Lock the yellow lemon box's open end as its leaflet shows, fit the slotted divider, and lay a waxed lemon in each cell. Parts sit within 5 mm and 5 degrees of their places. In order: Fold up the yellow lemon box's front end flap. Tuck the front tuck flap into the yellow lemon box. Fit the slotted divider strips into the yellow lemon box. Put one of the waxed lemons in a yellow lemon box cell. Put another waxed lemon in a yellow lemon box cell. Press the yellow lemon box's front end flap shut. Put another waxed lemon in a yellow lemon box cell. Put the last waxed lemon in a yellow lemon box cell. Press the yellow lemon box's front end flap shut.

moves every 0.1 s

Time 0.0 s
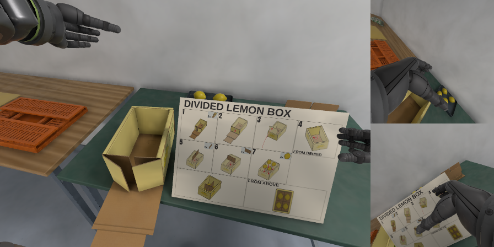C538 R572559306423532556562514577080t513490603i518589604m503590605r489590602l476588586e620595217 L460520346570532564570490429081t513510603i518411604m503411605r489410602l476412586e384527265 E521538

R500499499 L500499499
R500498499 L500498499
R500494499e500494500 L500494499e500494500
R500487499e500488500 L500487498e500488500
R500480499e500480500 L499479498e500480500
R499473499e500474501 L499473498e500474500
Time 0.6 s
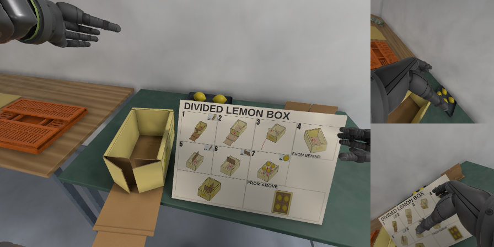C538 R572559306423532556562514577080t513490603i518589604m503590605r489590602l476588586e620594217 L460519346570532564570490429081t513510603i518411604m503411605r489410602l476412586e384526265 E521538

R499467499e501469503 L499466499e501469499
R500465499e501468503 L500466499e501468499
R500467499e501469502 L500467499e501469500
R500470499e500471500 L500470499e500471500
R500471499e500471500 L500471499e500471500
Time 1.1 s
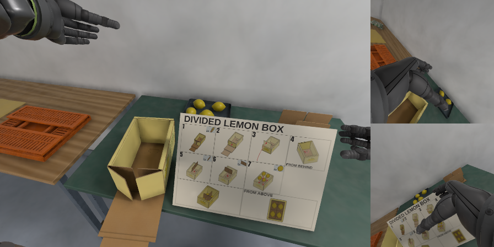C538 R572557307423531556562514577080t513490603i518589604m503590605r489590602l476588586e620594218 L460518346570532564570490429081t513510603i518411604m503411605r489410602l476412586e385526264 E521538

R500471498e500471500 L500471499e500471500
R500472498e500472500 L500472499e500472500
R500472498e500473500 L500471499e500473500
R499473499e500474500 L499473498e500474500
R499473499e500473500 L499473498e500473500
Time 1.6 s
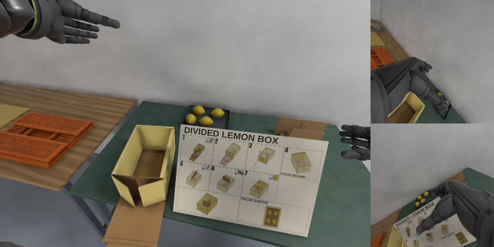C538 R572557306423532556562514577080t513490603i518589604m503590605r489590602l476588586e620593218 L460518346570532564570490429081t513510603i518411604m503411605r489410602l476412586e385525264 E521538

R499473499e499473500 L499473498e500473500
R500472499e500472500 L500472499e500472501
R500472499e500473500 L500472499e500472501
R500472499e500472500 L500472499e500472501
R500471499e500472500 L500471499e500472500
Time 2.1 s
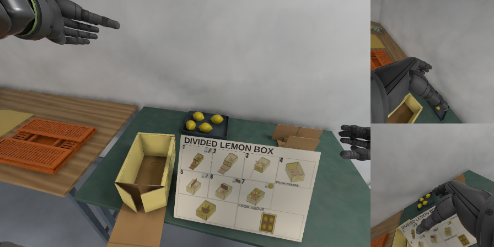C538 R572557307423532556562514577080t513490603i518589604m503590605r489590602l476588586e620594218 L460518346570532564570490429081t513510603i518411604m503411605r489410602l476412586e385526264 E521538

R500473499e499474499 L500473498e499473500
R500478499e498477496 L499478498e498476501
R500485499e498484496 L499485498e498483501
R499492498
L500497499
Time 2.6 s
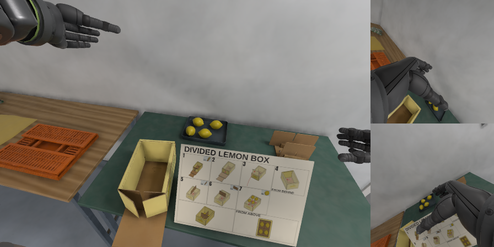C538 R572559307423532556562514577080t513490603i518589604m503590605r489590602l476588586e620595217 L460520346570532564570490429081t513510603i518411604m503411605r489410602l476412586e384527265 E521538

hold
R500499499
hold
hold
B499502500
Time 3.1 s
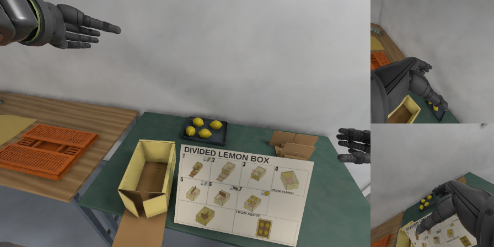C538 R572559306423531556562514577080t513490603i518589604m503590605r489590602l476588586e620595217 L460520346570532564570490429081t513510603i518411604m503411605r489410602l476412586e384527265 E521538

B496507498
B492516495
B487526492
B483535490
B479543488
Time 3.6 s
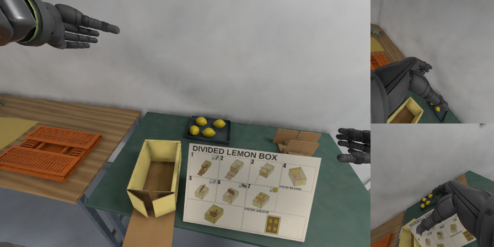C538 R571559306423531556562514577080t513490603i518589604m503590605r489590602l476588586e621595218 L459520346570532564570490429081t513510603i518411604m503411605r489410602l476412586e385527264 E521538

B476549486
B473554484
B471559483
B470562482
B470563481
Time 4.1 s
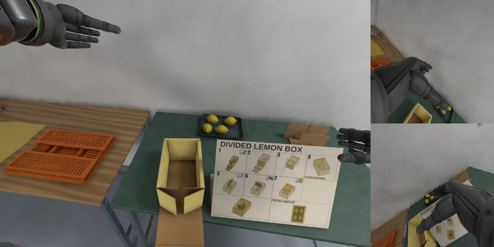C538 R572559306423531556562514577080t513490603i518589604m503590605r489590602l476588586e619595217 L460520346570532564570490429081t513510603i518411604m503411605r489410602l476412586e384527265 E521538

B470562482
B470560483
B472557483
B474552484
B477546486
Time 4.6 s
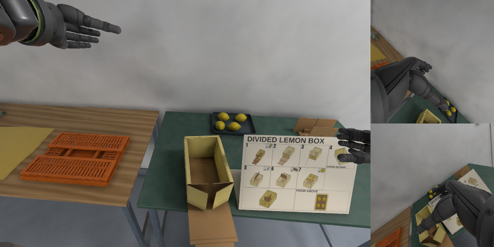C538 R572559307424532556562514577080t513490603i518589604m503590605r489590602l476588586e623595218 L460520346570532564570490429081t513510603i518411604m503411605r489410602l476412586e388527265 E521538

B481539489
B485532491
B489523494
B493513496
hold
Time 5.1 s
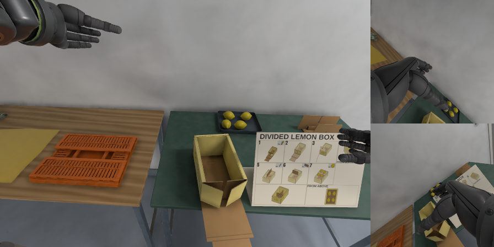C538 R573559306424532556562514577080t513490603i518589604m503590605r489590602l476588586e621595217 L460520346570532564570490429081t513510603i518411604m503411605r489410602l476412586e386526265 E521538

hold
hold
hold
hold
hold
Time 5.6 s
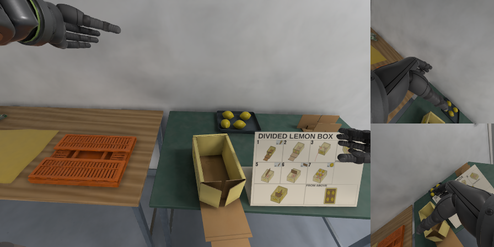C538 R572559306423532556562514577080t513490603i518589604m503590605r489590602l476588586e620595217 L460520346570532564570490429081t513510603i518411604m503411605r489410602l476412586e384527265 E521538

hold
hold
hold
R500503499499499505500t500504501i500496501m500496500r500496500l500497502 L502511507499504501500t500496501i500504501m500504500r500505500l500503502
R499506499498498509500t500510501i500490501m500490500r500490500l500493504 L503524515498508501500t500490501i500510501m500510500r500510500l500507504
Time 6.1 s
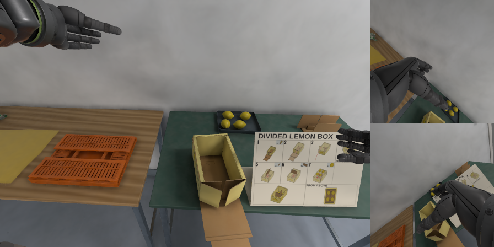C538 R572560306423531556562515577080t513490604i518588605m503589605r489589602l476587586e619595217 L460520346570532564569490429081t513510604i518412605m503411605r489411602l476413586e384527265 E521538

R498511500496496515500t500511501i500489501m500488500r500488500l500491504 L505541527497514502500t500489501i500513501m500512500r500512500l500509504
R498514501495495520500t500506500i500495500m500495500r500495500l500496502 L508553535496517503500t500487500i500512500m500512500r500512500l501510504e492542531
R497516502494494523500t500502500r500496500l500497501 L510561539496520504500t500489500i500511500m500512500r500512500l501509503e496543532
R498517501494494524500t500509500i500496500m500498500 L512564539497520504500t500497500i500501500m500501500r500506500e499539529
R498517500494494524500t500502500i500499500r500498500 L514565537501520504500t500486499i500507499m500505499r500505500l500506500
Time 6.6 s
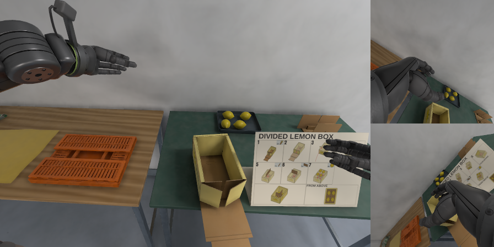C538 R571565307413511548548537579061t513504605i518576606m503579605r490577602l476578590e615603214 L464543361582539542549489414053t513493605i518428606m503427605r490429602l477427592e382542276 E521538

R498517500494494524500t500508500i500496500 L516566534504519504500t500496500i500503500m500504500
R497517500494494524500t500497500i500501500l501498501 L518567531509518504500t500489499i500506500
R497518501494494524500 L521569529512516504500t500502500i500500501m500501500r500501500
R497518501494493524500i500501500l500499500 L523570526515516504500t500503500i500499500m500501500
R497518501493493524500l500501500 L524570523517515504500i500499500
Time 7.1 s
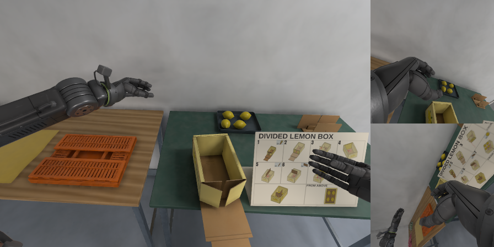C538 R570571307410484540525557578061t513503605i518577606m503577605r490577602l477577591e608612212 L472570373588539526527503404043t513488604i518432606m503432605r490432602l477430591e384562287 E521538

R497517500493494524500 L523569518519514505500
R497517500493494524500l500501500 L522567511521512505500
R497517499493494524500 L520564503522509506500
R497517499491494523500 L518560495523507506500
R496515499488495522500 L517557491523505506500
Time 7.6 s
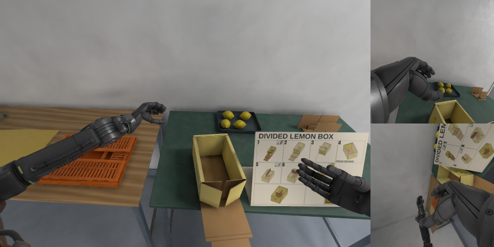C538 R568577308416460536498569572062t513502605i518576606m503577605r490577602l477578591e600619210 L480596376589539524511533406044t513489604i518432606m503432605r490432602l477430591e392587290 E521538

R496514499486495520500 L516556488523505506500
R497513499484495519500 L515555487523504506500
R497513499483495518500 L515555486523504507500
R497513499482496518500 L515555484523504507500
R497512499482496517500 L516556480523505506500
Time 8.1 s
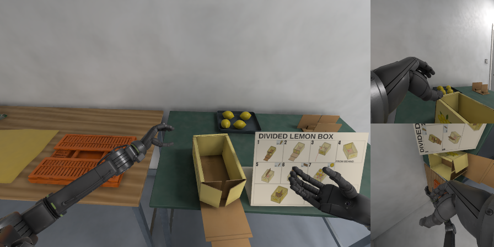C538 R567582308425448541476579556062t513502605i518576606m503577605r490577602l477578591e598621209 L486615372587538530502559419044t513489604i518432606m503432605r490432602l477430591e403610282 E521538

R497512499482495517500 L516556471523505506500
R497512499482495517500e498501500 L517554461522506506500
R496512499482495517500e497502500 L516551451520506506500
R497511499482495517500 L516548443519507505500
R496511499482495517500 L515546439518507505500
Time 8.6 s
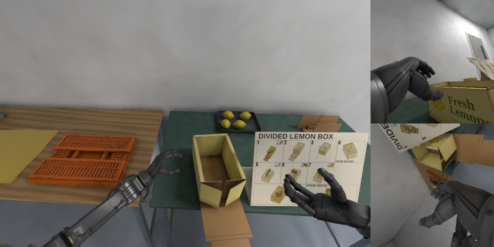C538 R567587308436443551452582531062t513502605i518576606m503577605r490577602l477578591e597621209 L493639355587535535490581443044t513489604i518433606m503432605r490432602l477430591e413624269 E521538

R496511498482495517500 L516545438518508504500
R496512499481495518500 L515545438517508504500
R497511499481496518500 L515545438517508505500
R497511499482496517500 L515544438517507505500
R497511499482496517500 L515544438517507505500
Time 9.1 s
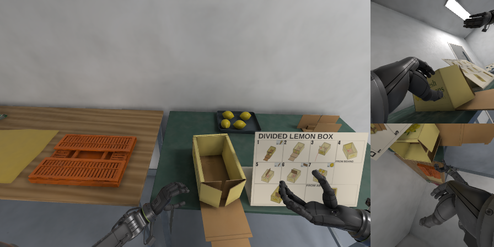C538 R566592309446443562431572507062t513502605i518576606m503577605r490577602l477578591e597621208 L499657331588533535480591465044t513489604i518432606m503432605r490432602l477430591e420629256 E521538

R496511499482495517500 L515544438517508504500
R496511499482495517500 L515543439516508504500
R496510499481496517500 L513539446515507504500
R497510499481496517500 L511532455512506504500
R497508498480497516500 L507521471508504503500
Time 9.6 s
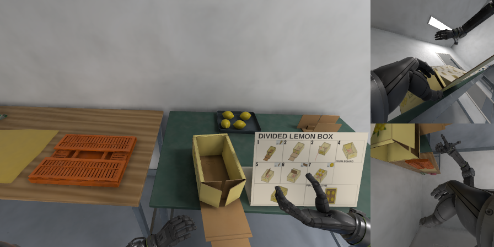C538 R565596309455449574416553486062t513502605i518576606m503577605r490577602l477578591e596622207 L505672309589530534472595487044t513489604i518433606m503432605r490432602l477430591e427632250 E521538

R496508498480497516500 L503511484
R496508499480498515500
R496507499480498515500
R497507499479498515500
R497507498479498515500
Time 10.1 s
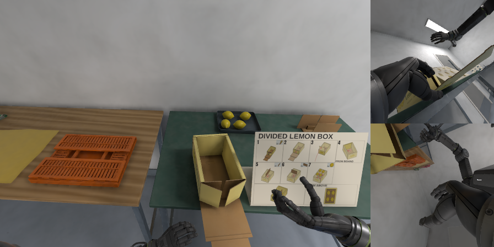C538 R564600309462463585408528472062t513502605i518576606m503577605r490577602l477578591e598620206 L505674307589531533471595489044t513489604i518433606m503432605r490432602l477430591e428633249 E521538

R498507498479498515500
R497507499480498515500
R497507499480498515500
R497507499479499515500
R497507499479498514500
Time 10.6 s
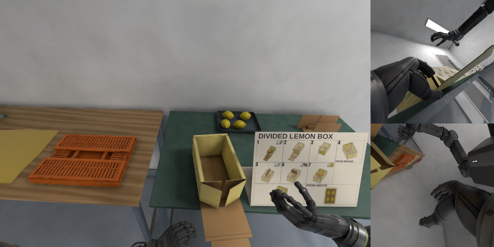C538 R563603310466479592406502466062t513502605i518576606m503577605r490577602l477578591e600618204 L505674307589531533471595489044t513489604i518433606m503432605r490432602l477430591e428633249 E521538

R497506499479498515500e504497498
R498506500480498515500
R498507500480498515500
R498507500480498515500
R498507500479498515500
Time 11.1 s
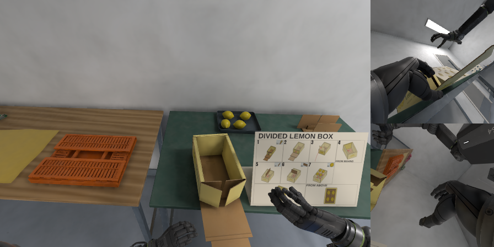C538 R563607310466499594410473467062t513502605i518576606m503577605r490577602l477578591e601617204 L505674307589531533471595489044t513489604i518433606m503432605r490432602l477430591e428633249 E521538

R497506499479498515500
R497506499479498515500
R498507500479499514500
R498507500479499515500
R498507501480499515500
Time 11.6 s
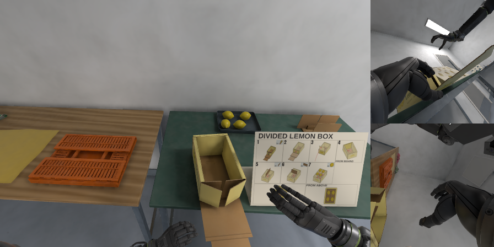C538 R562610310462519590419447477062t513502605i518576606m503577605r490577602l477578591e604614204 L505674307589531533471595489044t513489604i518433606m503432605r490432602l477430591e428633249 E521538

R498506500480498515500
R498507501480499514500
R498507500479500514500
R498507501479501514500
R498506500478502514500
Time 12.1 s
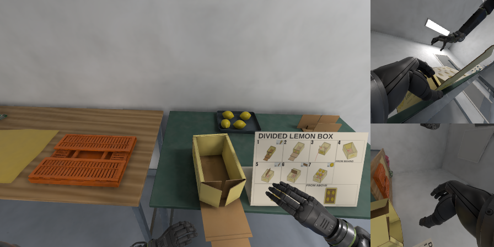C538 R561614311455536582432427494062t513502605i518576606m503577605r490577602l477578591e607612205 L505674307589531533471595489044t513489604i518433606m503432605r490432602l477430591e428633249 E521538

R498507500478503513500
R498507500478504513500
R498507501478505512500
R498507501478505512500
R498506501479505512500
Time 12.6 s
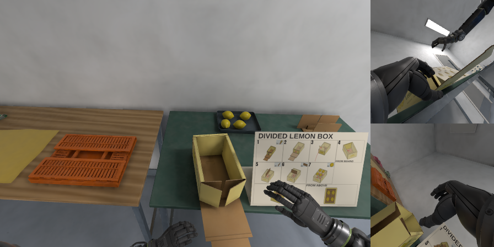C538 R560618311451552570448418525062t513502605i518576606m503577605r490577602l477578591e611607205 L505674307589531533471595489044t513489604i518433606m503432605r490432602l477430591e428633249 E521538

R499507501479505513500
R499507501479505513500
R498507500478505512500
R498507500478504512500
R498507500479504512500
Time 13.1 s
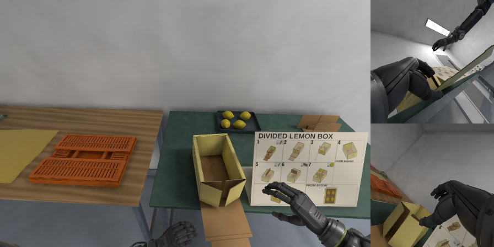C538 R560621311445562556464422552062t513502605i518576606m503577605r490577602l477578591e615601207 L505674307589531533471595489044t513489604i518433606m503432605r490432602l477430591e428633249 E521538

R499505500485503509500
hold
hold
hold
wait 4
R498499499
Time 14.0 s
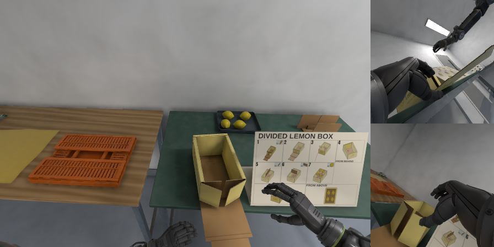C538 R560622311442564550470426560062t513502605i518576606m503577605r490577602l477578591e617598208 L505674307589531533471595489044t513489604i518433606m503432605r490432602l477430591e428633249 E521538

L499499499
hold
hold
hold
R499502501493502503500 L499500500
R498505503486503507500 L498500501
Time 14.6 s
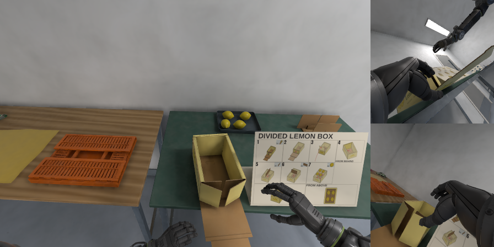C538 R559623311442565549472428563062t513502605i518576606m503577605r490577602l477578591e617598208 L505674307589531533471595489044t513489604i518433606m503432605r490432602l477430591e428633249 E521538

R498507503481504511500
R499508502479504512500
R499508501478505512500
R499508501478505512500 L499500499
R499508501478505512500
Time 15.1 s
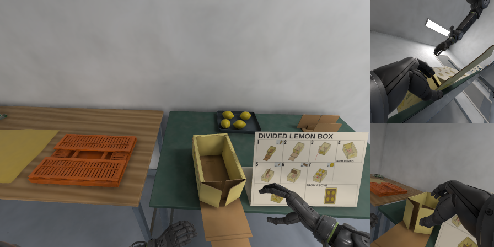C538 R558626312433567533487446583062t513502605i518576606m503577605r490577602l477578591e621591214 L505674307589531533471595489044t513489604i518433606m503432605r490432602l477430591e428633249 E521538

R499508501478505513500
R499508501478505512500
R499508501478504512500
R500509501478504512500
R500509501478504512500
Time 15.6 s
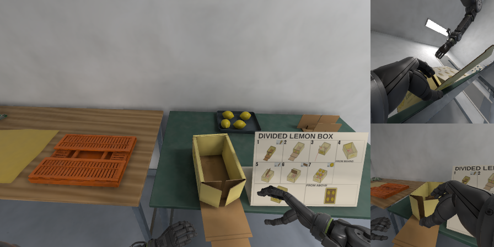C538 R558630312423562517500472596062t513502605i518576606m503577605r490577602l477578591e624584221 L505674307589531533471595489044t513489604i518433606m503432605r490432602l477430591e428633249 E521538

R499508501481504511500
R499506501484504509500
R499504500
hold
R499500499498500500500
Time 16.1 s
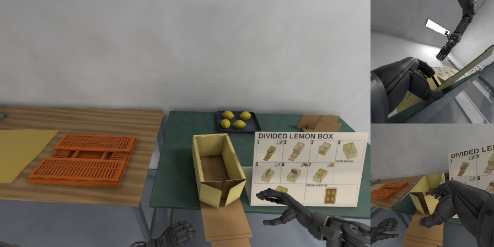C538 R558632312418556511505489599062t513502605i518576606m503577605r490577602l477578591e625579226 L505674307589531533471595489044t513489604i518433606m503432605r490432602l477430591e428633249 E521538

R499500499499500500500
hold
hold
R494502500 L510501503t500495500i500505500m500505500r500505500l500507500
R489506501 L520503507
R482511503 L528503509t500495500i500505500m500505500r500505500l500506500
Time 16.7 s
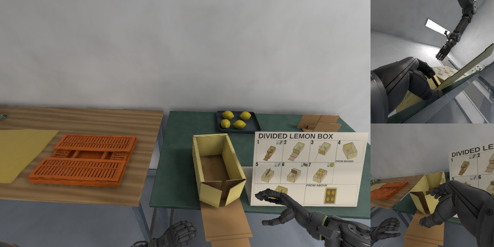C538 R556633312418556510505490599062t513502605i518576606m503577605r490577602l477578591e625579227 L507675308589531533471595489037t513486604i518436606m503436605r490435602l477436591e430633250 E521538

R478514504 L529503510t500496500i500506500m500505500r500505500l500506500
R475516504 L528501509t500496500i500506500m500505500r500505500l500506500
R473517503 L526500509t500496500i500506500m500505500r500505500l500505500
R472517503 L525500508t500496500i500507500m500505500r500505500l500505500
R473516504 L523500508t500496500i500506500m500505500r500505500l500505500
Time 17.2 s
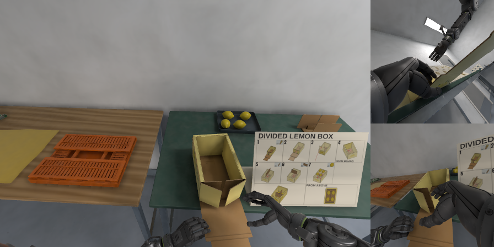C538 R547639314418556510505490599062t513502605i518576606m503577605r490577602l477578591e621587232 L518675312589531533471595489024t513480604i518445606m503443605r490442602l477444591e438635255 E521538

R473517504 L517499505t500496500i500507500m500505500r500505500
R473517504 L509499503t500496500i500507499m500505500r500505500l500504500
R473517504 Lt500496500i500507499m500505500r500505500l500504500
R473516504 Lt500495500i500506500m500505500r500505500l500504500
R476515503 Lt500495500i500505500m500505500r500505500l500504500
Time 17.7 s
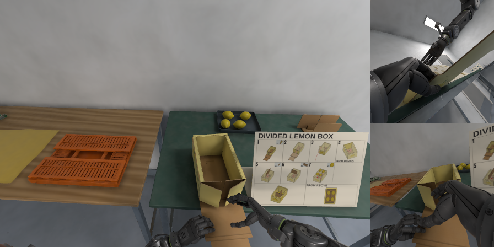C538 R536646316418556510505490599062t513502605i518576606m503577605r490577602l477578591e616595237 L523675313589531533471595489009t513474605i518454606m503451605r490450602l477450591e441636257 E521538

R480512503 Lt500495500m500505500r500505500l500504500
R487508501 Lt500495500m500505500r500506500l500504500
Lt500498500m500503500r500505500l500504500
Lt500494498i500505498m500500499r500507500l500506500
Lt501489496i499508497m500502498r500503499
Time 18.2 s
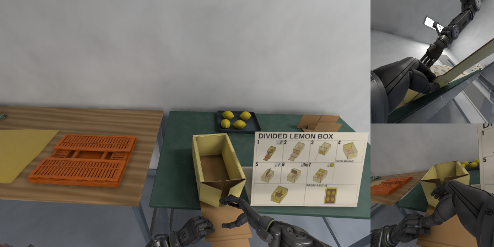C538 R531649317418556510505490599062t513502605i518576606m503577605r490577602l477578591e613599239 L523675313589531533471595489002t513471605i518457606m503456606r489457603l476457592e441636257 E521538

Lt501485494i499509496m500503498r501504498
Lr501505498
Li499510496r501504498
hold
Lr501504498
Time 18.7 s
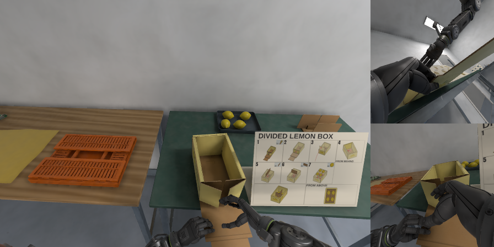C538 R531649317418556510505490599062t513502605i518576606m503577605r490577602l477578591e613599239 L523675313589531533471595490000t513469604i518458605m503456605r489458603l476460591e441636257 E521538

hold
hold
hold
hold
R498499506
R498500512
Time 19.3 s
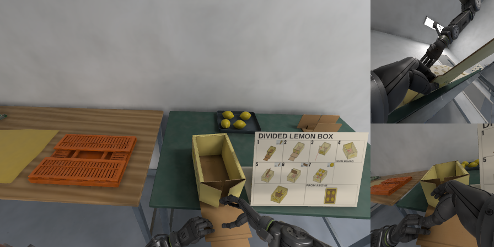C538 R531649317418556510505490599062t513502605i518576606m503577605r490577602l477578591e613599239 L523675313589531533471595489000t513469604i518458605m503457605r489458603l477460591e441636257 E521538

R497500517
R497500519
R497499519
R497499519 L500499500499500500500
R497500519 L499496501495500498500
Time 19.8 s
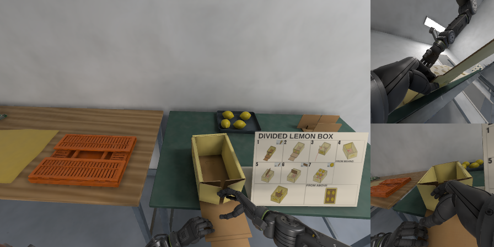C538 R531649324418556510505490599061t513502605i518576606m503576605r490577602l477578591e610599245 L523675313589531533471595489000t513469604i518458605m503457604r489458603l477460591e441636257 E521538

R497500519 L499492502491500496500
R498500513 L499487503486499494500
R498499507 L499482504482499493500e494499489
L499480505480499492500
L499479505479499492500
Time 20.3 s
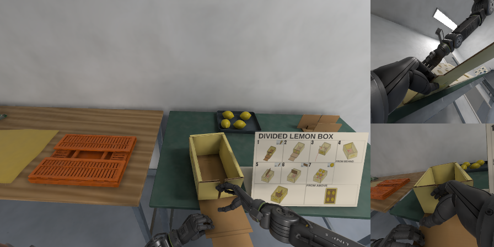C538 R530650329418556510505490599061t513502605i518576606m503576605r490577602l477578591e608598249 L523671315591530529477594474000t513470604i518459605m503457604r489458603l477460591e439636253 E521538

L499480506479498491500
R501499500500499500500 L498480508479497491500
R511496499m501501500 L498481509479497491500
R524492499 L498482510480497492500t502485495i499507497
R540487498 L499486508483497493500
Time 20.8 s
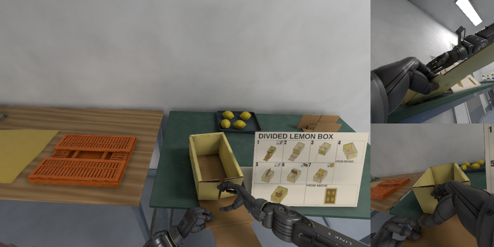C538 R532649329418556509505490599061t513502605i518576606m504576605r490577602l477578591e610597249 L522664318593527524489585448000t513470604i518459605m503457604r489458603l477459592e436635250 E521538

R552483497e521480481 L499489507486497495500
R561481495 L499491505489498496500m500501500r501504498
R565481492m499500500 L499492505490498497500i499505498
R565481488502500499500 L499491507488499497500
R561483482505499498500 L498490510485499498500
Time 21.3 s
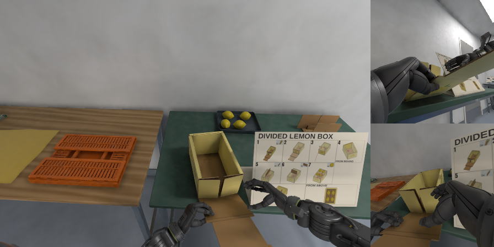C538 R553643328418556510505490599062t513502605i518576606m504577605r490577602l477578591e618589239 L522659321594525522496574433000t513471605i517461604m503457605r490457603l477458592e434635249 E521538

R546489475512498497500 L498489512482500498500m500500499l500503499
R529496469517497495500 L498488514480500498500i500503499
R515502464521496494500 L498489514479500497500t503483494i500501500m500501499
R508504463523496493500 L498490514479499497500i500502499
R505506462524496494500 L497492512483499498500i499504498
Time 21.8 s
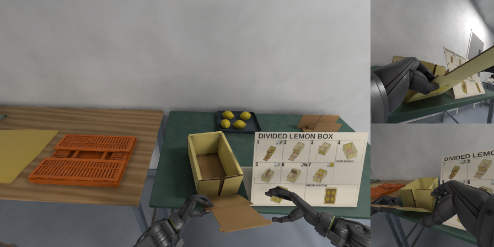C538 R569640317421559519500468595062t513502605i518576606m503577605r490577602l477578591e620592222 L522655326595527514498553415000t513471605i517460605m503458604r490457603l477459592e430633252 E521538

R504506463524497494500 L498494510487499499500
R503506467521497495500 L498496506492500499500i500502499
R502505473518498495500 L499498503
R501503482
Li500501500
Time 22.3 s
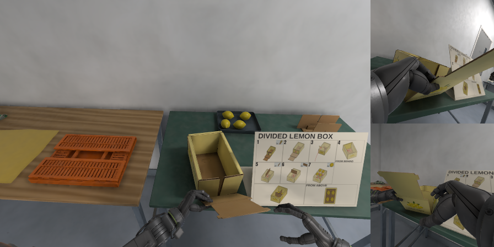C538 R571642305425557532493444583062t513502605i518576606m503577605r490577602l477578591e618598208 L521653329595527511498543410000t513471605i517462604m503458604r490458603l477459592e428633255 E521538

hold
R499500499501499500500
hold
hold
hold
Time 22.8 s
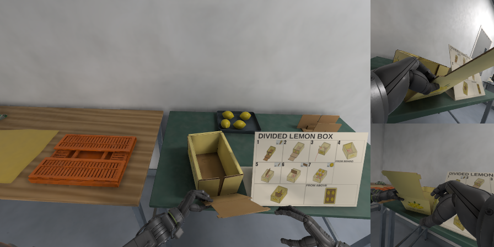C538 R571642304424557533492443581062t513502605i518576606m503577605r490577602l477578591e617598208 L521653329595528511498544410000t513471605i518461605m503458604r490458603l477459592e428633255 E521538

R499499499t500511500i500501500m500507500r500506499l501504498 Lt503483494l499502499
Rt498513501i501507499m501507500r500507499l500502499
Rt498513501m501507500r499507499l500502499
Rt500513500i501507499m500507499r499507499l499502499 Lt503484494
Rt501513499i500507498m500507499r499507499l499502499
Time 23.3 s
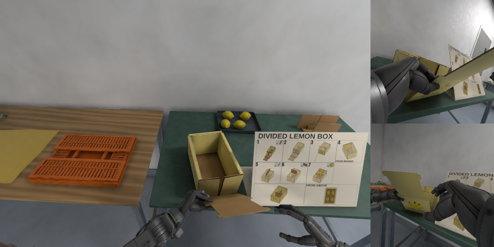C538 R571642304424557533492443581054t511519605i519584605m504587605r489587601l477578590e617598208 L521653329595527511498544410000t513471605i518460605m503458604r490457603l477458592e428633255 E521538

Ri500507498m500507499r500507498
Rt501507499i500507498m500507499r500507498
Ri501507497m500507498r500507498
Ri501506497m500507498r499506498
Ri501506497m500507498r499506498
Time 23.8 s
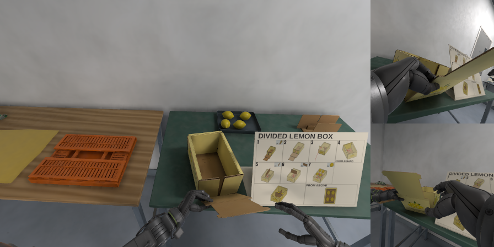C538 R571642304424557533492443581056t513528604i519595600m504598603r488597598l477577591e617598208 L521653329595528511498544410000t513471605i518460605m503458604r490457603l477458592e428633255 E521538

Ri500506497m500506498
Rm500505499r500504499
Ri500503499r500503499
Rt500499500m500503499r500503499 Li500501499
R496501500503500500500i500503499m500505499r500505498l499505498 L499499500498500500500t504476489i499506497m501503498r501505497
R490503500507500499500i500504498 L499499501t505468483i499511495m501506497r501506497l500503499
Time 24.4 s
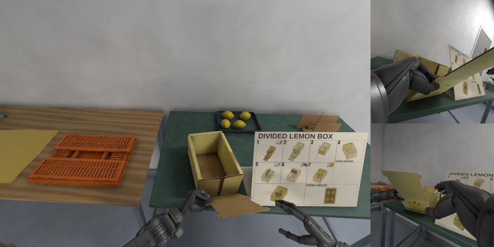C538 R571642304424557533492442581063t513528604i519601598m504606601r488604596l477579590e617598208 L521653329595528511498543410000t513471605i517461604m503458604r490457603l477458592e428633255 E521538

R481506500513500498500i500505497m500504499l499505498 L499499502497500500500t505467482
R472509500518500497500m500503499l499505497 L498499502496499499500t505466482i499511495m500506498r501506497
R461510499519501497500m500502499l499505497 L498499502496499499500i501511495
R447510497516501497500l499505497 L498499503496499499500
R436508495511501498500 L498499502496500499500i498510495m500506497
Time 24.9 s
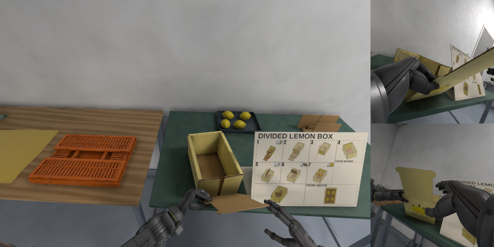C538 R562645305426551543490428569068t513527604i520606595m503611599r488607595l476584588e609609206 L521653330596527511499540408000t513470604i518461604m504459604r490458602l477458592e427633255 E521538

R430506493
R432501496l499504497
R438496501 L499500500499500500500
R448490508l499504497 Li497508496l499503499
R458486515499500499500
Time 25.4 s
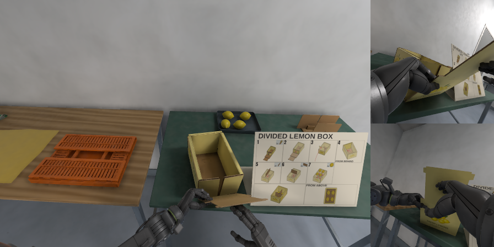C538 R536647304427549547490424564069t513527604i520606595m503611599r488607595l475586587e599620207 L521653330596527510499538408000t513470605i519462604m503459604r490458602l477459592e427632256 E521538

R467484522498502497500l499504497
R474484528497504496500
R481488533496506494500l498504497
R488493537496507492500t500501500r500501499
R496499538496508491500r499501499l499504497
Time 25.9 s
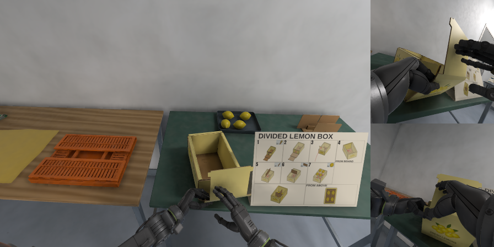C538 R524641315433555549489427567069t513527604i520606595m503611599r488607595l474588585e595623217 L521653330596527510499538408000t513470605i521462604m503459604r490458602l477459592e427632256 E521538

R505506536497509490500r499502498l499504497 Lt506466482m502507496
R512512531498509491500r498502499l499504497
R517516522498508492500l499504497
R520518515499507492500r498499501l499504497
R521519509499507493500r498497502 Li495509496m498505497l499504499
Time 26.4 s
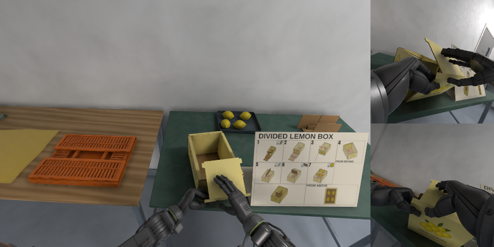C538 R528645327444563553488430571068t513528604i520606595m503611599r487610593l475591584e593624224 L521653330596527510499538408000t514470605i521462604m506459604r490458602l478459592e427632256 E521538

R517517507497506493500t499499499r499495503l497504497
R512513506491504494500t498500499r500494504 L500499499
R507507507485502495500t500499499r501494503l496503497
R503503507479501496500r502496502l497503497
R501500507478501496500r501499500l499504497 Lt505466481i495510495m500507496
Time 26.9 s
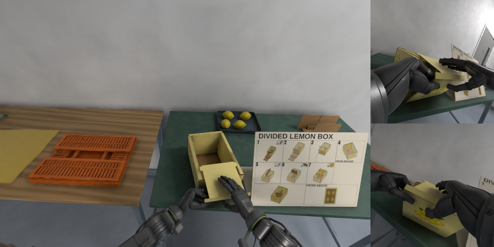C538 R534651330453574548486441579069t513527603i520606595m503611599r490605595l472594581e597620230 L521653330596527510499538408000t514470605i521461604m504459604r490458602l478459592e427632256 E521538

R500500506479501496500r498500500l500504497e526462542
R501502504483500497500r494500501l500504496 Li495512494l499504498
Rm499498501r490498502l499503496 Lt505468482m503510494
Rt500500501m497496503r491496504l498502497
R500505501m495493505r491492506l499499501
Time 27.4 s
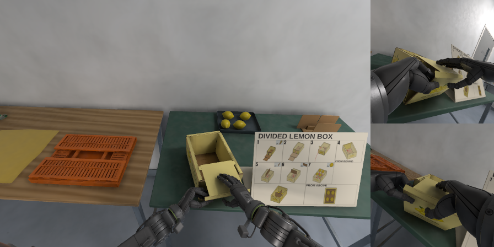C538 R534650332456583534485455588070t513527603i520606595m505613597r491611592l472599576e604610240 L522652331596527511499539408000t514468604i519459605m501457604r490457602l477459591e428633257 E521538

Rm493490506r491490507l500497503
Rm492488506r492487508l501497504
Rm492487506r492488507 Lt503476489i498511495m503510494r501505497l500502499
Rm493486506r491489506 L498502497t501491497i499504498m501503498r500502499l500501500
Rr491491505 L494502497t500501500i499500500m499499500r500499500l500499500
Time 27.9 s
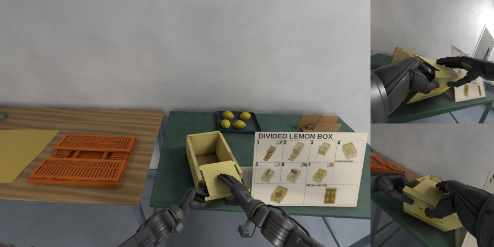C538 R534649332456583535484454588069t513527604i520606595m503610600r490608594l472597579e604610240 L522652331596527511499539408000t514469604i521459605m502457604r490457602l477459592e428633257 E521538

Rr491492504 L481501493i498499500m499498500r500499500l499498500
Rm495490504 L466501490t500502500i499499501m499498500r500499500l500500499
Rm496491504r491493503 L455500488t500503500i499499500m500499499r500499499l500499499
Rm498492504 L452496492499499501500t500506500i499496499m500496499r500495499l500496500
Rm499492504r491492504 L458484507497497505500t499510500i500487499m500490500r500490500l499485500
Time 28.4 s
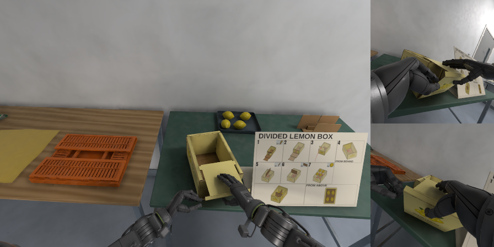C538 R534649332457583535484455588069t513527604i520606595m502611599r488609593l472596580e605610241 L512653328596528510499538407004t514471604i519456606m501453604r489454602l478457591e418628253 E521538

Rm500491505r492490506 L468471525495495508500t499514500i499483499m501488500r500483501l499482501
Rm501490505r492488507l500500499 L479461540493494512500t499516500i499485499m502485500r499484500l499484501
Rm502490506r492489507l499502498 L488458549492493513500t499510500i499489499m501490500r500489499l500489500
Rm502489506r492488507 L497461555492492514500t500504500i500493500m502493501l500492499
Rm502489506r492486507l499500500 L505466559492491515500e504491556
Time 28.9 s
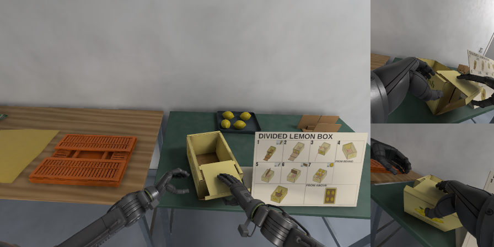C538 R534650332457583535484455588069t513527604i520606595m504611599r488609593l472598578e605610241 L500640342589542515502529404041t513489604i518434605m502435605r489434602l477434592e409622262 E521538

Rm502488506l500499501 L513474562492491515500t500499500l500497500e516494562
Rm501489505r492486507 L519481564492491515500m500499500e527495564
Rm500490504r492486507l501499501 L524487565492491515500e537495564
Rm500492503 L527489565492491516500e545493562
Rm499492503 L528490565492491516500e551489560
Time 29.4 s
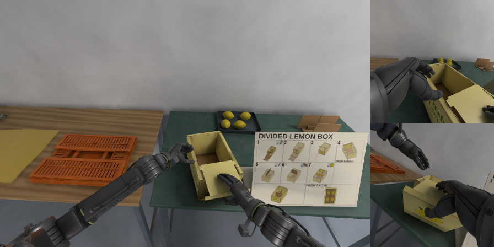C538 R534649332457583535484455588069t513527604i520606595m504610600r488608594l472597579e605610241 L506633365579559518508520402042t513488604i518433605m503433605r489433602l477431592e419620287 E521538

Rm499493503 L529490564492491516500e555485557
Rm498494503 L529490564492491515500
Rm498494504 L529491564493491515500
Rm499495504 L528495560493492513500
L527502555495494511500
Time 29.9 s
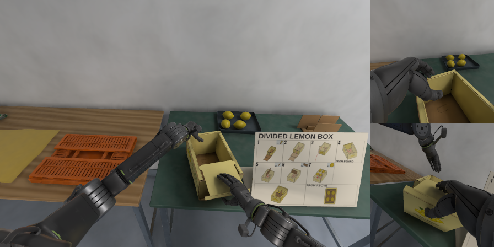C538 R534649332457583535484455588069t513527604i520606595m503611599r488608593l472597579e605610241 L516630390563576519516511402042t513488604i518433605m503433605r489433602l477431592e442612308 E521538

Rm499494505 L523512546496496508500
Rm500493504r492486507 L519519536
Rm500492504 L513517523
Rm500495502
Rm499496501
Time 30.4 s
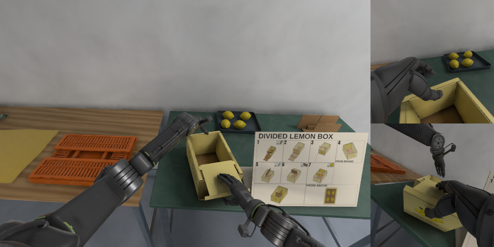C538 R534649332457583535484455588069t513527604i520606595m504611600r488608593l473597579e604610240 L523635407555582518520508402042t513488604i518433605m503433605r489433602l477431592e457604316 E521538

Rm499497500r492487507
hold
Rm499495502
Rm499495503
Rm500494505l499500500
L501502500
Rm500494505l499499501 L502502500
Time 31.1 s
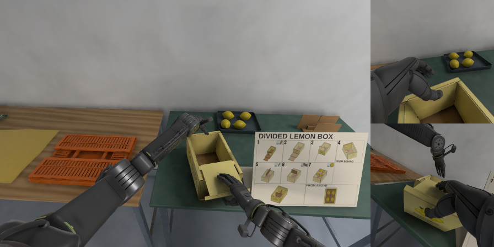C538 R534650332457583534484455588070t513527604i520606595m503612599r488609593l472597579e605610241 L523635407555582518520509402042t513488604i518433605m503433605r489433602l477431592e458604316 E521538

Rm500492505
Rm499491505l500499501
Rm499491504r492486507
Rm499493503l501499501
Rm499495502
Rm499496501l501500500 L500506500t500494500i500506500m500506500r500506500l500505500
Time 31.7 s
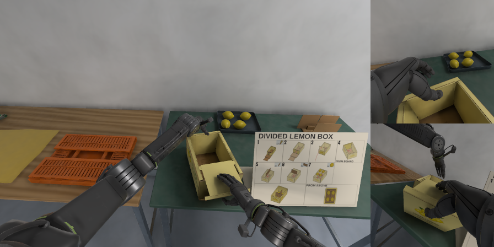C538 R534649332457583535484455588069t513527604i520606595m504611599r488608593l473596580e605610240 L524636407555582518520509402042t513488604i518433605m503433605r489433602l477431592e459604316 E521538

Rl500503497 L500518501t500489500i500511500m500511500r500511500l500511500
Rm498495502r492487507l499504496 L500529501t500488500i500512500m500512500r500512500l500511500
Rm498494503r492487507 L500536500t500489500i500511500m500511500r500510500l500511500
Rm499494504r492488507l499501499 L500532500t500494498i500504499m500502499l500506500
Rm499493505l500499501 L500521499t500501500i500502500m500502500r500501500l500502500
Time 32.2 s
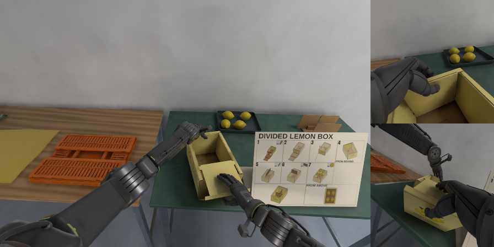C538 R534650332457583534484455588069t513527604i520606595m503611598r488609593l472598578e605610240 L524645407555582518520508402014t513474604i518447605m503447605r489448602l477446592e461605314 E521538

Rr492487507 Lt500499500r500502500l500502500
Rm500491506r492486507l500499501 Lt501489497i499508498m500505499r500505500l500505500
Rm500490506 Lt502476491i499514495m500508497
Rm500489505r492486507 Lt503471486i499517493m501509496r501505498
R500507500498501501500m499491504 Lt503474488i499515494m501507497r501506498l501503499
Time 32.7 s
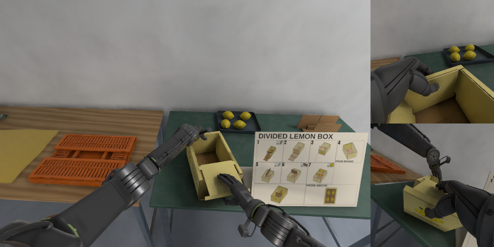C538 R534649332457583535484455588069t513527604i520606595m504611600r488608593l472597579e605610240 L523648407555582518520509402009t513471603i517449605m503449605r489450603l476450592e462605314 E521538

R501507500502500502500m499493503r492487507 Lt503476489m501507497
R501507500507499503500m498494502r492488506 Lt503478490i500514495r501505498
R502507500513498504500m498495501r492489506 Lt502481492i501511496m500506498l500502500
R501505502515499504500m499498500r493491505 Lt502484494i500509497m500504498r500504499l500501500
R500503507513499503500m501503499r496494504 Lt501488496i499507498m500503499r500502499
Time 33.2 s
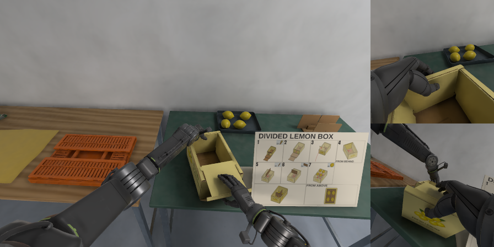C538 R534650333453575546484441579067t513526604i520606595m502606601r483603597l472597579e600616234 L523648407555582518520509402009t513471604i518450605m504450605r489451602l477451592e462605314 E521538

R497500514509501500500m502506498r500497502 Lt500490497i499506498m500502499l500501500
R495497521503502498500m501504498r504502499 Lt500492498i500505499
R493496525499504495500t499501499m501501499r509506496 Lt500494498i500504499m500502500
R493496526496505493500t498502499r509508494 Lm500501500r500501500
R493498523492506490500t496502499r510506495
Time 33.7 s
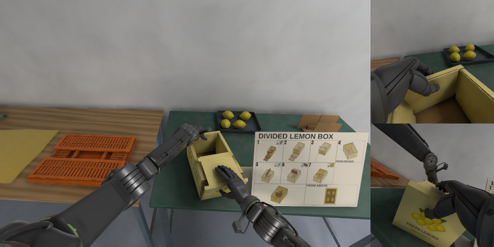C538 R532649341458576550484440578071t513525604i520606595m504612598r492610592l472597579e595619238 L523648407555582518520509402010t513472604i518449605m504449605r489450602l476451592e461606313 E521538

R494501517487506488500t495502499m500500501r503502498
R496503511483506487500m499498502r497497502l499501499 Lt500491497i500505498m500502499r500502499
R497505506481505486500m498495504r494496503l498503497 Lt500490497i500506498r500503499l501502499
R497506504480504485500t502501500m497493505l499502498 Lt500489497
R498508503479504485500t507499500m497489506r494495504l500500499e498469540 Lt501487496i500507498m500503499
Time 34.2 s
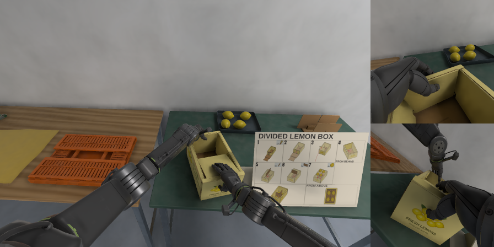C538 R531651345475590536482459589070t509526603i520606595m503612600r489609593l471599577e596610252 L523648407555582518520509402010t513472604i518449605m504450605r489451602l477451592e461605313 E521538

R498507503479503485500t506499500m497490505l501498502 Ll500501500
R498507503479503485500t503499500m498493502r499499501
R498507502480502486500m500498499r501501499 Lt500488496
R498506501482501488500t502500500m502504496r502501499 Lt500489496i499506498
R498504500486501491500m504509495 Lt500490497
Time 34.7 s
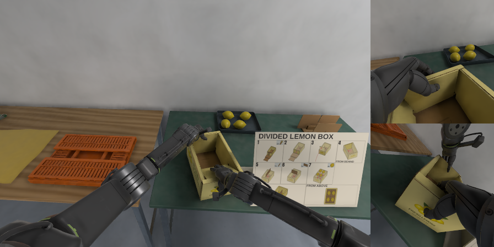C538 R531655345496600509480491598070t515525604i520606595m502609599r487607595l472597579e592600266 L523648406555582518520509402010t513472604i518449605m503450605r489451602l477451592e461606313 E521538

R499502500m506509495 Lt500491497i499505498
Rt498501499m505504498 Lm500502500
Rt495501499i501498501m500500501 Li500505499
Rt492501498i501496503m497496503
Rt493501499i501495504 Lt500489497m500502499
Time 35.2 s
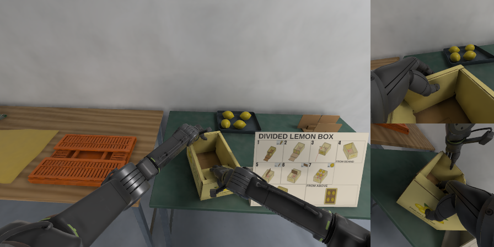C538 R531655345499600504480496598073t510524602i520606595m505613598r487608594l472597579e590598269 L523648406555582518520509402010t513472604i518449605m503450606r489451602l477451592e461606313 E521538

Rt497501499i501495504m498497502r501498501 Lt500491497
Rt504500500r500499501 Lt500493498i499504499
Lt499494499m500501500
Lt499495499i500503499r501502499
Rt505489501i498495503m500493503r501494503l501497502 Lt499496499
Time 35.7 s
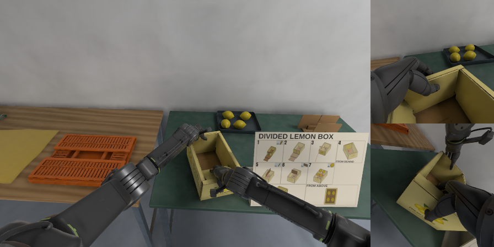C538 R531655345499600504480496598072t512523603i521604597m504611599r488606595l472597579e590598269 L523648406555582518520509402011t513473604i518449605m503450606r489451602l477451592e461606313 E521538

Rt509486501i497490505m500486506r502487506l503493505 Lt499497499i500502499r500501499
Rt507500501i498491505m499486506r501486506l501493505 Lt499498499m500500499
Rt499510500m499486505r499486505l498488507 Li500501500
Rt494512500i499495502m498485504r496485504l496488506 Lt500495499m500501500r500499500
R500501498t489512499i499494503m497485504r494485504l497487505 Lt500491497i500503499m500502499
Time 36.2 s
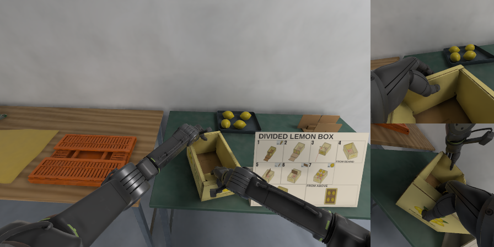C538 R531655345499600504480496598061t516520605i518593602m502594606r486590602l471581589e590598269 L523648406555582518520508402011t513474604i518449606m503450605r489451601l477452592e461606313 E521538

Rt486513497m497485503r495485503l498487504 Lt501486496i499506498m500503499r501500500l500501500
Rt487514496m498485502r496485502l499487503 Lt500487496
Rt492516495m500485501r499485501l499487502 Lt500489497
Rt501517495m502485500r503486501l500487502 Ll500501500
Rt510518496m503486499r507487500l501487501 Lt499491497i500506498
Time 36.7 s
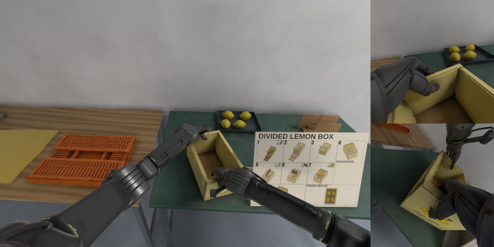C538 R531655345499600503480497598040t504528603i518590604m501572609r482571605l467567592e590598269 L523648406555582518520509402010t513472604i517449605m503450605r490451602l477453592e461606313 E521538

Lt499493498
Lt499494498i500505498r499500500
Rt509500500m501486496r503487497 Lt499495499i500504499m500502499l501502499
Rt511501499m501486496r502487497
Rt512500499m501487496l500496500
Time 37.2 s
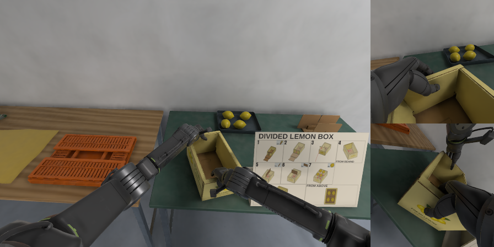C538 R531655345499600503480497598036t516525605i518590604m503558606r489557603l469558593e590598269 L523648406555582518520509402011t513473604i518449605m503450605r489450602l477453592e461606313 E521538

Rt509504498m501487495r501493498l501497500 Ll500501500
Rt503509497m501488496 Lt499495498i500503499
Rt496513496m501491496 Li500502500m500501500
Lt499496499
Rt490501500i500495501m499493500r500494501l505497499 Lt499494499i500503499
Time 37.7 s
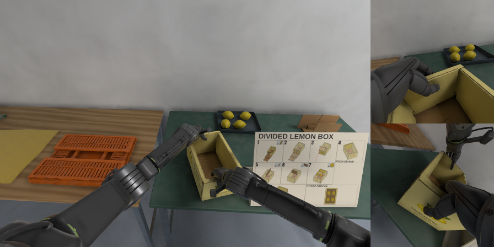C538 R531655345499600503480497598031t517527604i518590604m504552604r489553602l470556593e590598269 L523648406555582518520509402011t513473604i518449606m503450605r489450602l477452592e461606313 E521538

Rt487504500i500493502m499492499r500491499l507490498 Lt499493498i500504498m500502499
Rt485508499i501486504 Lt499493498m500503499
Rt490513497i502485502m500493497l504492498 Lt499495499i500503500m500502500
Rt499516496i502485502m500494498l505490496 Lt499494499i500503500
Rt506515496i500485500m501493498l505490496 Lt499493498i500504499m501502499l501502499
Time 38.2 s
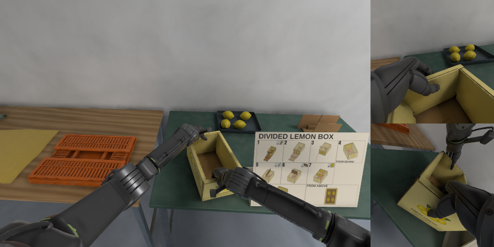C538 R531655345499600503480497598021t504526605i519571608m502548605r489548602l477548591e590598269 L523648406555582518520508402011t513473604i518449606m503450606r489450602l477453592e461606313 E521538

Rt512512498i499486499m501493498l505490496 Lt499495499
Rt514510498i499486499m501493498l504490496 Lt498496499i499502499m500501499l501501500
Rt514509498i499487498l504490495 Lt498497499i499501500
Rt514509497i499488498l502490495
Lt499497499r500499500l500501500
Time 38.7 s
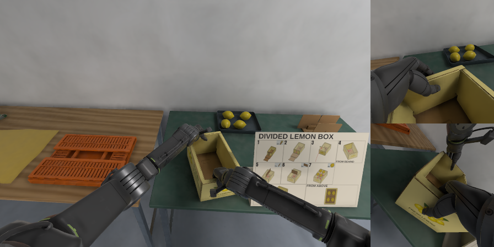C538 R531655345499600503479497598011t518523606i518549605m503545605r489546601l481544590e590598269 L523648406555582518520508402012t513475605i517450606m503451605r489450602l478453592e461606313 E521538

Lt500497499
Rt490511496i500494498m500495498r500498499l497502501
Rt486517494m500494498r500496499l497503501 Lm500500501
Rt487522491r501495499l497504501 Lt499494499i500501499
R500500498t497510497i500498499m501496498r501497499l499500500 Lt499496499i500500499m500499500r500498500l499499500
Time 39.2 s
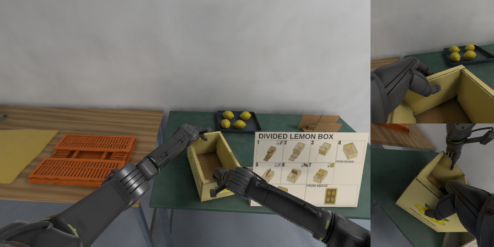C538 R531655345499600503480497598009t510524605i518545605m502545606r489546602l479547590e590598269 L523648406555582518520508402012t514475605i517451605m503451605r489449602l477453592e461606313 E521538

R500501496t507499501i499500500m501499499r501499499l502497499 Lt499502500i500494500m500493500r500494501l498494500
R501503495t507497501i500501500m501500499r500500499l502498499 Lt499508500i500488500m500488500r501491501l499486500
R501503496t505497500i500502500m500501499r500501499l501500499 Lt499509500i500487500m500487500r501491500l499484500
Rt503498500i500503500m500502499r500502500l499501500 Lt499507499i500491500r500492500l501488499
R500500498t501498500i500503500m500502500r500503500l499501500 L500498499t499504499l501493499
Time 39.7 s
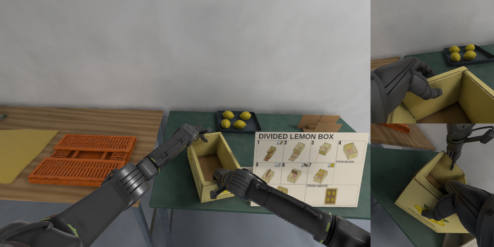C538 R531656344499600503480496598016t516519606i518548605m502547605r489547601l481547590e590599268 L523648406555582518520508402034t513485605i517438605m503438605r490439602l476437592e461606313 E521538

R500494498t499495499i500509500m500511500r500507500l498512501 L500490499
R500483498t497491499i500514501m500518500r500512500l497516502 L500478498t499500500
R500470499t497490499i500516501m501519500r500515501l497521501e507485505 L497466495501500501500t500499500e486497504
R500457499t497495499m501511499l498513501e509479507 L491460491503499503500e478499503
R503450501502499502500t498499500i500506500m501504500r500509501e513478504 L483459484505499507500
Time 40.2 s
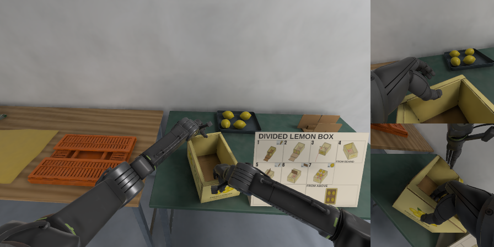C538 R531647344499600504480496598044t514510604i518566606m503568605r489564602l477569592e592596269 L522638405553582520520510403036t512486604i517436605m503436605r489436602l477434591e457605313 E521538

R507447503506499506500t499501500e519480497 L475461478507499510500
R514450507511498510500 L469463472508498513500
R518455509515497514500 L466465470509498514500
R522459511517497516500 L471471473508498512500
R523462512518497518500 L481482482
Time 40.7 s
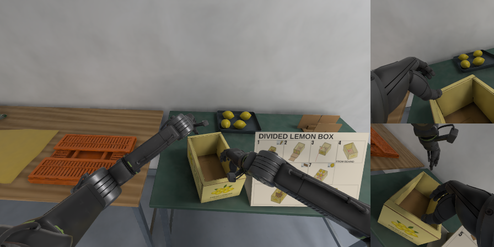C538 R537628348483597519479477595044t513510605i518567606m504568605r489568602l477570592e601590265 L510625396539587531520524405036t513485604i517436605m503436605r489436602l477434591e442608311 E521538

R522466512517497517500 L491491491
R520472511516497515500
R515479508512498511500
hold
hold
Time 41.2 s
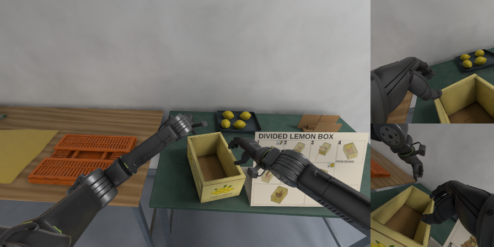C538 R542618353467588534482458589044t513510605i518567606m504568605r489568602l477570592e607590257 L508624395537587531520526405036t513485604i517436605m503436605r489436602l477434591e439608310 E521538

hold
R500499499
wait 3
L499498498
hold
L499498498
hold
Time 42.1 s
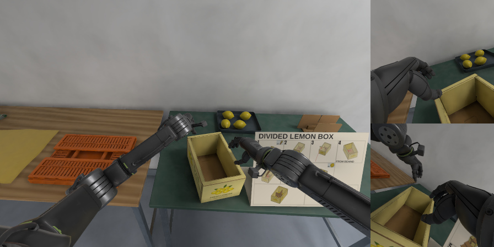C538 R542618353467588535482458589044t513510605i518567606m504568605r489568602l477570592e607590257 L508623394537587531520526405036t513485604i517436605m503436605r489436602l477434591e439608310 E521538

hold
R500498498 L500497499
R500493498e500491501 L500492499e501492501
R500485499e500483501 L500484499e501484501
R500475499e500474501 L499476498e501476501
R500468499e500470502 L499468498e501471501
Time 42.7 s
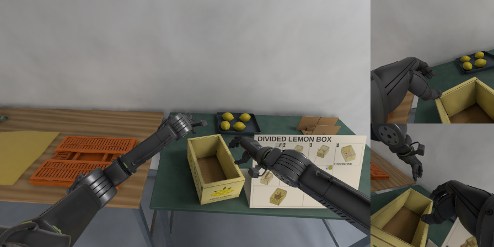C538 R542618353467588535482458589044t513510605i518567606m504568605r489568602l477570592e608591257 L508623394537587531520526405036t513485604i517436605m503436605r489436602l477434591e439609310 E521538

R500465498e501468502 L499465498e501469502
R500467498e500469501 L500466499e502470502
R500469499e500470501 L500469499e502471501
R500470499e500470501 L500470499e502471501
R499470499e499471501 L500471499e502471501
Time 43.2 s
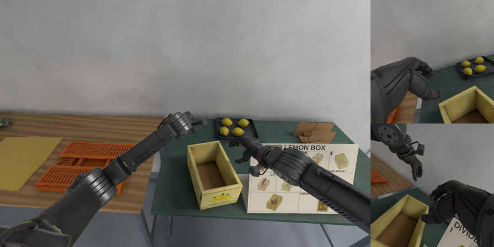C538 R543617353467588535482458589044t513510605i518567606m504568605r489568602l477570592e608590257 L508621394537587531520526405036t513485604i517436605m503436605r489436602l477434591e439609311 E521538

R499471499e499471501 L500472499e502471500
R499472499e499472501 L500473499e502471500
R500477499e499474500 L500477498e501473499
R500484498e499481500 L500483498e501480499
hold
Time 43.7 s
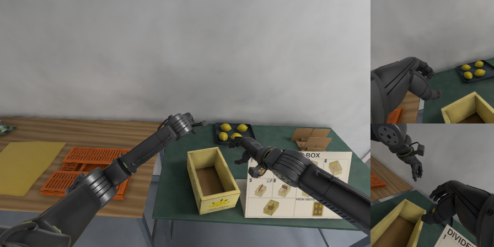C538 R543618353467588535482458589044t513510605i518567606m504568605r489568602l477570592e608590257 L508623394537587531520526405036t513485604i517436605m503436605r489436602l477434591e439608310 E521538

L500496499
hold
hold
hold
hold
hold
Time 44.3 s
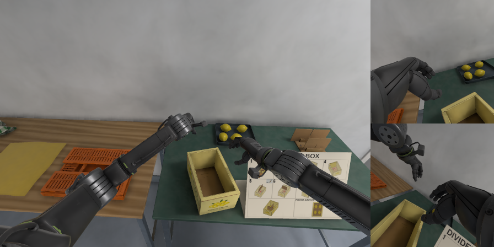C538 R543618353467588535482458589044t513510605i518567606m504568605r489568602l477570592e608590257 L508623394537587531520526405036t513485604i517436605m503436605r489436602l477434591e439608310 E521538

B503498500
B508494500
B513490500
B518487499
B523483499
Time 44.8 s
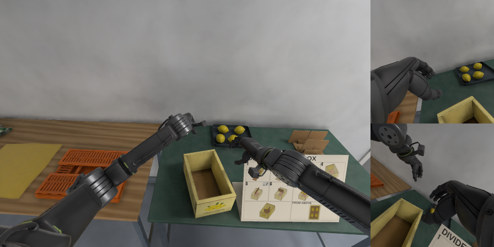C538 R543618353467588535482458589044t513510605i518567606m504568605r489568602l477570592e607590257 L509623395537587531520526405036t513485604i517436605m503436605r489436602l477434591e439608310 E521538

B527479499
B532476499
B536474499
B540471499
B543467499
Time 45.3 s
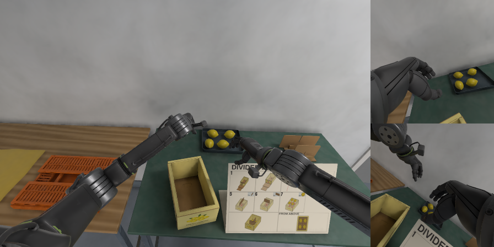C538 R543618353467588535482458589044t513510605i518567606m504568605r489568602l477570592e606590256 L508623395537587531520526405036t513485604i517436605m503436605r489436602l477434591e438608309 E521538

B547465499
B550463498
B552461498
B554460498
B555459498
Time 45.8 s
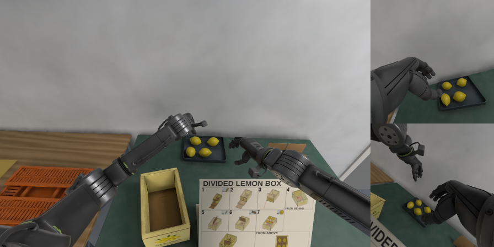C538 R543618353467588535482458589044t513510605i518567606m504568605r489568602l477570592e605590255 L508623395537587531520526405036t513485604i517436605m503436605r489436602l477434591e436608308 E521538

B556458498
B557457499
B557458499
B556458498
B555459498
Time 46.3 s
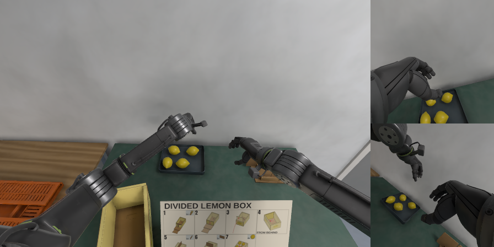C538 R542618353467588535482458589044t513510605i518567606m504568605r489568602l477570592e607590257 L508623394537588531520526405036t513485604i517436605m503436605r489436602l477434591e439608310 E521538

B554460498
B552461498
B550463498
B547465499
B544467499
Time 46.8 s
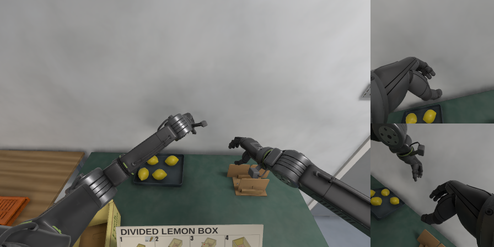C538 R542618352466588535482458589044t513510605i518567606m504568605r489568602l477570592e607590257 L508623394537588531520526405036t513485604i517436605m503436605r489436602l477434591e438608310 E521538

B540470499
B536473499
B532476499
B528479499
R498499499 B524483499
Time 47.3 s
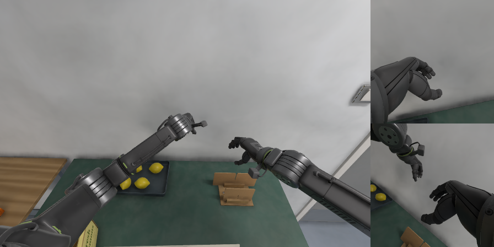C538 R542618352466588535482458589044t513510605i518567606m504568605r489568602l477570592e607590256 L508623394537588531520526405036t513485604i517436605m503436605r489436602l477434591e438608310 E521538

B519486499
B513490500
B508494500
hold
hold
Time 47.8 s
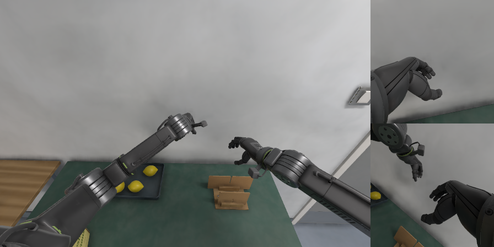C538 R542618352466588535482458589044t513510605i518567606m504568605r489568602l477570592e607590257 L508623394537588531520526405036t513485604i517436605m503436605r489436602l477434591e438608310 E521538

hold
hold
hold
hold
hold
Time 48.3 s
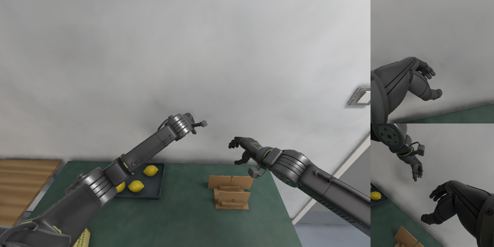C538 R542618353467588535482458589044t513510605i518567606m504568605r489568602l477570592e607590257 L508623394537588531520526405036t513485604i517436605m503436605r489436602l477434591e439608310 E521538

L499499498
hold
hold
hold
hold
E508510
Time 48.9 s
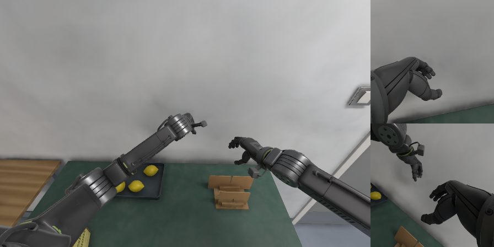C538 R543618353467588535482458589044t513510605i518567606m504568605r489568602l477570592e608590257 L508623394537587531520526405036t513485604i517436605m503436605r489436602l477434591e439608310 E521538

E527535
E550566
E566587
E566587
E549564
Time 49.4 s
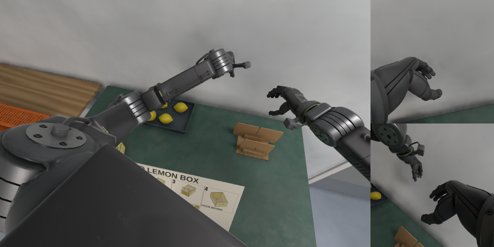C558 R574611340477588542506458591044t513510605i518567606m504568605r489568602l477570592e611583231 L551617389544587520494526404036t513485604i517436605m503436605r489436602l477434591e463601327 E536558

hold
hold
hold
hold
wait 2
R502504496497502498500t500502500i500498500m500499500r500499500 L504509493500502499500i500501500m500501500r500502500l500502500
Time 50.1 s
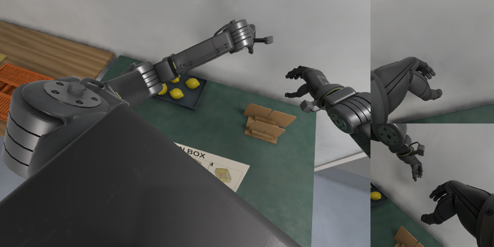C563 R580610336480588544512458590044t513510605i518567606m504568605r489568602l477570592e611582225 L561615387545587518488526404036t513485604i517436605m503436605r489436602l477434591e469600330 E540563

R507511493493504496500t500506500i500495500m500495500r500495500l500495500 L510520486499505498500t500496500i500505500m500505500r500505500l500505500
R514525487488506494500i500495500m500495500l500491500 L518534476498507500500
R522536482485508493500t500505500i500494500m500495500r500495500l500497500 L523544468496507502500t500496500
R527546477483509492500t500504500i500495500m500495500r500495500l500497500 L526549461495507505500t500497500m501500500
R531550474483509492500t500502500i500499500m500498500l500498500 L527549456494507507500t501487497i500506498m500503499
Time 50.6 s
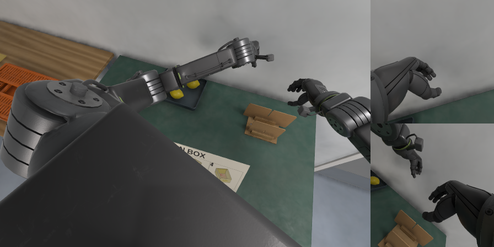C563 R587620331489594531517471594031t513517605i518560606m504561605r489562602l477564592e611582223 L568628378545588511480522405027t513481604i517441605m503441605r489441602l477439591e472604325 E540563

R532553473482509491500t500509498i500495499m500497499 L526549453494506509500t500501500i501500500m500500501
R532553473482509491500t499502500i500499500m500498500l499500500e498504499 L525548452493506511500t501492498i500505499m500503499e528508483
R531552474482509491500t500507499i500495499m500498500l499499500e497504503 L524549452493505513500t499505501i500497501m500499500e532505483
R529549476482509491500t500498500i500501500 L522550454493505515500t500503501m500499500
R523540481484508492500t500498500 L517547463493505515500
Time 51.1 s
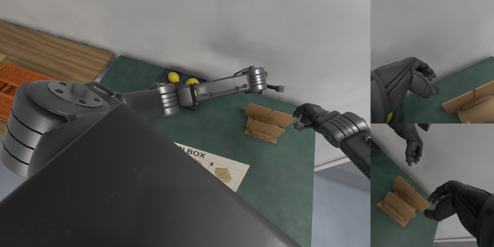C563 R600642321503600508526491596021t513523604i518556605m504558605r489559602l477561592e610585223 L578649360532595499470509405023t513478603i518443605m503442605r489441602l477439591e483608318 E540563

R516529486486507493500 L511542474494504513500
R509516491491505495500m500501500 L505528485496502509500
L502515493498501505500
hold
R499500499
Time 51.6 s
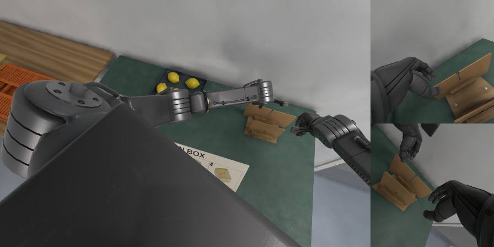C563 R605650317510599495532501595026t513520604i518558605m504559605r489559602l476561592e608586225 L581660353520598493466500406025t513480604i518442605m503441605r489441602l477439591e491608314 E540563

hold
hold
L501511499
L503523499500501500500
L503531499
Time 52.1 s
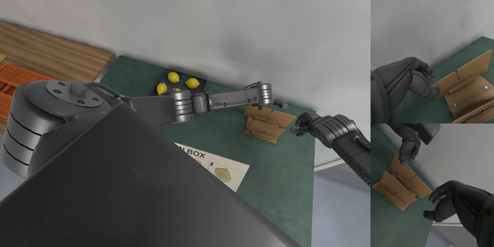C563 R605650317510599495533501595026t513520604i518558605m504559605r489559602l476561592e608586225 L582664353519598493466500406025t513480604i518442605m503441605r489441602l477439591e492608313 E540563

L501530499
L499521499
hold
L498504499
hold
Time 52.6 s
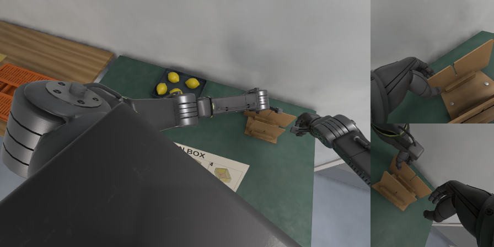C563 R605650317510599495533501595026t513520604i518558605m504559605r489559602l476561592e608586225 L582671353519598493465500406025t513480604i518442605m503441605r489441602l477439591e495608311 E540563

hold
hold
Lt501489500i501506500r500507501
Lt501485500
Lt501486499i500506500r500508500
Li499506500r500507499
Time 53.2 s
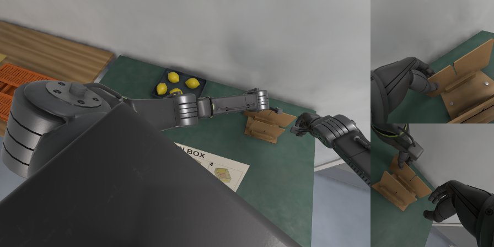C563 R605650317510599495533501595026t513520604i518558605m504559605r489559602l476561592e608586225 L582672353519598493465500406013t514469604i518447605m503441605r489447603l477439591e495608311 E540563

Li499506500
Li500507499
Li500506499
Lt499497500i500508498r501502499
Lt499496499i499509497r500501499
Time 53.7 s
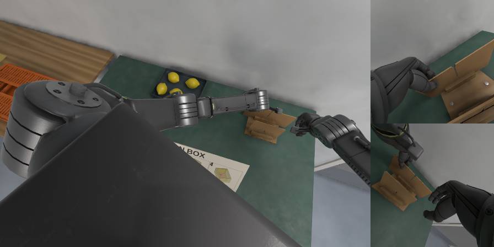C563 R605650317510599495533501595026t513520604i518558605m504559605r489559602l476561592e608586225 L582671353519598493465500406006t514466604i518453605m503441605r489452603l477439591e495608311 E540563

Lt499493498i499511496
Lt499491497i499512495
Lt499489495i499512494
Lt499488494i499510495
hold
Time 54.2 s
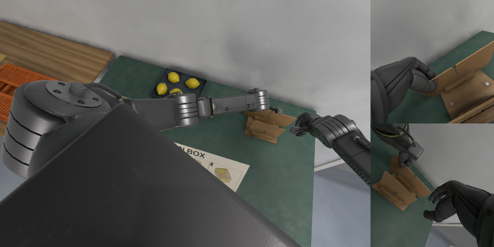C563 R605650317510599495533501595026t513520604i518558605m504559605r489559602l476561592e608586225 L582672353519598493466500406005t513466604i518456605m503441605r489453602l477439591e495608311 E540563

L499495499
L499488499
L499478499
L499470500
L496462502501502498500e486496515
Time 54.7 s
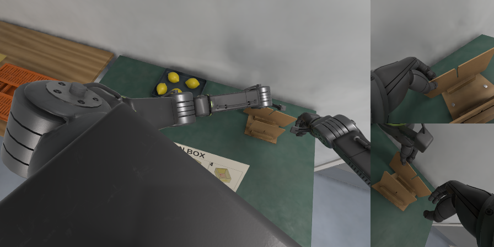C563 R605650317510599495533501595026t513520604i518558605m504559605r489559602l476561592e608586225 L582665353520598493466500406004t511466603i519456605m503441605r489453602l477439591e494608312 E540563

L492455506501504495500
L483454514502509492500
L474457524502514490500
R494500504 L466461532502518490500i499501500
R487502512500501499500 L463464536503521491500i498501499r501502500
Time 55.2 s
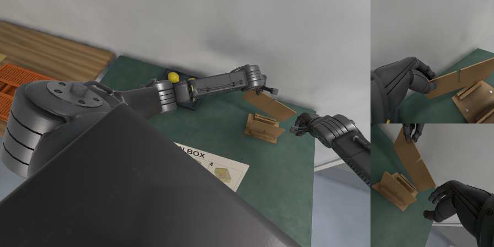C563 R604650317510599495533501595026t513520604i518558605m504559605r489559602l476561592e608586225 L575648360529596492452507413004t511465603i518454605m503441605r489452602l477439591e479607321 E540563

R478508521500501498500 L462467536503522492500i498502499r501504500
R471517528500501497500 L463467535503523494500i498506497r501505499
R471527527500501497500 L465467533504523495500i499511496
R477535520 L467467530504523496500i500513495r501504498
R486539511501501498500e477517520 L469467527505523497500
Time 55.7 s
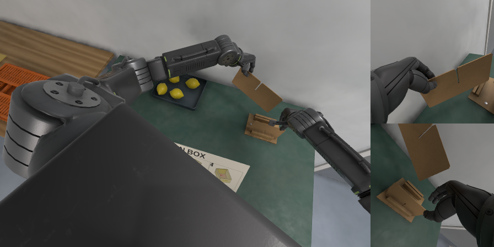C563 R596657326512599494534501594026t513520604i518558605m504559605r489559602l476561592e600592235 L563637372532594488430514430004t511464602i516453605m503441605r490454602l477439591e463597332 E540563

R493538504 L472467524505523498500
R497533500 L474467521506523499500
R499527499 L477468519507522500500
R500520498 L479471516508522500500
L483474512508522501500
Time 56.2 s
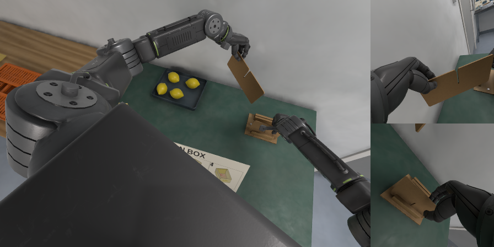C563 R594671327513599495534500594026t513520604i518558605m504559605r489559602l476561592e594597239 L552624381528595486411520459004t511464603i516454605m503441605r490454602l477439591e456588338 E540563

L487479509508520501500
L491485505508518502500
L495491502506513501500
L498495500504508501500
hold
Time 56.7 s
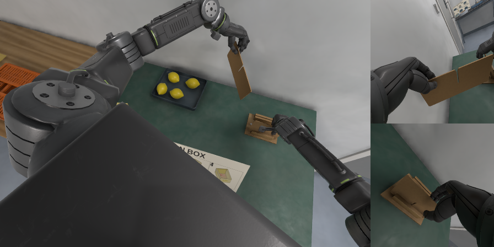C563 R594671327514599495534500594026t513520604i518558605m504559605r489559602l476561592e594597239 L549619383524597489405521479004t511464603i516454605m503441605r490454602l477439591e457585339 E540563

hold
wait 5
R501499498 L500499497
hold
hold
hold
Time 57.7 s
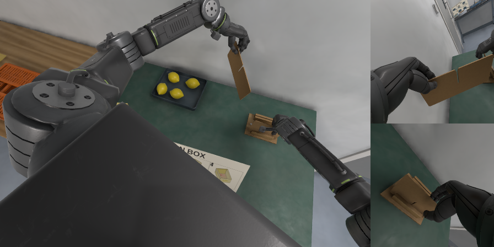C563 R594671327514599495534500594026t513520604i518558605m504559605r489559602l476561592e594597239 L549619383524597490404521480004t511464603i516454605m503441605r490454602l477439591e457585339 E540563

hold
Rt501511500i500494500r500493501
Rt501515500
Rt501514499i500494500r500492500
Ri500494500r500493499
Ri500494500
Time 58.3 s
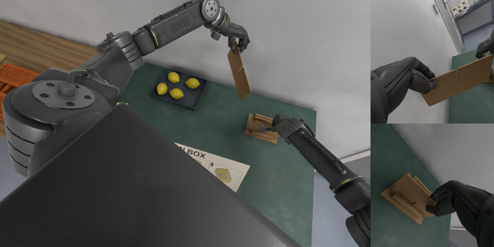C563 R594671327514599495534500594008t514535604i518551605m504559605r489550603l476561592e594597239 L549619383524597490404521480004t511464603i516454605m503441605r490454602l477439591e457585339 E540563

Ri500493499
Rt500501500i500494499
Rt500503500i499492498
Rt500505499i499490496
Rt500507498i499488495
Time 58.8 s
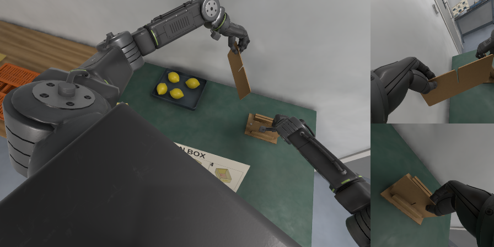C563 R594671327514599495534500594006t514534605i518545605m504559605r489548602l476561592e594597239 L549619383524597490404521480004t511464603i516454605m503441605r490454602l477439591e457585339 E540563

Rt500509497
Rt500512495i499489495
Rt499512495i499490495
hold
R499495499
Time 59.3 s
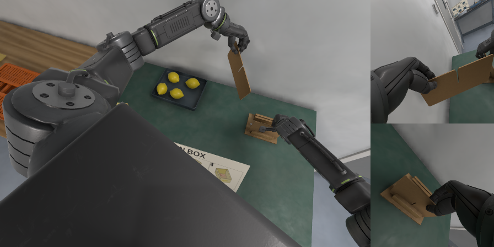C563 R594671327514599495535500594004t513535604i518545605m504559605r489548602l476561592e594597239 L549619383524597490404521480004t511464603i516454605m503441605r490454602l477439591e457585339 E540563

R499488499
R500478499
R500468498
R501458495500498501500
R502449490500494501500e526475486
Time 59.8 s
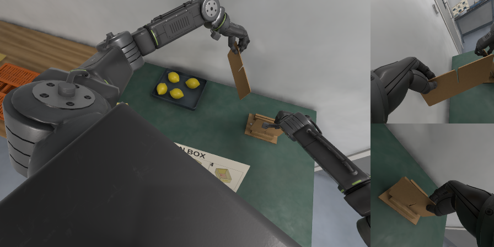C563 R594663327514599496534500594004t513535604i519545605m504559605r489549603l476561592e598594237 L549619383524597490404521480004t511464603i516454605m503441605r490454602l477439591e457585339 E540563

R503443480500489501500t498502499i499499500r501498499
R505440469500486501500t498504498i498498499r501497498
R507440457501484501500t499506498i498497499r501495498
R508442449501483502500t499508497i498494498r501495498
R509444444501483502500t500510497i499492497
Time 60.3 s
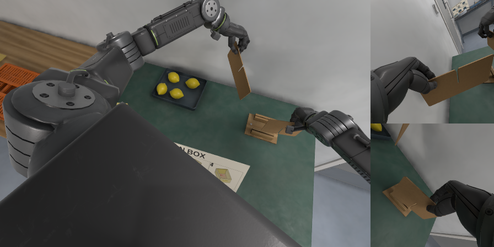C563 R596640316513599499517498598005t512535604i516546605m504559605r490546601l476561592e611582222 L549619383524597490404521480004t511464603i516454605m503441605r490454602l477439591e457585339 E540563

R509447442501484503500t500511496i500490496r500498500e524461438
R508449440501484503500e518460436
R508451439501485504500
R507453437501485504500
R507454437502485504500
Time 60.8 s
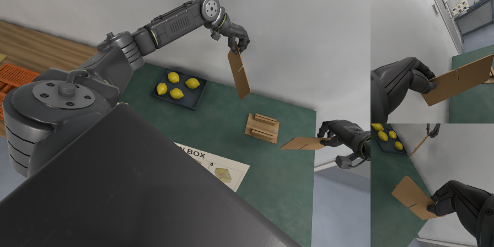C563 R600622295510599504498497600005t511535604i516545605m504559605r490546602l476561592e618567196 L549620383524597490404521480004t511464603i516454605m503441605r490454602l477439591e457585339 E540563

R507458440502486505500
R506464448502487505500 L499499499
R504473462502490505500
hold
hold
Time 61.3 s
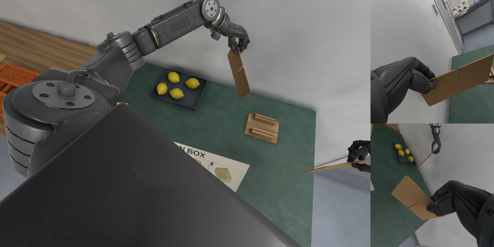C563 R602607275503600508480493598005t511535604i516545605m504559605r490546602l476561592e615558175 L549619384524597490404521480004t511464603i516454605m503441605r490454602l477439591e457585340 E540563

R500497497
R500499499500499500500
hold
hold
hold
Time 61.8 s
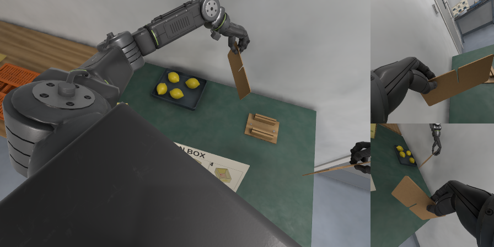C563 R602607274503600508479492597005t511535604i516545605m504559605r490546602l476561592e614557174 L549619384523597490404521480004t511464603i516454605m503441605r490454602l477439591e457585340 E540563

L498509494
L497521488499500500500e495507496
L496535481e492513493
L495544476498500499500e491517490
L494550473498500499500
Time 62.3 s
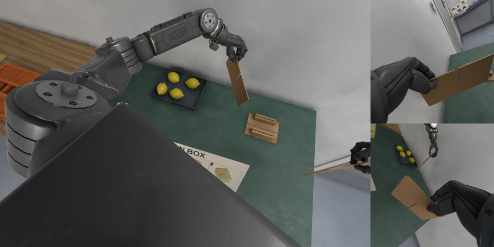C563 R602607274502600508479492597005t511535604i516545605m504559605r490546602l476561592e614557174 L548628379523597489404521480004t511464603i516454605m503441605r490454602l477439591e455588338 E540563

L494552472498500499500
L494553471498500499500
L495554470498500499500
L494554471498500500500
L494552473498500500500
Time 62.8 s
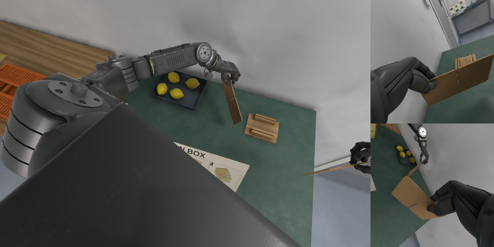C563 R602607274503600508479492597005t511535604i516545605m504559605r490546602l476561592e614557174 L546650368525596486405521479004t511464603i516454605m503441605r490454602l477439591e452597331 E540563

L495544481
L496535491
L497526500
L497521506
L497517508
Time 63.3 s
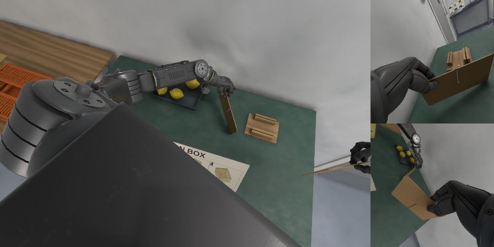C563 R603607274503600508479492597005t511535604i516545605m504559605r490546602l476561592e614558174 L545664364525596484405521479004t511465603i516454605m503441605r490454602l477439591e455604327 E540563

L496515510
L496515510
L496515510
L497514508
L497511507
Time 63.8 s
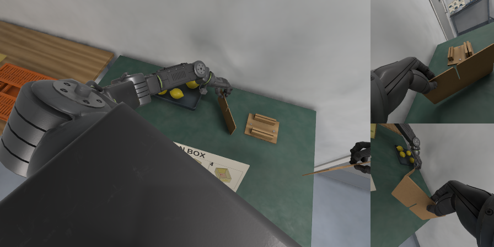C563 R602607274503600508479492597005t511535604i516545605m504559605r490546602l476561592e614557174 L544671368525596484405521479004t510465603i516454605m503441605r490454602l477439591e461605326 E540563

L498507504
L499502502
L499493500
L499483500
L500467503
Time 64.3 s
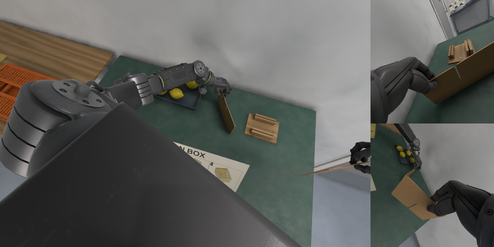C563 R602607274502600508479492597005t511535604i516545605m504559605r490546602l476561592e614558174 L543671370525596484405521479004t510465603i516455605m503441605r490454602l477439591e461605326 E540563

L502454507501500500500e482481516
L504442512
L505436515502500500500
R499499499 L507432518502500500500
L507430519502500500500
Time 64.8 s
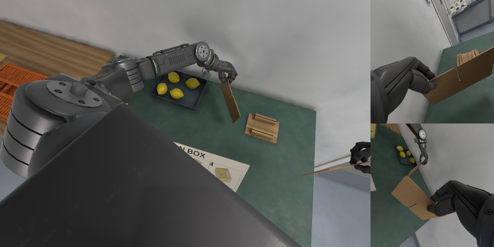C563 R602607274502600508479492597005t511535604i516545605m504559605r490546602l476561592e614558174 L545652374524596486405521479004t510465603i516455605m503441605r491455602l477439591e455596333 E540563

L507430520502500500500
L507431520502500500500
L506438517502500500500
L505448514e507476513
L503466509501500500500
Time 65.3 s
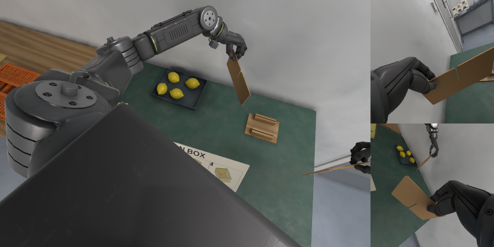C563 R602607274503600508479492597005t511535604i516545605m504559605r490546602l476561592e614557174 L548626382524596489404521480004t510465603i516455605m503441605r491455602l477439591e456586339 E540563

hold
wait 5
L498499499
hold
hold
hold
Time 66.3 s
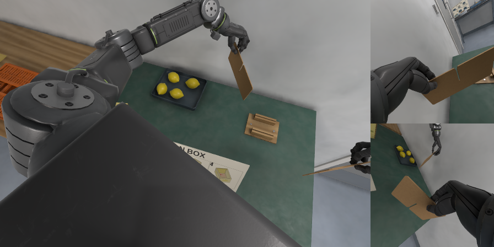C563 R602606274503600508479492597005t511535604i516545605m504559605r490546602l476561592e614557174 L548619384524597490404521480004t510465603i516455605m503441605r491455602l477439591e456584340 E540563

hold
L499500500 B496503500
B490508500
L497499499 B482515499
B475521499
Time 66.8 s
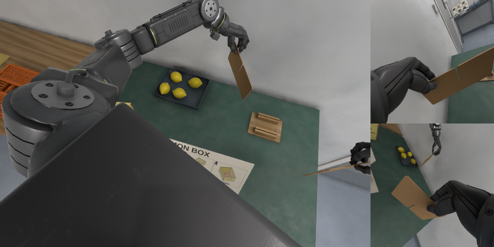C563 R601607274502600508479492597005t511535604i516545605m504559605r490546602l476561592e614557174 L547620383523597490404521480004t510465603i516455605m503441605r491455602l477439591e456583340 E540563

B468526499
B462531499
B456535498
B452539498
B449542498
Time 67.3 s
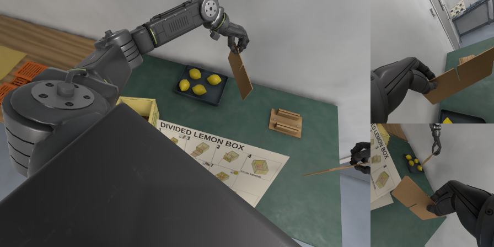C563 R602607274502600508479492597005t511535604i516545605m504559605r490546602l476561592e617557175 L548619384524597490404521480004t510465603i516455605m503441605r491455602l477439591e459584341 E540563

B447544498
B445544498
B445545498
B446544498
B448543498
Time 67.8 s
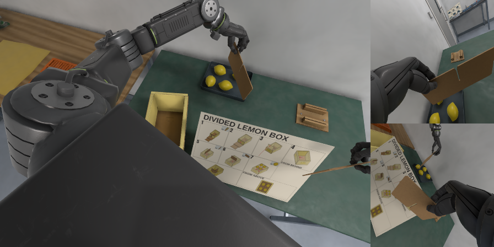C563 R603606274503600508479492597005t511535604i516545605m504559605r490546602l476561592e615557174 L548619384524597490405522480004t510465603i516455605m503441605r491455602l477439591e457584340 E540563

B451540498
B455537498
B459533499
B465529499
B472523499
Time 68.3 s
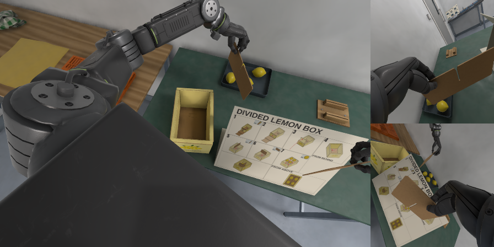C563 R603606274503600508479492597005t511535604i516545605m504559605r490546602l476561592e616558175 L549619384524597490405522480004t510465603i516455605m503441605r491455602l477439591e458584340 E540563

B479517499
B485511499
B493506500
B495507499
B489515496
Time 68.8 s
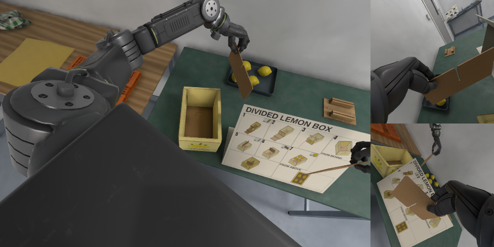C563 R603607274502600508479492597005t511535604i516545605m504559605r490546602l476561592e614558175 L549620384524597490404521480004t510465603i516455605m503441605r491455602l477439591e457584341 E540563

B480528493
B473539491
B468546489
B466547489
B467545489
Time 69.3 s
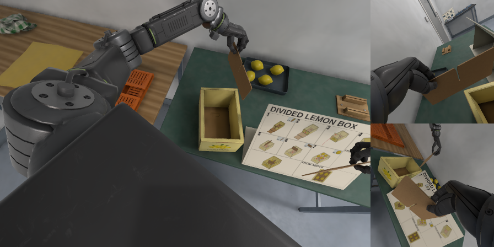C563 R603606274503600508479492597005t511535604i516545605m504559605r490546602l476561592e619557174 L549619384524596490405522480004t510465603i516455605m503441605r491455602l477439591e460584340 E540563

B472539490
B480529493
B489516496
hold
hold
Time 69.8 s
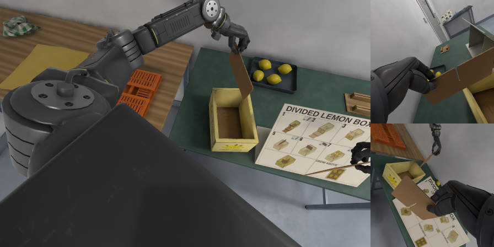C563 R603606274503600508479493598005t511535604i516545605m504559605r490546602l476561592e616558174 L549620384524597490405522480004t510465603i516455605m503441605r491455602l477439591e459584340 E540563

hold
R498499498500500500500
hold
hold
R498499500
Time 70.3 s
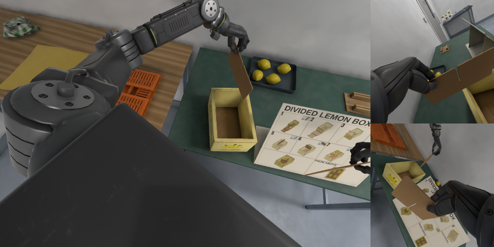C563 R602606274503600508479493597005t511535604i516545605m504559605r490546602l476561592e615557174 L548619384524597490404522480004t510465603i516455605m503441605r491455602l477439591e457584340 E540563

hold
hold
hold
hold
hold
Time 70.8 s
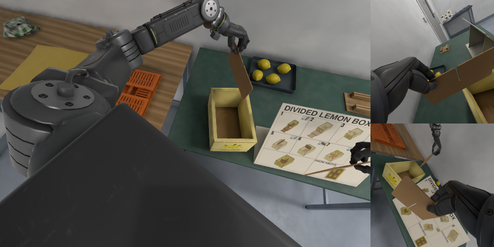C563 R602607274502600508479493598005t511535604i516545605m504559605r490546602l476561592e614557174 L548619384524597490404521480004t510465603i516455605m503441605r491455602l477439591e456584340 E540563

hold
L499504492499502500500
L500509484497504500500
L501515474495507501500
L500518468493509501500
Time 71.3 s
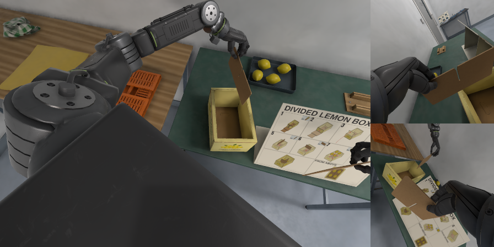C563 R602607274502600508479493598005t511535604i516545605m504559605r490546602l476561592e614557174 L549623379523596486404520483004t510465603i516455605m503441605r491455602l477439591e456585339 E540563

L501521463492510501500
L500522462492511500500
L501523461492511500500
L501522462492510500500
L500520466493509501500
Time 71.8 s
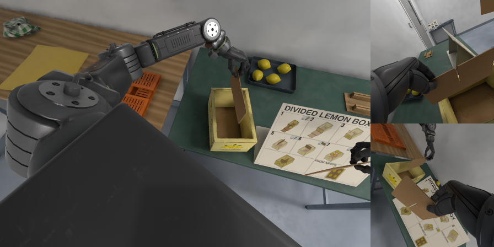C563 R602607274502600508479493598005t511535604i516545605m504559605r490546602l476561592e614557174 L549632364519594472402519495004t510465603i516455605m503441605r491455602l477439591e456590337 E540563

L500516472494508501500
L500511481
hold
hold
hold
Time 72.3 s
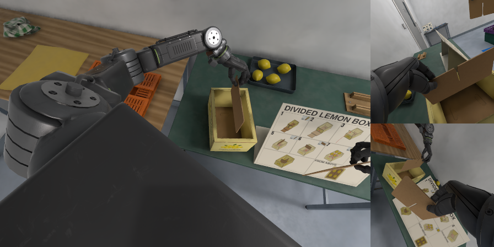C563 R602607274502600508479493598005t511535604i516545605m504559605r490546602l476561592e614557174 L549635358517593467402518500004t510465603i516455605m503441605r491455602l477439591e456593335 E540563

hold
hold
hold
hold
R498499500
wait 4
R491503505500499503500 L499508499
R483506511500498506500 L499519498500500501500
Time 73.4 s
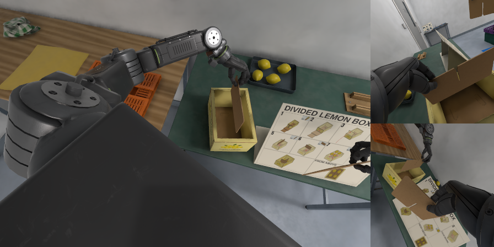C563 R602607275502600508479492597005t511535604i516545605m504559605r490546602l476561592e615558175 L549636358517593467402518500004t510465603i516455605m503441605r491455602l477439591e457593335 E540563

R471511520501498507500 L499535498
R462514527501498507500 L499547499
R456517532501499505500 L499555499
R453518535501500504500 L499557498501500500500
R453519537501501503500 L499552496504500500500
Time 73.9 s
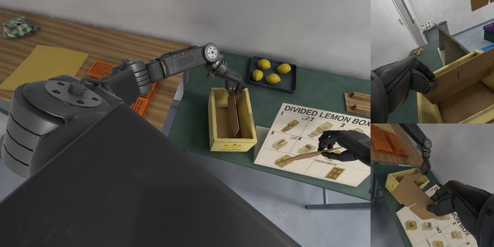C563 R590612284494599508478490597005t511535604i516545605m504559605r490546602l476561592e618564188 L549651357516593467401517500004t510465603i516455605m503441605r491455602l477439591e462599331 E540563

R454519538502501503500 L499545494507500500500e513513489
R456519539502502502500 L499534494507500500500
R458519540e494526555 L498523495506500500500
R461520542502503500500e490526555
R463521545502503499500 L499505498
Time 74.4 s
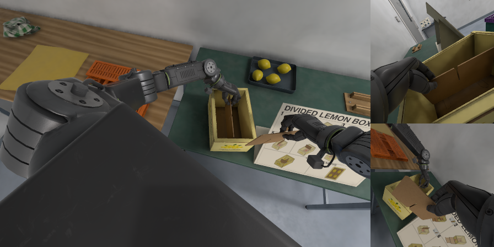C563 R571620301491599510480489597005t511535604i516545605m504559605r490546602l476561592e617574209 L549667356516595474401517502004t510465603i516455605m503441605r491455602l477439591e465603327 E540563

R466522547502504499500
R469522548501505498500
R473522549501506497500
R477523550501507495500
R480524552502508493500
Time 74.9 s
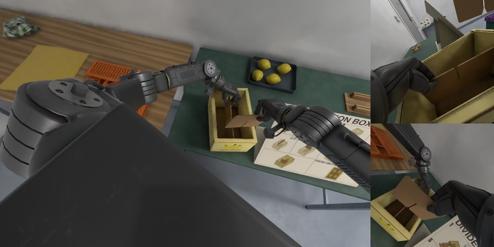C563 R560628318493599511485488598005t511535604i516545605m504559605r490546602l476561592e607584230 L549668356516595474401517502004t510465603i516455605m503441605r491455602l477439591e465604327 E540563

R483524551502509492500
R487522543501509491500e466512542
R492518531501509490500
R496511518
R499505507501504495500
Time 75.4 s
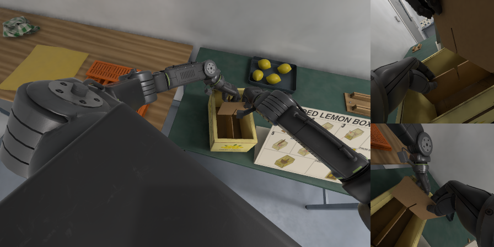C563 R554638336506599512496488599005t511535604i516545605m504559605r490546602l476561592e595590245 L549668356516595474401517502004t510465603i516455605m503441605r491455602l477439591e466604326 E540563

hold
hold
L500499498
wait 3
R501500498
hold
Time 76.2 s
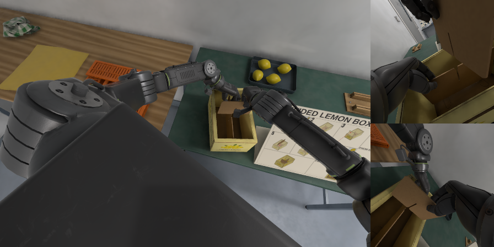C563 R554638337508599512497488599005t511535604i516545605m504559605r490546602l476561592e594590246 L549668356516595474401517502004t510465603i516455605m503441605r491455602l477439591e466604327 E540563

hold
hold
hold
R501504500500501500500 L501499498
R501509500 L501498497
R500517501
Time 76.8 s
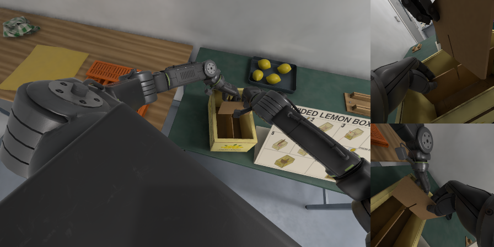C563 R555639337508599512498488599005t511535604i516545605m504559605r490546602l476561592e594591246 L549668356516595474401517502004t510465603i516455605m503441605r491455602l477439591e466604327 E540563

R500524501
R500529501 L500499498
R500531501
R500531501
R500529500
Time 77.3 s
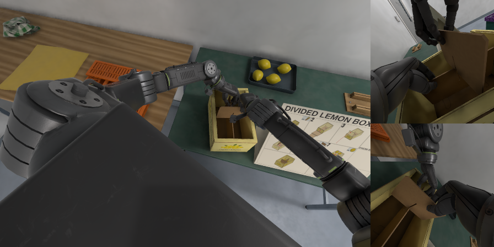C563 R555651338508599512498488599005t511535604i516545605m504559605r490546602l476561592e590595246 L550668355516595474401517502004t510465603i516455605m503441605r491455602l477439591e465604327 E540563

R500525500501501500500e490508502
R500522500
R500519500
R500518500
R500521500
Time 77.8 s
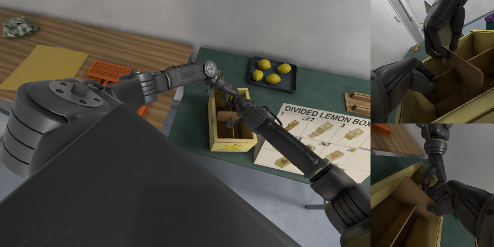C563 R555659339508599512499488599005t511535604i516545605m504559605r490546602l476561592e586599246 L550668355516595474401517502004t510465603i516455605m503441605r491455602l477439591e466604327 E540563

R500524500
R500523500
R500520500
R499515500500500500500 L500502499
R500511500499500500500 L500504499501501500500
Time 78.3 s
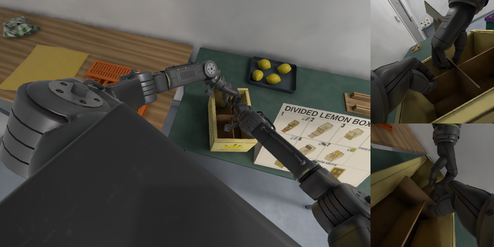C563 R555668340508599512499488599005t511535604i516545605m504559605r490546602l476561592e581602247 L550668355516595474401517502004t510465603i516455605m503441605r491455602l477439591e466604327 E540563

R500509500498500500500 L500506500502501500500
R501507501496500500500 L500506500504500500500
R500506502495500500500 L500506501505500500500
R500505502495500500500 L500506500505500500500
R500504501496500500500 L500505500504500500500
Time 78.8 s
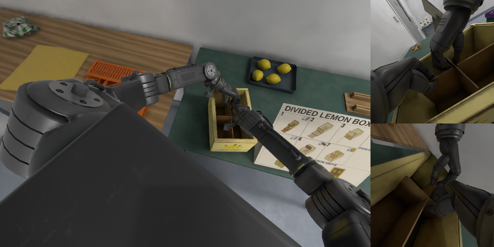C563 R555672341508599507499493600005t511535604i516545605m504559605r490546602l476561592e579601250 L550671356516596478402517503004t510465603i516455605m503441605r491455602l477439591e467604326 E540563

R500503501 L500503499503500500500
L500502499
R500500499
hold
hold
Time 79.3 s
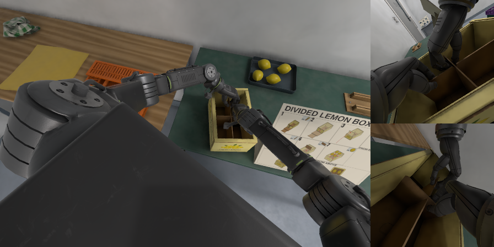C563 R555673341508600505499495600004t511535604i516545605m504559605r490546602l476561592e578601251 L550672357516597480402517503004t510465603i516455605m503441605r491455602l477439591e467605326 E540563

R500500499499500500500t500501500i501499500r500501500 Lt501495498i501501500r499499500
Rt501500500i500499500r500499500 Lt499500500i500501500r500501500
Rt500499500i500501500m500501500r500501500l500501500 Lt500501500i500499500m500499500r500499500l500499500
R500500498500500500500t500499500i499501500m500502500r500502500l500502500 Lt500502500i499499499m500498500r501499500l500498500
Rt500498500i500502500m500503500r500503500l500503500 Lt500502500i499498499m500497500r500497500l500497500
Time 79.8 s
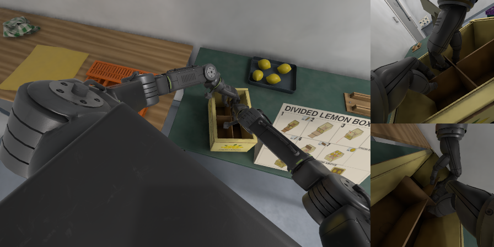C563 R555673341508600504499496600008t512533604i516547605m504560605r490547602l476561592e577601252 L550672357516597481402517503007t510467603i516453605m503440605r490453602l477438591e467605326 E540563

Rt500497500i500503500m500504500r500503500l500504500 Lt500503500i500497500m500496500r500497500l500496500
Rt500492500i500508500r500508500 Lt501512501i500488501m500492500r500488500l500492500
Rt501492500i501507500m500501500l500501500 Lt502518501i501482501m500487500r500483500l501490500
Rm500498500l501498500 Lt502522501i501480500m500484500r500480500l501488499
Rm500497500l501497500 Lt501522501i501480500m500482500r499480500l500488497
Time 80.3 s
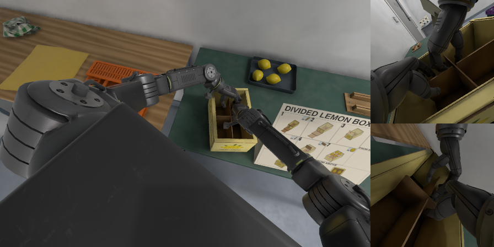C563 R555673341508600504499496600021t512525604i517555605m504563605r490555602l476564592e577601251 L550672357516597481402517503040t512484604i516435606m503426605r490436602l477426591e467605325 E540563

Rt500498500i501501500m500496500l500496500 Lt501521500i501482500m500484500r499483500l500489496
Rm500496500l500496500 Lt501518499i501484499r499483500l500492496
Rm500495500l500496500
Lr500493499l499496498
Lt500502500i500498500
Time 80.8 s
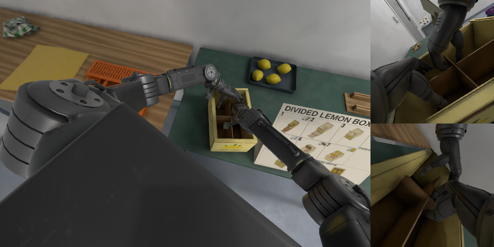C563 R555673341508600504499496600020t512523604i518556605m504556605r490556602l477559592e577601251 L550672357516597481402517503081t513508604i518414605m503411605r489413602l477415587e467605325 E540563

hold
Lm500501500
Lm500502500l500501500
R500496499 L500496498
R500491498 L500490498
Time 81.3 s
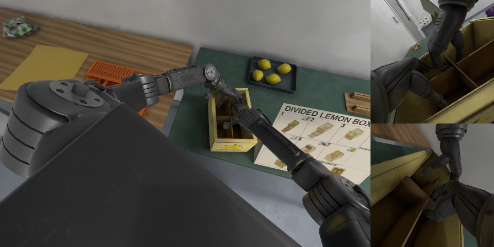C563 R555673341508600504499496600020t512523604i518556605m504556605r490556602l477558592e577601251 L550672357516597481402517503081t513509604i518413605m503412605r489412602l476414586e467605325 E540563

R500483497 L500482499l500501501
R500474494e517490497 L500473498
R500465488 L500463499
R500458480 L500453498l500499500
R501453475503500500500 L497444499500498503500
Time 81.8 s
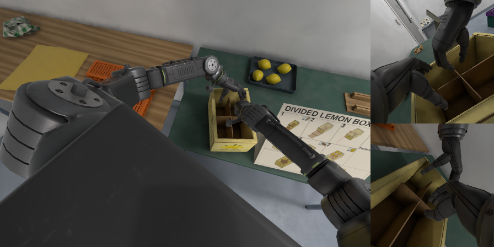C563 R555661337509600505499495600020t512523604i518556605m504556605r490556602l477558592e585597249 L550659357516597481401517503081t513509604i518413605m503412605r489412602l476415587e461601328 E540563

R504448475509500500500 L492437500499495508500e478469522
R508448475516500501500 L482437503498491512500
R513449473520500501500 L471442507498488515500
R518453468523500501500e531500448 L457453510497486517500
R523454463524500501500 L446464513497484517500
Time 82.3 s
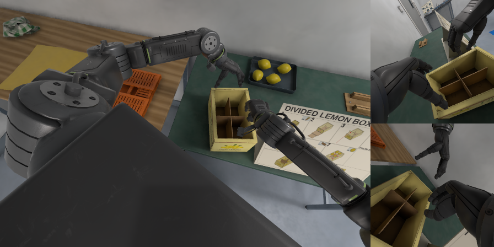C563 R559641328508596527499473596020t512523604i518556605m504556605r490556602l477558592e598596234 L539637359502598480401499489081t513509604i518413605m503412605r489412602l477415587e449589336 E540563

R527457457525500501500 L437475515498483516500
R531460452525501501500 L432485517498483514500
R534464446525501500500 L429493517498484513500
R537468441524502500500e508495412 L427499518498484511500
R538474437523502499500e500492409 L427503518499484510500
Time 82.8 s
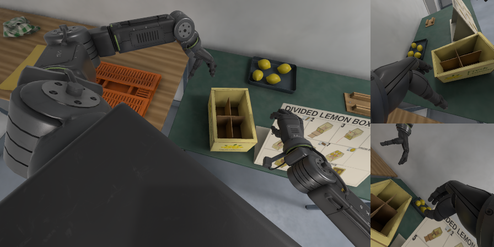C563 R572626310508582557501443582020t512523604i518556605m504556605r490556602l477558592e606596204 L512632366489597476407482467081t513509604i518413605m503412605r489412602l477415587e432578336 E540563

R538481434522503499500e491489408 L427507518500484508500
R537490432520503499500e482488410 L427510517501484507500
R535499430517503499500e477484416 L427512517502485506500
R530506434511503499500 L428515516503485505500
R523510444505503500500 L428517516504485504500
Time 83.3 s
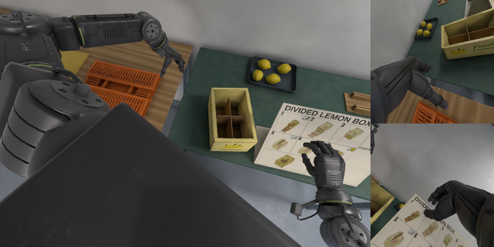C563 R587622285511566574505425566020t512523604i518556605m504556605r490556602l477558592e601590170 L483637374487596475418475448081t513509604i518413605m503412605r489412602l477415587e416567330 E540563

R516509460501503501500 L429519515505485503500
R509506477 L429520516506485502500
L430521515509485500500
L431522514512485499500
L440519510514487498500
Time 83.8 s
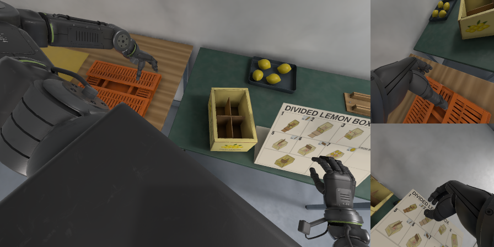C563 R590624277512566574507425566020t512523604i518556605m504556605r490556602l477558592e600584162 L456646380491598483431481430081t513509604i518413605m503412605r489412602l477415587e408556324 E540563

L454514507514490498500
L472508503512493498500
L486504501
hold
hold
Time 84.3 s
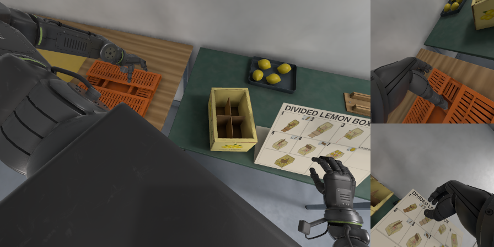C563 R590624277512566574507425566020t512523604i518556605m504556605r490556602l477558592e600584162 L447649382494600495437492423081t513509604i518413605m503412605r489412602l477415587e406551322 E540563

hold
hold
B501499500
B505494500
B514483500
B524471500
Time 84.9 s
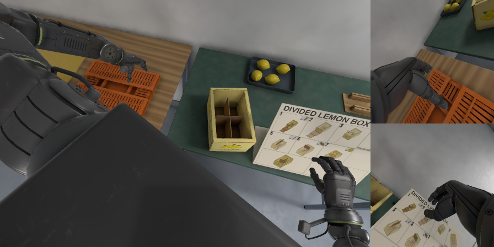C563 R591623277513566574507425566020t512523604i518556605m504556605r490556602l477558592e603584162 L448649382494600495437492423081t513509604i518413605m503412605r489412602l477415587e409551322 E540563

B532462500
B536457500
B537455500
B535458500
B530464500
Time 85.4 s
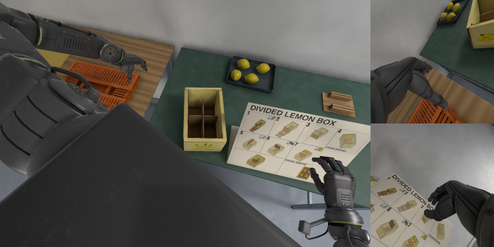C563 R590624277512566574507425566020t512523604i518556605m504556605r490556602l477558592e598584162 L446649382493600495437492423081t513509604i518413605m503412605r489412602l477415587e404551322 E540563

B522474500
B512486500
B505495500
B507496500
B515491499
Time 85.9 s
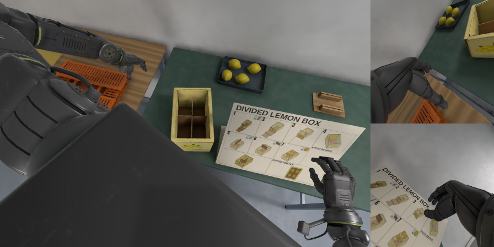C563 R589624277512566574507425566020t512523604i518556605m504556605r490556602l477558592e600584162 L446649382493600495437492423081t513509604i518413605m503412605r489412602l477415587e405551323 E540563

B524485498
B531479498
B538475498
B544471497
B550468496
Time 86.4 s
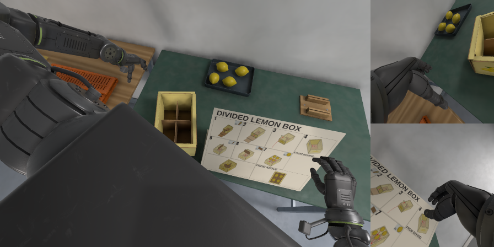C563 R590624277512566574507425566020t512523604i518556605m504556605r490556602l477558592e600584162 L447648382493600495437492423081t513509604i518413605m503412605r489412602l477415587e406551322 E540563

B554466496
B556464497
B558462497
B560461496
B560461496
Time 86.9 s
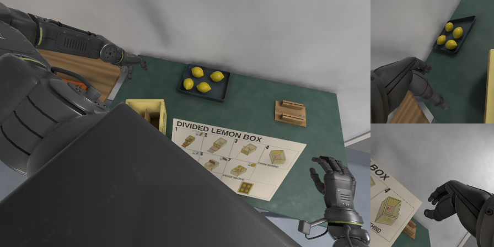C563 R590624277512566574507425566020t512523604i518556605m504556605r490556602l477558592e604584163 L447649382494600495437492423081t513509604i518413605m503412605r489412602l477415587e410551323 E540563

B559462496
B556463496
B553466496
B548469497
L498499498 B543472497
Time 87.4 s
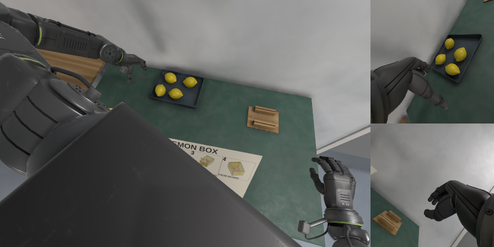C563 R590624277512566574507425566020t512523604i518556605m504556605r490556602l477558592e602584163 L446649382493600495437492423081t513509604i518413605m503412605r489412602l477415587e408551323 E540563

B537476498
B531480498
B523485498
B515490499
hold
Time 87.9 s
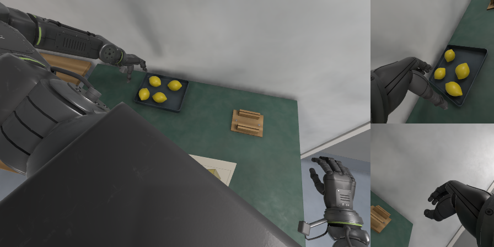C563 R589624277512566574507425566020t512523604i518556605m504556605r490556602l477558592e599584162 L446649381493600495437492423081t513509604i518413605m503412605r489412602l477415587e404551322 E540563

hold
hold
hold
hold
hold
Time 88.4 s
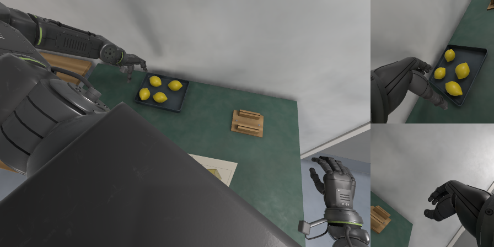C563 R590624277512566574507425566020t512523604i518556605m504556605r490556602l477558592e601584162 L447649382494600495437492423081t513509604i518413605m503412605r489412602l477415587e407551322 E540563

hold
hold
hold
hold
hold
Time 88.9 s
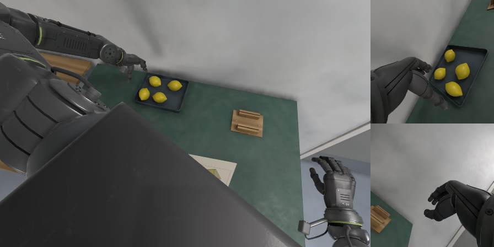C563 R590624277512566574507425566020t512523604i518556605m504556605r490556602l477558592e600584162 L447649382494600495437492423081t513509604i518413605m503412605r489412602l477415587e406551322 E540563

hold
hold
R500503498e500504500 L500503498e500504500
R499511498e500511500 L499510498e500511500
R499521498e499520500 L499520498e500521500
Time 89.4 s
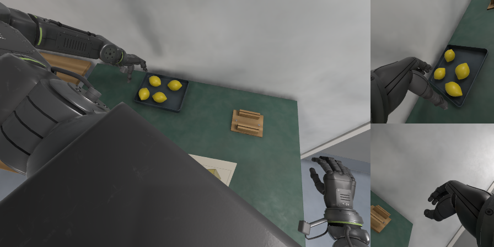C563 R590624277512566574507425566020t512523604i518556605m504556605r490556602l477558592e600585162 L447649382493600495437492423081t513509604i518413605m503412605r489412602l477415587e406552322 E540563

R500528499e498527501 L500528499e501528501
R500530499e498529501 L500530499e501530501
R500529499e499528500 L500529499e501528501
R500525499e501525500 L500524499e500525500
R500517498e502520499 L500516499e499519499
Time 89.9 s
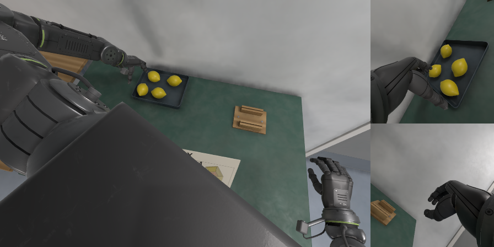C563 R590626277512566574507425566020t512523604i518556605m504556605r490556602l477558592e600585162 L447651382493600495437492423081t513509604i518413605m503412605r489412602l477415587e406552322 E540563

Re502511499
hold
hold
hold
E503499
E522494
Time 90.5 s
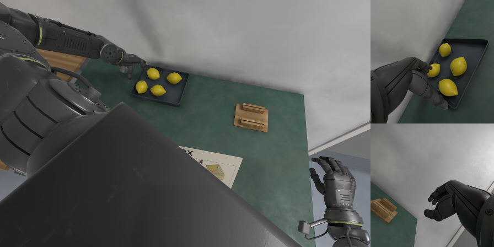C563 R590624277512566574507425566020t512523604i518556605m504556605r490556602l477558592e600584162 L447649382493600495437492423081t513509604i518413605m503412605r489412602l477415587e406551322 E540563

E552486
E586476
E608470
E612469
E596473
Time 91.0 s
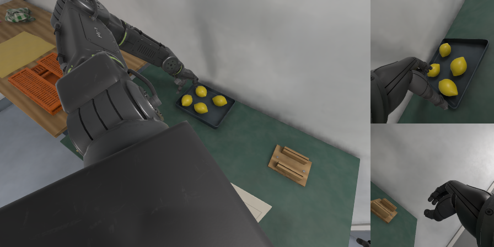C557 R600626236541566563533425557020t512523604i518556605m504556605r490556602l477558592e563586126 L511651389492600498411492455081t513509604i518413605m503412605r489412602l477415587e450553351 E564557

E563482
hold
hold
hold
hold
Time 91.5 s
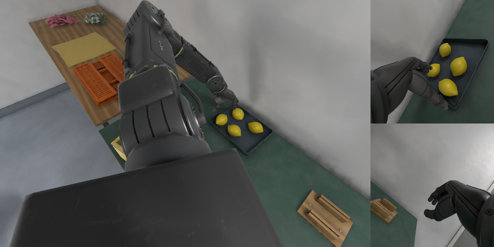C553 R598627213554566552545425549020t512523604i518556605m504556605r490556602l477558592e539587115 L545652383492600500403492475081t513509604i518413605m503412605r489412602l477415587e477554359 E576553

hold
hold
L499508503504500497500
L500515506506500494500
L500515505506501494500
hold
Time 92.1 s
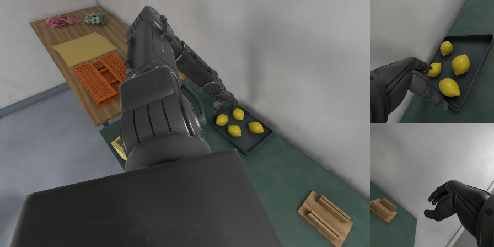C553 R598627213554566552545425549020t512523604i518556605m504556605r490556602l477558592e538587115 L546656384497600505403498475081t513509604i518413605m503412605r489412602l477415587e477557359 E576553

hold
L499501499500500499500
hold
hold
hold
hold
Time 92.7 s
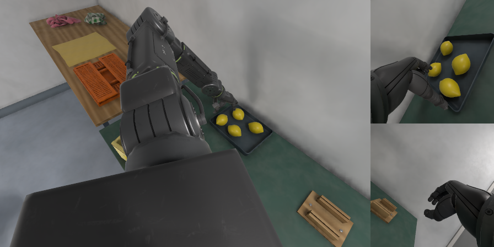C553 R598627213554566552545425549020t512523604i518556605m504556605r490556602l477558592e538587115 L546656385498600505403499476081t513509604i518413605m503412605r489412602l477415587e478558359 E576553

L498502497500496501500t500501500i500499500m500499500r500499500l500498499
L499505497500492500500
L500509496500487500500
L501511496501484499500
L502513496501482499500
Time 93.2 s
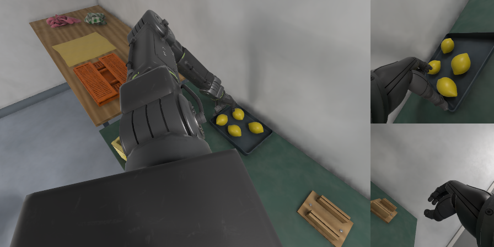C553 R598627213554566552545425549020t512523604i518556605m504556605r490556602l477558592e538587115 L545659384496600504406498465081t513510603i518413605m503412605r489411602l476413586e478559359 E576553

L502514496501481499500
L501518496501484499500
L500522497501488499500
L500526498
L499527498
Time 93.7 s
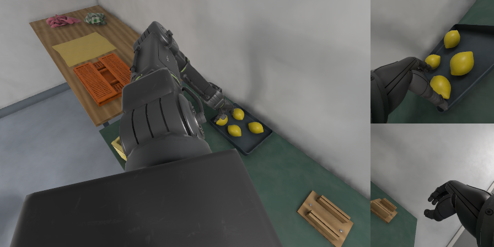C553 R598627213554566552545425549020t512523604i518556605m504556605r490556602l477558592e538587115 L546666383496600504415499448081t513510603i518413605m503412605r489411602l476413586e480566359 E576553

L499524499
L499520499
L499513499
hold
hold
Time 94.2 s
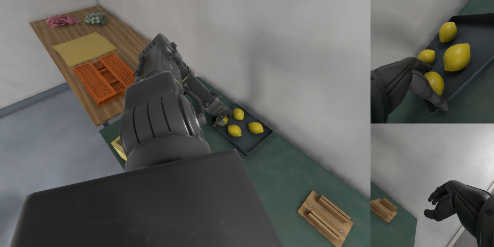C553 R598627213554566552545425549020t512523604i518556605m504556605r490556602l477558592e538587115 L546674382496600505416499446081t513511603i518413605m503411605r489411602l476413586e482572358 E576553

hold
Lt500498501
Lt500497501
Lt500497501i500505500r500507500l500504502
Lt500499500i500511500r500512500l500508504
Lt500495501i500501500m500501500r500505500l500503502
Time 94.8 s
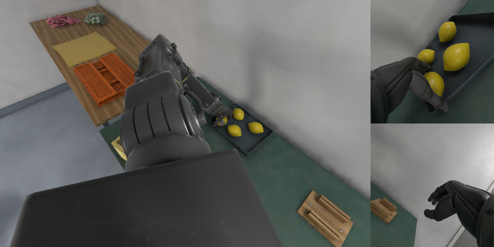C553 R598627213554566552545425549020t512523604i518556605m504556605r490556602l477558592e538587115 L546675382496600505416499446081t512512603i517419607m503411605r489417602l476417588e482572358 E576553

Lt500490503i500498500m500502501
Lt500485504i500498501m500504501
Lt500485504i500504501
Lt501486503m500503500r500501500
Lt501488502i500504500m500504499r500503500l500501501
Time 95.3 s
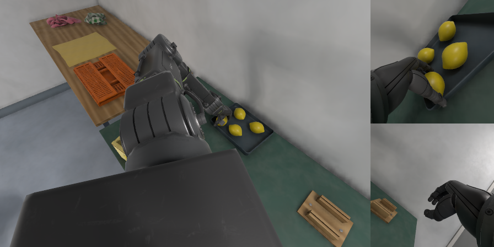C553 R599627213554566552545425549020t512523604i518556605m504556605r490556602l477558592e539587115 L546675382496600505416499447074t512504605i517421607m503414606r489417602l477418589e482572358 E576553

hold
Lt501488502m500504500r500503501l500502501
L500496500t501487502i500502500m500505500r500503501
L500488500
L501478500i500502500r501501500
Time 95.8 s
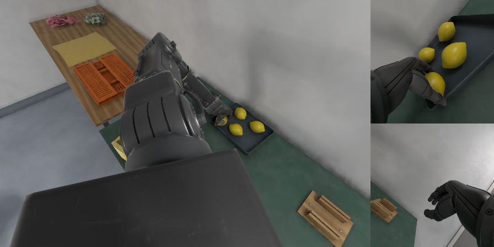C553 R598627213554566552545425549020t512523604i518556605m504556605r490556602l477558592e538587115 L546673382496600505416499447070t513502606i518423607m503416605r489419602l477420590e482571358 E576553

L501468500i500502500r501501500l500501500
L499461501498499500500t499490501i500503500m500506501r501502500
L496459502495497502500
L489460508490495503500t498491501
L480464516487493504500
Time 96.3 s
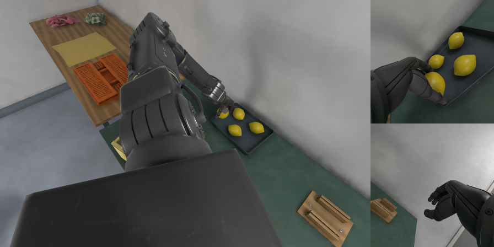C553 R598627213554566552545425549020t512523604i518556605m504556605r490556602l477558592e538587115 L545660383494600500417496444069t513501606i518423606m503416606r489419602l477421590e478560359 E576553

L470466521485492503500
L458466520486491502500
L448466514489491501500
L440466502493492501500
L436469490497493500500
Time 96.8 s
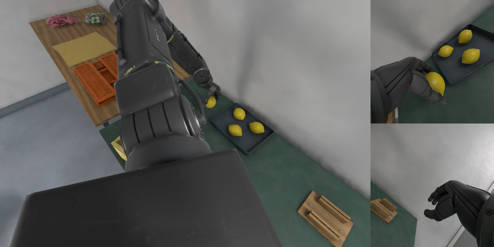C553 R598627213554566552545425549020t512523604i518556605m504556605r490556602l477558592e538587114 L526646388493598482425483437069t512501606i518423606m503416606r489419602l477421590e473543357 E576553

L434472478499494500500
L435476469501495500500e506443483
L438479461502495500500e520444484
L440481456504496501500e525452485
L443483453505496501500e518464486
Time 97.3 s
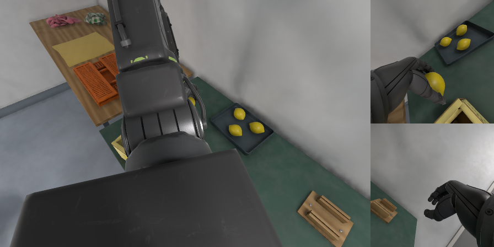C553 R598627213554566552545425549020t512523604i518556605m504556605r490556602l477558592e538587115 L502637376494599484429485431069t512501606i518423606m503416606r489419602l477421590e474522351 E576553

L443486451507497500500
L443490449509497500500
L446495451511498499500
L456502459512498500500
L468507470511499500500
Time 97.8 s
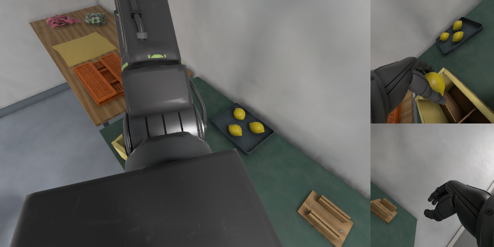C553 R599627213554566552545425549020t512523604i518556605m504556605r490556602l477558592e539587115 L483634360496600497431495428069t512501606i518423606m503416606r489419602l477421590e477517349 E576553

L482507482
L491505491504500501500
hold
hold
hold
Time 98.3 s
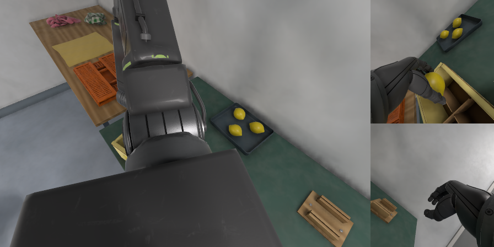C553 R598627213554566552545425549020t512523604i518556605m504556605r490556602l477558592e538587115 L479636356495600504431499427069t512501606i518423606m503416606r489419602l477421590e475521351 E576553

L500507499
L500516500
L500527500
L499536500500500499500
L499542500
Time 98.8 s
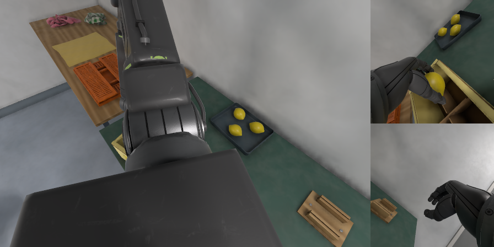C553 R598627213554566552545425549020t512523604i518556605m504556605r490556602l477558592e538587115 L479645356495600503431499427069t512501606i518423606m503416606r489419602l477421590e474529354 E576553

L499546499
L499546499
L499546498
L499544497
L499542497
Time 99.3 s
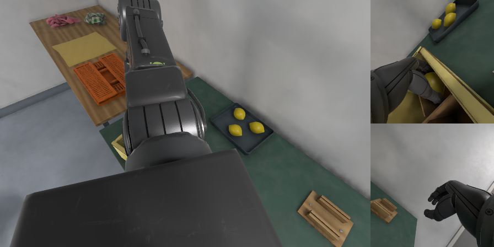C553 R598627213554566552545425549020t512523604i518556605m504556605r490556602l477558592e539587115 L478664355496600503431499427069t512501606i518423606m503416606r489419602l477421590e473548358 E576553

L499535498
L500528498
L500520499
L500515499
Lt499492501i499503501m501507501
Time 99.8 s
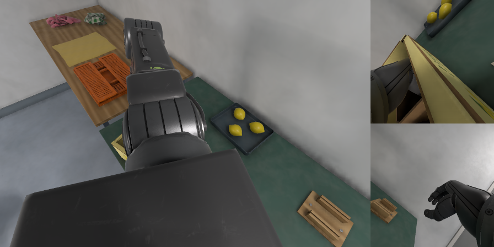C553 R599627213554566552545425549020t512523604i518556605m504556605r490556602l477558592e539587115 L478674355496600503431499427069t512501606i518423606m503416606r489419602l477421590e472560358 E576553

L500504499
hold
hold
hold
Lt500494501m500505500l500501501
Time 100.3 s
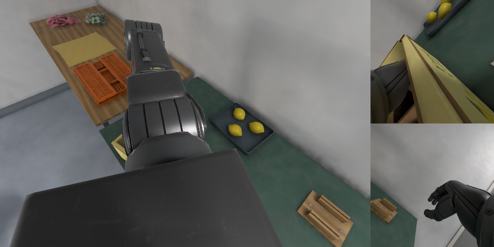C553 R598627213554566552545425549020t512523604i518556605m504556605r490556602l477558592e538587115 L478675355496600504431500427069t512501606i518424607m504416606r490419602l477421590e472561358 E576553

Lt500498500i500501500m500502500r500501500l500500501
Lt500501500i500499500m500499500r500499500l500499500
Li500498500m500498500r500498500
L498501499t500501500r500498500l500497499
hold
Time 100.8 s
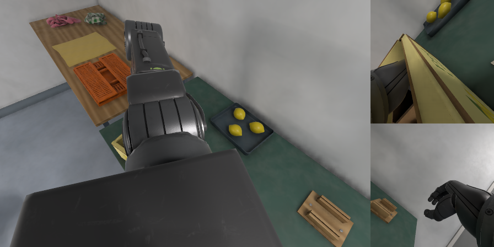C553 R598627213554566552545425549020t512523604i518556605m504556605r490556602l477558592e538587115 L478675355496600503431500427074t512504605i518421607m504414606r489417602l476419590e472561358 E576553

L499499499
L499495499
L500489500t499499500
L500479500
L500469500
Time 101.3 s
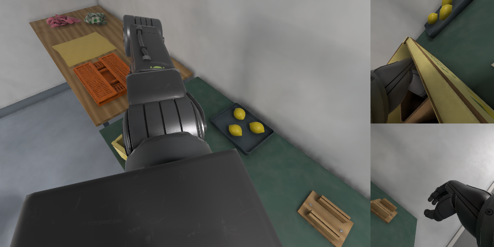C553 R599627213554566552545425549020t512523604i518556605m504556605r490556602l477558592e539587115 L478671355496600503431499427073t512503605i518421607m504414606r489417602l476419589e472558358 E576553

L500456500t500501500i500498500r500499500
L500445500t501503499i500495499r500496500l500497499
L500436499t501504499i500494499r500496500l500495497
L500433499500501499500t501504499i500496499m500499500l500495497e504432486
L501443499501505495500i500496499e502446486
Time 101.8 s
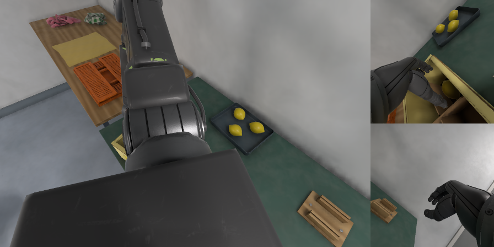C553 R598627213554566552545425549020t512523604i518556605m504556605r490556602l477558592e538587115 L478648355496600504431500428080t512507604i518415606m504413606r489413602l477416588e474537356 E576553

L502458499502511490500
L504473499503515486500
L507483500503518483500
L512489502503519483500
L515492503503520483500
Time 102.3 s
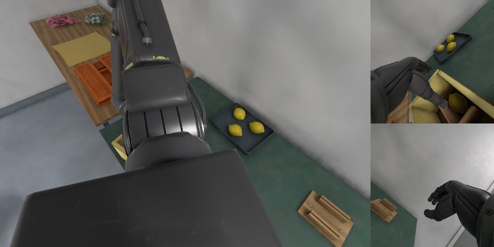C553 R599627213554566552545425549020t512523604i518556605m504556605r490556602l477558592e539587115 L482639356516599507419517444081t513508604i518414605m504413606r489413602l477416588e473530354 E576553

L519493503502520484500l499498499
L522494503502521484500
L526496504501521485500e493509501
L529497505501521486500e493510501
L533499506500521487500l500498499e493511501
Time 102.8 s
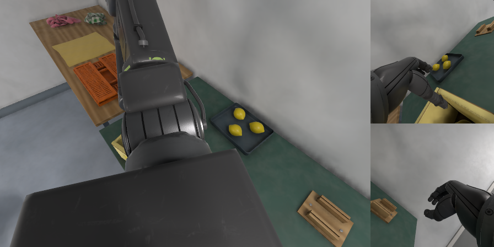C553 R598627213554566552545425549020t512523604i518556605m504556605r490556602l477558592e539587115 L491637357535594502412534467081t513508604i518414605m504413606r489413602l477415588e471533355 E576553

L536500507499522488500
L540501508499523488500
L544502509499523489500
L548504509498523491500
L552505510498524492500
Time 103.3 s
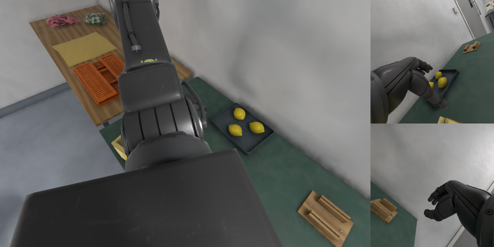C553 R598627213554566552545425549020t512523604i518556605m504556605r490556602l477558592e539587115 L510638361549586485413549497081t513508604i518414605m504413606r489413602l476414587e471539356 E576553

L556506510499524494500
L560507510499525495500
L565508511500525497500
L568509511500525499500
L572510512502524502500
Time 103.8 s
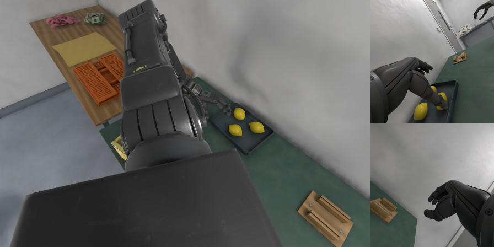C553 R598627213554566552545425549020t512523604i518556605m504556605r490556602l477558592e538587115 L532641364546583468419554524081t513508604i518414605m504413606r489413602l476414587e475552358 E576553

L574512512505523505500
L575513511508521507500
L574515510511519509500
L570515509514517510500
L566516507516515511500
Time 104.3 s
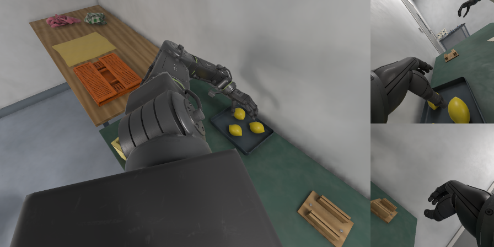C553 R598627213554566552545425549020t512523604i518556605m504556605r490556602l477558592e538587115 L564647369525590466427541554081t513508604i518414605m504413606r489413602l476414587e489576357 E576553

L559515505519513512500
L551515503521510512500
L540514502523508511500
L530513500524505509500
L519511499523503507500
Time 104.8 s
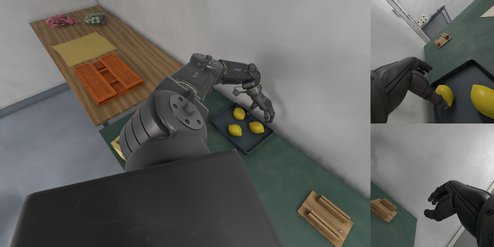C553 R598627213554566552545425549020t512523604i518556605m504556605r490556602l477558592e538587115 L580653371509599487430515570081t513508604i518414605m504413606r489413602l476414587e511582353 E576553

L511509499519501505500
L505505499513501503500
L502502499
hold
hold
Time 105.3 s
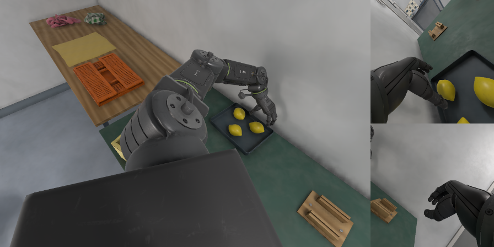C553 R598627213554566552545425549020t512523604i518556605m504556605r490556602l477558592e538587115 L583656371503600504431499572081t513508604i518414605m504413606r489413602l476414587e511580354 E576553

hold
hold
L497500498 B502501500
L494500496 B505502500
L491500494 B509502500
L488500493 B511503500
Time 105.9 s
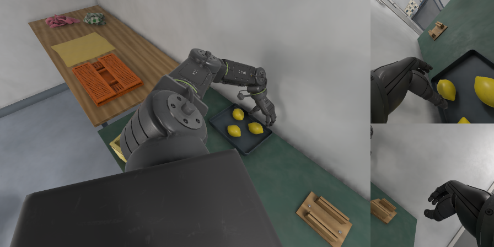C553 R599627213554566552545425549020t512523604i518556605m504556605r490556602l477558592e538587115 L582656370504600504431499572081t513508604i518414605m504413606r489413602l476414587e510579354 E576553

L487499492 B512504500
L486499492 B511504500
L486499493 B510503500
L489499494 B507502500
hold
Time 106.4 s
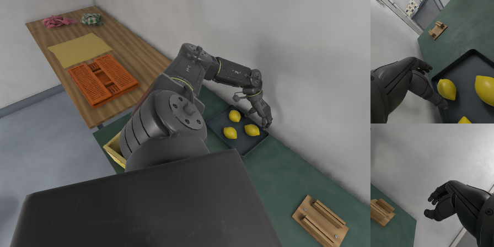C553 R598627213554566552545425549020t512523604i518556605m504556605r490556602l477558592e538587114 L577656368504600505431499572081t513508604i518414605m504413606r489413602l476414587e503577356 E576553

hold
hold
hold
hold
hold
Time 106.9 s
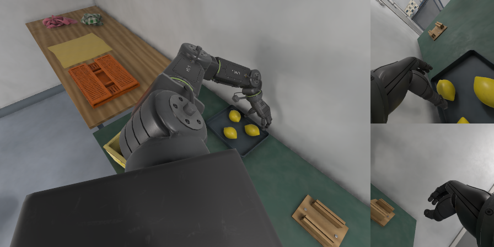C553 R598627213554566552545425549020t512523604i518556605m504556605r490556602l477558592e538587115 L577656367504600504431499572081t513508604i518414605m504413606r489413602l476414587e503577356 E576553

L501511500500502500500t500502499i500498499m500499499r500498500l500499499
L503522501500503500500
L503530501500503500500
L502530501501503500500t500501500m500499500
L501528500
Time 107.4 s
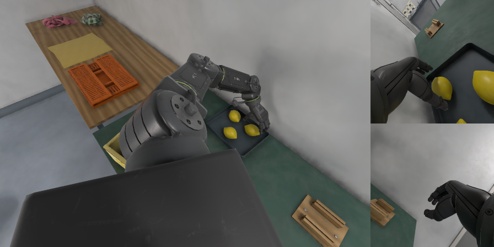C553 R598627213554566552545425549020t512523604i518556605m504556605r490556602l477558592e538587115 L578665368504600504434499575081t513510603i518415606m504412605r489411602l477415587e508583353 E576553

L500526500
L499524499
L499523499
L499516499
hold
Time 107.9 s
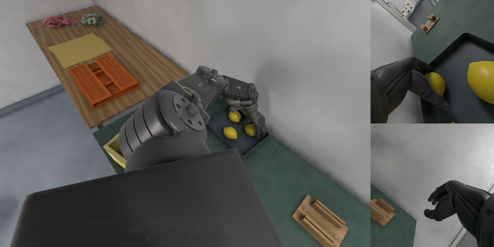C553 R598627213554566552545425549020t512523604i518556605m504556605r490556602l477558592e538587115 L578674368504600504434499575081t513510603i518415606m504411605r489411602l477415587e514589349 E576553

hold
L499500499
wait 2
Lt500495501i500503500m500506500r500506500l500505503
Lt500489501i500509500m500512500r500512500
Lt500493501m500511500r500511500
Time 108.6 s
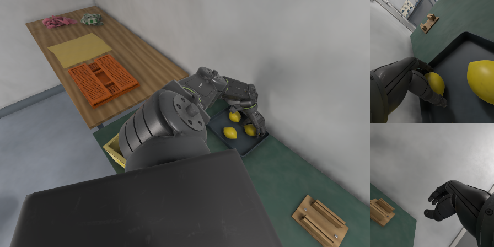C553 R598627213554566552545425549020t512523604i518556605m504556605r490556602l477558592e538587115 L578675368504600505434499575072t513504604i517422607m504417605r489419602l477420590e514590348 E576553

Lt500498500i500503499m500501500r500503500l500501500
Lt500494501i500492499
Lt499487502i500495500m500501500
Lt499484502i500499501m500504500r500501500
Lt499487501m500506500r501503500
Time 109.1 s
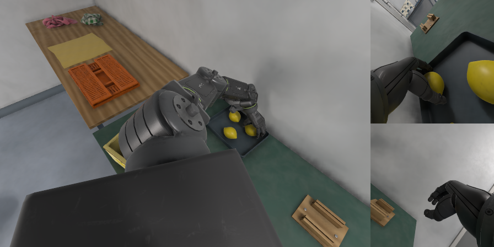C553 R598627213554566552545425549020t512523604i518556605m504556605r490556602l477558592e538587115 L578675368504600505434499575070t513500605i518419606m503415605r489418602l477420589e514590348 E576553

L499495500i500504501m500509501l500501501
L499487500r501504501
L499476500m500510500
L499465499m500509500
L494458498500501498500
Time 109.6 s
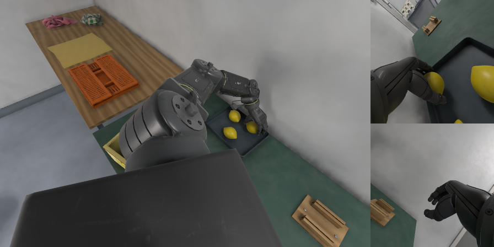C553 R598627213554566552545425549020t512523604i518556605m504556605r490556602l477558592e538587115 L578669368504600505434499575068t513500605i518422607m503417605r489419602l477421590e511586351 E576553

L484454497500504494500m501508500r500502500
L469456495500508490500
L450460492499512489500
L436467489499515489500
L428471488498516491500
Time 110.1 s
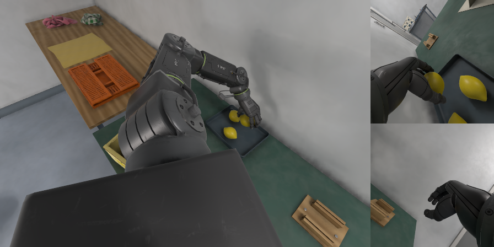C553 R598627213554566552545425549020t512523604i518556605m504556605r490556602l477558592e538587115 L565653366515599505443505582068t513500605i518422607m504417605r489419602l477421590e491572359 E576553

L425474487498517493500
L424477487498517495500t498489500r501503500
L424479487498517496500
L424481487498518497500
L423482486498518498500
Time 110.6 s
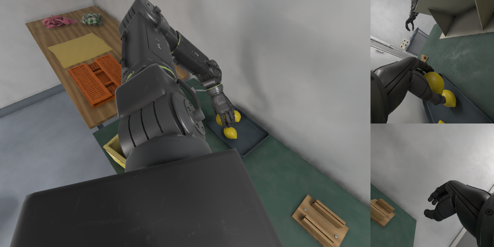C553 R598627213554566552545425549020t512523604i518556605m504556605r490556602l477558592e538587115 L534644361524597498466510593068t513500605i518422607m504417605r490419602l477421590e474552358 E576553

L423484486498519498500e476464490
L422485486498519499500e478467489
L422486486499520500500e479470488
L422487486499520501500
L422488485500520501500
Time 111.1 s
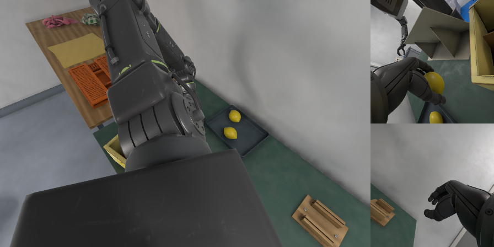C553 R599627213554566552545425549020t512523604i518556605m504556605r490556602l477558592e538587115 L507639355524597492489511599068t513500605i518422607m504417605r490419602l477421590e466538354 E576553

L422490485500521501500
L422491485501522502500
L422492485501523503500
L423493484502524503500
L425494485503524503500
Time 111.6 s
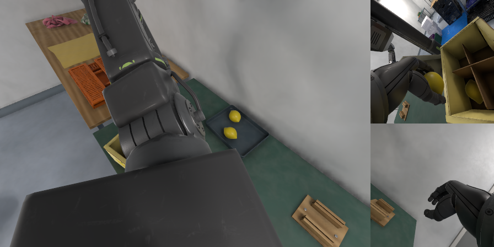C553 R599627213554566552545425549020t512523604i518556605m504556605r490556602l477558592e539587115 L476636349519597487517510598068t513500605i518422607m504417605r490419602l477421590e462529349 E576553

L428496485504525503500e494483489
L432497486505525504500
L437499486506525504500
L444500487507524504500
L452502489507524504500
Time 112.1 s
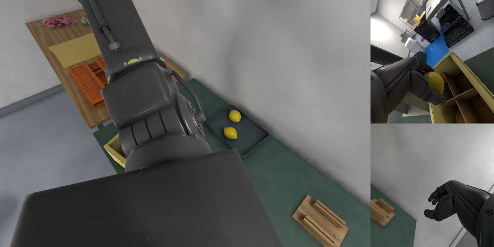C553 R599627213554566552545425549020t512523604i518556605m504556605r490556602l477558592e539587115 L448635343510599490551504586068t513500605i518422607m504417605r490419602l477421590e460522345 E576553

L463503492508522504500
L475504494507520503500
L486503496506515502500
hold
L497500499
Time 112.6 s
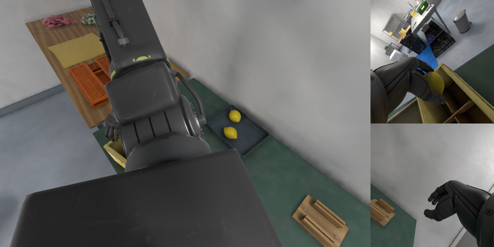C553 R599627213554566552545425549020t512523604i518556605m504556605r490556602l477558592e539587115 L440636342505600496568499573068t513500605i518422607m504417605r490419602l477421590e464520346 E576553

hold
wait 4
L500500500
Lt500489501m499508500
hold
hold
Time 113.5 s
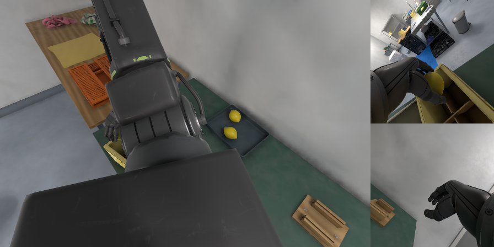C553 R599627213554566552545425549020t512523604i518556605m504556605r490556602l477558592e539587115 L439636342505600497569499573068t513500605i518422607m503417605r489419602l477421590e464520346 E576553

hold
L500507499
L501516499
L501527498
L501536498
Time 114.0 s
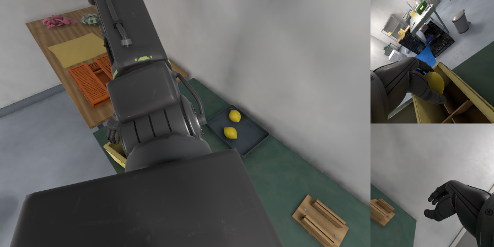C553 R599627213554566552545425549020t512523604i518556605m504556605r490556602l477558592e539587115 L440642342505600497569499573068t513500605i518422607m503417605r489419602l477421590e464524349 E576553

L501542499t498488501i500501500m501509500l500501500
L501545499
L501546499
L500546499
L501545500
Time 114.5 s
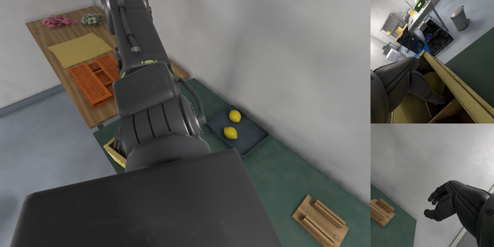C553 R599627213554566552545425549020t512523604i518556605m504556605r490556602l477558592e539587115 L440660341505600496569499573068t513500605i518423607m504417605r489419602l477422590e467542355 E576553

L501542501
L501535501501501501500
L500527500
L500520499
L500515499
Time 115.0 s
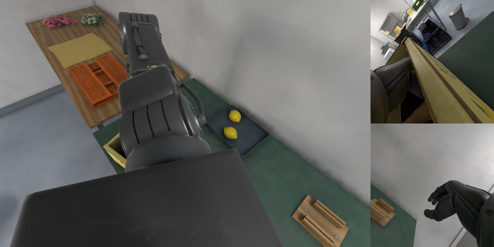C553 R599627213554566552545425549020t512523604i518556605m504556605r490556602l477558592e539587115 L440673342504600497569499572068t513500605i518423607m504417605r489419602l477422590e471556357 E576553

L499509499
hold
hold
L500500499
hold
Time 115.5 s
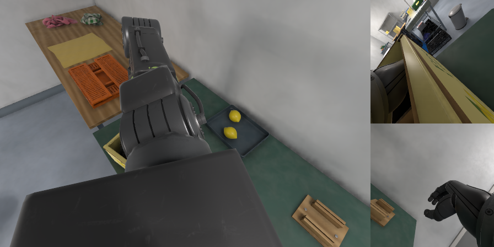C553 R598627213554566552545425549020t512523604i518556605m504556605r490556602l477558592e539587115 L440675342504600497569499572068t513500605i518423607m504417605r489419602l477422590e472559358 E576553

hold
hold
Lt499494500m500504500r500502500
Lt499500500m499500500r499500500
Lt500501500i500499500m500499500r500499500l500499500
Lt500501500i500498500m500498500r500498500
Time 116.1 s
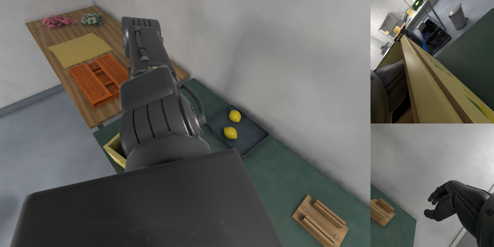C553 R599627213554566552545425549020t512523604i518556605m504556605r490556602l477558592e539587115 L440675342504600497569499572070t512502605i518423607m504416605r489419602l477421590e472559358 E576553

Ll500498500
hold
L499497499i500501500
L499493499t500499501
L499487499i500501500
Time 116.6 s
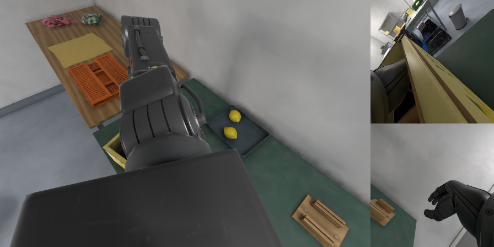C553 R599627213554566552545425549020t512523604i518556605m504556605r490556602l477558592e539587115 L440674342504600497569499572072t513503605i518422607m504415605r489417602l477421590e471558357 E576553

L499480500
L500470499
L500459500e486457493
L500449499t500502499i500497499m500501500r500497500l500496498
L500442499t500503499i500495499l500494497
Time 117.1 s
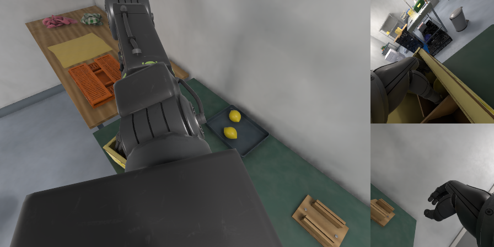C553 R599627213554566552545425549020t512523604i518556605m504556605r490556602l477558592e539587115 L440660342504600497569499572072t513503605i518421607m504415605r489416602l477420590e468545356 E576553

L500442499t500503499i500495499
L500447499i500496499l499495498
L500461499t500502500
L500477499t500501500
Li500499500
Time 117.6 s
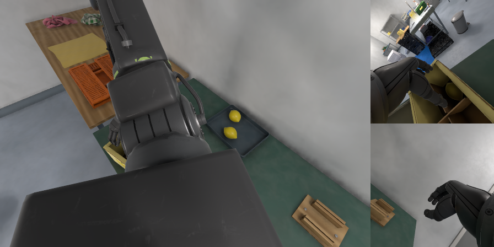C553 R599627213554566552545425549020t512523604i518556605m504556605r490556602l477558592e539587115 L440643342504600497569499572078t513506605i518416605m504415605r489415602l476415587e464527350 E576553

hold
Lm499500500
hold
hold
hold
L497499492500498500500t500497500i500502500m500503500r500503500l500502501
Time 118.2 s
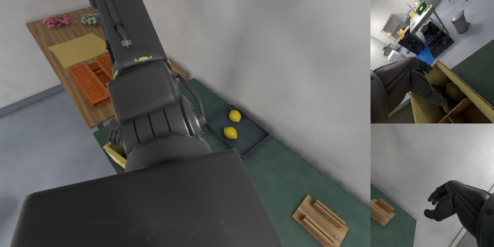C553 R599627213554566552545425549020t512523604i518556605m504556605r490556602l477558592e539587115 L440643342504600497569499572078t513506605i518415606m503415605r489415602l476415587e464526349 E576553

L493499484501495501500t500492500i500508500m500509500r500509500l500506503
L489499473501492502500t500489500i500511500m500512500r500512500l500509504
L486500467502491503500t500489499i500510499m500512500r500512500l500509503
L485503462501490503500t500490500i500510500m500512500r500512500l501511502
L486507463502490503500t500488500i500511500m500512500r500512500l500512500
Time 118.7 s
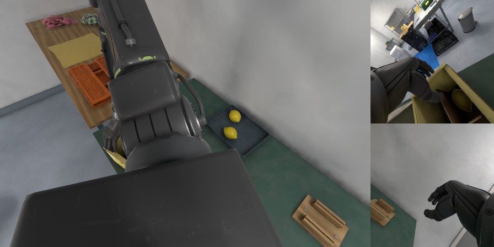C553 R599627213554566552545425549020t512523604i518556605m504556605r490556602l477558592e539587115 L436643332502600499562500578050t513492604i518429605m503430605r489430602l477427592e465527350 E576553

L489517472501492502500t500488500i500512500m500512500r500512500l500511500
L493527482t500490500i500512500m500512500r500512500l500511500
L496535492500498501500t500490500i500512500m500510500r500510500l500511500
L498537496t500491500i500506500m500505500r500505500l500505500
L500534499t500496500i500505500m500501500r500503500l500504500
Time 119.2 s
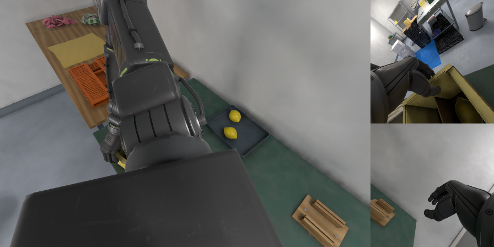C553 R599627213554566552545425549020t512523604i518556605m504556605r490556602l477558592e539587115 L433653325500600500556500583018t513476605i518446606m503446605r489446602l477444592e466539354 E576553

L500528500i500502500m500501500r501500500l500503500
L501519500t500496498i500505499m500503499r500501500l500502500
Lt501489496i500508497m500505498r500502499l500507500
Lt501484494i499511496m501506498
Lt501485495
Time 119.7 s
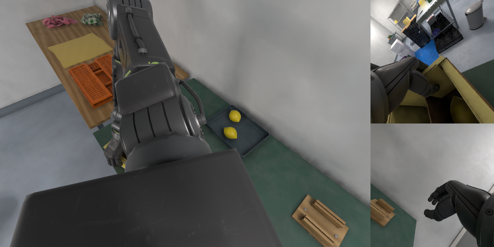C553 R599627213554566552545425549020t512523604i518556605m504556605r490556602l477558592e539587115 L433660325500600500556500583011t513473603i518449605m503448605r489447602l476449592e468547356 E576553

Ll501503499
hold
Lm500504499
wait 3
Lt501488496i500507498m500503499l501502500
Lt501489497
hold
Lt501490497i500506498
Lt501492498i500505499m500502500
Lt500494498i500504499
Lt500495499m500501500
Lt500496499i500503499r500499501
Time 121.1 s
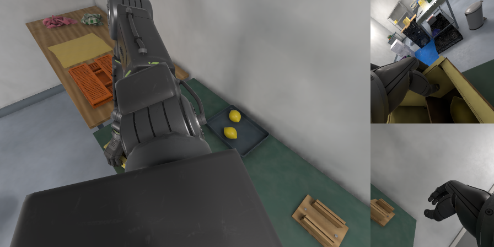C553 R599627213554566552545425549020t512523604i518556605m504556605r490556602l477558592e539587115 L433661325500600500557500582010t513473604i518450605m504449605r489448601l477450592e468547356 E576553

Lt500498500i500501500l501501500
Lt500499500i500499500m500501500r500501500l500499500
Lt500501500m500499500r500500499
Li500499500m500498500r500498499l500498500
Lt500501500i500498500m500498500r500497500l500498500
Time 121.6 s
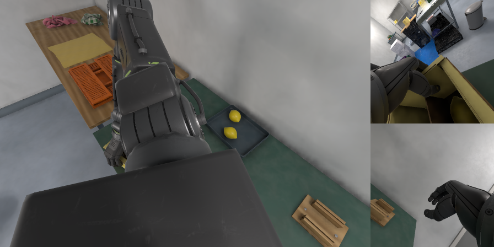C553 R599627213554566552545425549020t512523604i518556605m504556605r490556602l477558592e539587115 L433661325500600500557500582015t513475604i518447605m504447606r489447601l476448593e468547356 E576553

Lt500501500i500498500m500497500r500497500l500498500
Lt500509500i500490500m500491500r500492500l500492499
Lt500514500i500485500m500487500r500487501l500486500
Lt500518500i500483500m500486500r501487501l500480499
Lt500519500i500483500m500484500r500483501l499481498
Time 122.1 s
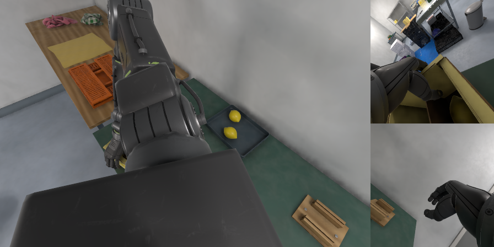C553 R599627213554566552545425549020t512523604i518556605m504556605r490556602l477558592e539587115 L433661325500600500556500583047t513491605i518430606m503432606r490432602l476429592e468547356 E576553

Lt500518500i500483500m500482500r500483500l500484496
Lt500515499i500486499m500482499r500484499l501488495
Lr500490499l501492496
Li500496499r500494500
Lr500497500
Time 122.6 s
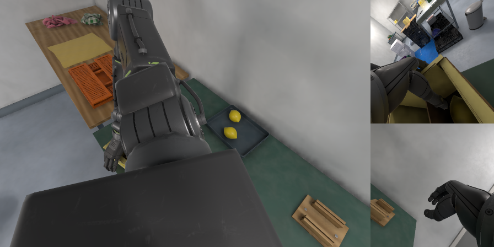C553 R599627213554566552545425549020t512523604i518556605m504556605r490556602l477558592e539587115 L433661325500600500556500583081t513508604i518414605m503412605r489413602l477415587e468547356 E576553

hold
hold
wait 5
L499494499
L499484499
L499471499e492468492
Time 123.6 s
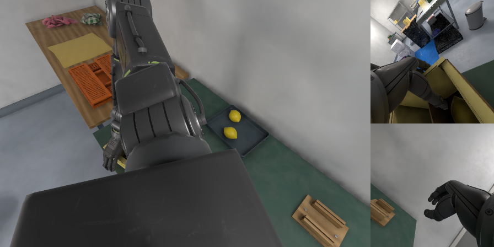C553 R599627213554566552545425549020t512523604i518556605m504556605r490556602l477558592e539587115 L433658325500600500556500583081t512509604i518412605m503412605r489412602l477414587e467546356 E576553

L500459499
L502454500499497499500
L504456502498491498500
L509464504497485496500
L515473506497480494500
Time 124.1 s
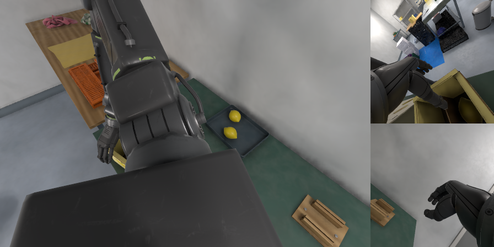C553 R599627213554566552545425549020t512523604i518556605m504556605r490556602l477558592e539587115 L435642326501600499548501588081t513509604i518412605m503412605r489412602l477414587e462527349 E576553

L522481509498477494500
L526486512498475494500
L530489514499474494500
L532490515499474495500
L534491516500474495500
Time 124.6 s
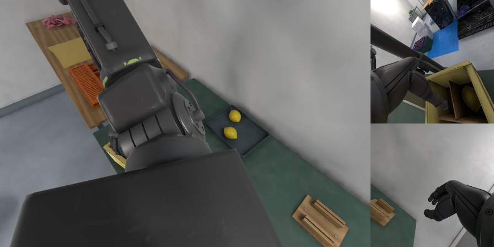C553 R599627213554566552545425549020t512523604i518556605m504556605r490556602l477558592e539587115 L446637331509600499516500599081t513509604i518412605m503412605r489412602l477414587e454521341 E576553

L534492516500474496500e487497489
L535493517501474496500
L536494517501474496500
L536495517502474496500
L537495517502474497500
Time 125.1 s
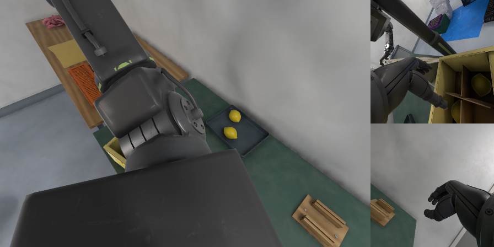C553 R599627213554566552545425549020t512523604i518556605m504556605r490556602l477558592e539587115 L459634338513599504481498598081t513509604i518412605m503412605r489412602l477414587e451520338 E576553

L538496517502474497500
L538497518501474497500
L538498518501473497500
L538498518502473498500
L538499518502474498500
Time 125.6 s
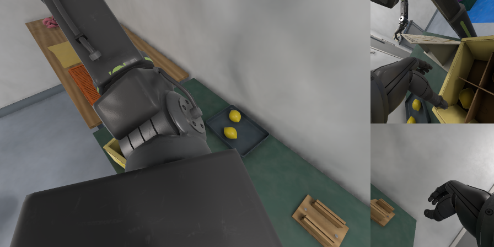C553 R599627213554566552545425549020t512523604i518556605m504556605r490556602l477558592e539587115 L474633345513599511448498585081t513509604i518412605m503412605r489412602l477414587e449520337 E576553

L538499517502474499500
L538500517502474499500
L539500517502474499500
L538501518502474499500
L538502518501474498500
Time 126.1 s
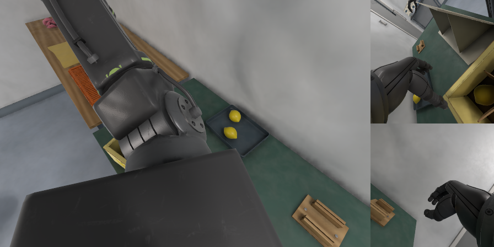C553 R599627213554566552545425549020t512523604i518556605m504556605r490556602l477558592e539587115 L488633352509598516424496565081t513509604i518412605m503412605r489412602l477414587e449522338 E576553

L538503518501473499500
L538503518501473499500
L538504518501474499500
L538504517501474499500
L538505517501474499500
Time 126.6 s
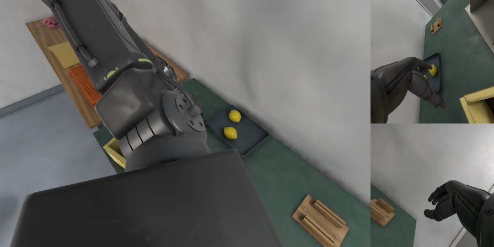C553 R599627213554566552545425549020t512523604i518556605m504556605r490556602l477558592e539587115 L502634359503598519406496534081t513509604i518412605m503412605r489412602l477414587e450526341 E576553

L537505517501474500500
L537505517501474500500
L537506517501474500500
L537506518501474499500
L536507518501473499500
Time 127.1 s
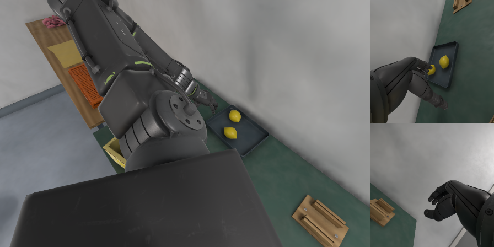C553 R598627213554566552545425549020t512523604i518556605m504556605r490556602l477558592e539587115 L518637367495598520400496495081t513509604i518412605m503412605r489412602l477414587e451535346 E576553

L535507518500473499500
L535508517500474499500e516530516
L535508517500474499500e522528517
L535508517500474499500e526527517
L535508517500474499500
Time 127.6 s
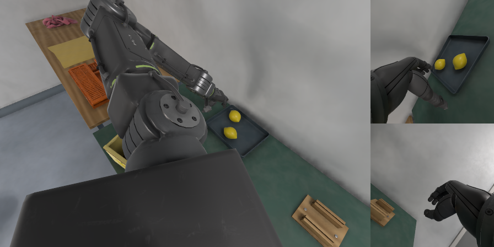C553 R598627213554566552545425549020t512523604i518556605m504556605r490556602l477558592e538587115 L531641374489598516408497460081t513509604i518412605m503412605r489412602l477414587e457547352 E576553

L534508516500474499500
L533509515500474499500
L532509516500474499500
L531509516500474499500
L530510515500474498500
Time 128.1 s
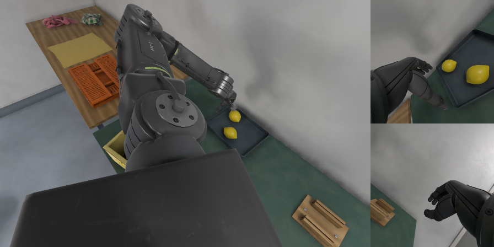C553 R598627213554566552545425549020t512523604i518556605m504556605r490556602l477558592e538587115 L544645381486598510428497431081t513509604i518412605m503412605r489412602l477414587e470555357 E576553

L529510514500474498500
L528510513500474498500
L527510513500474498500
L526510512500474497500
L524510512500474497500
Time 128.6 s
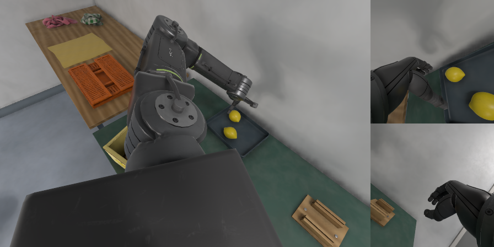C553 R598627213554566552545425549020t512523604i518556605m504556605r490556602l477558592e538587115 L554649386486599504457498410081t513509604i518412605m503412605r489412602l477414587e486562360 E576553

L523510511500474497500
L521509510500474497500
L519509509501475496500
L516509508501475496500
L513509507501475496500e531511494
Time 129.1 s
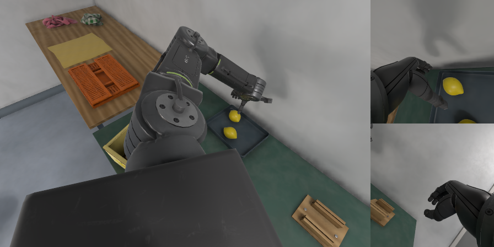C553 R598627213554566552545425549020t512523604i518556605m504556605r490556602l477558592e538587115 L563653391490599500491499400081t513509604i518412605m503412605r489412602l477414587e499568359 E576553

L509508505501476496500
L507506503501479496500
L504505502501485497500
L502502500500491498500
hold
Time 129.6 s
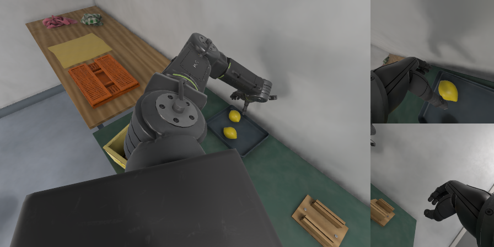C553 R598627213554566552545425549020t512523604i518556605m504556605r490556602l477558592e538587115 L565656392494600498514499401081t513509604i518412605m503412605r489412602l477414587e507571357 E576553

hold
hold
L499512497500499500500
L498523496501498500500t500501500i499499500r500499500l499498499
L498530495
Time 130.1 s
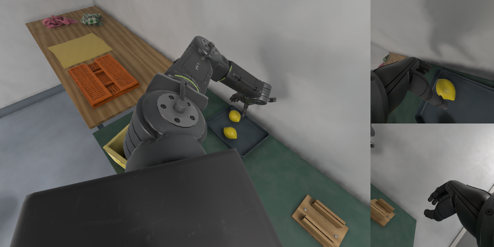C553 R598627213554566552545425549020t512523604i518556605m504556605r490556602l477558592e538587115 L565660391495600498516499401081t512509604i518412604m503412605r489411602l477413586e509573356 E576553

L498530496
L498528497500499500500
L498526499
L499524500
L499523499
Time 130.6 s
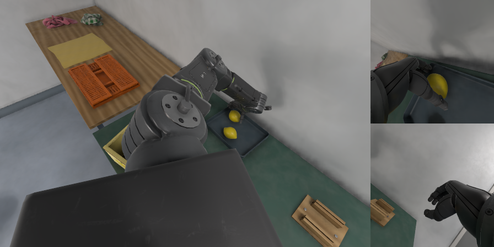C553 R598627213554566552545425549020t512523604i518556605m504556605r490556602l477558592e538587115 L565672391494600498517499401081t512510604i517411604m503412605r489411602l476412586e513579353 E576553

L499516499
hold
hold
hold
hold
Lt500495501i500505501m500507501r500506500l501504502
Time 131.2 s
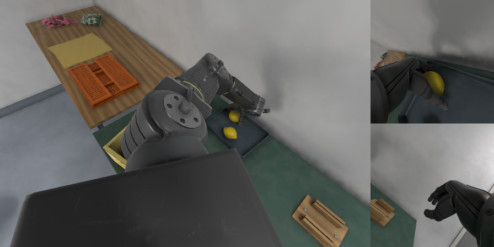C553 R598627213554566552545425549020t512523604i518556605m504556605r490556602l477558592e538587115 L565675391494600498517499401081t512510604i517411604m503412605r489411602l476412586e515582352 E576553

Lt500489501i500511501m500512501r500511500l501508504
Lt500493500i500511500m500501500r500511500l500508504
Lt500501500i500504500r500505500l500506503
Lt500498501i500498500m500501500r501500500
Lt500492501i500500501m500504500r500501500
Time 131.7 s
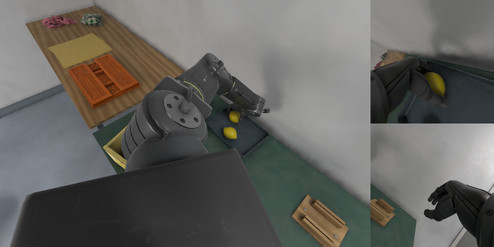C553 R598627213554566552545425549020t512523604i518556605m504556605r490556602l477558592e538587115 L565675391494600498517499401074t513505605i517421606m503416605r490420602l477422591e515582352 E576553

Lt500485501i500505500m500505500r500502500
Lt500484501i500507500m500505500
Li500505500m500506500r501504500
L500500499i500505501m500508501l500501500e495507498
Le491513497
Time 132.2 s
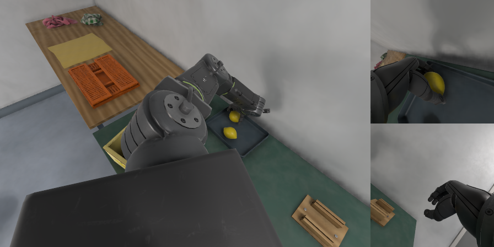C553 R598627213554566552545425549020t512523604i518556605m504556605r490556602l477558592e538587115 L565675391494600498517499401068t513501605i518424606m503417605r489421602l477423591e515582352 E576553

Lm500507500r501504501e488518496
Lt499487501e487519495
Le487520494
Le486521492
Le488522491
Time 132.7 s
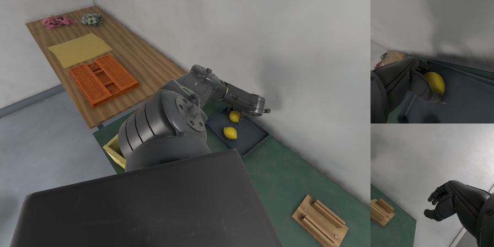C553 R598627213554566552545425549020t512523604i518556605m504556605r490556602l477558592e538587115 L565675390494600498517499401067t513500605i518424606m503417605r489421602l477423591e510590350 E576553

Le489523490
Le490523488
L498494500
L498486500
L498475500
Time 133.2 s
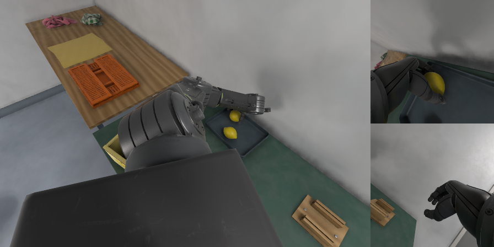C553 R598627213554566552545425549020t512523604i518556605m504556605r490556602l477558592e538587115 L565673391494600498517499401067t513501605i518424606m503417605r489421602l477423591e506596347 E576553

L499465500t498487501m501506501r501502500
L499462500500502497500
L498465500499504493500
L497473501498507488500
L496482500496510484500
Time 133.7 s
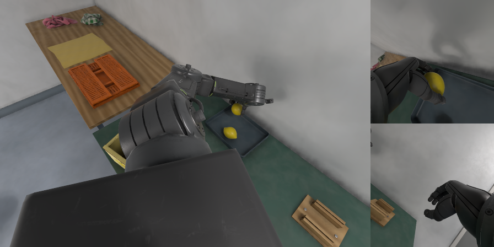C553 R598627213554566552545425549020t512523604i518556605m504556605r490556602l477558592e538587115 L565660391502600498512497401067t512500605i518424606m504417606r490420602l477423591e498589352 E576553

L495488501495512481500
L495492501495513480500
L494492501495513479500
L494492501495513479500
L493492501494513479500t501487501i499504500m500507500
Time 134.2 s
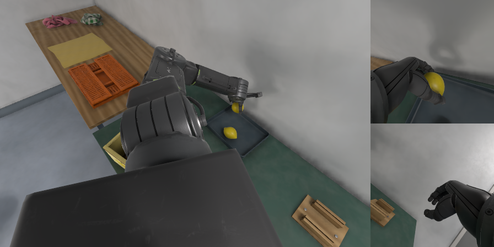C553 R598627213554566552545425549020t512523604i518556605m504556605r490556602l477558592e538587115 L564657391526596490495491401067t512500605i518424606m504417606r490420602l477423591e485579356 E576553

L493492502494514480500
L492491503494515480500
L491491503494515481500
L488490503493515481500
L486489502493516482500
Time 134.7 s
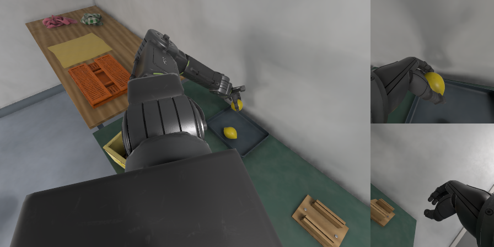C553 R598627213554566552545425549020t512523604i518556605m504556605r490556602l477558592e538587115 L562654392548583473470487405067t513500605i518424606m503417606r490420602l477423591e480569358 E576553

L483488502493516482500
L481488501493517483500
L475487499492517484500
L469485497492518485500
L458485494493519487500
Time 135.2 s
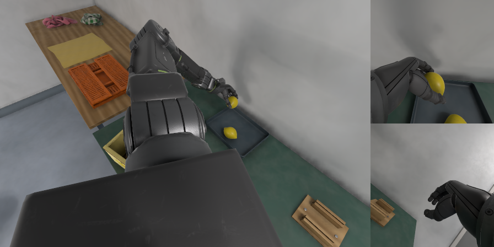C553 R598627213554566552545425549020t512523604i518556605m504556605r490556602l477558592e538587115 L555649392557569455448487415067t513500605i517424606m503417606r490420602l477423591e478564358 E576553

L448483491494520489500
L439482487496519493500
L433481483498517497500
L429483480500515500500
L427484479503512503500
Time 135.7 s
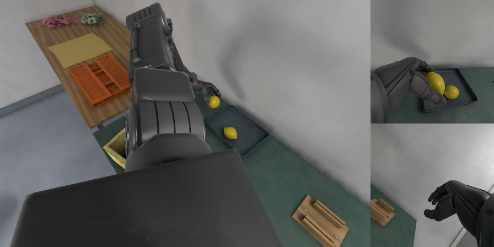C553 R598627213554566552545425549020t512523604i518556605m504556605r490556602l477558592e538587115 L529642385548562438427489432067t513500605i517424606m503417606r490420602l477423591e478554359 E576553

L427486477505510506500
L426487476507508508500
L426488475509506509500
L426489475511505510500
L427490474513504512500
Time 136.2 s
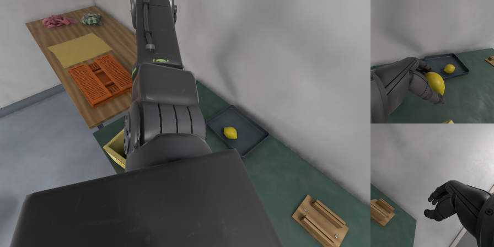C553 R598627213554566552545425549020t512523604i518556605m504556605r490556602l477558592e538587115 L499638376535574442423488438067t513500605i517424606m503417606r490420602l477423591e481541358 E576553

L427491473515503514500
L431492473517502514500
L435493474518501515500
L441495476519499515500
L447496478520498515500
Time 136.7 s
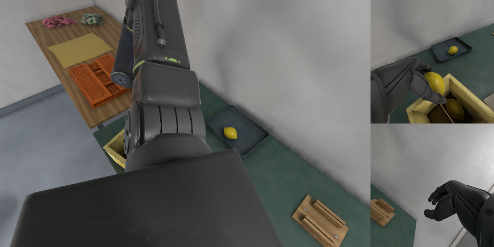C553 R599627213554566552545425549020t512523604i518556605m504556605r490556602l477558592e539587115 L476636368521589459424489436067t513500605i517424606m503417606r490420602l477423591e482534357 E576553

L455497480520498514500
L462498482520497514500
L471499485521496513500
L479501488521496513500
L485501490519496512500
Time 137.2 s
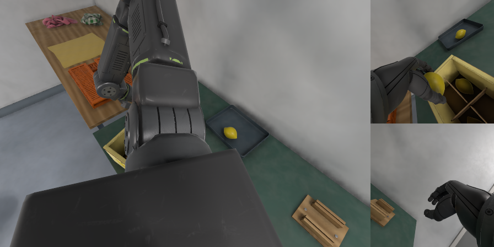C553 R599627213554566552545425549020t512523604i518556605m504556605r490556602l477558592e539587115 L460636363504599491429496430067t513500605i517424606m503417606r490421602l477423591e481531356 E576553

L490501493516496510500
L493501495512497508500
hold
hold
Lt499488500i499504500m501507500r501503500
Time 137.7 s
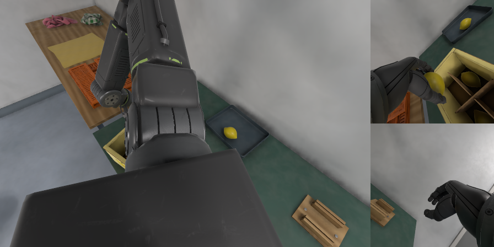C553 R599627213554566552545425549020t512523604i518556605m504556605r490556602l477558592e539587115 L458636362495600504432499427067t513500605i517424606m503417606r490421602l477423591e480531356 E576553

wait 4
L500499499
L501499499
hold
hold
hold
L500507499
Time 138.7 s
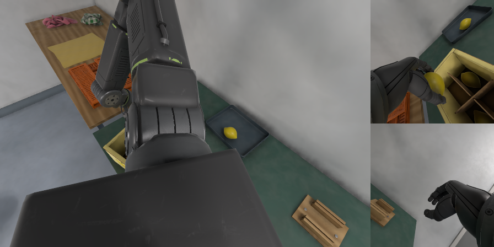C553 R599627213554566552545425549020t512523604i518556605m504556605r490556602l477558592e539587115 L458636362495600503432499427067t513501605i517425606m504417605r490421602l477423591e480531356 E576553

L500516499
L500527499
L500536499
L500542499
L500545499500499500500
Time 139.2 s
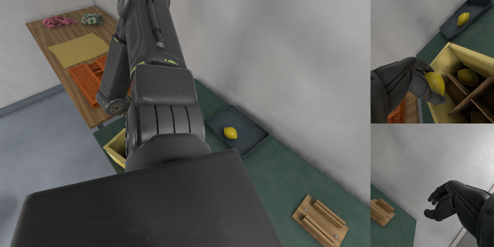C553 R599627213554566552545425549020t512523604i518556605m504556605r490556602l477558592e539587115 L458647362495600503432499427067t513501605i517425606m504417605r490421602l477423591e476540357 E576553

L500546499
L500546498
L499545498
L499542497
L499535498
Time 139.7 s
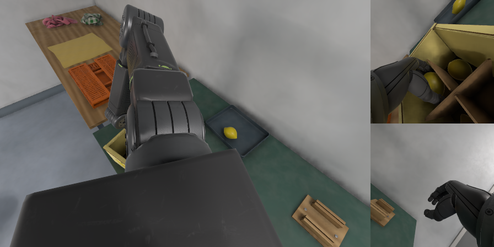C553 R599627213554566552545425549020t512523604i518556605m504556605r490556602l477558592e539587115 L458666361496600503432499427067t513501605i517425606m504417605r490421602l477423591e472556358 E576553

L500527498
L500520499
L500515499
L500509499
hold
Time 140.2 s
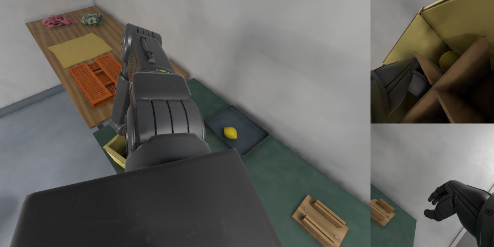C553 R599627213554566552545425549020t512523604i518556605m504556605r490556602l477558592e539587115 L458675361495600503432499427067t513501605i517425606m504417605r490421602l477423591e470564357 E576553

hold
hold
hold
hold
hold
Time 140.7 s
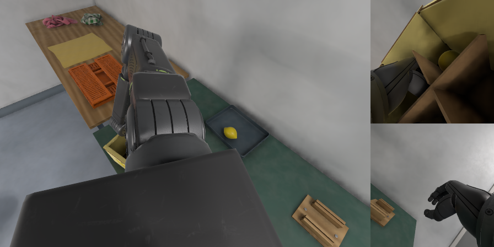C553 R599627213554566552545425549020t512523604i518556605m504556605r490556602l477558592e539587115 L458675361495600503432499427067t513501605i517425606m504417605r490421602l477423591e470565357 E576553

L500500500t500490501i499503500m500504500l500501501
Lt500497500i500501500m500501500r500501500l500500501
Lt500501500i500499500m500499500r500499500l500499500
Lt500501500i500499500m500499500r500498500
Lt500501500i500498500m500498500r500498500l500497499
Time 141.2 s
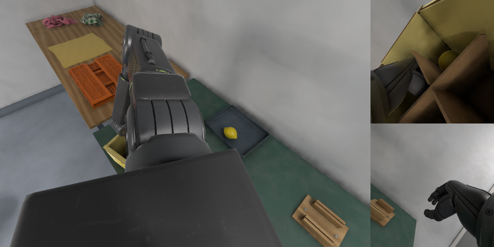C553 R599627213554566552545425549020t512523604i518556605m504556605r490556602l477558592e539587115 L458675361495600503432499427070t513503604i518424606m504416605r489420602l477423591e470565357 E576553

Lt500501500i500498500m500498500r500498500l500497499
Lm500498500
hold
L500499500m500498500
L500495500
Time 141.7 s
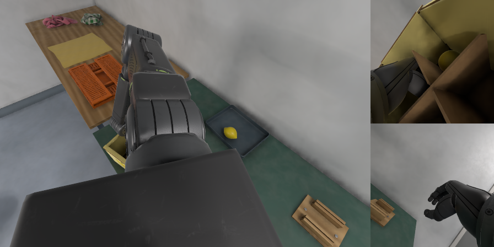C553 R599627213554566552545425549020t512523604i518556605m504556605r490556602l477558592e539587115 L458675361495600503432499427074t513505604i518422606m504415606r489418602l477420590e470565357 E576553

L500490500
L500480500
L500471500
L500459500
L500448499
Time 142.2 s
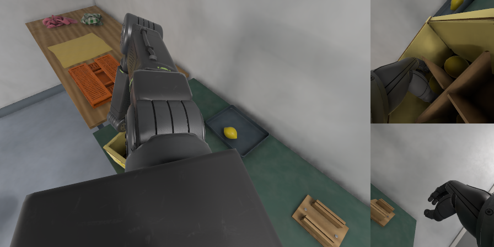C553 R599627213554566552545425549020t512523604i518556605m504556605r490556602l477558592e539587115 L458667361495600503432499427074t513504604i518422606m504414606r489418602l477420590e472557358 E576553

L500439499
L500435499500501499500
L501445499499505496500i500497500m500501500r500498500l500497499
L504459500498511492500i500496500m500503500l500495498
L509475502496515489500t499501501i500496500
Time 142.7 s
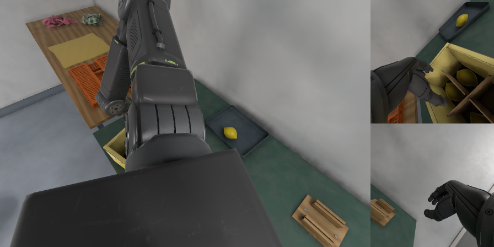C553 R598627213554566552545425549020t512523604i518556605m504556605r490556602l477558592e538587115 L459645361498600503429501430075t513504604i518419606m504414606r489417602l477418589e477539358 E576553

L514486504495519488500
L521492506495520488500l499500500
L527494507495521488500e496495498
L532495508495522489500e494492497
L536495509495522491500e498493498
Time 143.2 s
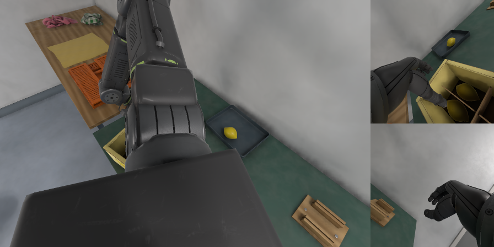C553 R599627213554566552545425549020t512523604i518556605m504556605r490556602l477558592e539587115 L468641364514599495413510451076t512505605i518417606m504416606r489416602l476416588e477537357 E576553

L539495510495523492500e501495499
L542495511495523493500
L545496511495523493500
L547497511495523494500
L549497510496523495500
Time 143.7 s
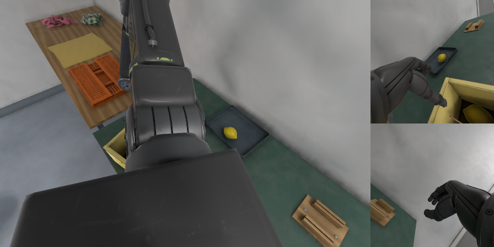C553 R598627213554566552545425549020t512523604i518556605m504556605r490556602l477558592e538587115 L485639368520596482403516480076t512505605i518417606m504416606r489416602l476416588e478535357 E576553

L550498510496524496500
L552498509497524496500
L552500508497524497500
L553501506498524498500
L553502504498524499500
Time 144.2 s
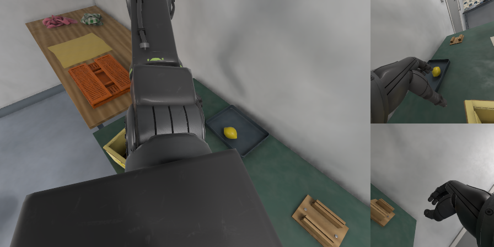C553 R598627213554566552545425549020t512523604i518556605m504556605r490556602l477558592e538587115 L506639371516594471403520512076t512505605i518417606m504416606r489416602l476416588e480538358 E576553

L552503502500524499500
L552505501501524499500
L550507499502524500500
L549508497503524500500
L546510495505524500500
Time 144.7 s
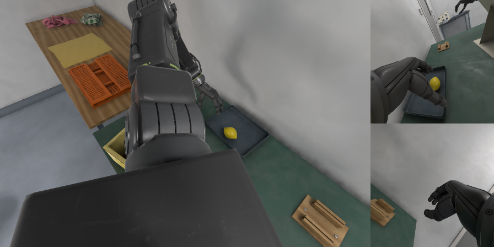C553 R598627213554566552545425549020t512523604i518556605m504556605r490556602l477558592e538587115 L526642371505594467413521544076t512505605i518417606m504416606r489416602l476416588e481549359 E576553

L544511494507523499500
L540513493510522499500
L538514492512520499500
L535517491514520498500
L534518489515519497500
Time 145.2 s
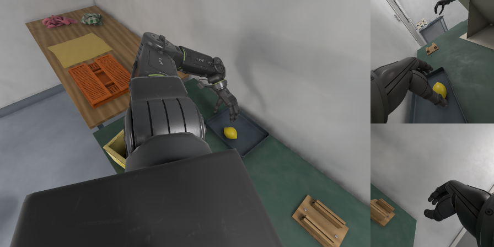C553 R598627213554566552545425549020t512523604i518556605m504556605r490556602l477558592e539587115 L542648368497597477431515571076t512505605i518417606m504416606r489416602l476416588e479572357 E576553

L529518488516518495500
L523518488517516494500
L515516490516513493500
L509514492514510493500
L504508495510506494500
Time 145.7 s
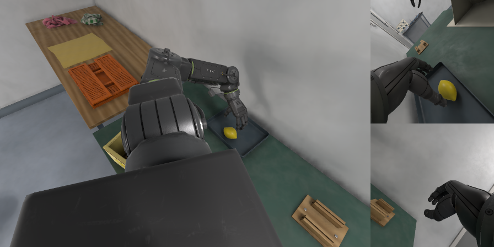C553 R598627213554566552545425549020t512523604i518556605m504556605r490556602l477558592e538587115 L551655365501600499448502585076t512505605i518417606m504416606r489416602l476416588e483579356 E576553

hold
hold
hold
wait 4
L498499499
hold
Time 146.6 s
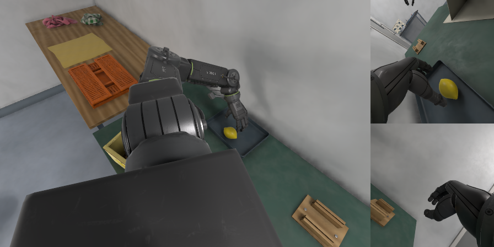C553 R598627213554566552545425549020t512523604i518556605m504556605r490556602l477558592e538587115 L552656365505600503450499587076t512505605i518417606m504416606r489416602l476416588e482578356 E576553

hold
hold
L499511499t500504499i500496499m500496500r500496500l500497499
L499523498i500495499m500495500r500495500l500496498
L499531498t500504499
L499531499r500498500
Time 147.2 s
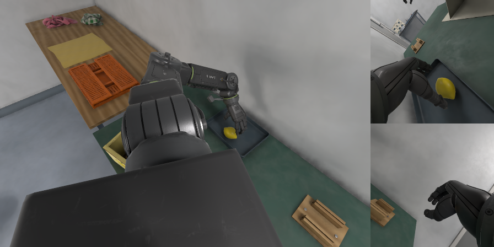C553 R598627213554566552545425549020t512523604i518556605m504556605r490556602l477558592e538587115 L552662364505600503450500587081t512509604i518412605m504412606r489412602l476413586e483583355 E576553

L499528499
L499525499
L499524499
L499523499
L500516499
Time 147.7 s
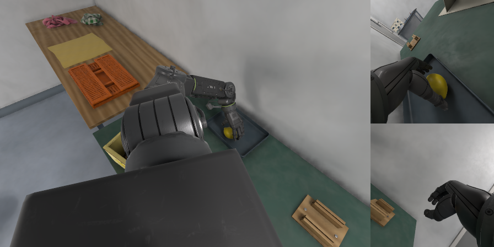C553 R598627213554566552545425549020t512523604i518556605m504556605r490556602l477558592e538587115 L551671364505600503450500587081t512510603i518412605m504411606r489411602l476412586e487591351 E576553

L499509499
hold
hold
hold
hold
Lt500495501i500506501m500505500r500505500l500504502
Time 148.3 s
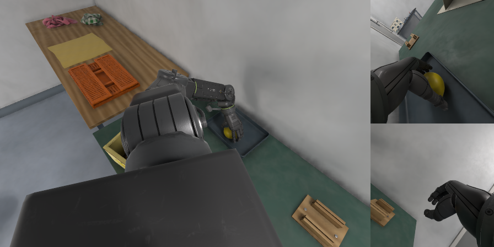C553 R598627213554566552545425549020t512523604i518556605m504556605r490556602l477558592e538587115 L551675364505600503450499587081t512510603i518412605m504411606r489411602l476412586e488592351 E576553

Lt500490501i500511501m500510500r500511500l501508504
Lt500493501i500510500m500511500r500511500l501508504
Lt500498500i500504499m500499500r500503500l500504502
Lt500494502i500493500m500499500l500499500
Lt500487502i500495501m499500500
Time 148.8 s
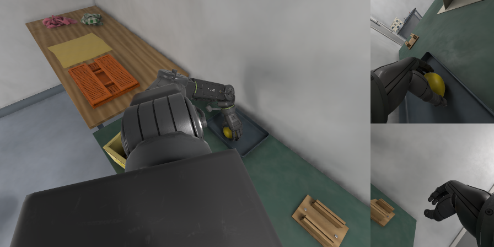C553 R598627213554566552545425549020t512523604i518556605m504556605r490556602l477558592e538587115 L551675364505600503450499587073t513505604i518421606m504416606r489419602l477420590e488592350 E576553

Lt500485502i500500501m500503500r500502500
Lt500488501m500505500l500499500
L500495499
L500486499t499491501m501507500r501504501
L499475500500499500500
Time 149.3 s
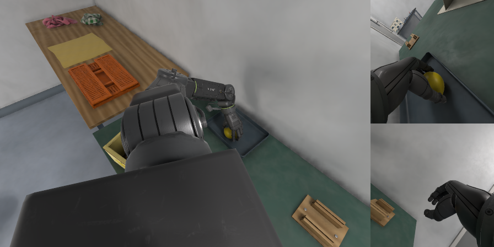C553 R598627213554566552545425549020t512523604i518556605m504556605r490556602l477558592e538587115 L551674364505600503450499587069t514499606i518421607m503415605r489418602l477419589e487591351 E576553

L499464499t498492500
L495458499500503500500
L488456497501509500500r500503500
L473459495502515500500t498490501i500501500l500501500
L456462492502520500500
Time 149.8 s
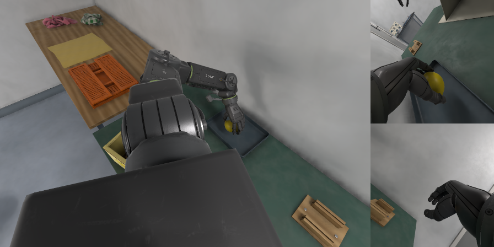C553 R598627213554566552545425549020t512523604i518556605m504556605r490556602l477558592e538587115 L548659364505600505456498590069t513500605i518421607m504415605r489418602l477419589e481578356 E576553

L442466488502524499500m500507501r501503500
L434468485501525499500
L428471483501525500500r501504500
L425472483500524501500m500507500
L423473482500523501500
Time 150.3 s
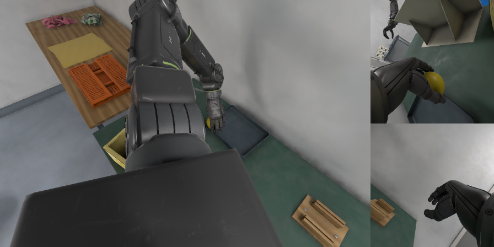C553 R598627213554566552545425549020t512523604i518556605m504556605r490556602l477558592e538587115 L524647359508600505488496599069t513500605i518422607m504415606r489418602l477420589e483542359 E576553

L421475481500523500500t499490500
L421477478500523500500r500504501
L422480476500523500500
L423482473499524501500i500501500l500500501
L424484471499525502500m500507500r501503500
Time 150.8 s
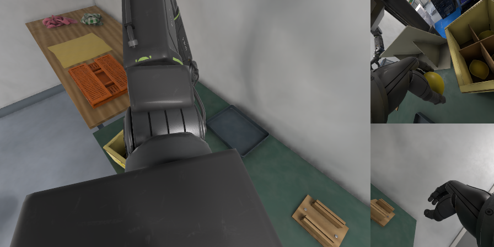C553 R599627213554566552545425549020t512523604i518556605m504556605r490556602l477558592e539587115 L494638350510599504519495598068t513500605i518422607m503416605r489419602l477420589e481524353 E576553

L425487469499525502500l500501501
L427489467499525502500t499489501i500501500
L430493466498526502500r500504500
L434496466498526503500
L444500471498525503500m500507500
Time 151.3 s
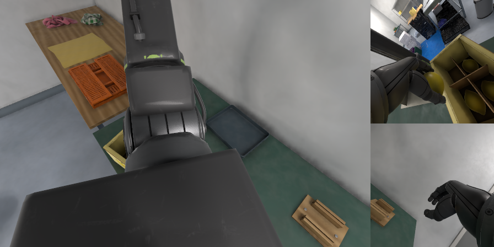C553 R599627213554566552545425549020t512523604i518556605m504556605r490556602l477558592e539587115 L466635337508600499551496586068t513500605i518423607m503416605r489419602l477421590e481517350 E576553

L459504478499521503500r501504501
L474505485499516503500
hold
L494502496
Lr501503500
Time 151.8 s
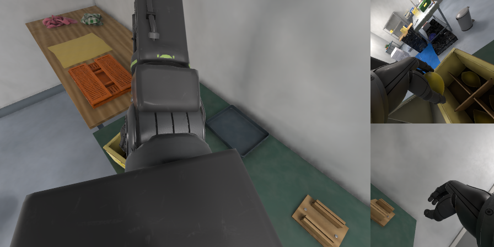C553 R598627213554566552545425549020t512523604i518556605m504556605r490556602l477558592e538587115 L455636331505600497568499574068t513500605i518423607m503416605r489419602l477421590e486520352 E576553

hold
hold
L498507499
L498516499500501500500
L497528498
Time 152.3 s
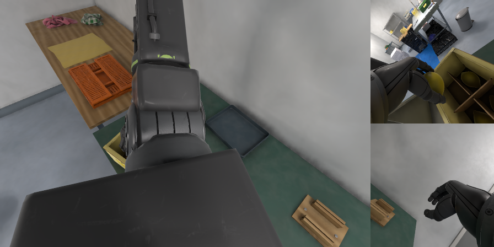C553 R598627213554566552545425549020t512523604i518556605m504556605r490556602l477558592e538587115 L454638331504600497568499573068t513500605i518423607m503416605r489419602l477421590e486523353 E576553

L498536498
L498543499
L499546499
L499547499
L500547499
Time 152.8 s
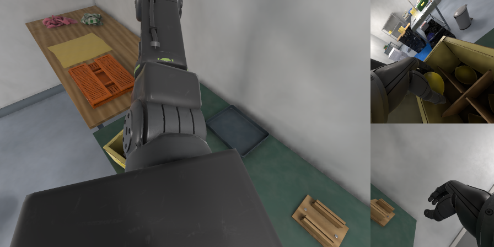C553 R598627213554566552545425549020t512523604i518556605m504556605r490556602l477558592e538587115 L454655331504600496569500573068t513500605i518423607m503416605r489419602l477421590e484540359 E576553

L500545500
L501542501
L500535500
L500528500
L499520499
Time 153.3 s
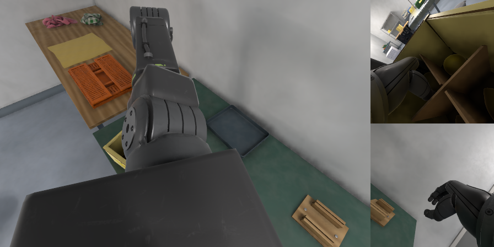C553 R598627213554566552545425549020t512523604i518556605m504556605r490556602l477558592e538587115 L454671331504600496569500573068t513500605i518423607m503416605r489419602l477421590e477555359 E576553

L499515499
L499509499
hold
hold
hold
Lt499492500m501505500r500503500
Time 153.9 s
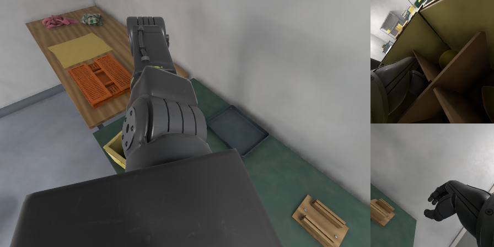C553 R598627213554566552545425549020t512523604i518556605m504556605r490556602l477558592e538587115 L454675331504600497569500573068t513500605i518423607m503416605r489419602l477421590e475559359 E576553

Lt500497500m500502500r500501500
Lt500501500i500499500m500499500r500499500
Li500498500m500498500r500498500l500499499
Lt500501501l500498499
L500500499i500501500
Li500501500
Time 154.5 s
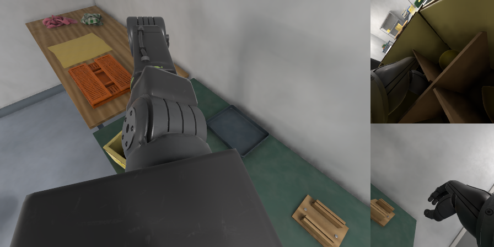C553 R598627213554566552545425549020t512523604i518556605m504556605r490556602l477558592e538587115 L454675331504600497569500573073t513504605i518422607m503415605r489417602l478421590e475559359 E576553

L500496499t500498500
L499491499m500499500
L499483499t499497500m499498500
L499475499
L499464499
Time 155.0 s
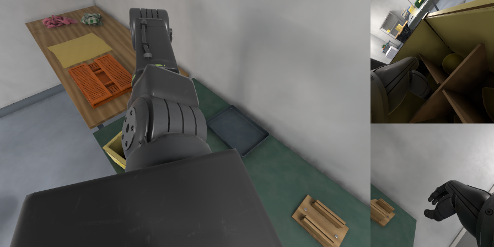C553 R599627213554566552545425549020t512523604i518556605m504556605r490556602l477558592e539587115 L454670331504600497569499573071t512501605i518422607m503414606r489417602l477420590e477555359 E576553

L500455499
L500446499t500501500
L500441499t500503500i500498500m501501500r500498500l499496498
L500444499t500504500i500496499l499495498
L499453499t500504500i500495499
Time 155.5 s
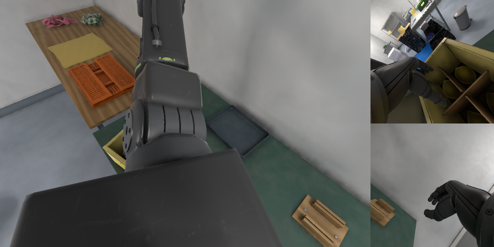C553 R598627213554566552545425549020t512523604i518556605m504556605r490556602l477558592e538587115 L454649331504600497569499573075t512504605i518420607m503414605r489415602l477417589e486535358 E576553

L499469499i500496499m500501500
hold
hold
L500498500
hold
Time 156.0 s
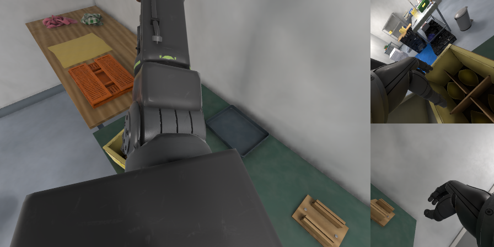C553 R598627213554566552545425549020t512523604i518556605m504556605r490556602l477558592e538587115 L454643331504600497569499573078t512506605i518415606m503415605r489415602l476415588e487528355 E576553

hold
hold
hold
L495500493500498500500t500495500i500503500m500505500r500506500l500504502
L491500485501496501500t500489500i500508500m500511500r500511500l500509504
L485500476501493502500t500489500i500509499m500512500r500512500l500510504
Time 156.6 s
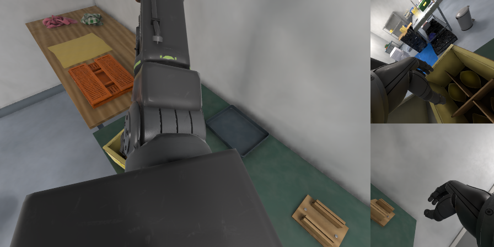C553 R598627213554566552545425549020t512523604i518556605m504556605r490556602l477558592e538587115 L453643330504600497567499574069t512501605i518420606m503420605r489421602l476419589e486528356 E576553

L481500469502492503500t500491499i500509499m500512500r500512500l500511502
L479503466502490503500t500490500i500510500m500512500r500512500l500511501
L479507466502491503500t500488500i500512500m500512500r500512500l500511500
L485517474501493502500t500488500i500512500m500512500r500512500l500511500
L490526484t500490500i500512500m500512500r500512500l500511500
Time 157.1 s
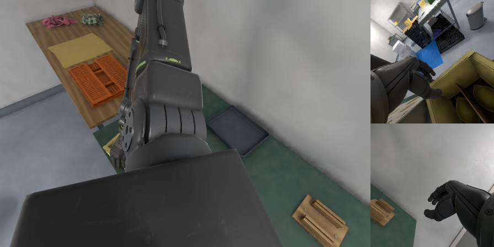C553 R599627213554566552545425549020t512523604i518556605m504556605r490556602l477558592e539587115 L446646317501600500558500581030t512482605i518438605m503441606r489441602l477439592e486535358 E576553

L495534493500497501500t500490500i500512500m500506500r500505500l500505500
L498537497t500494500i500506500m500506500r500505500l500505500
L499534498t500496500i500505500r500501500
L499528499t500500499i500502499m500501499l500505500
L500518499t501493498i500506499m500502499r501502500l500507500
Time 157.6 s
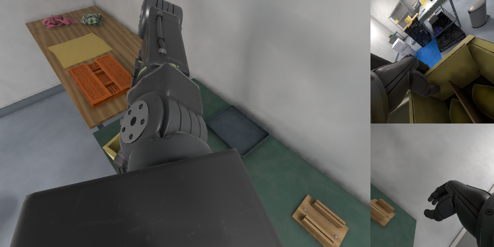C553 R598627213554566552545425549020t512523604i518556605m504556605r490556602l477558592e538587115 L445659316500600500556500583016t512476605i518448606m503447605r489447602l477446592e484550360 E576553

Lt502487496i499508498m500503499r501502499
Lt502482494i499509497m500505498r500503499
Li499508497r500502499l501503499
Lt501486496i500508497m500504499l501503499
Lt501487496m500503499
hold
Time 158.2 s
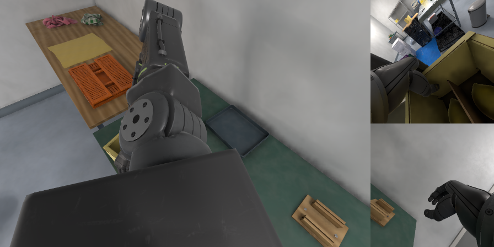C553 R598627213554566552545425549020t512523604i518556605m504556605r490556602l477558592e538587115 L445661316500600500556500583009t513472604i518451605m503450604r490449602l477450592e484552360 E576553

Lt501489497i499506498m500502499
Lt500492498i499505499
Lt500494498i500504499m500501500r500500501
Lt500495499i500503499l500502499
Lt500496499i500502499
Lt500497500m501500500r500501500
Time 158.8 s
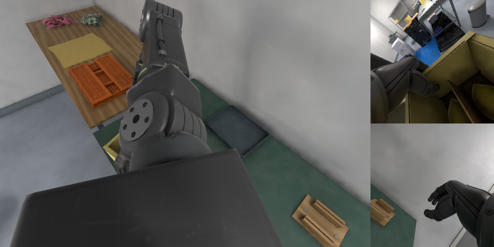C553 R599627213554566552545425549020t512523604i518556605m504556605r490556602l477558592e539587115 L445661316500600500556500583010t512473604i518450605m503449605r490449602l476450592e484552360 E576553

Ll501501500
Lt500497499
Lt500497499i500502500
Lt500498499i500501500m499500500
Lt500496499i500502500
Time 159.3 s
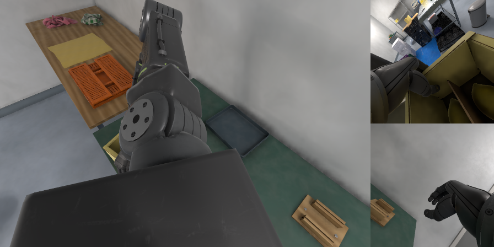C553 R598627213554566552545425549020t512523604i518556605m504556605r490556602l477558592e538587115 L445661316500600500556500583013t512475604i518450605m504449605r490449603l477450592e484552360 E576553

Lt500494498i500503499
Lt500492498i500504499m500501499r500502499
Lt500496499i500502499r500501500l500501500
Lt500501500i500499500m501500500r500499500l500499500
Lt500502500m500499500
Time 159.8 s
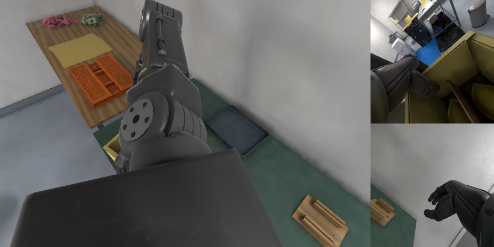C553 R599627213554566552545425549020t512523604i518556605m504556605r490556602l477558592e539587115 L445661316500600500556500583012t512474604i518450605m503449604r490449602l477450592e484552360 E576553

Lt500502500i500498500m500498500r500498500l500498500
Lt500502500i500498500m500497500r500497500l500498500
Lt500503500i500497500m500497500r500497500l500497500
Lt500508500i500490500m500491500r500491500l501491500
Lt500512500i500486500m500487500r500486500l500485500
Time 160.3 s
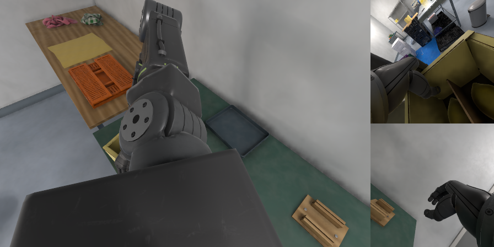C553 R598627213554566552545425549020t512523604i518556605m504556605r490556602l477558592e539587115 L445661316500600500556500583023t512480604i518444605m504444605r489444603l477444592e484552360 E576553

Lt500509500
Ll500491499
L499500500
hold
hold
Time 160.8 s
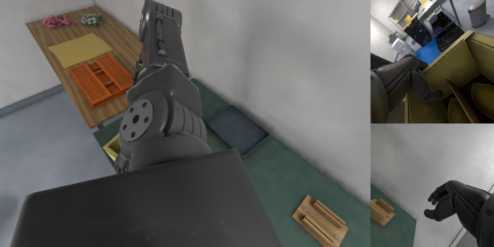C553 R598627213554566552545425549020t512523604i518556605m504556605r490556602l477558592e538587115 L445661316500600500556500583043t512489604i518433605m504433605r489432603l477430592e484552360 E576553

hold
hold
hold
L500495499
L500485499
L500473499
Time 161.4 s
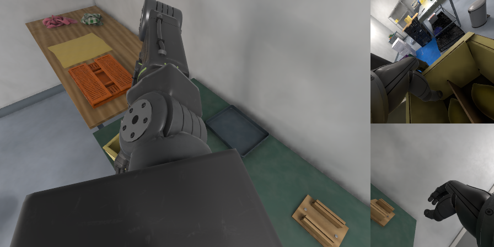C553 R599627213554566552545425549020t512523604i518556605m504556605r490556602l477558592e539587115 L445660316500600500556500583043t512489604i518433605m504433605r489432603l477430591e484551360 E576553

L500462500
L500454501499499500500
L500450501495497501500
L502450503491494502500
L506453505486490502500
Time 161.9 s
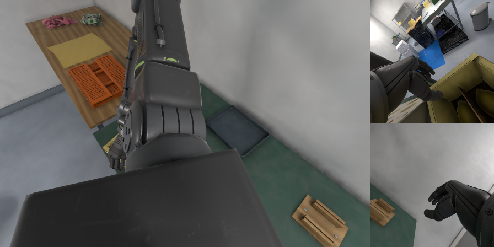C553 R598627213554566552545425549020t512523604i518556605m504556605r490556602l477558592e538587115 L445642317498600496555504584043t512489604i518433605m504433605r489432603l477430591e483532357 E576553

L511457508483487502500
L516461512481485501500e482466482
L520467517481484500500
L525474523482483499500
L527489528486482498500
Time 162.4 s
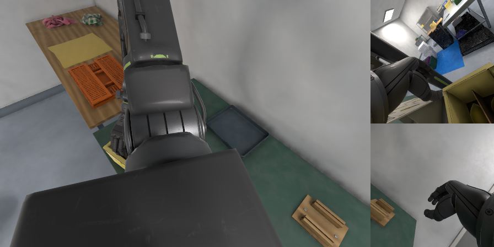C553 R599627213554566552545425549020t512523604i518556605m504556605r490556602l477558592e539587115 L450628320499597475540523589043t512489604i518433605m504433605r489432603l477430591e477519350 E576553

L529510533493482496500
L525523531501485495500
L518524523507490496500
L510517513509494498500
L504509505507497499500
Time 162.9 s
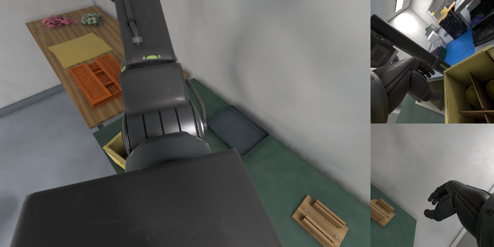C553 R599627213554566552545425549020t512523604i518556605m504556605r490556602l477558592e539587114 L460633331509596472522525594043t512489604i518433605m504433605r489432603l477430591e474525352 E576553

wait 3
L500500500
hold
hold
L500500499
L501500499
hold
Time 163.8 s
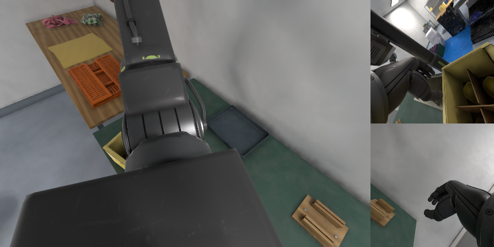C553 R599627213554566552545425549020t512523604i518556605m504556605r490556602l477558592e538587115 L461634332510597476521522595043t512489604i518433605m504433605r489432603l477430591e473525352 E576553

hold
hold
Rt500497500i500503500m500503500r500504500l500503500 L490491505503500505500t501503500i500497500m500497500r500498500l500498500
Rt500491500i500509500m500509500r500509500l500509500 L479482511506499510500t501508500i500492500m500492500r500492500l500495500
Rt500486500i500514500m500514500r500510500l500514500 L467475518508499514500t500513500i500487500m500487500r500487500l500491498
Rt500483500i500517500m500517500r500515500l500515499 L459474521508498516500t500515500i500485500m500485500r500487499l500489497
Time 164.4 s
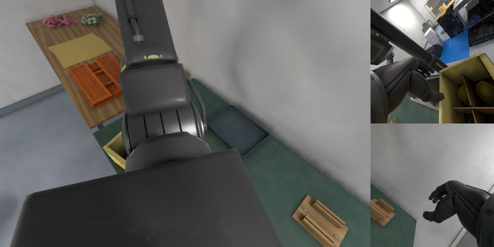C553 R599627213554566552545425549036t512516604i518564606m504564605r490563602l477567593e538587115 L456630335502598480519519596058t513496604i518425606m504425605r489424603l477425591e475521350 E576553

Rr500512500 L454475523507497517500t500511500r500490499
Rr500509500 L452477524506496517500m500494500r500494500
Rl500502499 L454480522506494517500r500497500l499497499
L459484519505493517500
L471490512504495513500
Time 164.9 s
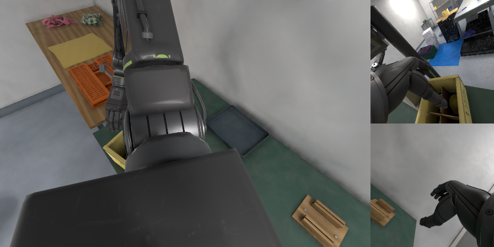C553 R599627213554566552545425549060t512503604i518576605m504576605r489576602l477576591e539587115 L437621345481597488508514599080t513507604i518414605m503414605r489414602l476415588e477518350 E576553

L484494506
L493497502501499503500
hold
hold
hold
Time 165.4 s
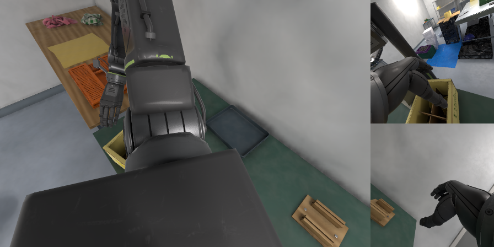C553 R599627213554566552545425549060t512503604i518576605m504576605r489576602l477575592e538587115 L433620346475596489505513599080t513507604i518414605m503414605r489414602l476416588e478519350 E576553

hold
hold
hold
hold
hold
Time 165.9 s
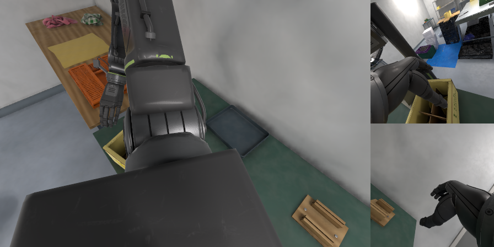C553 R599627213554566552545425549060t512503604i518576605m504576605r489576602l477575592e539587115 L433620346475596489505513599080t513507604i518414605m503414605r489414602l476416588e478519350 E576553

done
